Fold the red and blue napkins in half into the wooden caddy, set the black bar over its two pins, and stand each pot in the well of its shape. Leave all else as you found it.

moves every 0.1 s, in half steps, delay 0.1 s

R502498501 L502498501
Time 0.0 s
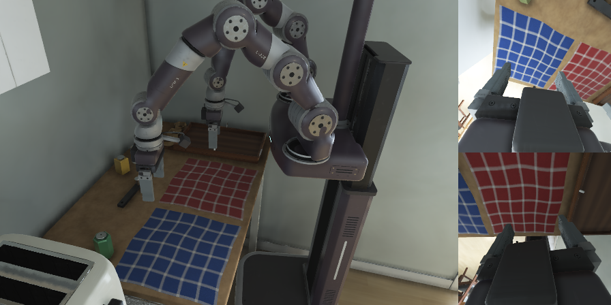C532 R496655518501600500506499600094e523534528 L457642431499600500507500600094e507537440

B496501494
B486504479
B475508461
L511494501 B468510450
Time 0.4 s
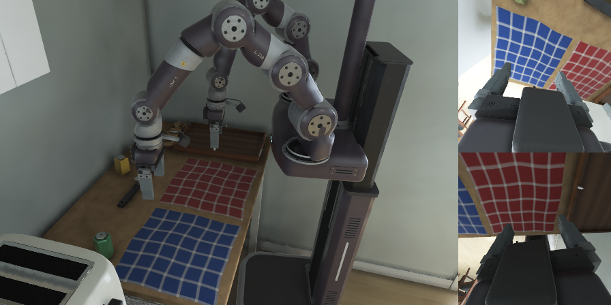C532 R501655521502600500512499599094e531534529 L458642437500600500513500599094e510536442

B467510449
B472508459
B484505476
hold
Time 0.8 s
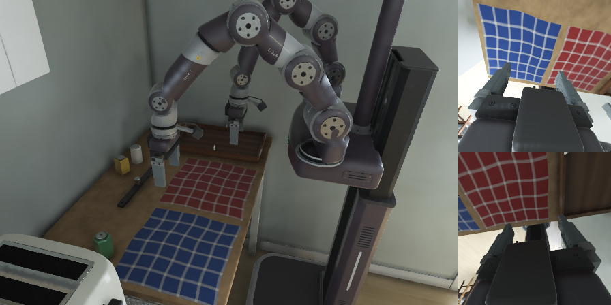C532 R518654525501600500523499597094e546534531 L465641447499600500524500597094e514537447

hold
hold
hold
hold
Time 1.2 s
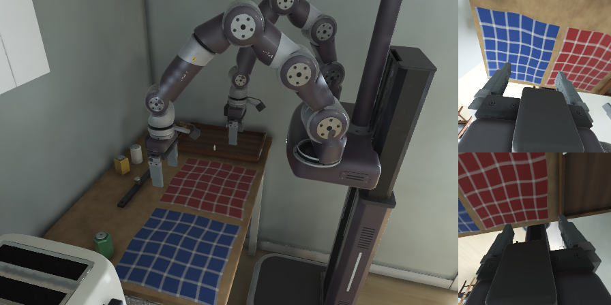C532 R516655526501600500523499597094e545534531 L463642447500600500524500597094e514537447

hold
hold
hold
R499500502500498500500 L503502503500498500500
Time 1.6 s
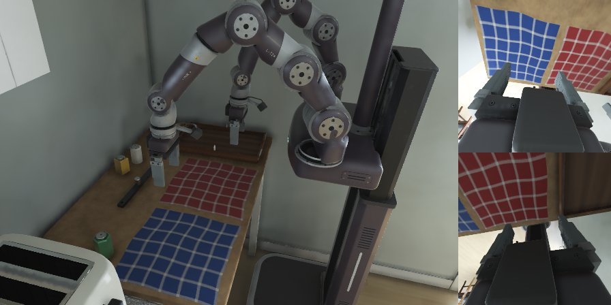C532 R516655526501600500523499597094e545534531 L464642447499600500524500597094e514537447

R501502503500492500496 L506504505500492500496
R498508504500484500500 L512514512500484500500
R495514506500476500495 L514522517500476500495
R490518508499468502500 L517530521500468500500
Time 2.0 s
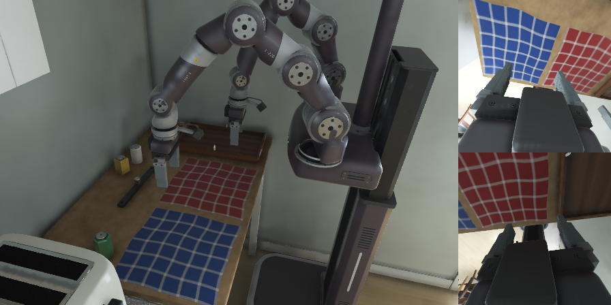C532 R515656526501600500512499599085e544535531 L465645449500600500513500599085e513538448

R489520510499464502495 L518534524500464500495
R491520511500464500500 L521536525500464500500
R491520511502464501496 L521534525499464502496
R490520508502464501500 L520534524499462502500
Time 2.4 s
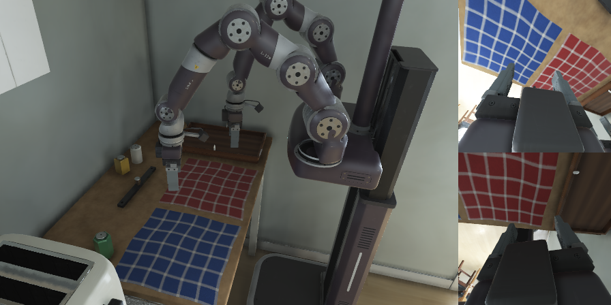C532 R513661528501600500486500599076e540539532 L469653454499600500487500599076e511540451

R490520508499462502495 L520534524500462500495
R489520510499462502500 L519534526500464500500
R489522510500464500496 L520536524500464500496
R490522508500464500500 L520536524500464500500
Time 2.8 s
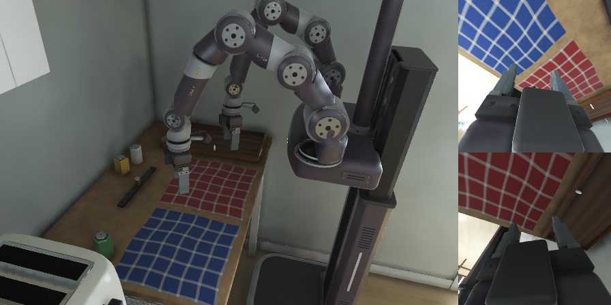C532 R510666530501600500459500591067e536543533 L473661459500600500460500592067e509544455

R491520509500464500495 L520534524500464500495
R491520509501464503500 L521536525500464500500
R492520507501464503496 L520534524502462501496
R492522507500464500500 L520534524502462501500
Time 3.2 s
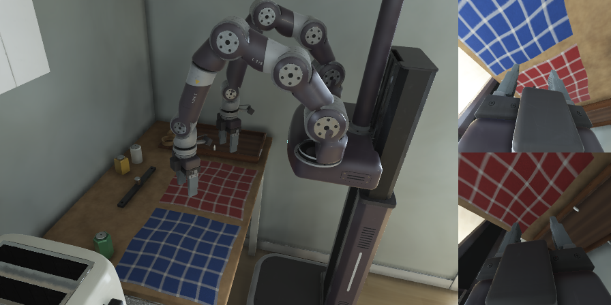C532 R508671532500600500436500577058e532548534 L476669464500600500437500577058e507549459

R491522509500464500500 L520536524500464500500
R489526510500464500500 L520536524499464502500
R487532509499464502500 L520536524499464502500
R486536511501464503500 L520534524500464500500
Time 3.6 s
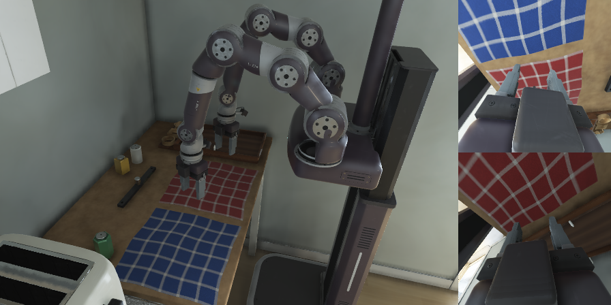C532 R505677534501600500418501558058e528553535 L480677469500600499418500558058e505555463

R486534511502464501500 L520534524500462500500
R489532510500464500500 L520534524500464500500
R490530508499466502500 L519532522502466501500
R493524506499474502500 L514522517502474501500
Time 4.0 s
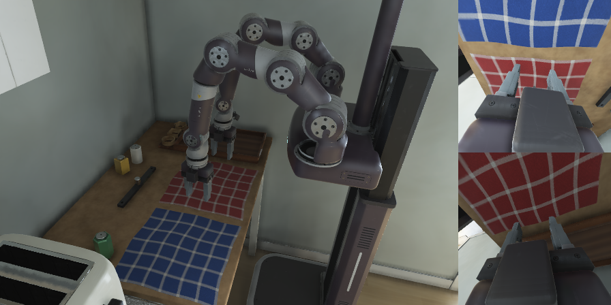C532 R502684536501600500406501534058e524560537 L484684475500600500406500534058e503561468

R496516505502484501500 L511514509500484500500
R498508504502492501500 L506506505500492500500
L504502502
L502500501
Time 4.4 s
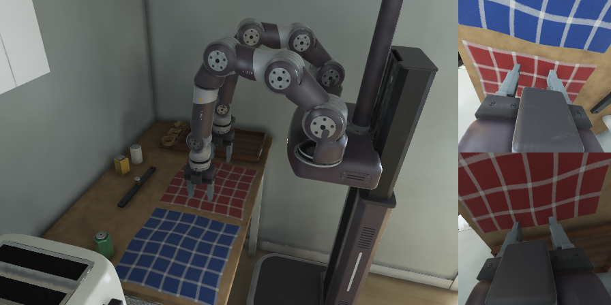C532 R501687537500600500404500526058e523563537 L485687476500600500404500526058e503563470

hold
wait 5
R503496499 L504496500
hold
hold
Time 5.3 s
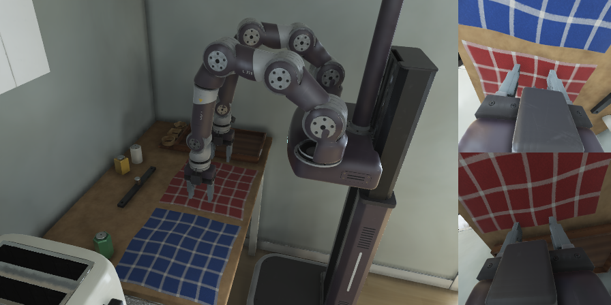C532 R501686536500600500404500527058e523562537 L485687476500600500404500527058e503562470

hold
R503502499 L500500500
R509516500 L502514501
R514532498500502500500 L504526502500502500500
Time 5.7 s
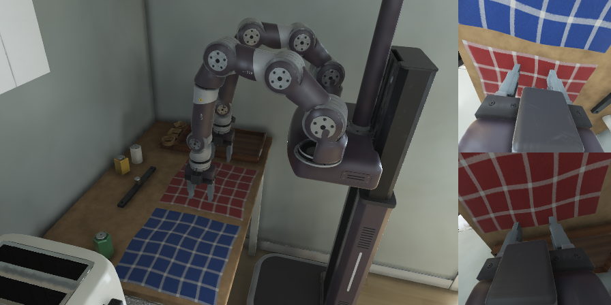C532 R502688536500600500404500527058e523563537 L485688476500600500404500527058e503563470

R512536499 L504530502
R505530498 L499524502
R504520500 L502518501
R502512501 L503512499
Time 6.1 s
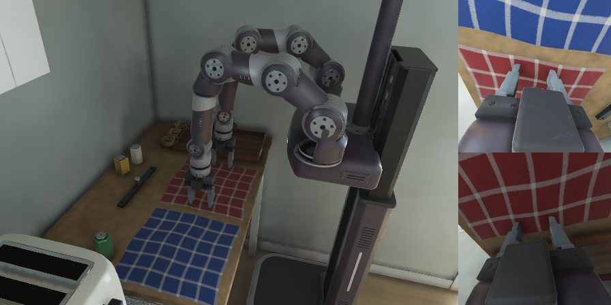C532 R503695536500600500404500528058e521569536 L485693476501600500404501528058e501569471

R502508501 L503508499
R503506499 L503506499
R501504498 L502504501
R500504500 L502504501
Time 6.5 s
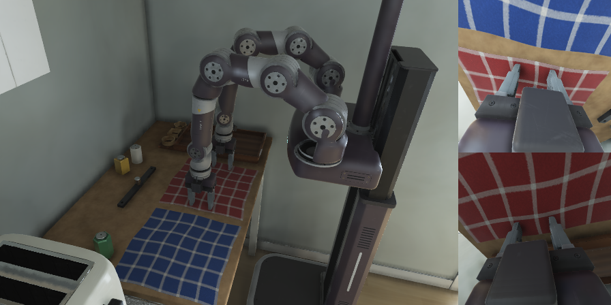C532 R503696536500600500404500528058e521571536 L485695476500600500404500528058e500570471

R502506501 L502506501
L502506501500502500500
R500506500499502502500
hold
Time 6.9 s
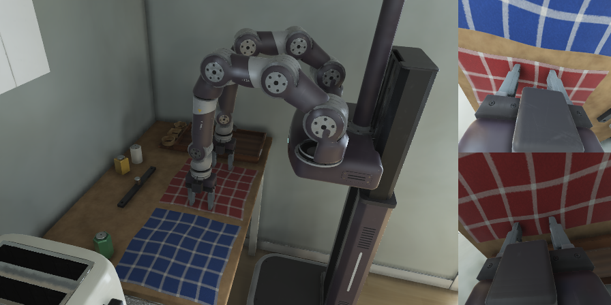C532 R503696536501600500404501528058e520571537 L485695476499600500404499528058e500570471

L502504501
R501504498
hold
hold
R503504499499500502490 L502504501500502500490
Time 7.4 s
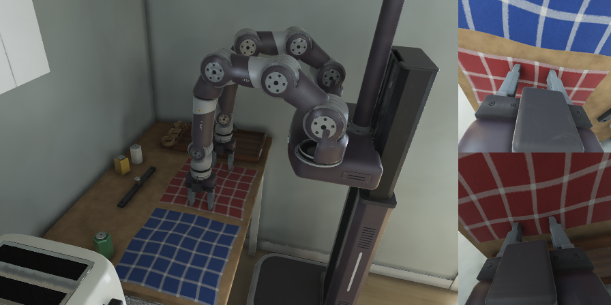C532 R503696536501600500404501528058e520571537 L485695476499600500404499528058e500570471

R503506499500500500490 L502504501500502500490
R500506500499502502490 L503504499500500500490
R500504500499500502490 L503504499500500500490
R500506500500500500490 L503504499500500500490
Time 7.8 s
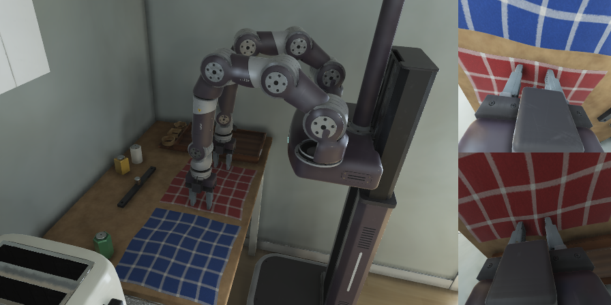C532 R504696536501600500404501528040e520571537 L485695476499600500404499528040e501570471

R500506500500500500490 L502504501501500498490
R500504500499500502490 L500504500500500500490
R502506501499500502490 L503504499500500500490
R502506501500500500490 L503504499500500500490
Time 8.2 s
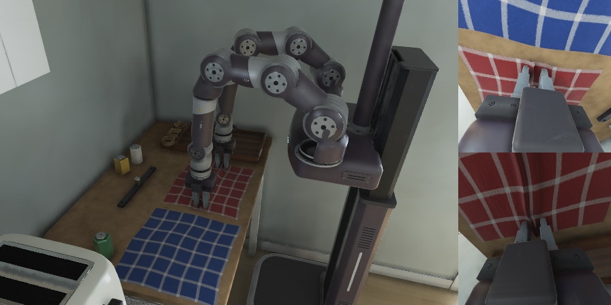C532 R503696536501600500404501528022e520571537 L485695476499600500404499528022e500570471

R502506501500500500490 L503504499500500500490
R502506501500500500492 L500504500500500500492
R503506499500500500493 L500504500500500500494
hold
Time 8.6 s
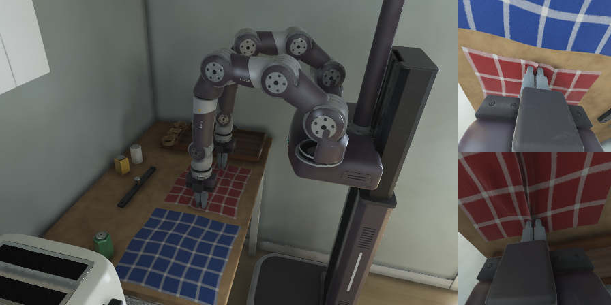C532 R503696536500600500404500528004e520571537 L485695476499600500404500528006e500570471

hold
R504506500
R504496500500500500500 L500494500
R503478499499500502500 L499476502501502498500
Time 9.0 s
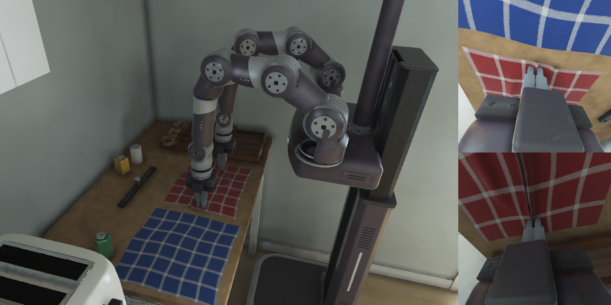C532 R503696536500600500404500528003e520571537 L485695476499600500404499528004e501570471

R506448496499504502495 L498448504501506498495
R514418493499510502500 L490418507500512500500
R522402490500518500500 L485402509500518500500
R526394488500522500500 L481394509501522498500
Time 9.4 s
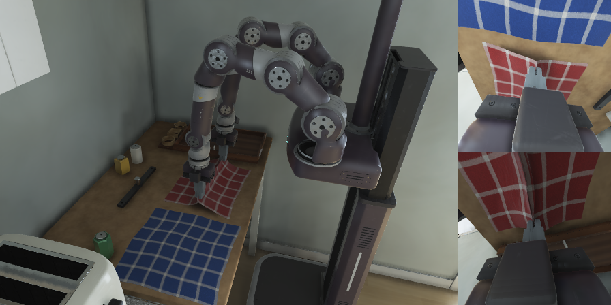C532 R505681535499600500406499535003e527557536 L483680478500600500406500535002e505557469

R529396480501526498500 L476396504501524498500
R530400468499528497500 L475400493498526499500
R532414453499530497500 L474416486498530499500
R534436445498532499500 L474436484500534500500
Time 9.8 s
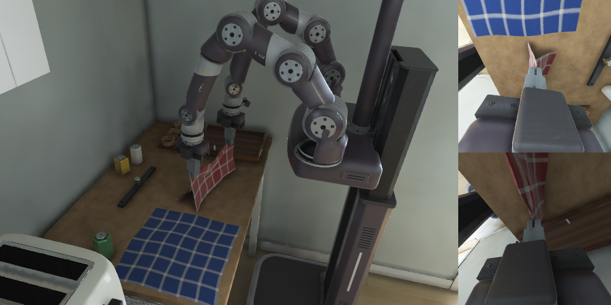C532 R511661529499600500415499553003e540539532 L478660477500600500415500553002e513543465

R536454437498536499500 L473454483500536500500
R534462430498538499500 L473464483500538500500
R532468426498536499500 L475470482500536500500
R532474426496534498500 L481474480500532500500
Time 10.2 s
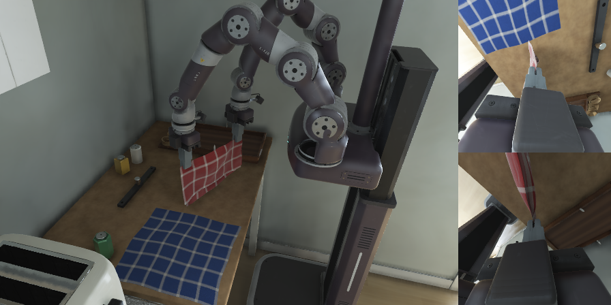C532 R518652515498600501431498573003e549533524 L472651473500600500432500573002e514540462

R525480437496528498500 L486480483500526500500
R518488456499518497500 L492486488500518500500
R509492476498510499500 L498492495498510499500
R504496491 L500496500
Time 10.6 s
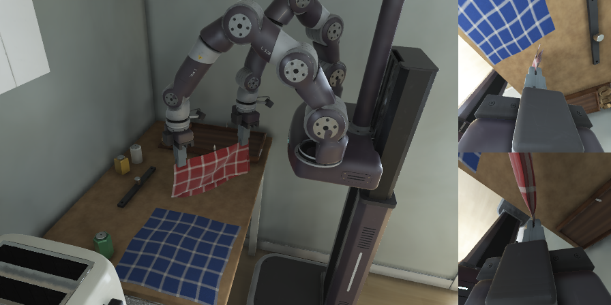C532 R521650505499600500443499582003e553531520 L470648470501600500443500582002e514539460

hold
hold
hold
hold
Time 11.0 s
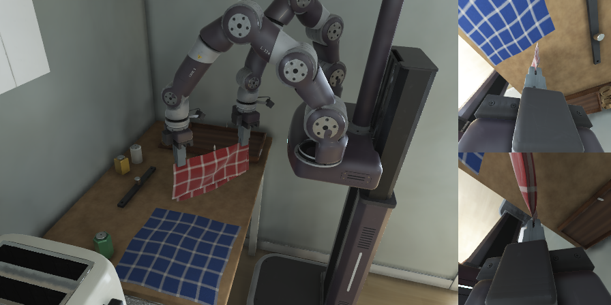C532 R521649505499600500443500582003e553531520 L470648471501600500443501582002e514539460

hold
hold
hold
B501501494
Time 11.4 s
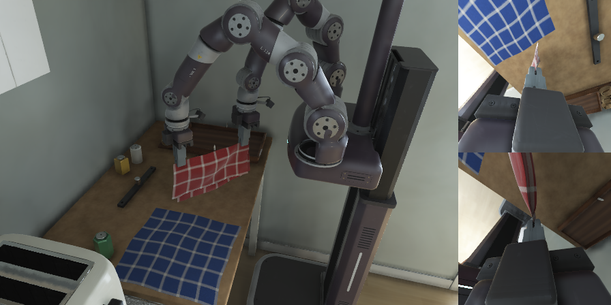C532 R521650505499600500443500582003e553531520 L470648470501600500443501582002e514539460

B504502484
B506504473
B509506462
B511508452
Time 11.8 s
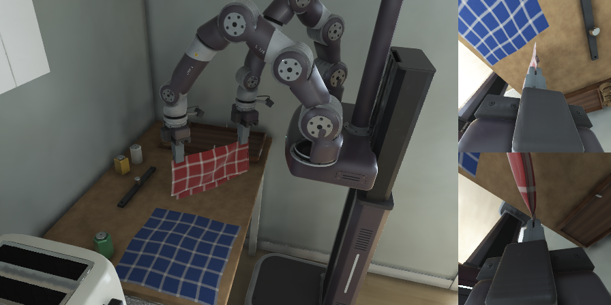C532 R520649509499600500449500586003e552531522 L466648479501600500449501586002e509539465

B514509442
B515509435
B517510428
B518511424
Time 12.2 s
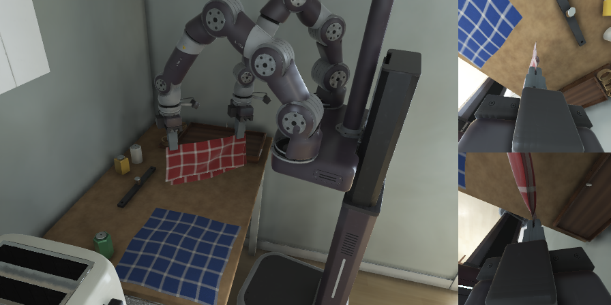C532 R518650521499600500466500594003e552531527 L459648501501600499466501594002e499539479

B519511421
B519511419
B518511419
B518511421
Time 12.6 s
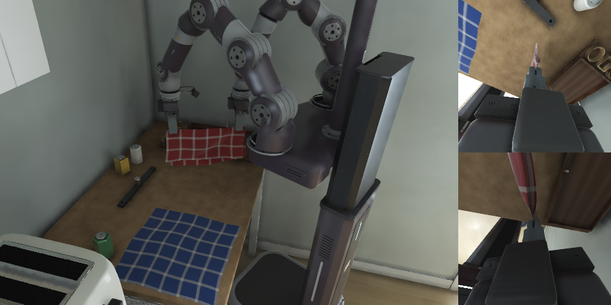C532 R518650536499600500489500599003e553531534 L457649530501600499489501599002e491539500

B518511425
B516510430
B514509437
B513508446
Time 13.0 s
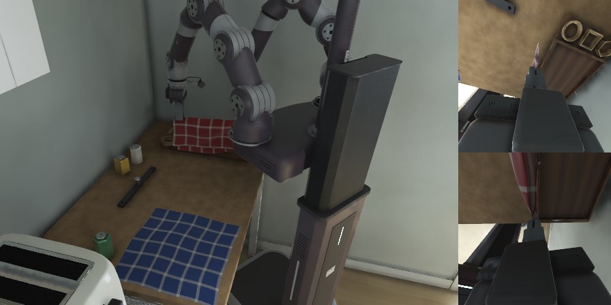C532 R522650548499600500510500599003e556531539 L460649556500600499510501599002e487539519

B511507455
B508505465
B505504476
B503502488
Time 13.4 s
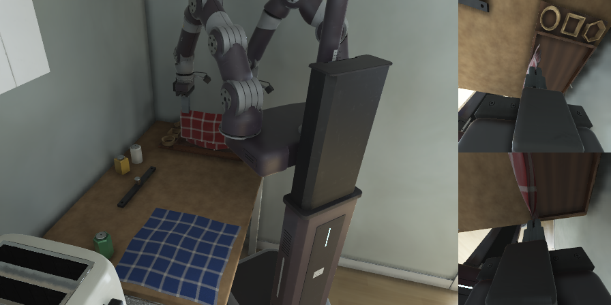C532 R524650555499600500521500598003e557531542 L464649569500600499521501598002e487539529

hold
hold
hold
hold
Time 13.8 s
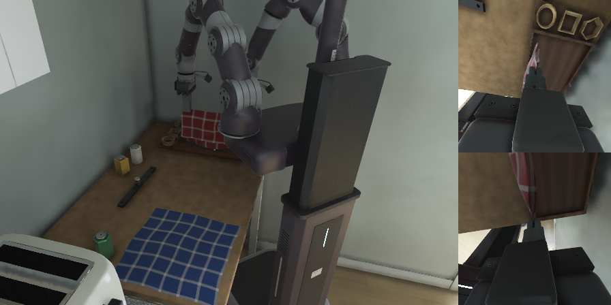C532 R525649555499600500521500598003e557531542 L465648569500600499522501598002e487539530

hold
hold
hold
hold
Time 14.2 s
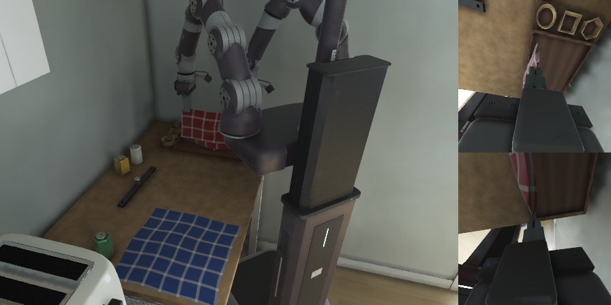C532 R525650555499600500521500598003e557531542 L465648569500600499522501598002e487539530

hold
hold
hold
R504514500 L504512500
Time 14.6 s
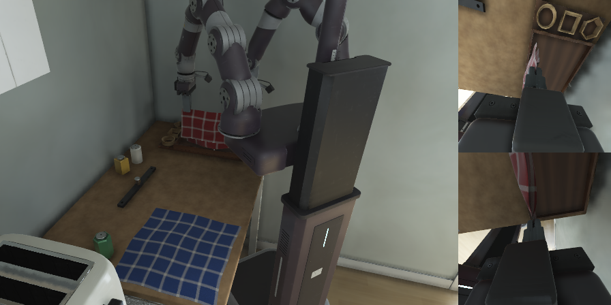C532 R525650555499600500521500598003e557531542 L465648569500600499522501598002e487539530

R508534502 L508530502
R510558507 L513550506
R514572513500502500500 L517562510502502501500
R515568525 L518562524
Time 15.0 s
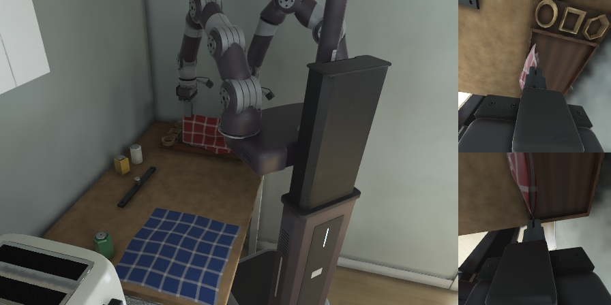C532 R526661556500600500522500598003e551538546 L467658571500600499522501598002e486545535

R514556537 L516554536
R515546544 L515548544
R513544548 L513546548
R513542548 L512544550
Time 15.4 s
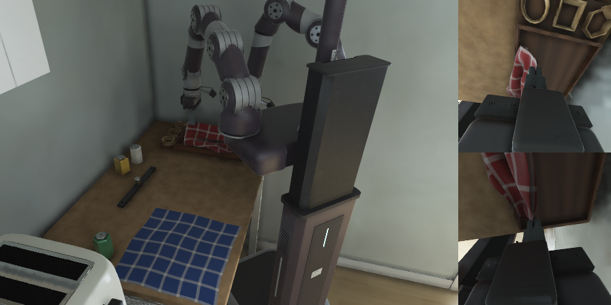C532 R529672565499600500522501598003e547547555 L470670580500600499522501597002e486556543

R513542548501500498500 L512546550
R513542548 L514546551
R512542550 L514546551
R513542548 L512544552
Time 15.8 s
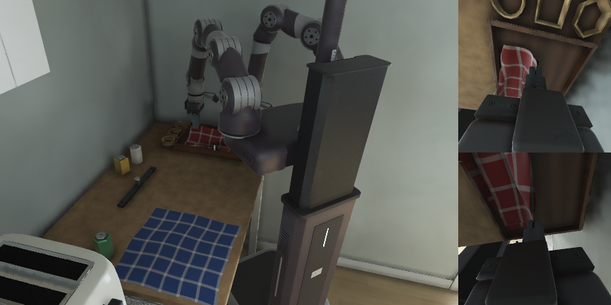C532 R531681576500600499522501598003e546556565 L472680591500600499522501597002e488569550

R513542548 L510544551
R511538543 L510540544
R510530535502500501510 L509532537502500501510
R507518523502500501506 L507518523502500501506
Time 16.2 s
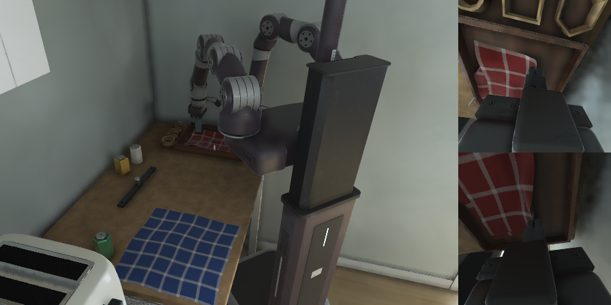C532 R533690585500600499522501598007e547565573 L474689600500600499522501597013e490582554

R504506511502500501504 L506506511502500501497
R503500508 L503500508
R505498513 L502498510
R507498528 L504496520
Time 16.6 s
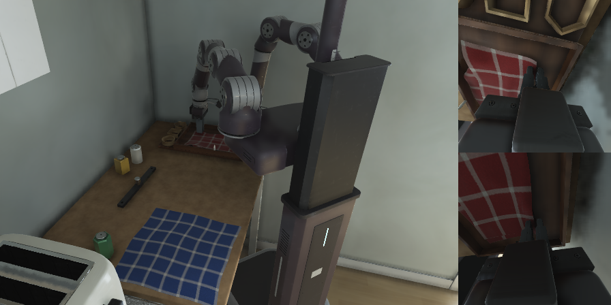C532 R534691588500600500522500598011e548566575 L475690603500600500522500597009e491585555

R511490538500500500508 L506490529500500500509
R508464530 L506464525
R504434515500500500516 L505434513500500500516
R504420502 L504418502
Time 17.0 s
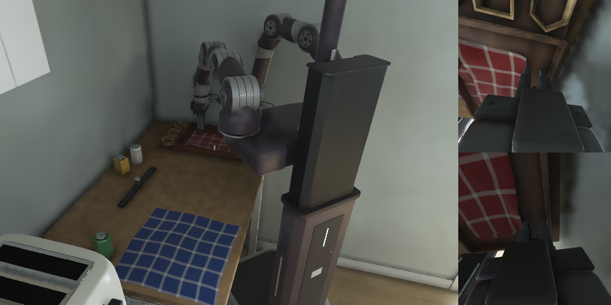C532 R535684594499600500522501598035e552560576 L476683608500600499522501597034e492583556

R503422497501500498505 L502422496502500501506
R501440498 L499442497
R500462500 L500464500
R500484500 L500482500
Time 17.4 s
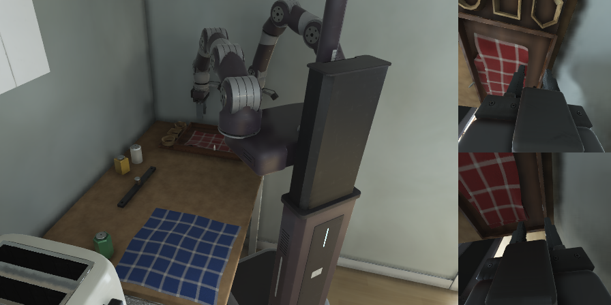C532 R536671594500600500522500598040e556550572 L476670608499600500522500597040e493573554

hold
R502498496
hold
hold
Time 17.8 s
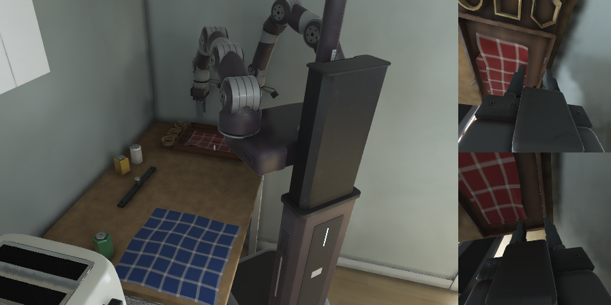C532 R536671594500600500522500598040e556550572 L476670608500600500522500597040e493572554

B497501506
B492503518
B486505531
B480507543
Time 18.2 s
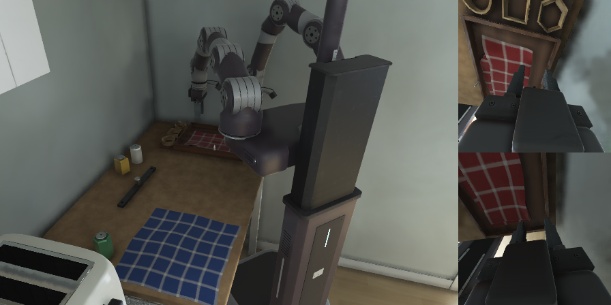C532 R531671590500600500517500599040e553550568 L471670601499600500518500598040e490572547

B475509554
B471510563
R499498497 B468511570
B465511575
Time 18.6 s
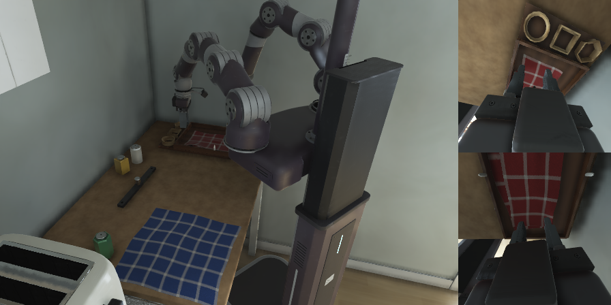C532 R517671570500600500499500600040e542550553 L456670570500600500500500600040e484572521

B464512578
B464512579
B464511578
B466510573
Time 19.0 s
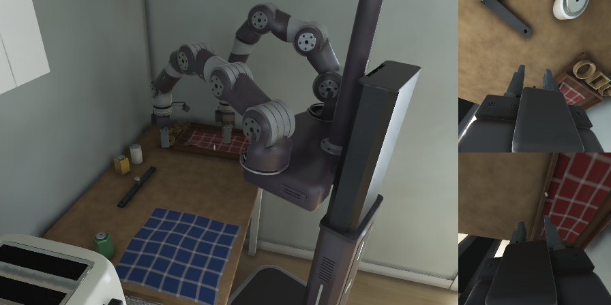C532 R504671541500600500476500597040e532550530 L444670527500600500477500597040e483572486

B469510566
B474509558
B478508548
B483506538
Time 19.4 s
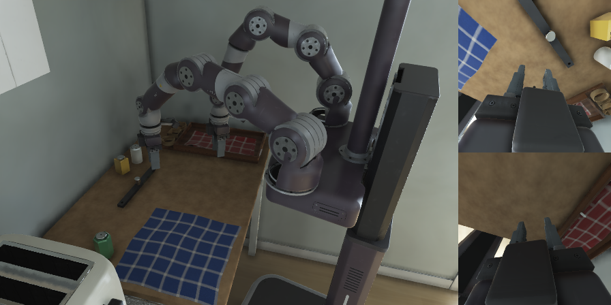C532 R499671518500600500460500592040e528550512 L442670494500600500460500592040e488573460

B489504525
B495502512
hold
hold
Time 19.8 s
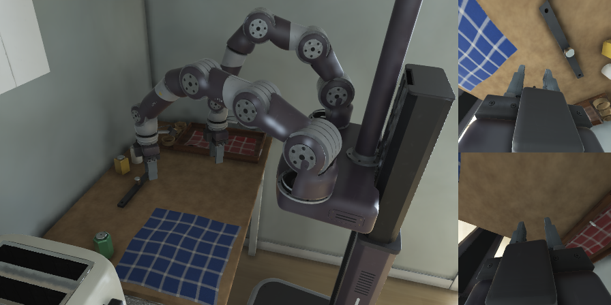C532 R498671512500600500455500589040e527550507 L442670485500600500456500590040e490573453

hold
hold
hold
hold
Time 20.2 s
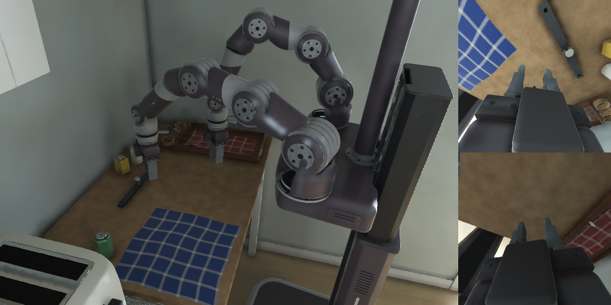C532 R498671512500600500455500590040e527550507 L443670486500600500456500590040e490572454

hold
R500500496500498500500 L504498491500498500500
R500500487500494500503 L507500479500494500503
R495498472500488500500 L514500456500488500500
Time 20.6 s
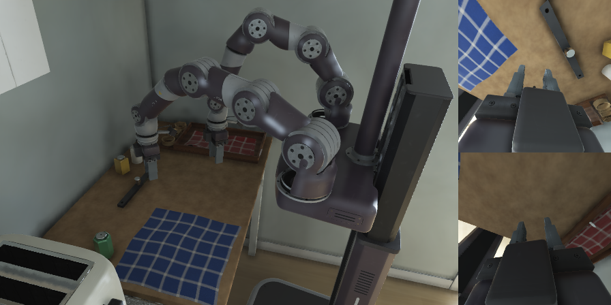C532 R497671511500600500454500589042e527550507 L443670484500600500454500589043e490571453

R490500456500482500504 L521502430500482500503
R485502442500476500500 L528502410500476500500
R484502435500472500503 L532502398500472500503
R484500433499472502500 L531502393500472500500
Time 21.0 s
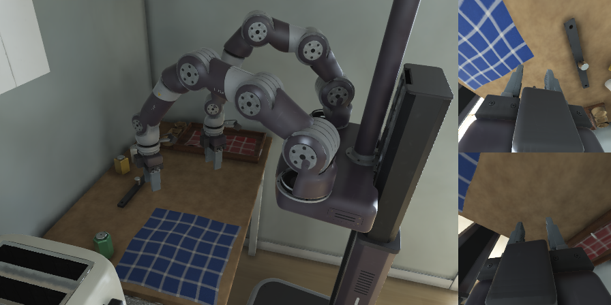C532 R494672500501600500440500580049e525551499 L448671466499600500441499580049e489562444

R484502433499472502504 L531504393500470500504
R484502433499470502500 L533504394498470499500
R484504433500470500503 L533504394498470499503
R484506435500470500500 L531506393498470499500
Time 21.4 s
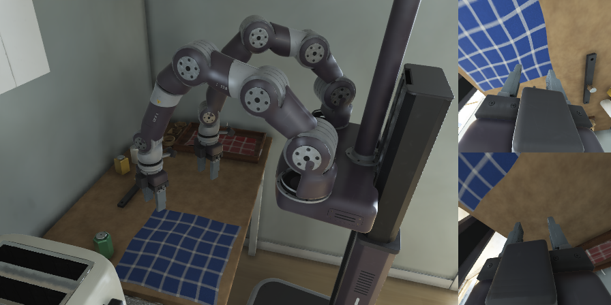C532 R491672486500600501424500565056e524554490 L454672444499600500425499566056e489555432

R484510435497472501500 L531508395498470499500
R485514436497472501500 L530514397498472499500
R485520436500472500500 L532520398500472500500
R485528436500472500500 L531530400500472500500
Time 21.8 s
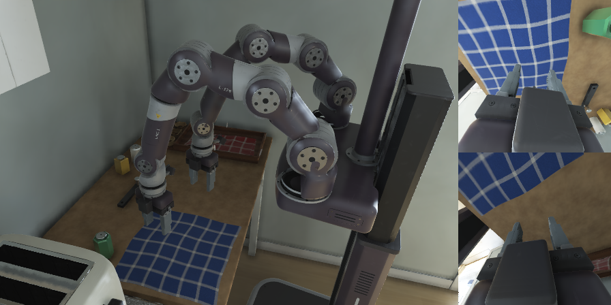C532 R487676472500600501412500548056e522559481 L460675421499600501412499548056e488554418

R485532438499474502503 L529536403498472499503
R485536442497476501500 L528540410498474499500
R488536448497478501500 L525540417498478499500
R492530461499482502500 L520532437498482499500
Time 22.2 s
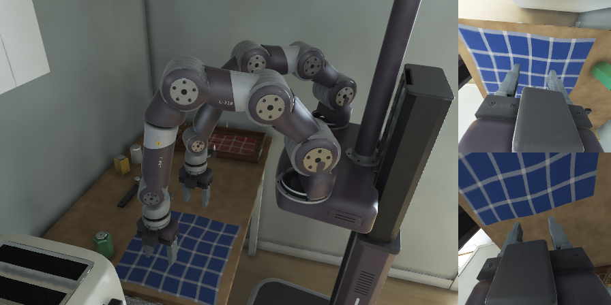C532 R483684460501600500405501531056e520568473 L465684402500600501405500531059e486560404

R496520476499488502503 L515520458498488499500
R499510488 L507508479499494502500
L504502491
hold
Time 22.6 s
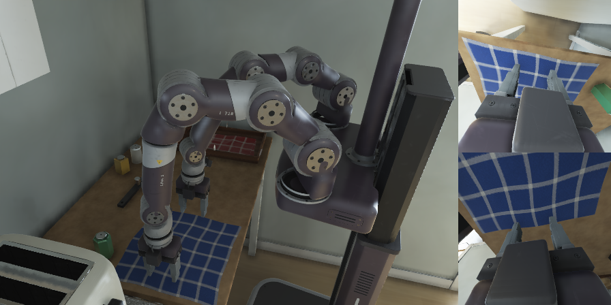C532 R482687456500600500403500526059e520572471 L467687396500600501403500526059e485562399

hold
R502498501500498500500
hold
hold
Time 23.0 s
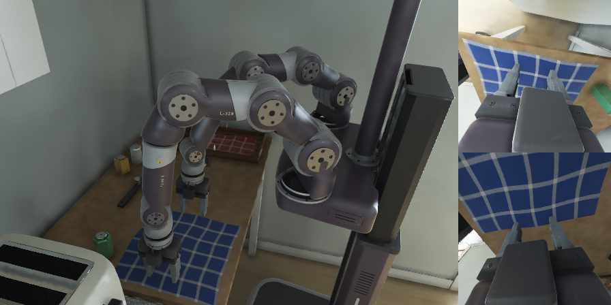C532 R482687456500600500403500525059e520572471 L467687396500600500403500526059e485562398

hold
hold
hold
R504498502 L501498503
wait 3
R505508503500502500500 L500506500
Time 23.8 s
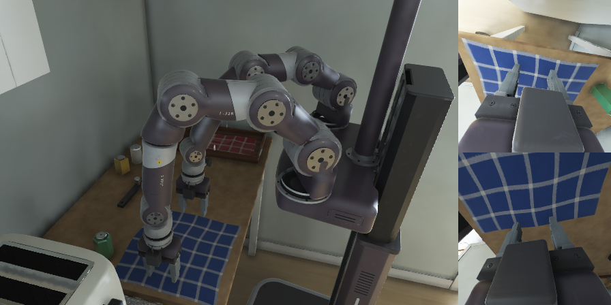C532 R482687456500600500403500525059e520572471 L466687396500600500403500526059e485562399

R514524504500506500500 L496520500500504500500
R516534503500506500500 L496530500500506500500
R508534502 L497528501
R504526502 L502522501
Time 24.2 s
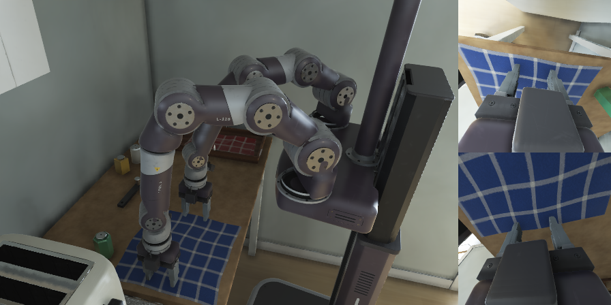C532 R484693457501600500404501528059e519576470 L465692396500600500404500528059e483568398

R502518501 L504514502
R502512501 L504508502
R502508501 L502506501
R502506501 L502504501
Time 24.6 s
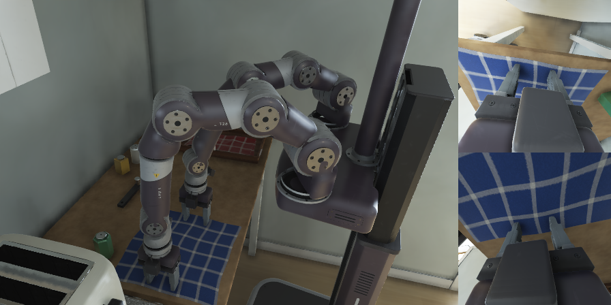C532 R484696457500600500404500528059e518579470 L465695396500600500404500528059e482570398

R502506501 L502504501500500500497
R502506501499500502497
hold
hold
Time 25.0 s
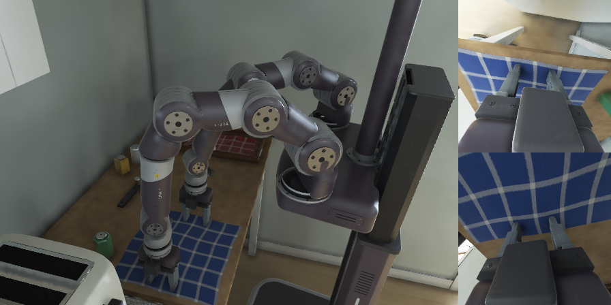C532 R484696456500600500404500528057e518580470 L465695396499600500404499528057e482571398

L502506501
hold
hold
R502506501500500500490 L502504501501500498490
R502504501500502500490 L502504501500500500490
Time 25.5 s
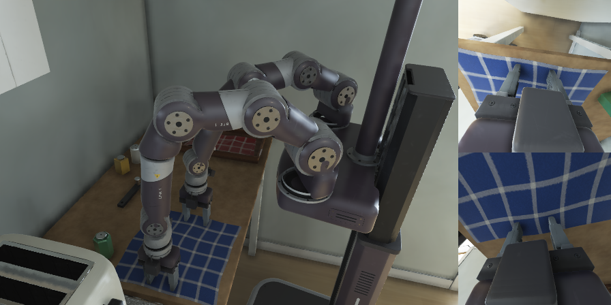C532 R485696456501600500404501528048e518580470 L465695396499600500404499528053e482571398

R501504503500500500490 L504504502500500500490
R502504501500500500490 L504504500501500498490
R502504501500500500490 L504504502501500498490
R504504502497500501490 L504504502500500500490
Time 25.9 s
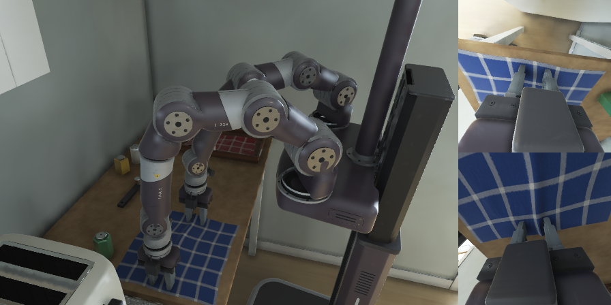C532 R484696456501600500404501529032e518580470 L465695396499600500404499528035e482571398

R504504502497500501490 L504504502500500500490
R504504502500500500490 L504504500501500498490
R504504502500500500490 L504504502501500498490
R504504502500500500490 L504504502500500500490
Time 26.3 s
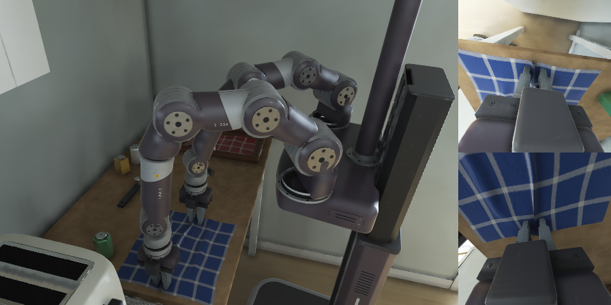C532 R484696456500600500404501529014e518580470 L465695396499600500404499529017e482571398

R504504502500500500493 L504504500500500500492
R505504503500498500494 L504504500501500498494
L504504502501500498495
L500504500500500500500
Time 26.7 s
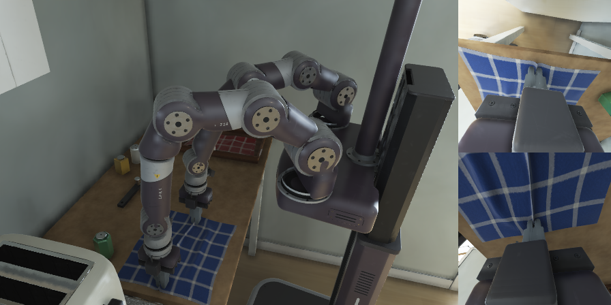C532 R484696456500600500404500528003e518580470 L466695396500600500404500528002e482571398

hold
hold
R504486502 L501484503
R504462500502502501500 L501460503499500497500
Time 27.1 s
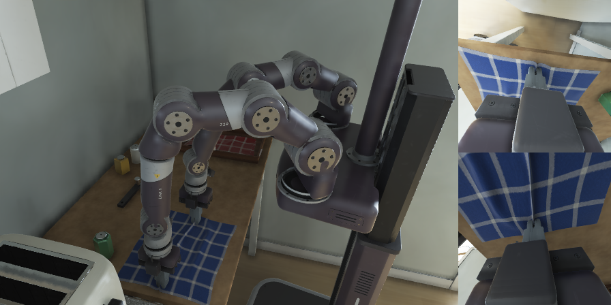C532 R484696457501600500404501528003e518579471 L465694396500600500404500528002e483570398

R508426497501508503500 L496428505499506497500
R516402494499512502500 L491402509500512500500
R523390493500516500500 L486388511500516500500
R528388495501520498500 L484388515500520500500
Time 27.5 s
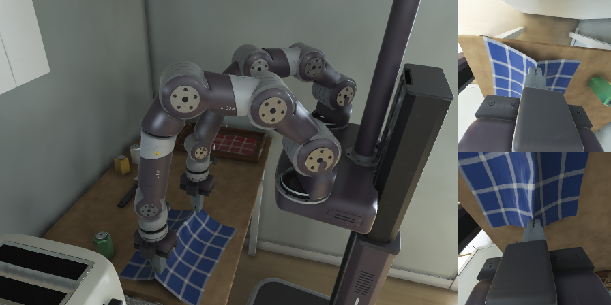C532 R486677455499600500407499536003e524562471 L463676397500600500406500535002e489554401

R537394506499522497500 L490394526500522500500
R550404516499524497500 L499404541501526498500
R567422526501532498500 L506418560501532498500
R577438533501536498500 L510436575501536498500
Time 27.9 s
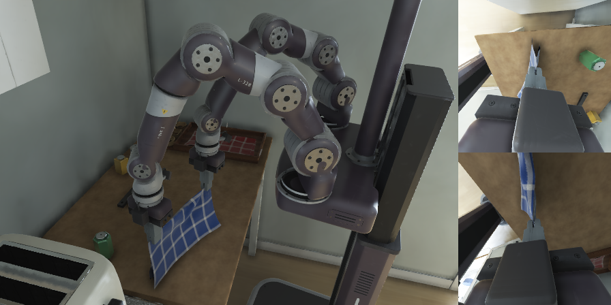C532 R496658458499600500415499553003e535544475 L462656405500600500415500552002e498539408

R578456536500534500500 L515454582500536500500
R574468536499530497500 L519468579500532500500
R554480527499522497500 L519480559501522498500
R534488518501514498500 L512488536503512499500
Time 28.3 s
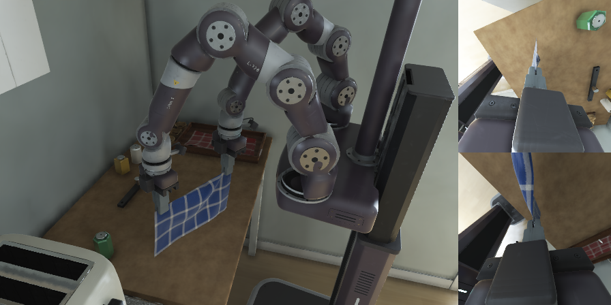C532 R510650465499600499428500569003e545534480 L466649421500600499428501569002e504534416

R518496508501508498500 L507494519503506499500
hold
hold
R502498501
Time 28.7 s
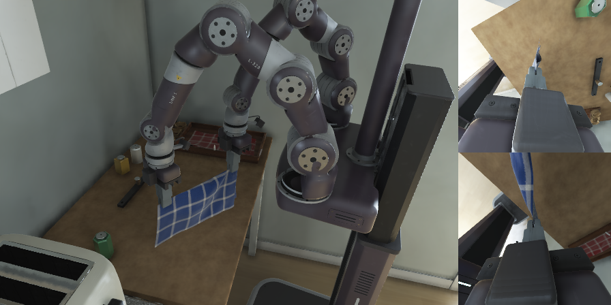C532 R512650465500600500430500572003e547533480 L466648423501600500430501571002e505534417

hold
hold
hold
hold
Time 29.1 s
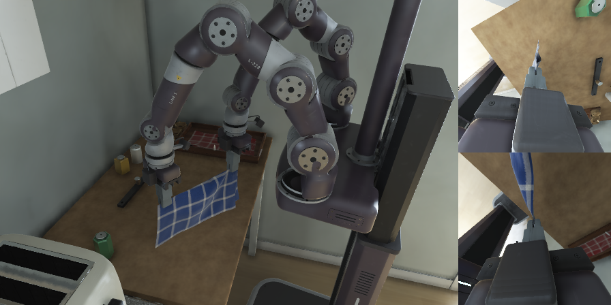C532 R512650465500600500430500572003e547533480 L466648423501600500430501571002e505534417

B502500496
B504500488
B508500477
B511500467
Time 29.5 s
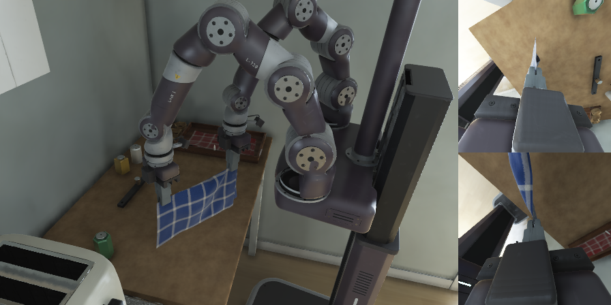C532 R511650468500600500433500574003e546533482 L464648427501600500432500574002e502534421

B515500458
B517499450
B520499443
B523499435
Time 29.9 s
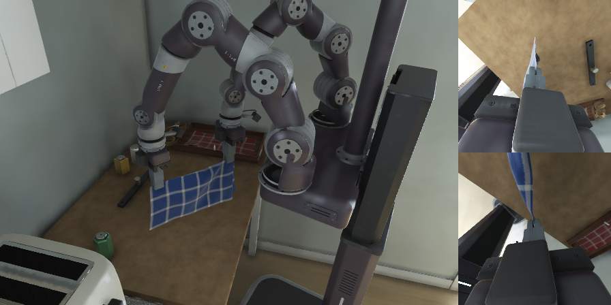C532 R508650482500600500444500583003e545533491 L456648448501600500443500582002e492534436

B525499429
B526499425
B527499421
B529498418
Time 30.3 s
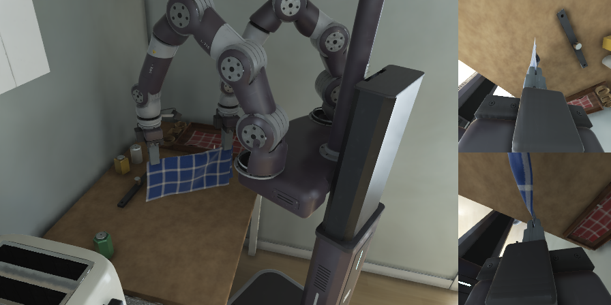C532 R507650502500600500463500593003e545533503 L448648481501600500463501593002e482534461

B529498416
B529498416
B528498418
B528498420
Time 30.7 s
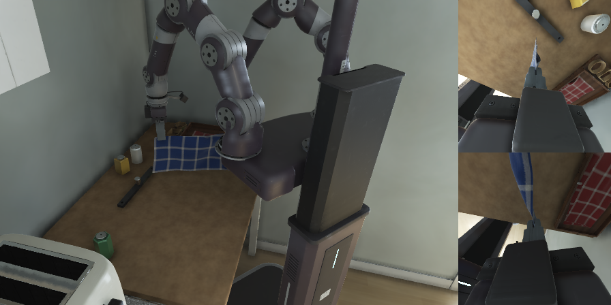C532 R512650526500600500487500599003e549533517 L450648519501600499486501599002e477534492

B527499424
B525499428
B523499434
B520499441
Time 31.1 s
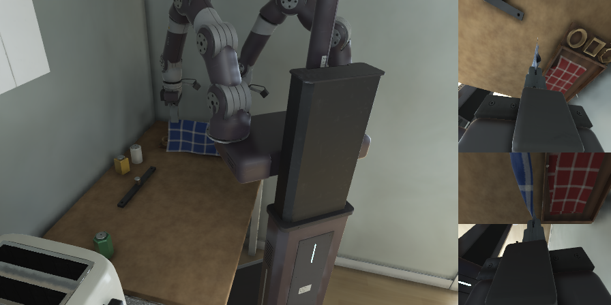C532 R520650544500600500509500600003e554533528 L458648551501600499508501600002e479534518

B518499449
B515500457
B512500466
B508500475
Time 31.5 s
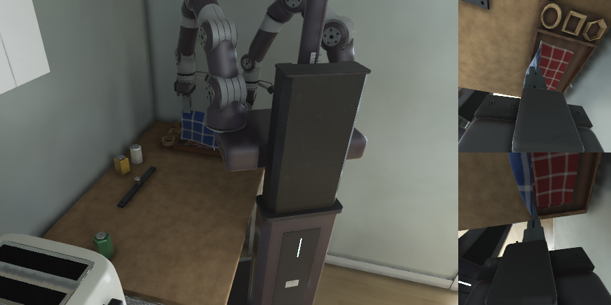C532 R527650555500600500522500598003e559533534 L467648570501600499521501598002e483534534

B505500485
hold
hold
hold
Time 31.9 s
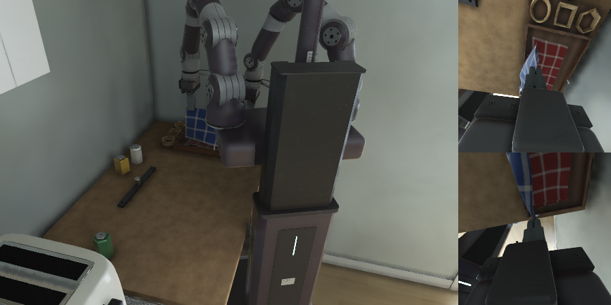C532 R529650557500600500524500597003e560533535 L469648573501600499523501597002e484534537

hold
hold
hold
hold
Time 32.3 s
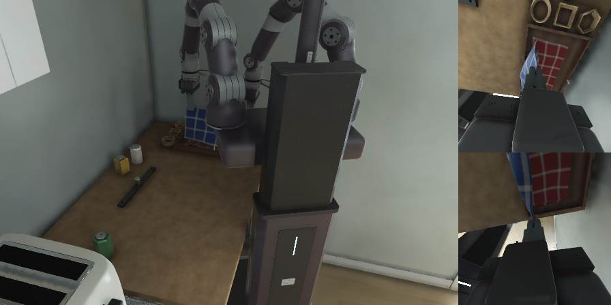C532 R529650557500600500524500597003e560533535 L468648573501600499523501597002e484534538

hold
hold
hold
hold
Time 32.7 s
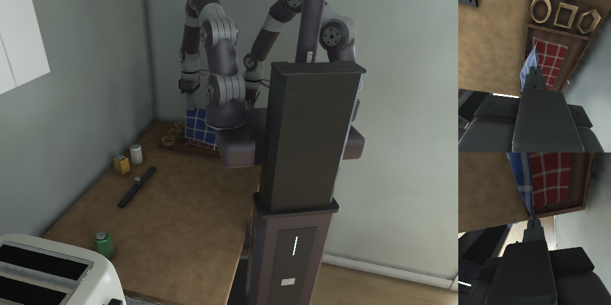C532 R529650557500600500524500597003e560533535 L468648573501600499523500597002e484534537

hold
R499516497 L500514496
R497538497500498500500 L497534492
R497558503 L496554498502498501500
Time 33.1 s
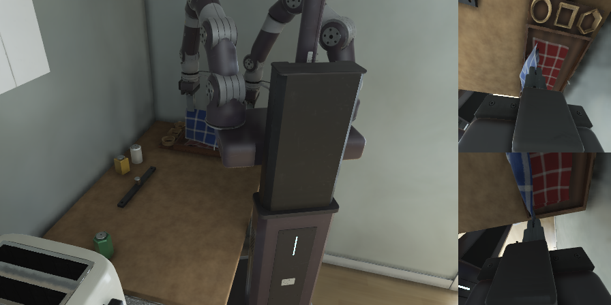C532 R528654556500600500524500597003e557536537 L468652572501600499523501597002e483536539

R498568514500498500500 L498564510
R504564530 L505562528
R510554544 L510552544
R514546551 L514546551
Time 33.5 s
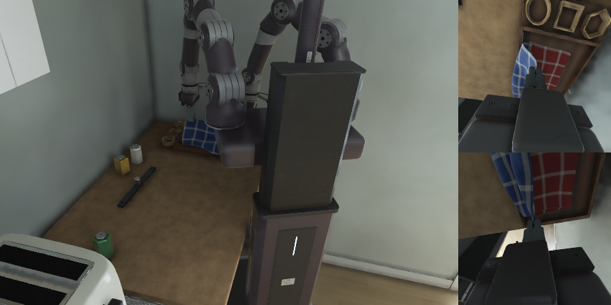C532 R528667562500600499523500597003e552546545 L468665578501600499522500597002e481546548

R516544551 L514546551
R514544551 L514546551
R514546551 L513548552
R513546552 L513548552
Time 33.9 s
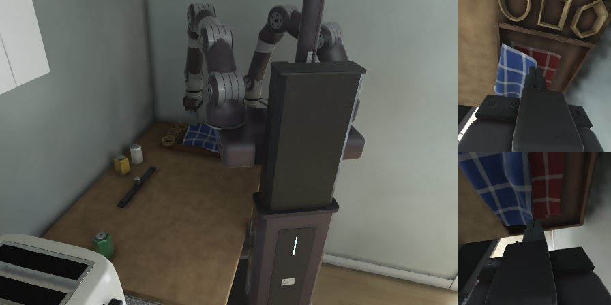C532 R531677573500600499523501597003e551555554 L471675589500600499522501597002e482558557

R513544552 L515546553
R514544551 L515544553
R513542548502500501504 L512542550502500501504
R510530535 L509532537
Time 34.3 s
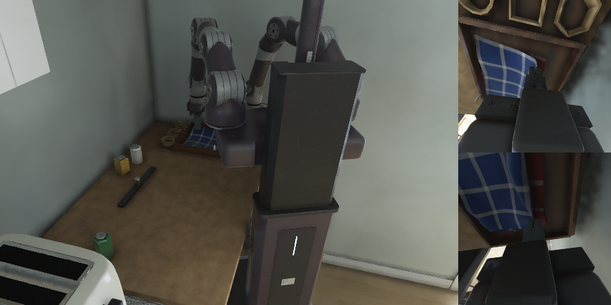C532 R534687584500600499523501597003e552566562 L474686600500600499522501597003e484570564

R508516521503500499508 L507518523502500501508
R506506511 L506506511
R505500509 L503498508
R507498519 L505496518
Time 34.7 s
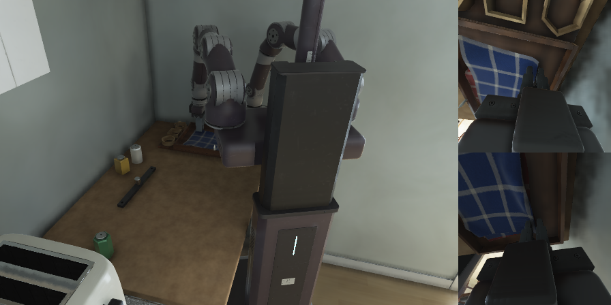C532 R535690588500600500523500597011e553569565 L474688604500600500522500597011e485574565

R508494530500500500506 L507492528502500501506
R506468529 L507468523
R505440518500500500517 L505440513500500500518
R505420504 L503420503
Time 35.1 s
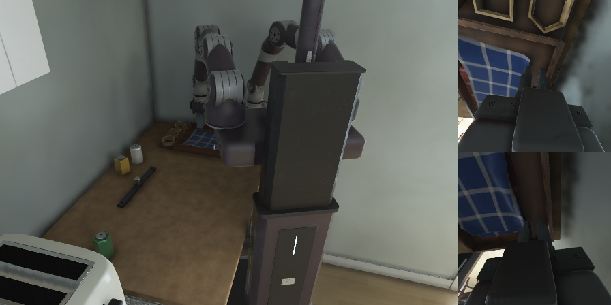C532 R536684593500600500523500597034e556565566 L475682609500600500522500597035e486571565

R503418499500500500506 L503418499500500500505
R501436498 L501436498
R501460498500500500500 L501460498
R503482499 L500482500
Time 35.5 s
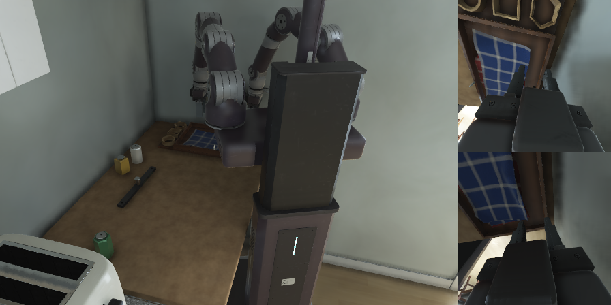C532 R536670593500600500523500597040e559555562 L475669609500600500522500597040e487562562

hold
L503498499
R501498498
hold
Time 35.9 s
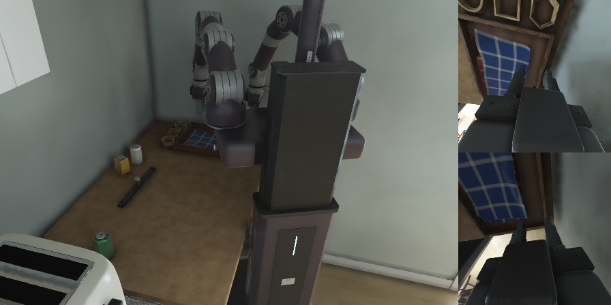C532 R536670593500600500523500597040e559554562 L476668609500600500522500597040e487561562

R503498497 L499498493
R508496497 L495498487
R511496494500502500500 L490500473
R518494490500504500504 L484500458500500500504
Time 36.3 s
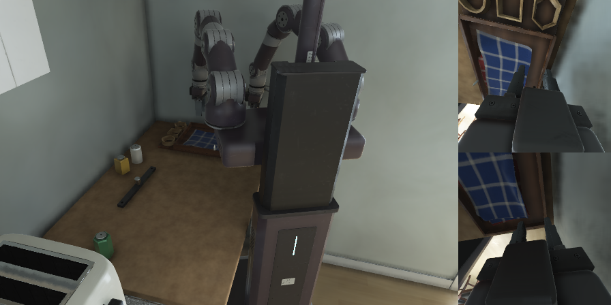C532 R537669593500600500523500597040e560553561 L474669606500600500523500597040e486560561

R528492487500508500500 L474502433
R535490485500510500504 L465504413
R544488481500510500500 L459506402500502500500
R549486479500512500503 L458506399500502500504
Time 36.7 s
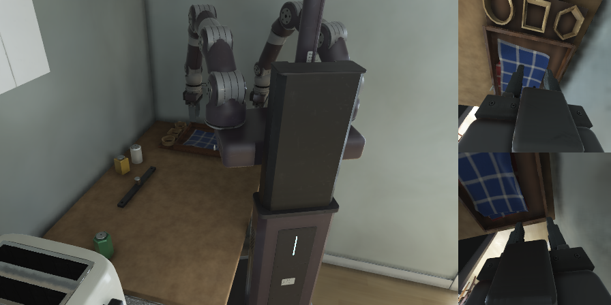C532 R544668590500600500529500596048e564550560 L467670590500600501523499597044e480554554

R555484477500514500500 L458504399
R557484478500514500504 L460504400
R557486478500512500500 L458506399
R555486477500512500503 L458506399497502501504
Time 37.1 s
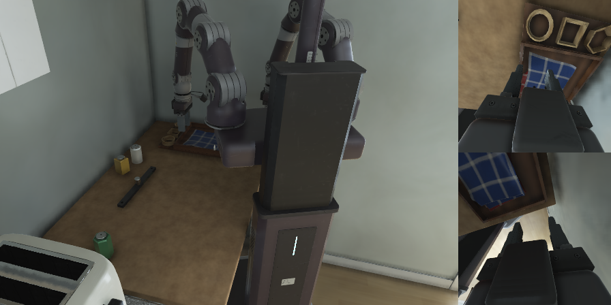C532 R555665586499600500539500592055e571544558 L457672569500600501523499597048e471550545

R555486477498514499500 L458506399
R557484478499514497504 L458506399
R557484478501514498500 L458506399500500500500
R556486475500514500504 L458506399500500500504
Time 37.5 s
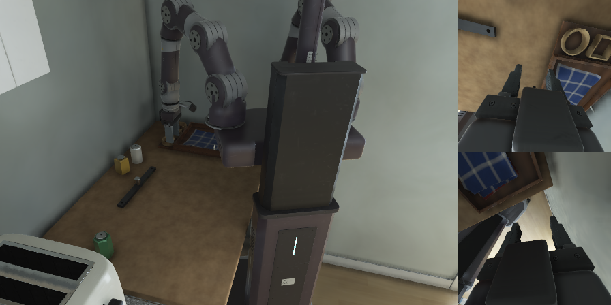C532 R567662581500600500548500588062e578540556 L448673548500600501524499597052e461549534

R556486475498514499500 L458506399
R557486478499512497503 L457506401499502502503
R557486478501512498500 L457506401
R554486479500514500503 L458508399
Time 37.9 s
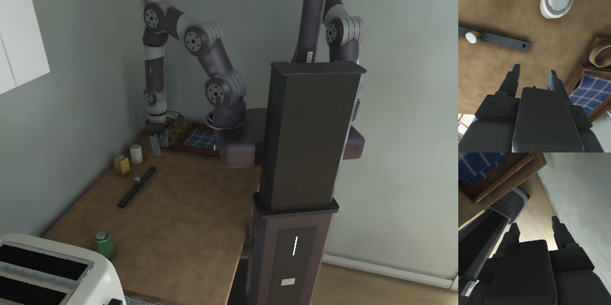C532 R578659576500600500556500583069e585536553 L439675527500600501525499597059e451550520

R551486480500512500500 L458512399
R544488481498510499500 L457516401
R535490485499508497500 L460522409
R527492490501506498500 L463526422
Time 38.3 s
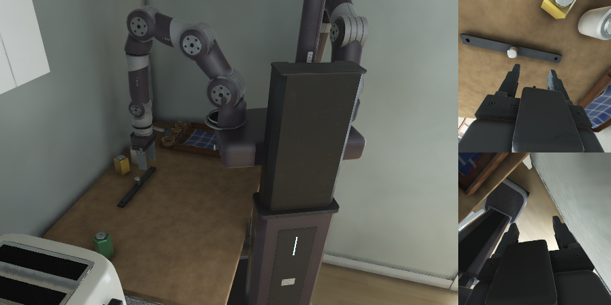C532 R587656572500600500562500578072e591533550 L430679507500600500525500597059e443553504

R518496495500504500500 L474522442
R512498497500502500503 L483514461
R510498498500502500500 L492506479
R507498499 L497500492500500500500
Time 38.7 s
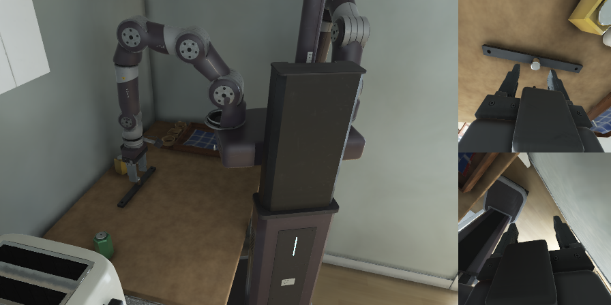C532 R589656571500600500564500577075e593532549 L426682498500600500525500597059e440557497

L499498497
hold
hold
hold
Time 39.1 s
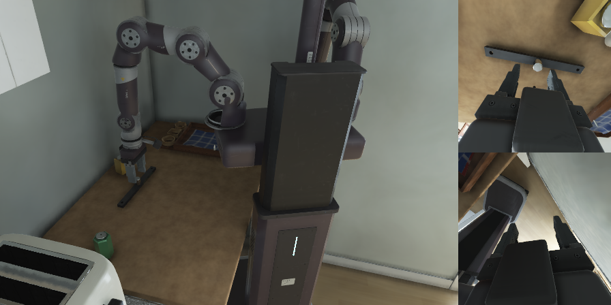C532 R589656571500600500564500577075e593532549 L425682498500600500525500597059e439557497

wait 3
R502500501
hold
R503500499
hold
R503500499 L502500501
L499508506500504500500
L495518511500506500500
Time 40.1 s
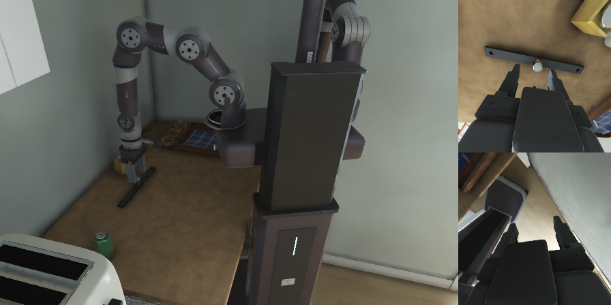C532 R590656571500600500564500577075e593532549 L425683498500600500525500597059e439558497

L495530511
L499536506
L502530501
L503520499
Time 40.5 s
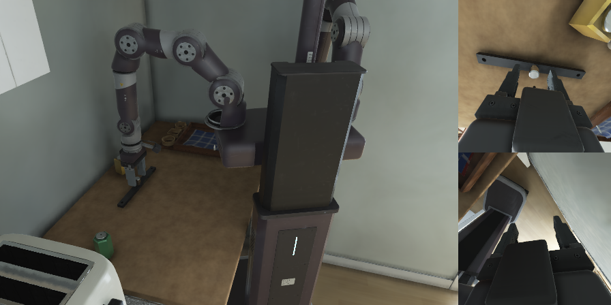C532 R589656571500600500564500577075e593532549 L424690500500600500528500596059e436564499

hold
L501500498
hold
hold
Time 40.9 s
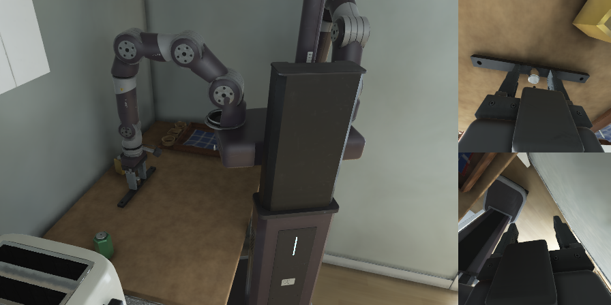C532 R590656571500600500564500577075e593532549 L424692500500600500528500596059e436566498

L502498501500500500460
L502498501500500500460
L503498499500500500460
L501498498500500500473
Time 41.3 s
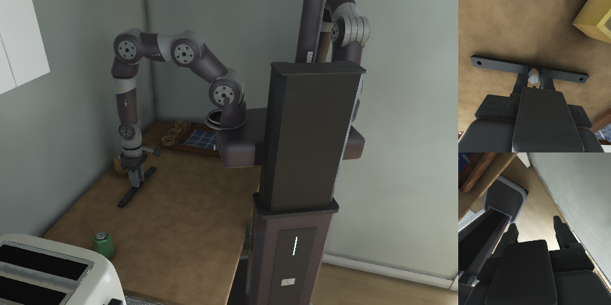C532 R589656571500600500564500577075e593532549 L424692500500600500528500596021e436566499

hold
hold
L503496499
L503482499
L503464499
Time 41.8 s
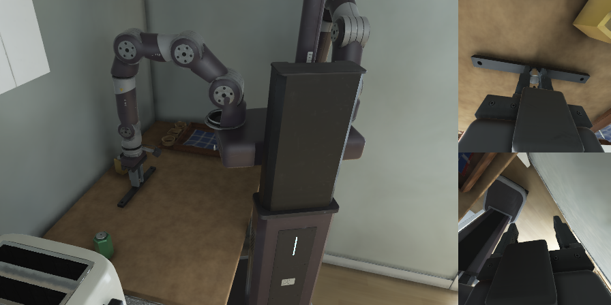C532 R589656571500600500564500577075e593532549 L424691500501600500528500596021e436565498

L502434501
L504412502
L511402509
L522408523500500500500
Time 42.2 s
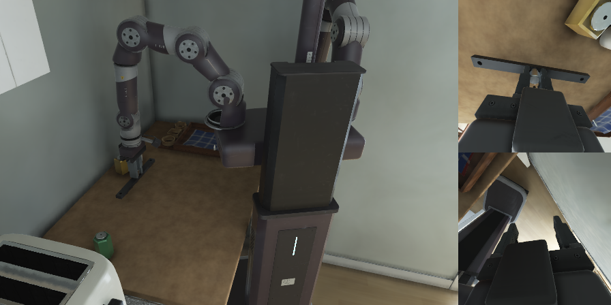C532 R589656571500600500564500577075e593532549 L425677500500600500528500596021e444550499

L544442549
L562478570500498500500
L572496582
L576498583
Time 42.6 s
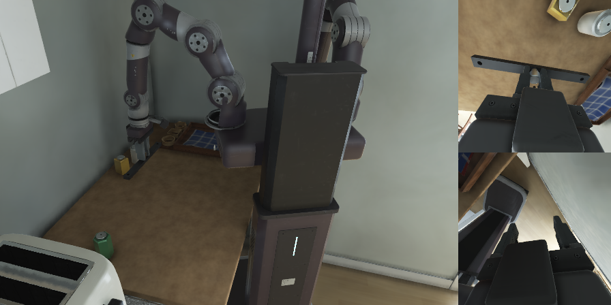C532 R590656571500600500564500577075e593532549 L434667512499600500527501596021e453542509

L578498584501500498500
L577498582501498498500
L575498581
L574498583500498500500
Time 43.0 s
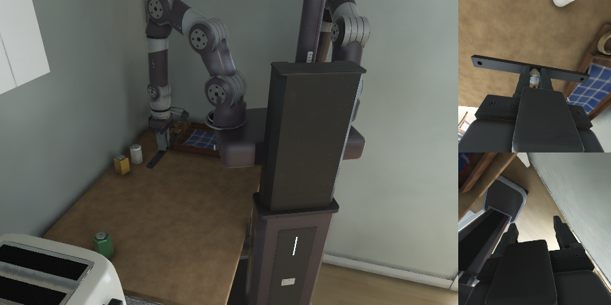C532 R590656572500600500564500577075e593532549 L450667529500600500526500597021e461542524

L574496583
L573496584
Re499500502 L573496584500498500500e572504553
L572496584
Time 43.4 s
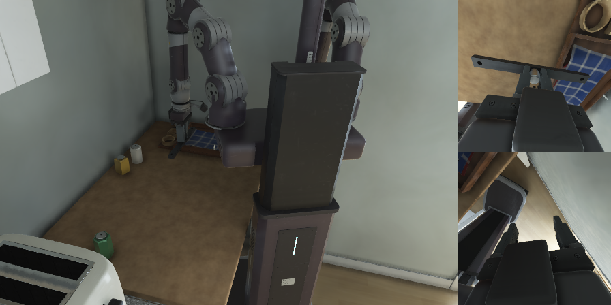C532 R590656572500600500564500577075e593532549 L466667547500600500525500597021e474542538

L574496583
L574500583
L574506583500498500500
L572512582
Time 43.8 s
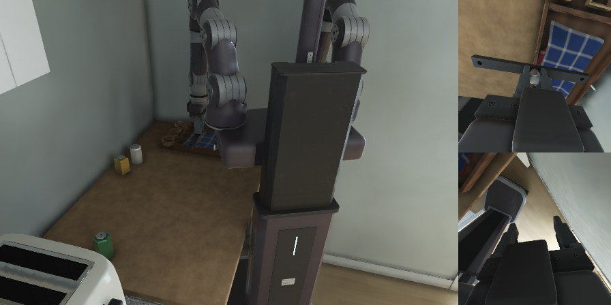C532 R590656572500600500564500577075e593532549 L481667564500600500524501597021e488544548

L568520577
L561524568
L545520550503500499500
L531514532
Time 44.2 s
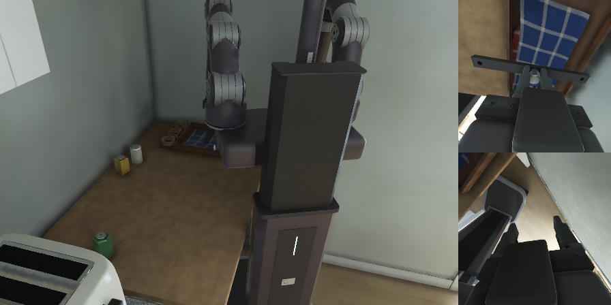C532 R590656572500600500564500577075e593532549 L494672579499600499523501597021e498550555

L517506515
L506502505
hold
hold
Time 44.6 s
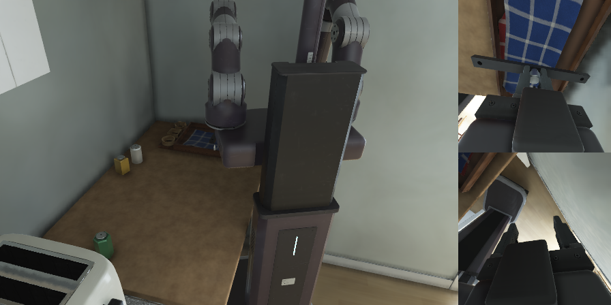C532 R590656572500600500564500577075e593532549 L498673583500600500523500597021e499552557

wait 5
L499498497
hold
hold
hold
L501498498
L504500500
L509502500
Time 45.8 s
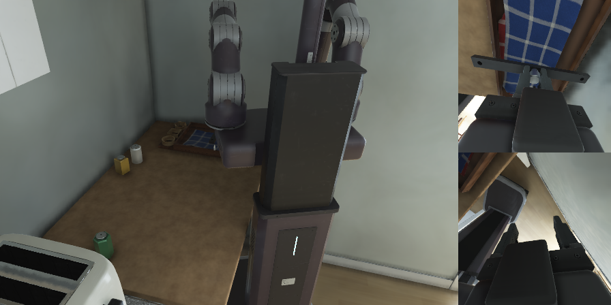C532 R590656572500600500564500577075e593532549 L497674583500600500523500597021e499552557

L509504500
L509504500
L509504500
L507504499500502500500
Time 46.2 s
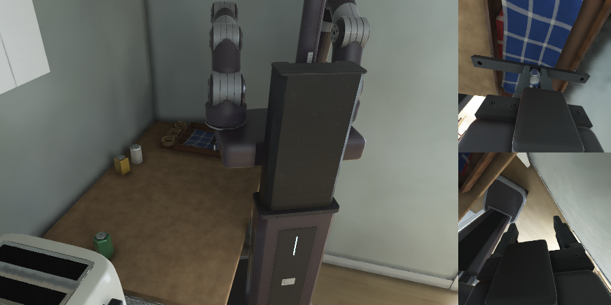C532 R590656572500600500564500577075e593532549 L499675583500600500523500597021e501553557

L504506500
L501508498
L501508498
L501508498
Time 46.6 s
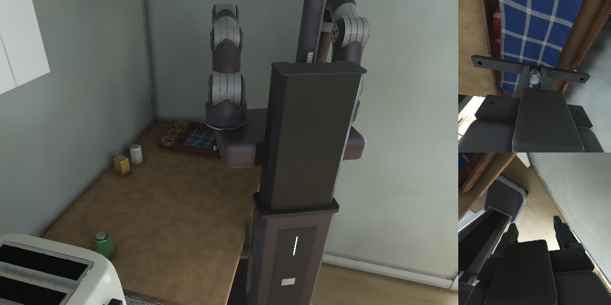C532 R590656572500600500564500577075e593532549 L500677583500600500524500597021e501555558

L501508498
L498508499
L498508499
L501508498
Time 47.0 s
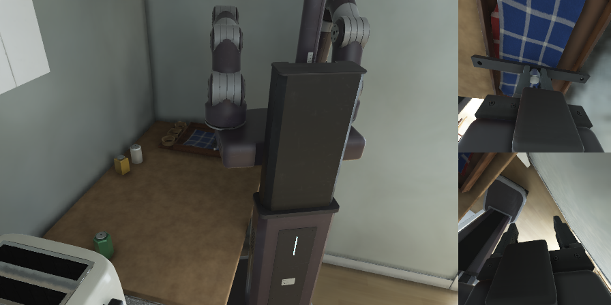C532 R590656572500600500564500577075e593532549 L500679583500600500524500597021e501557559

L501508498
L501508498
L499508497
L499508497
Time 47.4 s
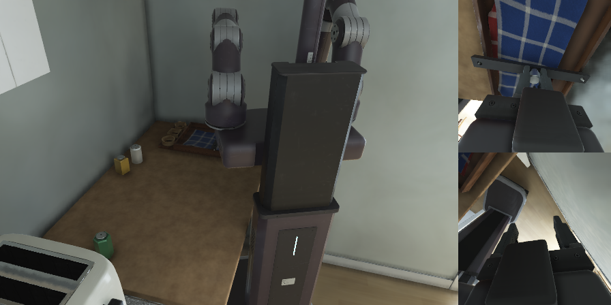C532 R590656572500600500564500577075e593532549 L500681583500600500524500597021e501559560

L501508498
L501506498
hold
hold
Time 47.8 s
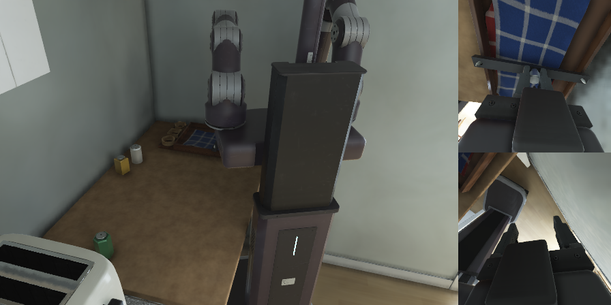C532 R590656572500600500564500577075e593532549 L500683583500600500523500597021e501560561

L501498498500500500500
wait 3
L501498498500500500513
hold
hold
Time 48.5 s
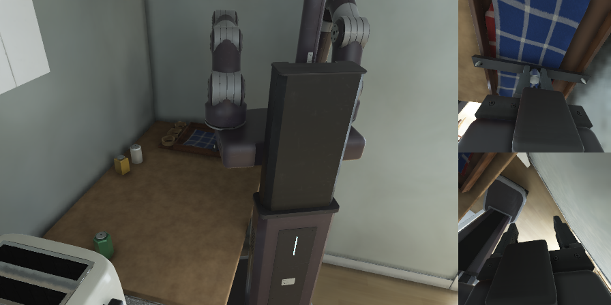C532 R590656572500600500564500577075e593532549 L500683583500600500524500597034e501560561

hold
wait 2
L499482497
L495462496
L480440482500502500500
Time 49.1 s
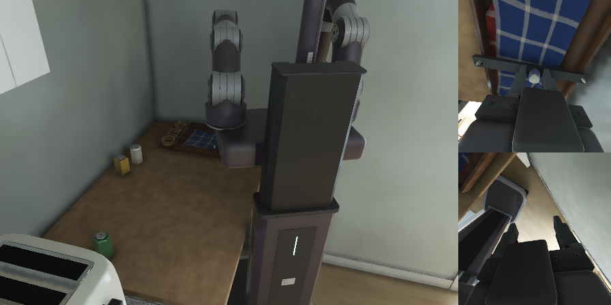C532 R590656572500600500564500577075e593532549 L500681583500600500524500597034e501557559

L460434462500502500504
L438454443500504500500
L423480429498506499500
L415494421498506499503
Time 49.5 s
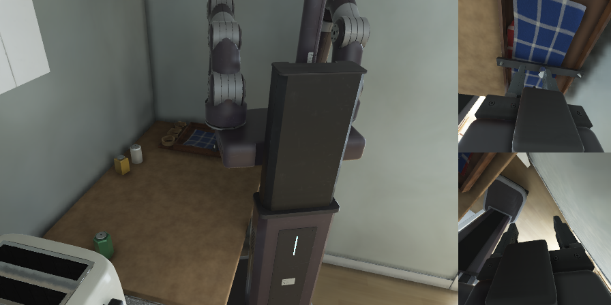C532 R590656571499600500564500577075e593532549 L490670575500600501526499597038e492547551

L413496420500506500506
L413496420499506502500
L413496420499506502500
L415496417498506499500
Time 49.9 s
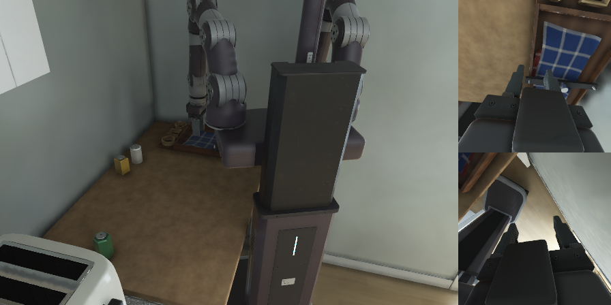C532 R590656572500600500564500577075e593532549 L472669559500600501530499595044e477544542

L418496416498506499505
L424498412499506502500
L428498407499506502503
L432496403499506502500
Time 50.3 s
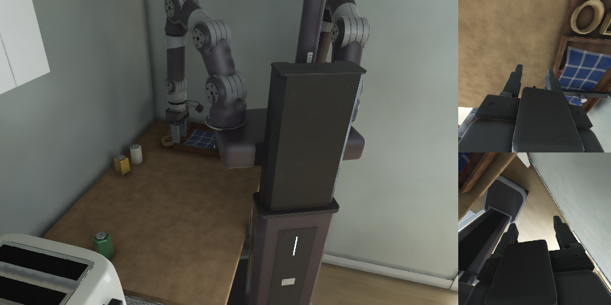C532 R590656572500600500564500577075e593532549 L455669541501600500535500594052e463544529

L438494401499506502503
L444496397500506500500
L450496393500508500503
L457494392500508500500
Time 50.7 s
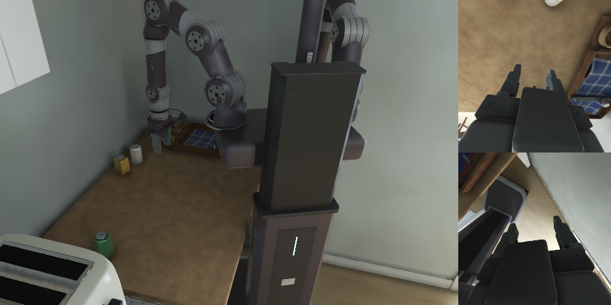C532 R590656572500600500564500577075e593532549 L442668521501600500539499592058e452543512

L463494388499506502503
L469496385499506502500
L477498384499506502500
L481496383498506499500
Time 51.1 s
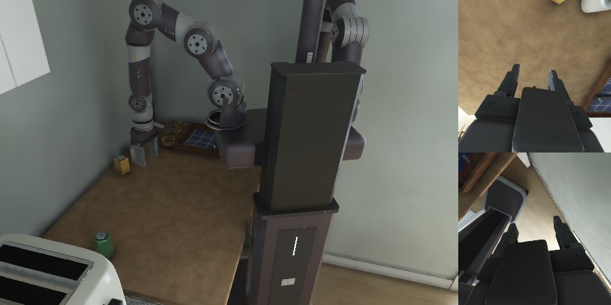C532 R589656571500600500564500577075e593532549 L434668497500600501544499590061e449543493

L487496384498506499505
L491496381497506501500
L495496381497506501503
L495496381497506501500
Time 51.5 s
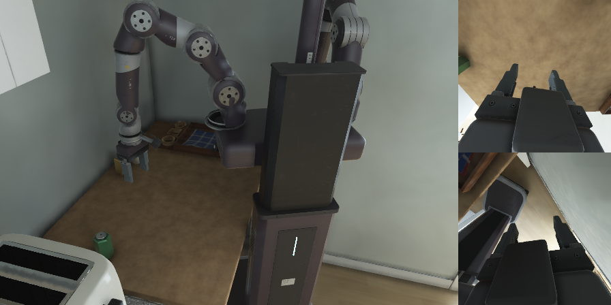C532 R589656571500600500564500577075e593532549 L431667473500600501548499588069e450543475

L495496381497506501503
L494496383498508499500
L494498383498508499500
L490504383498506499500
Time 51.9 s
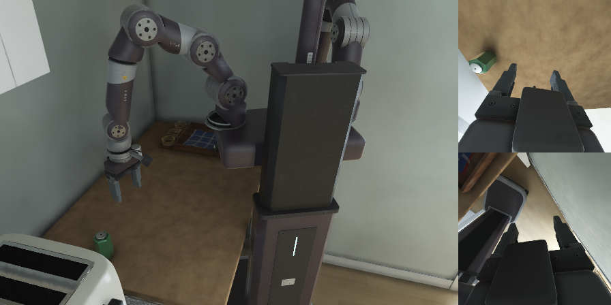C532 R590656571500600500564500577075e593532549 L429666449500600501552499585072e453546460

L485510385497506501500
L479518393497506501500
L475524407497504501503
L476522432497504501500
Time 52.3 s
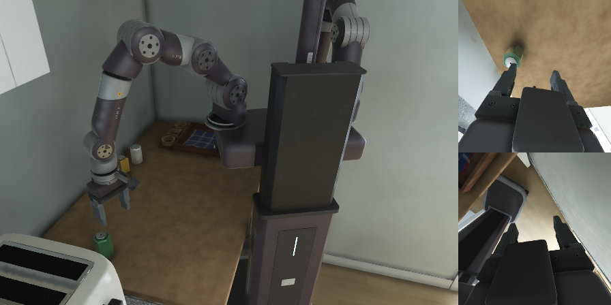C532 R590656571500600500564500577075e593532549 L425669426500600501556499583072e454555448

L484516458
L492508479
L497502492
hold
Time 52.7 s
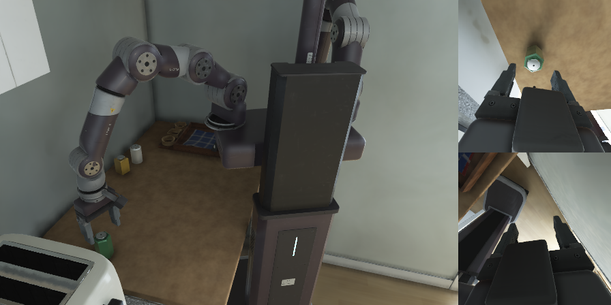C532 R589656571500600500564500577075e593532549 L422672417500600500557500582075e453559445

L502500501500500500500
L502500501
hold
hold
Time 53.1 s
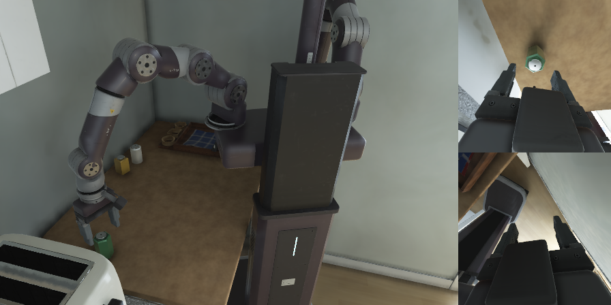C532 R589656571500600500564500577075e593532549 L422672417500600500557500582075e453560445

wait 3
L503498503
hold
L503496503
hold
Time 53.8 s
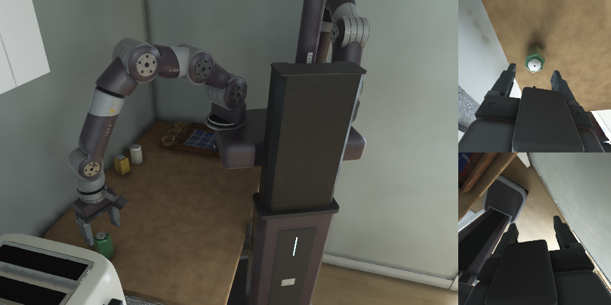C532 R589656571500600500564500577075e593532549 L422672418500600500557500582075e453559445

hold
L493508506500502500500
L486520507500504500500
L489532506500504500500
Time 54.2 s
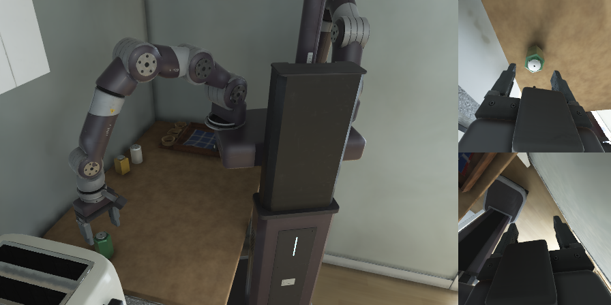C532 R590656571500600500564500577075e593532549 L421674418500600500558500581075e451561445

L496540505
L501544503
L502542501
L502532501
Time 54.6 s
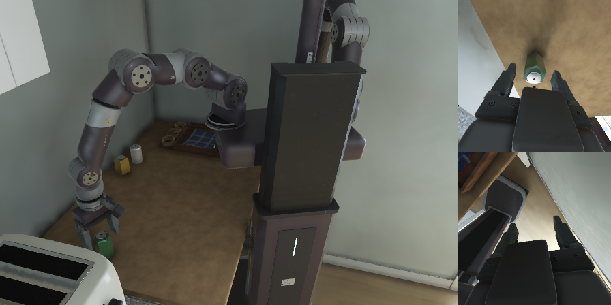C532 R589656571500600500564500577075e593532549 L420682419501600500559499581075e449569444

L502522501
hold
L502500501
hold
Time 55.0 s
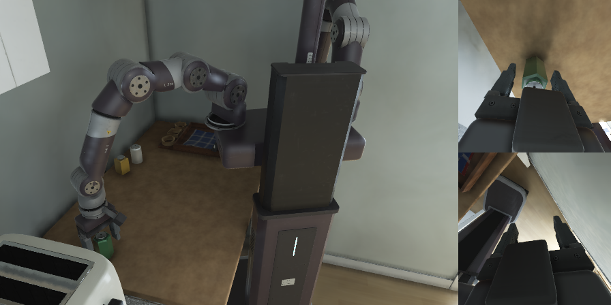C532 R589656571500600500564500577075e593532549 L420687419500600500559500581075e448571443

hold
L500498500500500500460
L499498502500500500460
L501498503500500500460
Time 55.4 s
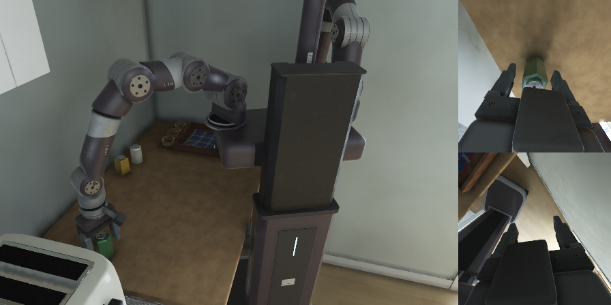C532 R590656571500600500564500577075e593532549 L420687419500600500559500581046e448571443

L504498502500500500460
L502496501499500502490
L502480501499500502490
L502460505500500500490
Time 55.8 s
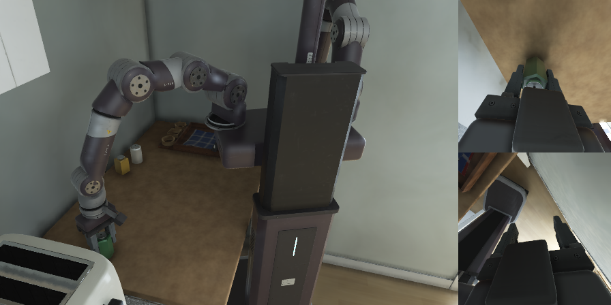C532 R589656571500600500564500577075e593532549 L420686419500600500559500581045e449570444

L505436522
L507424543500498500500
L512438574500496500500
L516464600501494498500
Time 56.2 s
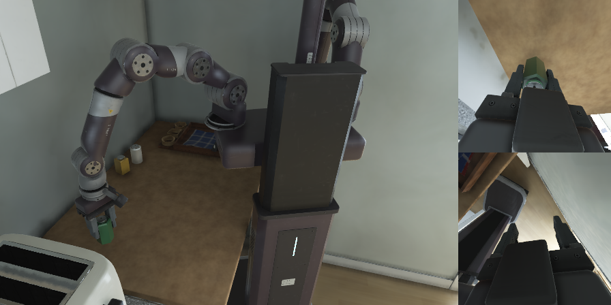C532 R590656571500600500564500577075e593532549 L421672427499600499558501582045e451557450

L517486611501494498500
L518496614501494498500
L520498615503494499500
L519498612502494501500
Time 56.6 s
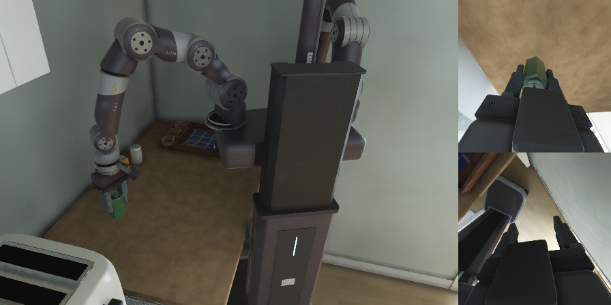C532 R589656571500600500564500577075e593532549 L424671451500600499554501584045e449550464

L519498612502492501500
L521498613503492499500
L521498613501494498500
L518498614500494500500
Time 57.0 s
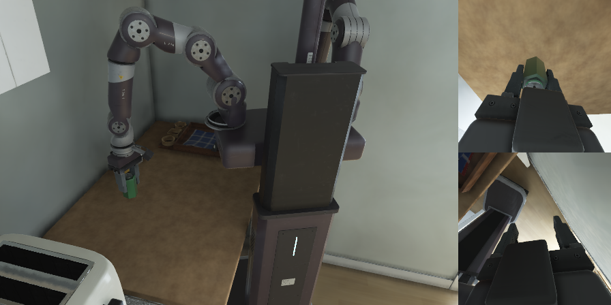C532 R590656571500600500564500577075e593532549 L428671474500600499550501587045e447547479

L518498614502494501500
L521498613502494501500
L521500613503494499500
L519500612503494499500
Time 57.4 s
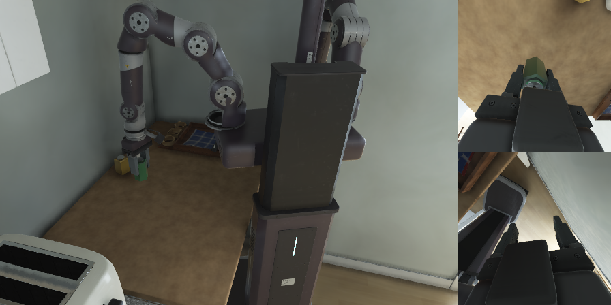C532 R589656571500600500564500577075e593532549 L432671498500600499546501589045e447546497

L519500612500494500500
L519498612500492500500
L518498614502492501500
L519498612502494501500
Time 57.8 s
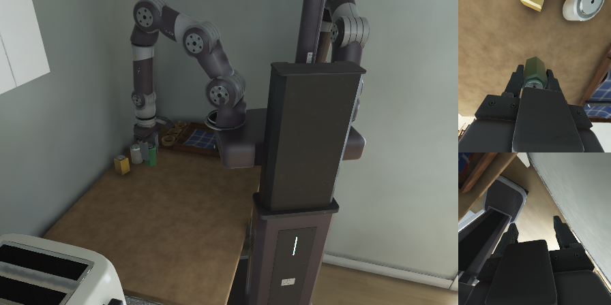C532 R589656572500600500564500577075e593532549 L435671522500600499541501591045e451546515

L519500612503494499500
L519500612503494499500
L519500612503494499500
L517498611502494501500
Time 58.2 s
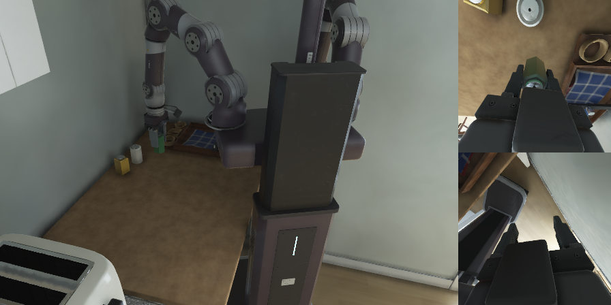C532 R590656572500600500564500577075e593532549 L439671545500600499537501593045e457548531

L516498613502494501500
L516498613502494501500
L519498612503492499500
L519500612503492499500
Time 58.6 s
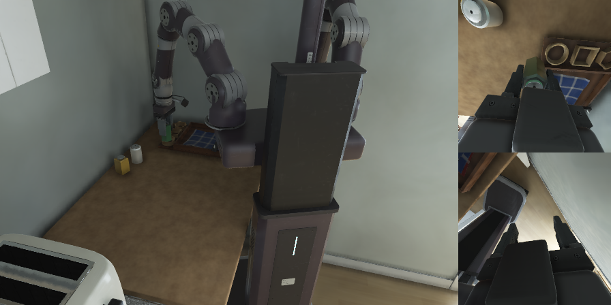C532 R590656572500600500564500577075e593532549 L443671569500600499532501595045e464553543

L516500613502494501500
L516500613502494501500
L517504611500494500500
L517510611502494501500
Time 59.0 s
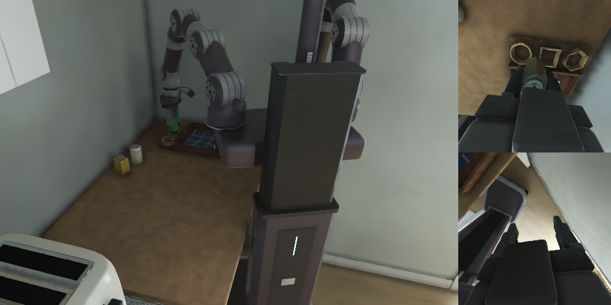C532 R590656572500600500564500577075e593532549 L447672593500600499528501596045e469561554

L516516604502494501500
L515520593503494499500
L512518569503496499500
L508514545
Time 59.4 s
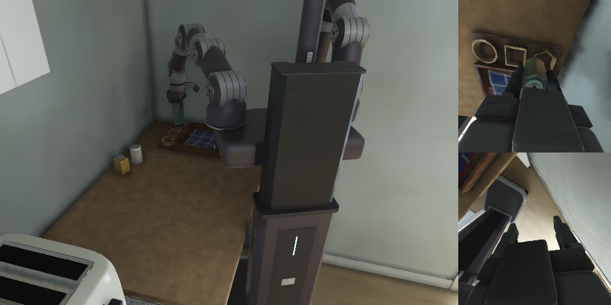C532 R590656572500600500564500577075e593532549 L450675612501600499524501597045e472575562

L504506524502498501500
hold
L502498501
hold
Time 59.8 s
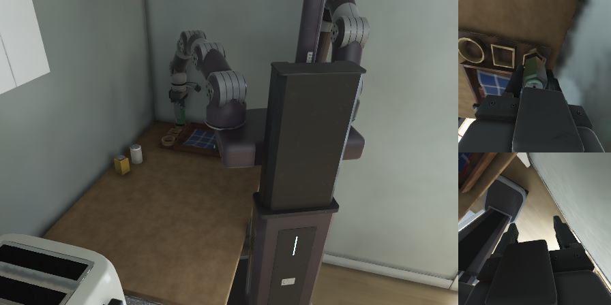C532 R590656572500600500564500577075e593532549 L450677615500600500524500597045e473579564

hold
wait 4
L500496496
hold
L500498496
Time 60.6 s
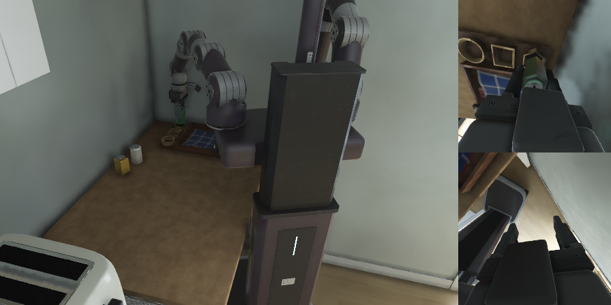C532 R590656572500600500564500577075e593532549 L450676615500600500524500597045e472578564

hold
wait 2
L502500496
L502506496
L501508498
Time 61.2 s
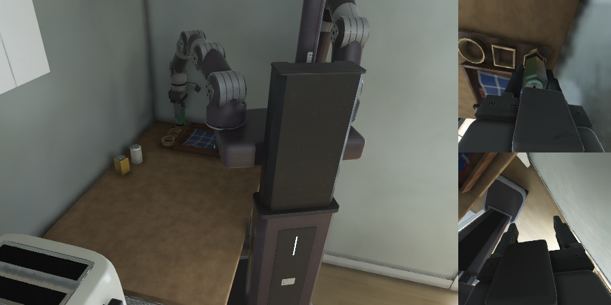C532 R590656572500600500564500577075e593532549 L450677615500600500524500597045e472579564

L501508498
L501508498
L501508498
L501508498
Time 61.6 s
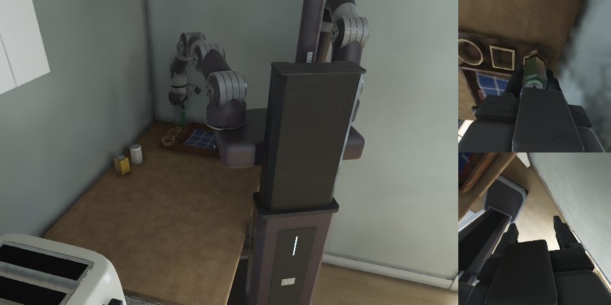C532 R590656572500600500564500577075e593532549 L450680614500600499524500597045e472581564

L501508498
L501508498
L501508498
L501508498
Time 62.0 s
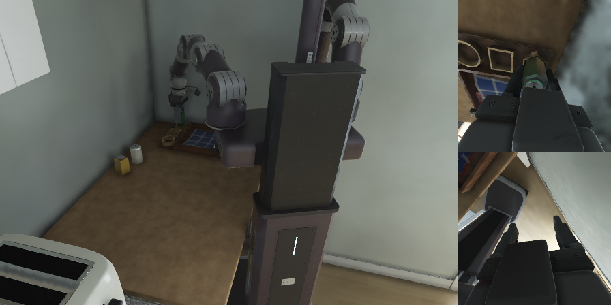C532 R590656572500600500564500577075e593532549 L450682615500600499524500597045e472583564

L502508496
L501508498
L501506498
L501506498
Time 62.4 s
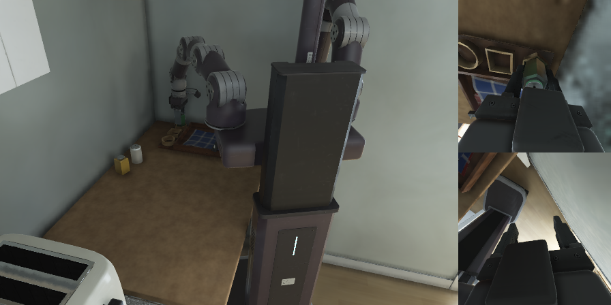C532 R590656571500600500564500577075e593532549 L450684614500600500524500597045e472584564

hold
hold
L500498500
hold
hold
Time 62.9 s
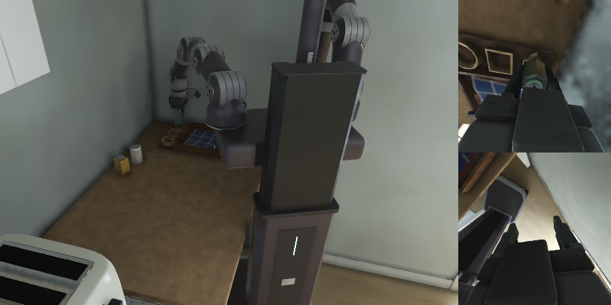C532 R590656572500600500564500577075e593532549 L450684615500600500524500597045e472584564

hold
hold
L502500496500500500513
hold
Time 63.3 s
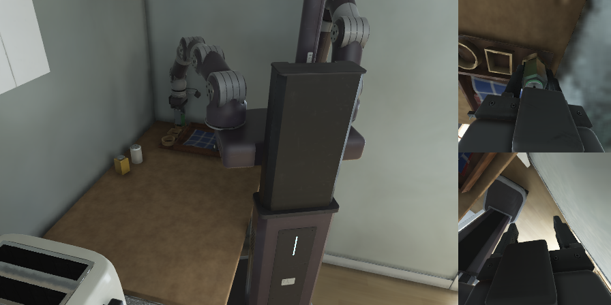C532 R590656572500600500564500577075e593532549 L450684615500600500524500597052e472584564

hold
hold
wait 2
L501484498
L502466496
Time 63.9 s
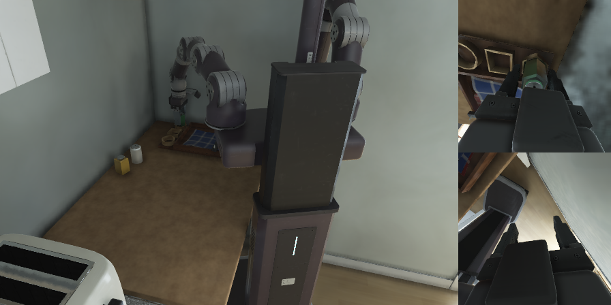C532 R590656572500600500564500577075e593532549 L450683615500600500524500597058e472584564

L500436491
L494418480500502500503
L477430450500504500500
L462458419500508500504
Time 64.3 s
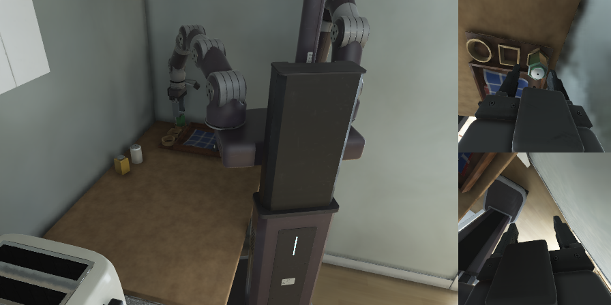C532 R590656572500600500564500577075e593532549 L448669610500600500525500597058e471570560

L456482400498510499500
L453494397498510499506
L453498397498510499500
L453496397500510500500
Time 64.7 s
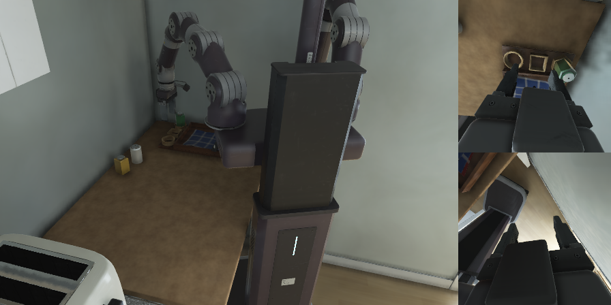C532 R590656572500600500564500577075e593532549 L438667589500600500532500595064e464559550

L454496395500510500500
L454498395497510501503
L454498395497510501500
L453498397500510500500
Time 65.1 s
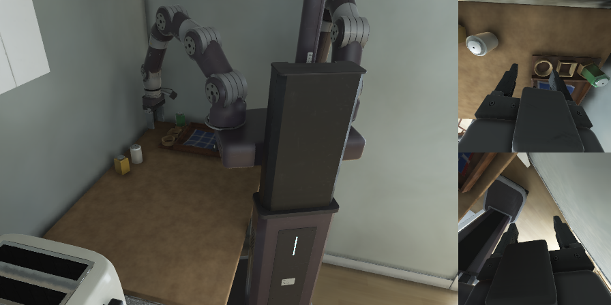C532 R590656572500600500564500577075e593532549 L427667568500600500539500592067e457554539

L453498397500510500500
L453498397497510501504
L453498397497510501500
L453498397498510499500
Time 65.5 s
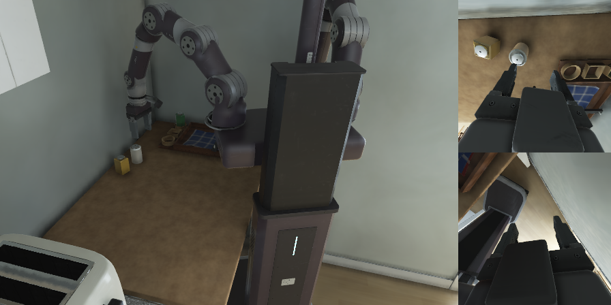C532 R589656572500600500564500577075e593532549 L417667547500600500546500589071e449552526

L453498397500508500500
L454500399499508502503
L461516412499508502500
L470532431499508502500
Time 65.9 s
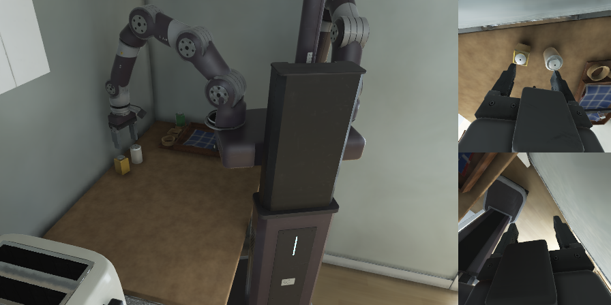C532 R589656571500600500564500577075e593532549 L407668527500600501551499586074e443553513

L482538459
L491532481
L501520494
hold
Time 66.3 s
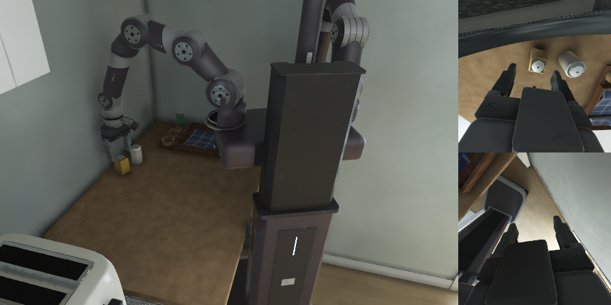C532 R589656572500600500564500577075e593532549 L404675521500600500553500585074e439559511

hold
L501498498
hold
hold
hold
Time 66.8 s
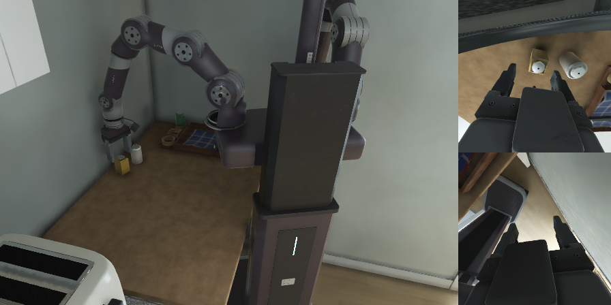C532 R589656572500600500564500577075e593532549 L404676521500600500553500585074e439559511

hold
hold
L503498499
L504498500
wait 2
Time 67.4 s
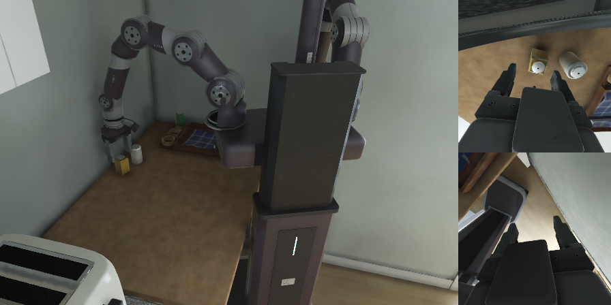C532 R589656572500600500564500577075e593532549 L405676521500600500553500585074e439559511

hold
L501496498500498500500
L500496500500494500500
L502496501500486500500
L503496499500478500500
L503494499500470500500
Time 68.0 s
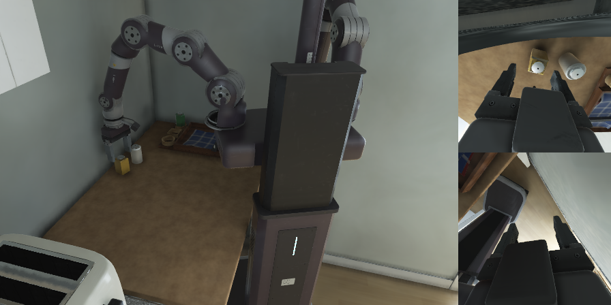C532 R589656572500600500564500577075e593532549 L404675521500600500546500589074e439559511

L502494501500466500500
L502494501500464500500
L502494501500462500500
L503494499500462500500
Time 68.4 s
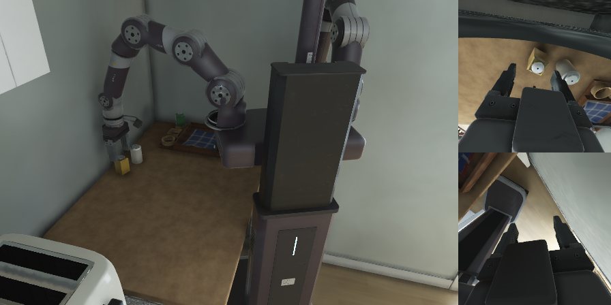C532 R589656572500600500564500577075e593532549 L404674522500600500523500597074e439558511

L503494499500464500500
L502494501500464500500
L502494501499462502500
L502494501499462502500
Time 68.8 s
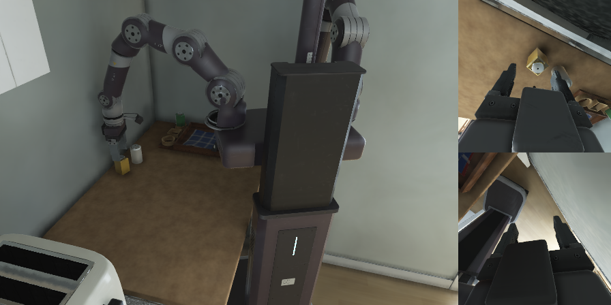C532 R589656572500600500564500577075e593532549 L404674522500600500495500600074e440557511

L503496499500464500500
L502496501500464500500
L502496501500462500500
L502496501500462500500
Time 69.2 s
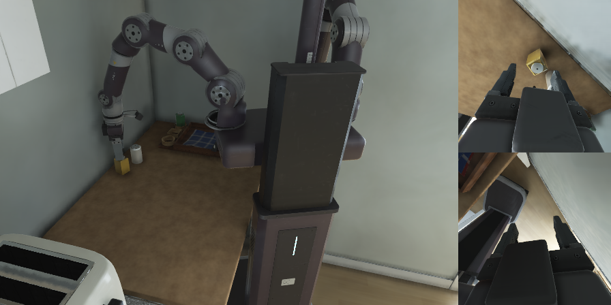C532 R589656572500600500564500577075e593532549 L404673522500600500468500595074e440557511

L503496499500464500500
L503496499500464500500
L502496501499464502500
L502496501499464502500
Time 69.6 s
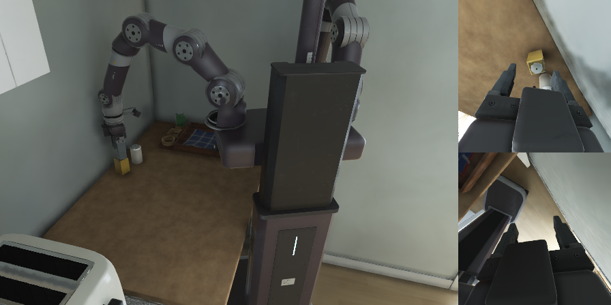C532 R589656572500600500564500577075e593532549 L404673522500600500443500582074e440557512

L502498501500462500500
L501500503500464500500
L500504504500468500500
L502508505502474501500
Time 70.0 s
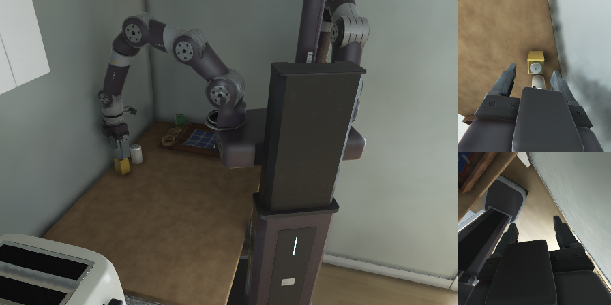C532 R589656572500600500564500577075e593532549 L404673523500600500424500564074e440558512

L503508503502482501500
L502504501499492502500
L502500501
L503498499500498500500
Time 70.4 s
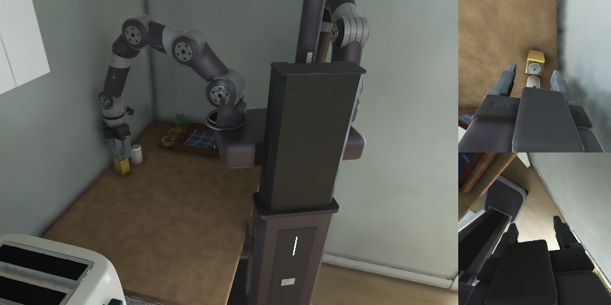C532 R589656572500600500564500577075e593532549 L404675524500600500417500555074e439559513

hold
L501498498
hold
hold
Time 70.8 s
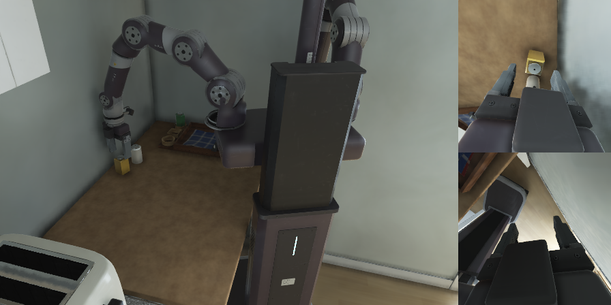C532 R589656572500600500564500577075e593532549 L404675524500600500416500555074e439559513

hold
L503514499500502500500
L500532500500504500500
L500544500
L500546500
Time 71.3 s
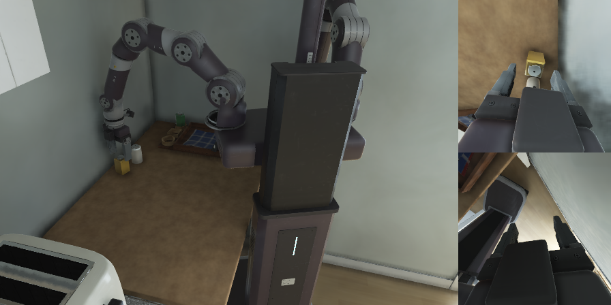C532 R590656572500600500564500577075e593532549 L404680524500600500417500556074e437564513

L501538498
L503526499
L503512497
hold
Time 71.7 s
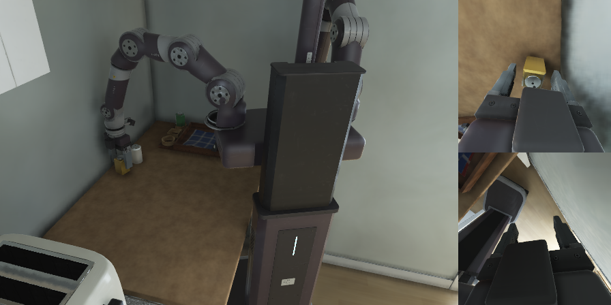C532 R589656572500600500564500577075e593532549 L404688524500600500417501556074e435569514

hold
hold
L502498501500500500460
L502498501500500500460
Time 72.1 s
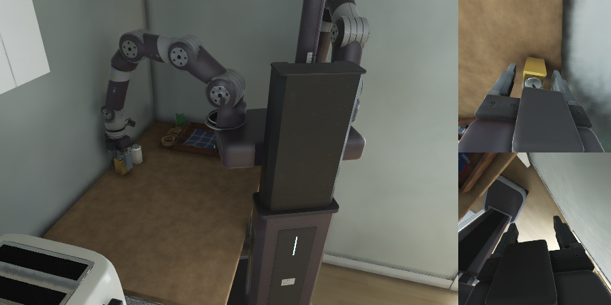C532 R589656572500600500564500577075e593532549 L404688524500600500417500556054e435569514

L501498498500500500460
L501498498502500501490
L501494498502500501490
L503482499500500500490
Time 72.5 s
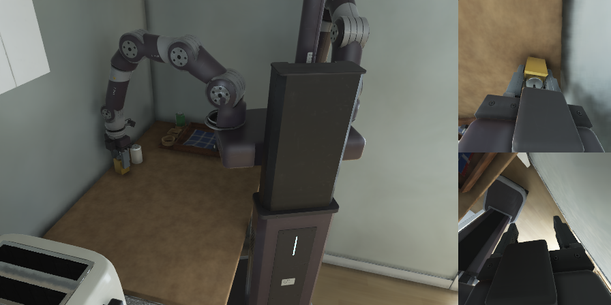C532 R589656572500600500564500577075e593532549 L404688524500600500417500556042e435569514

L503462499
L503432499
L503410499
L507406508500504500500
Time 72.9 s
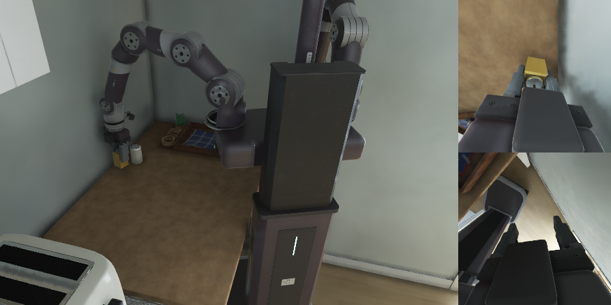C532 R589656572500600500564500577075e593532549 L404675524500600500417500556042e439559513

L514418522500512500500
L525448540498524499500
L535478558498534499500
L542496568501538498500
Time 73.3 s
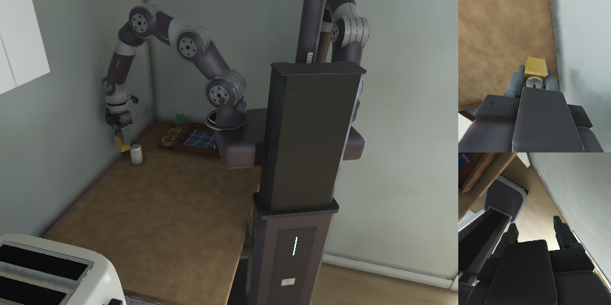C532 R590656571500600500564500577075e593532549 L408664532499600499427500569042e446551517

L542498572503538499500
L543498570503538499500
L543496568500538500500
L543498568500540500500
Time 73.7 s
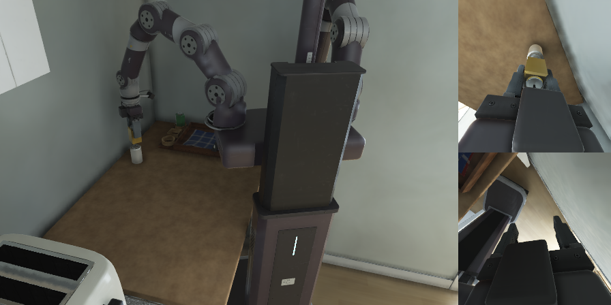C532 R589656572500600500564500577075e593532549 L417664547499600499449500586042e451550526

L543498568501540498500
L543498568503538499500
L541498569503538499500
L541498569500538500500
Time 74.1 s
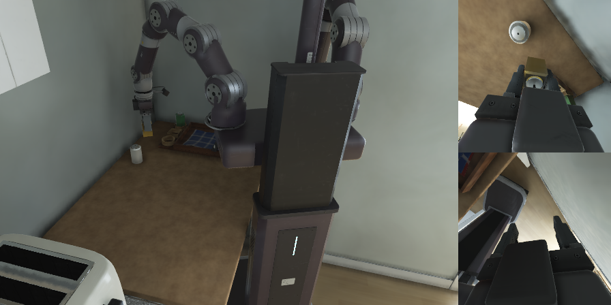C532 R589656572500600500564500577075e593532549 L426664562500600500476500597042e457551535

L542498568500538500500
L542500568503538499500
L541504569503538499500
L542516572500534500500
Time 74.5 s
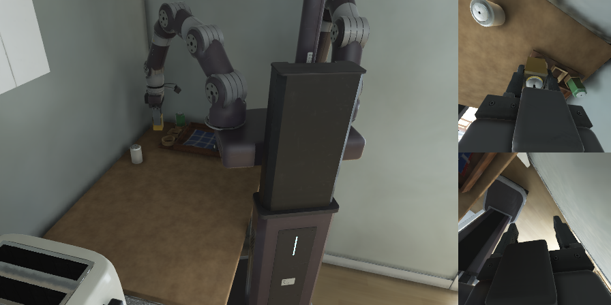C532 R590656572500600500564500577075e593532549 L435665577500600500504500600042e462554543

L544530573500528500500
L543542570503520499500
L539548564503516499500
L528540548502512501500
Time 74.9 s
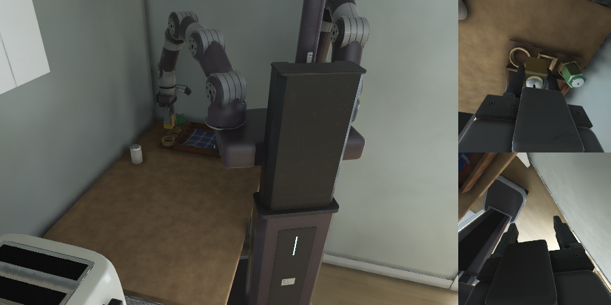C532 R590656572500600500564500577075e593532549 L444673592500600499520501598042e467564553

L519526531502508501500
L510512516
hold
hold
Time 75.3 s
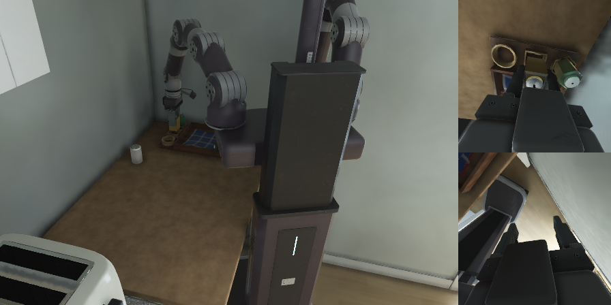C532 R590656572500600500564500577075e593532549 L446677597500600500524500597042e469568556

hold
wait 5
L499498497
hold
hold
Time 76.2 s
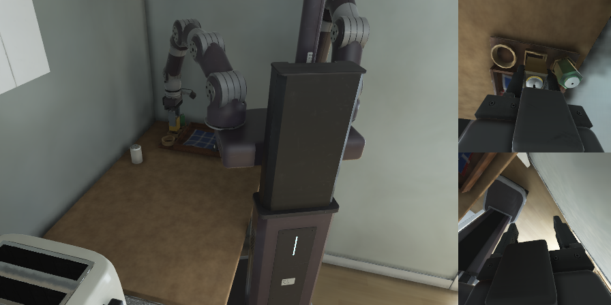C532 R590656572500600500564500577075e593532549 L446677596500600500524500597042e468568556

hold
L501500498
L501504498
L502508496
L502508496
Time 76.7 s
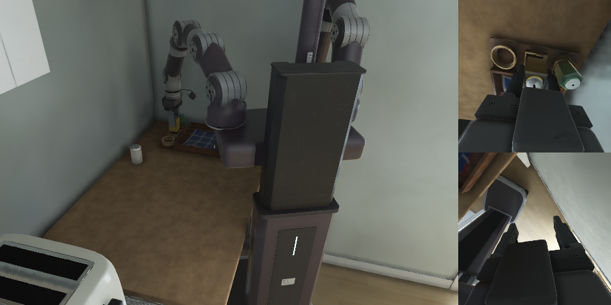C532 R590656572500600500564500577075e593532549 L446678596500600500524500597042e468569556

L501508498
L501508498
L503508499
L503508499
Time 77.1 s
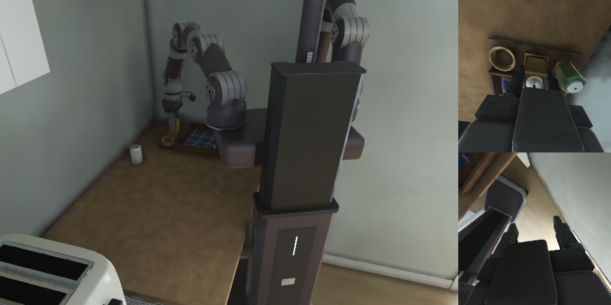C532 R590656572500600500564500577075e593532549 L446681596500600500524500597042e468571557

L501508498
L501508498
L501508498
L501508498
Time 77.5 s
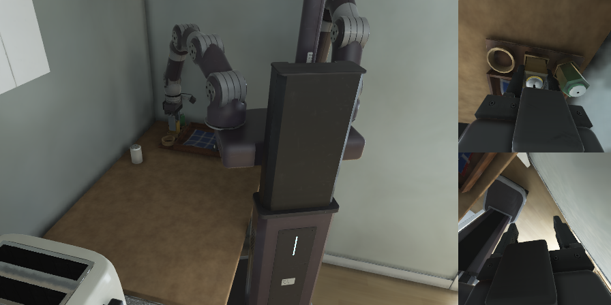C532 R590656572500600500564500577075e593532549 L446683596500600500524500597042e468572557

L501508498
L501508498
L501506498
hold
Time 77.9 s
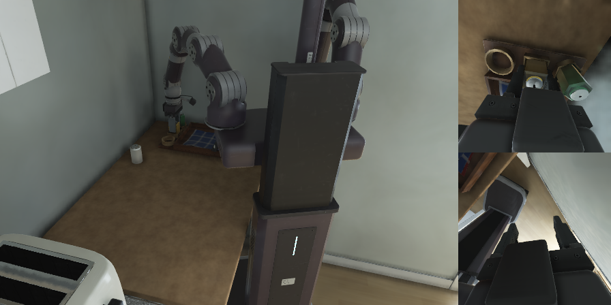C532 R590656571500600500564500577075e593532549 L446685596500600500524500597042e467574558

hold
hold
L500498500
hold
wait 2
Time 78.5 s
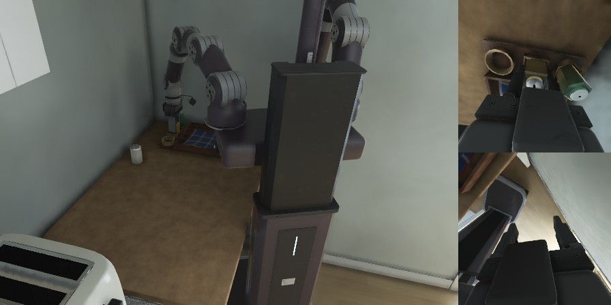C532 R590656572500600500564500577075e593532549 L446685596500600500524500597042e467574558

hold
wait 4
L501498498500500500513
hold
hold
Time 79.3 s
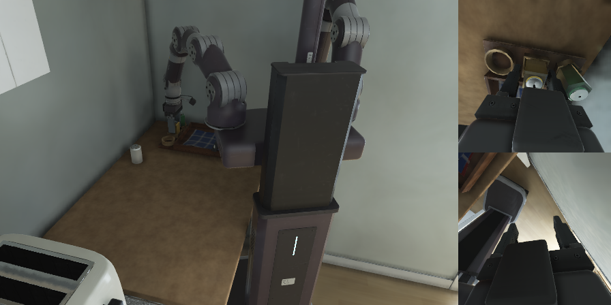C532 R590656572500600500564500577075e593532549 L446685596500600500524500597055e467574558

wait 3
L501486498
L501470498
L502444496
L498424490500500500504
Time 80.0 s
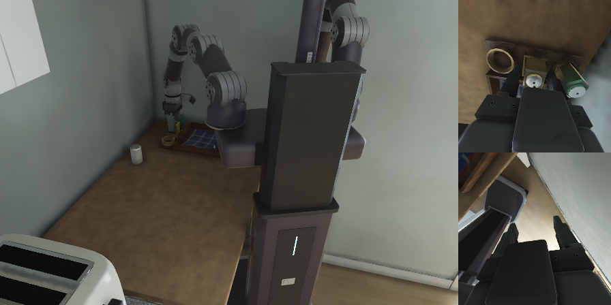C532 R590656572500600500564500577075e593532549 L446681596500600500524500597055e468569556

L483426466
L467444438500498500504
L458470419
L453488410498500499504
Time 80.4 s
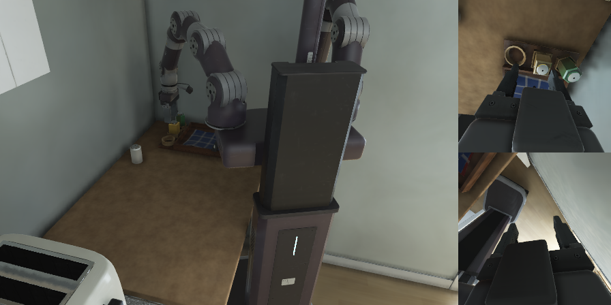C532 R590656572500600500564500577075e593532549 L441667588499600501523500597063e465557548

L450498407498500499500
L451500405498498499504
L450500407
L452500408500498500503
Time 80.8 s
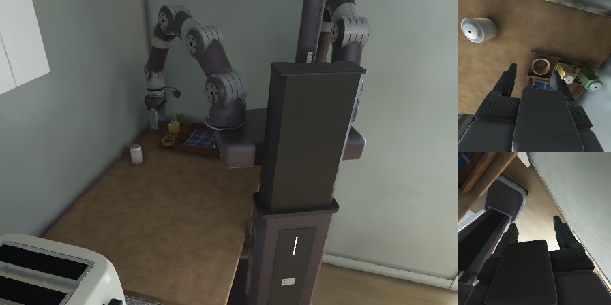C532 R590656572500600500564500577075e593532549 L430667569500600500523500597071e458554538

L452506408
L454514408
L457524416
L463526428
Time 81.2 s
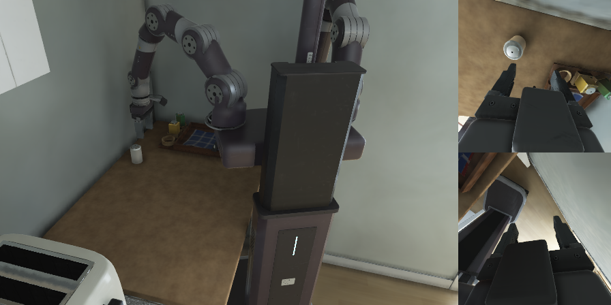C532 R590656572500600500564500577075e593532549 L419669550500600501522499598074e450554527

L473522448
L483514466
L493508481
L498502490
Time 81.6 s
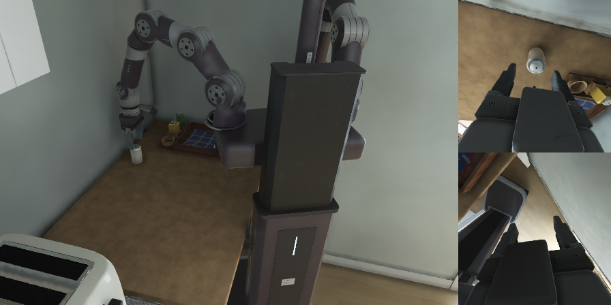C532 R589656572500600500564500577075e593532549 L414673540500600500522500598074e446557523

hold
hold
hold
hold
L503506508
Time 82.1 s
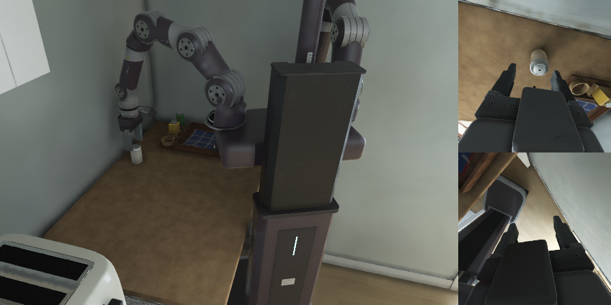C532 R589656572500600500564500577075e593532549 L414674540500600500522500598074e445557523

L501516516500498500500
L500530513
L501540507
L502544501
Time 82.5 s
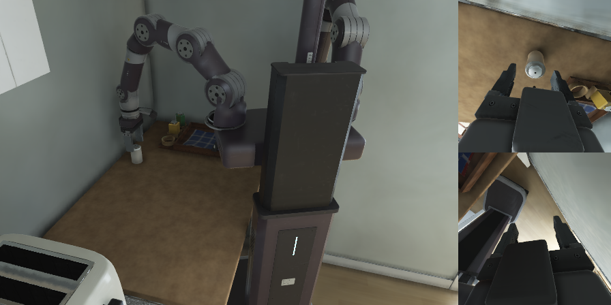C532 R590656572500600500564500577075e593532549 L414679543500600500521500598074e444563526

L503540499
L503530497
L503520497
hold
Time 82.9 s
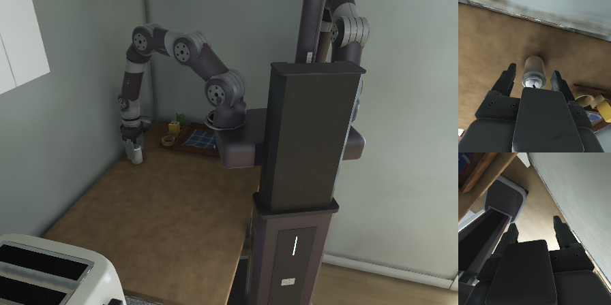C532 R589656572500600500564500577075e593532549 L414687543500600500521500598074e442569527

L500500500
hold
hold
L503498499500500500460
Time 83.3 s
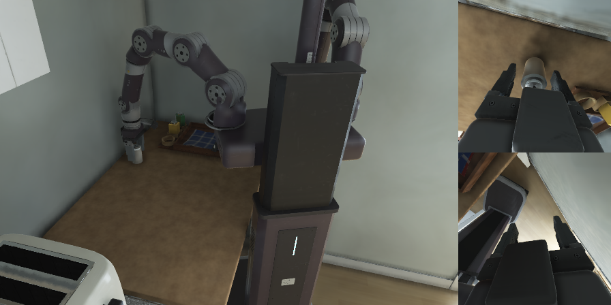C532 R589656572500600500564500577075e593532549 L414688543500600500521500598074e442569527

L503498497500500500460
L501496498500500500460
L501496498
hold
L503498497500500500460
L503498497500500500460
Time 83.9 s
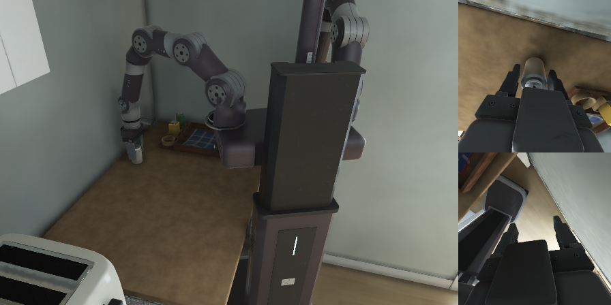C532 R589656572500600500564500577075e593532549 L413688543500600500521500598043e442569527

L503498499500500500490
L503496499500500500490
L503484499500500500490
L503466499
L507444508
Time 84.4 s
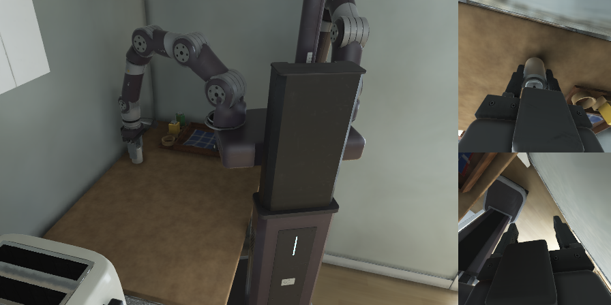C532 R589656572500600500564500577075e593532549 L414686543500600500521500598043e443566526

L518428519
L534434542500502500500
L549452560
L557476572500502500500
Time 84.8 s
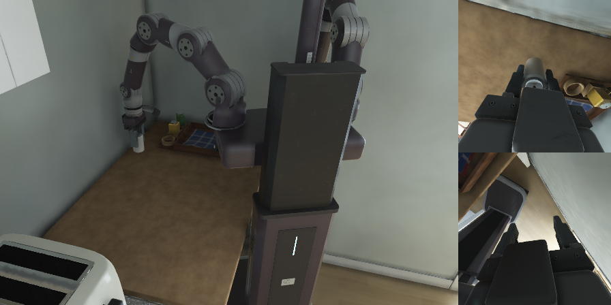C532 R590656571500600500564500577075e593532549 L418673549500600500522500598043e450556530

L562492577500502500500
L563506578
L562512577501502498500
L556518570
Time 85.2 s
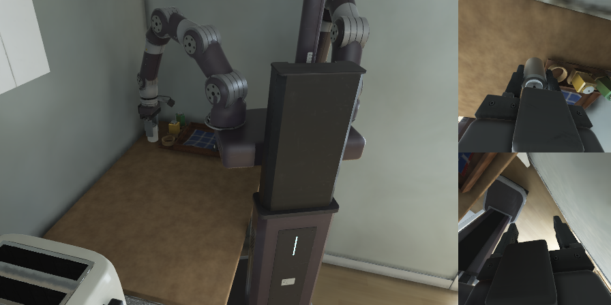C532 R589656572500600500564500577075e593532549 L431673565500600499523501597043e458557540

L549518562
L537514544
L524508529502500501500
L513504515
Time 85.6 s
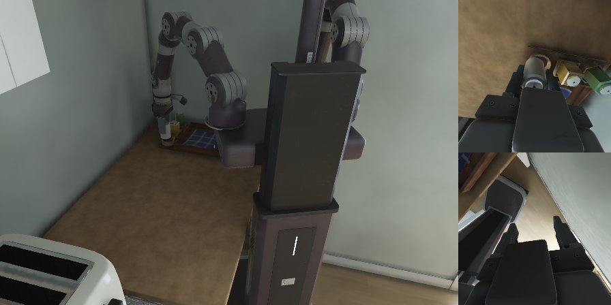C532 R590656572500600500564500577075e593532549 L440676577500600499523501597043e463561547

hold
L502498501
hold
hold
hold
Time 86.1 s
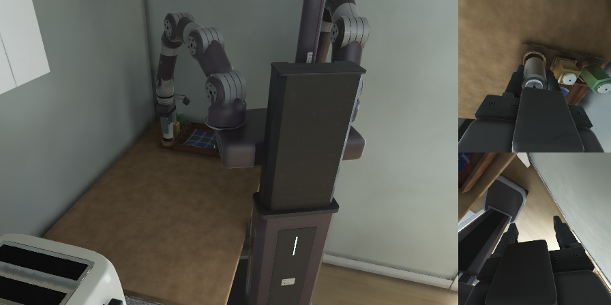C532 R590656572500600500564500577075e593532549 L441677578500600500523500597043e463561548

hold
L501500498
L501504498
L501508498
L501508498
L503508499
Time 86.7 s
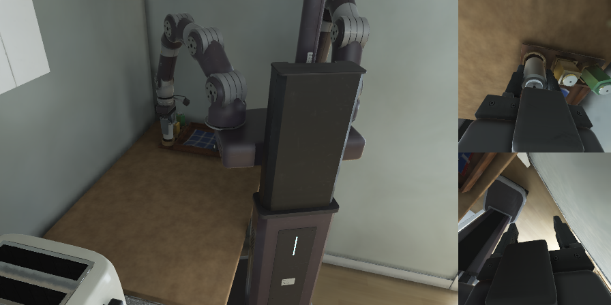C532 R590656572500600500564500577075e593532549 L441678578500600500523500597043e463563548

L503508499
L501508498
L501508498
L502508496
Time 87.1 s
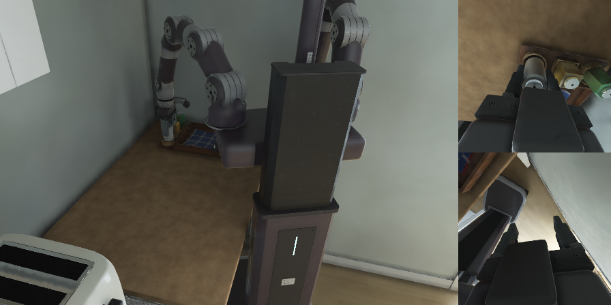C532 R590656572500600500564500577075e593532549 L441681578500600500523500597043e462565549

L503508497
L501508498
L501508498
L501508498
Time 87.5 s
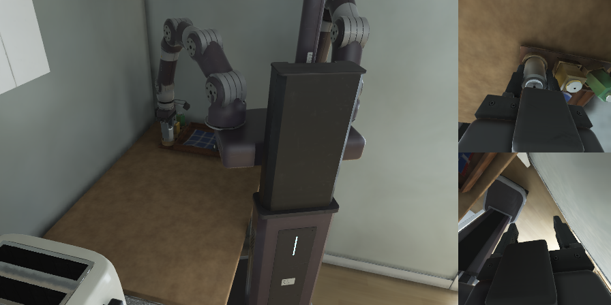C532 R590656572500600500564500577075e593532549 L441683578500600500523500597043e462566549

L503510499
L503506499
hold
L501502498
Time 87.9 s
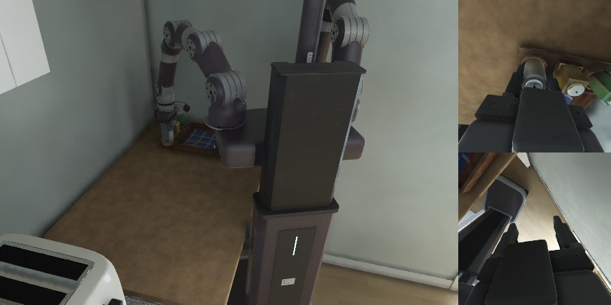C532 R590656571500600500564500577075e593532549 L441685578500600500523500597043e462568550

hold
hold
L501498498
hold
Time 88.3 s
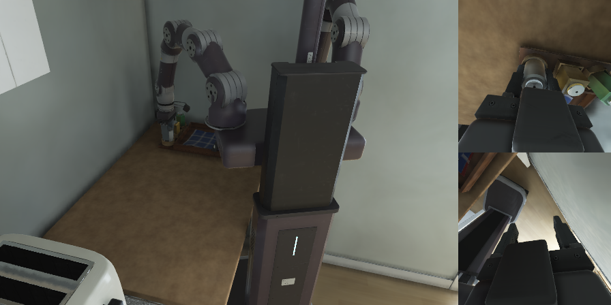C532 R590656572500600500564500577075e593532549 L441685578500600500523500597043e462568550

hold
hold
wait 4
L501498498500500500513
hold
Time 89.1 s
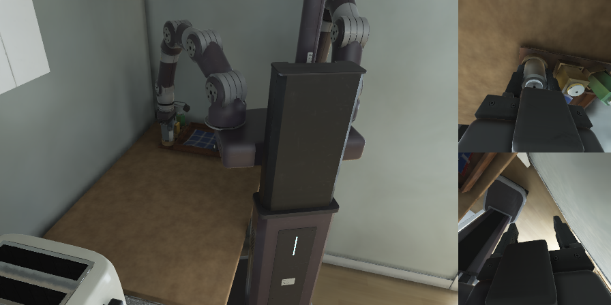C532 R590656572500600500564500577075e593532549 L441685578500600500523500597045e462568550

hold
hold
L503494499
L503484499
L501466498
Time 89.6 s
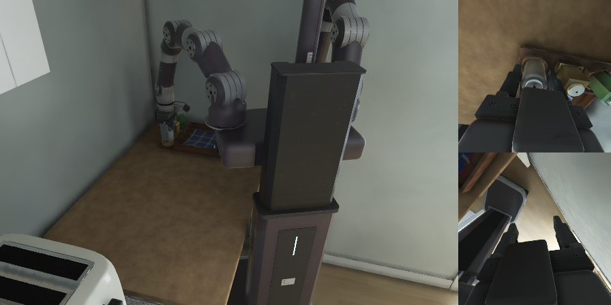C532 R590656572500600500564500577075e593532549 L441684578500600500523500597056e462567549

L501436498
L504412500500500500503
L519402498
L540404494500500500506
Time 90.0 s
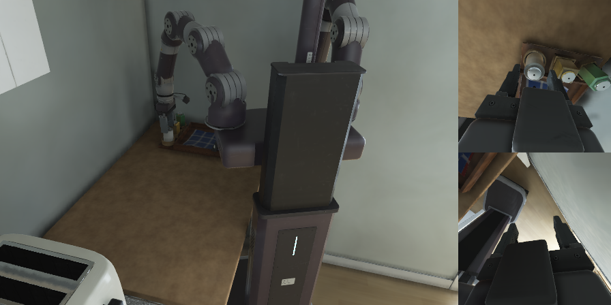C532 R590656572500600500564500577075e593532549 L442670578500600500523500597059e466554545

L568422492
L590442491498500499506
L595454491498500499500
L583460492
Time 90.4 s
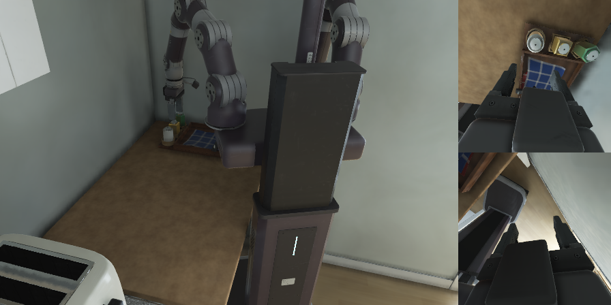C532 R590656572500600500564500577075e593532549 L456655577499600500523500597071e478541540

L562472493
L540482494
L522490495
L508496497501500498503
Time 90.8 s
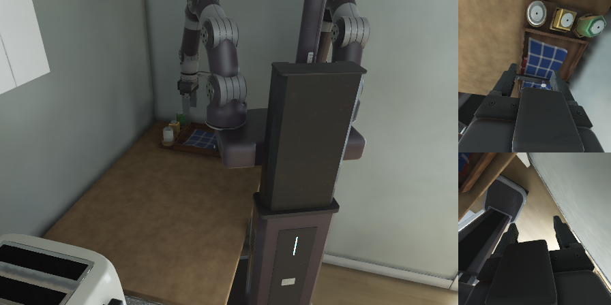C532 R590656572500600500564500577075e593532549 L468650575499600500523500597071e484537538

hold
L501498498
hold
hold
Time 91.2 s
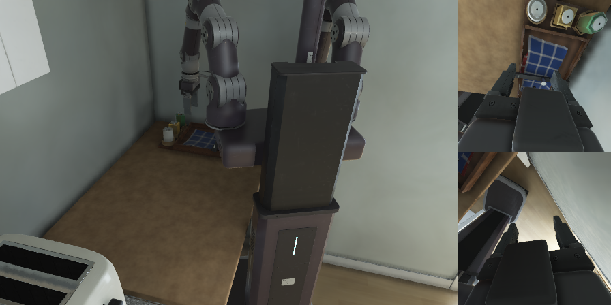C532 R590656572500600500564500577075e593532549 L468650575500600500523500597074e484537538

hold
hold
hold
hold
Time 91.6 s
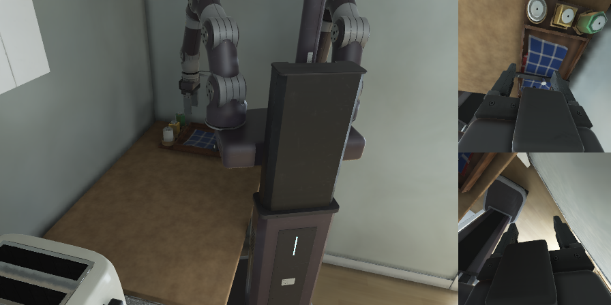C532 R590656572500600500564500577075e593532549 L468650575500600500523500597074e484537538

hold
hold
hold
hold
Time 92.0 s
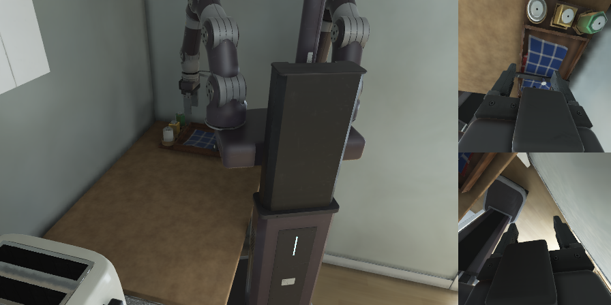C532 R590656572500600500564500577075e593532549 L468650575500600500523500597074e484537538

done
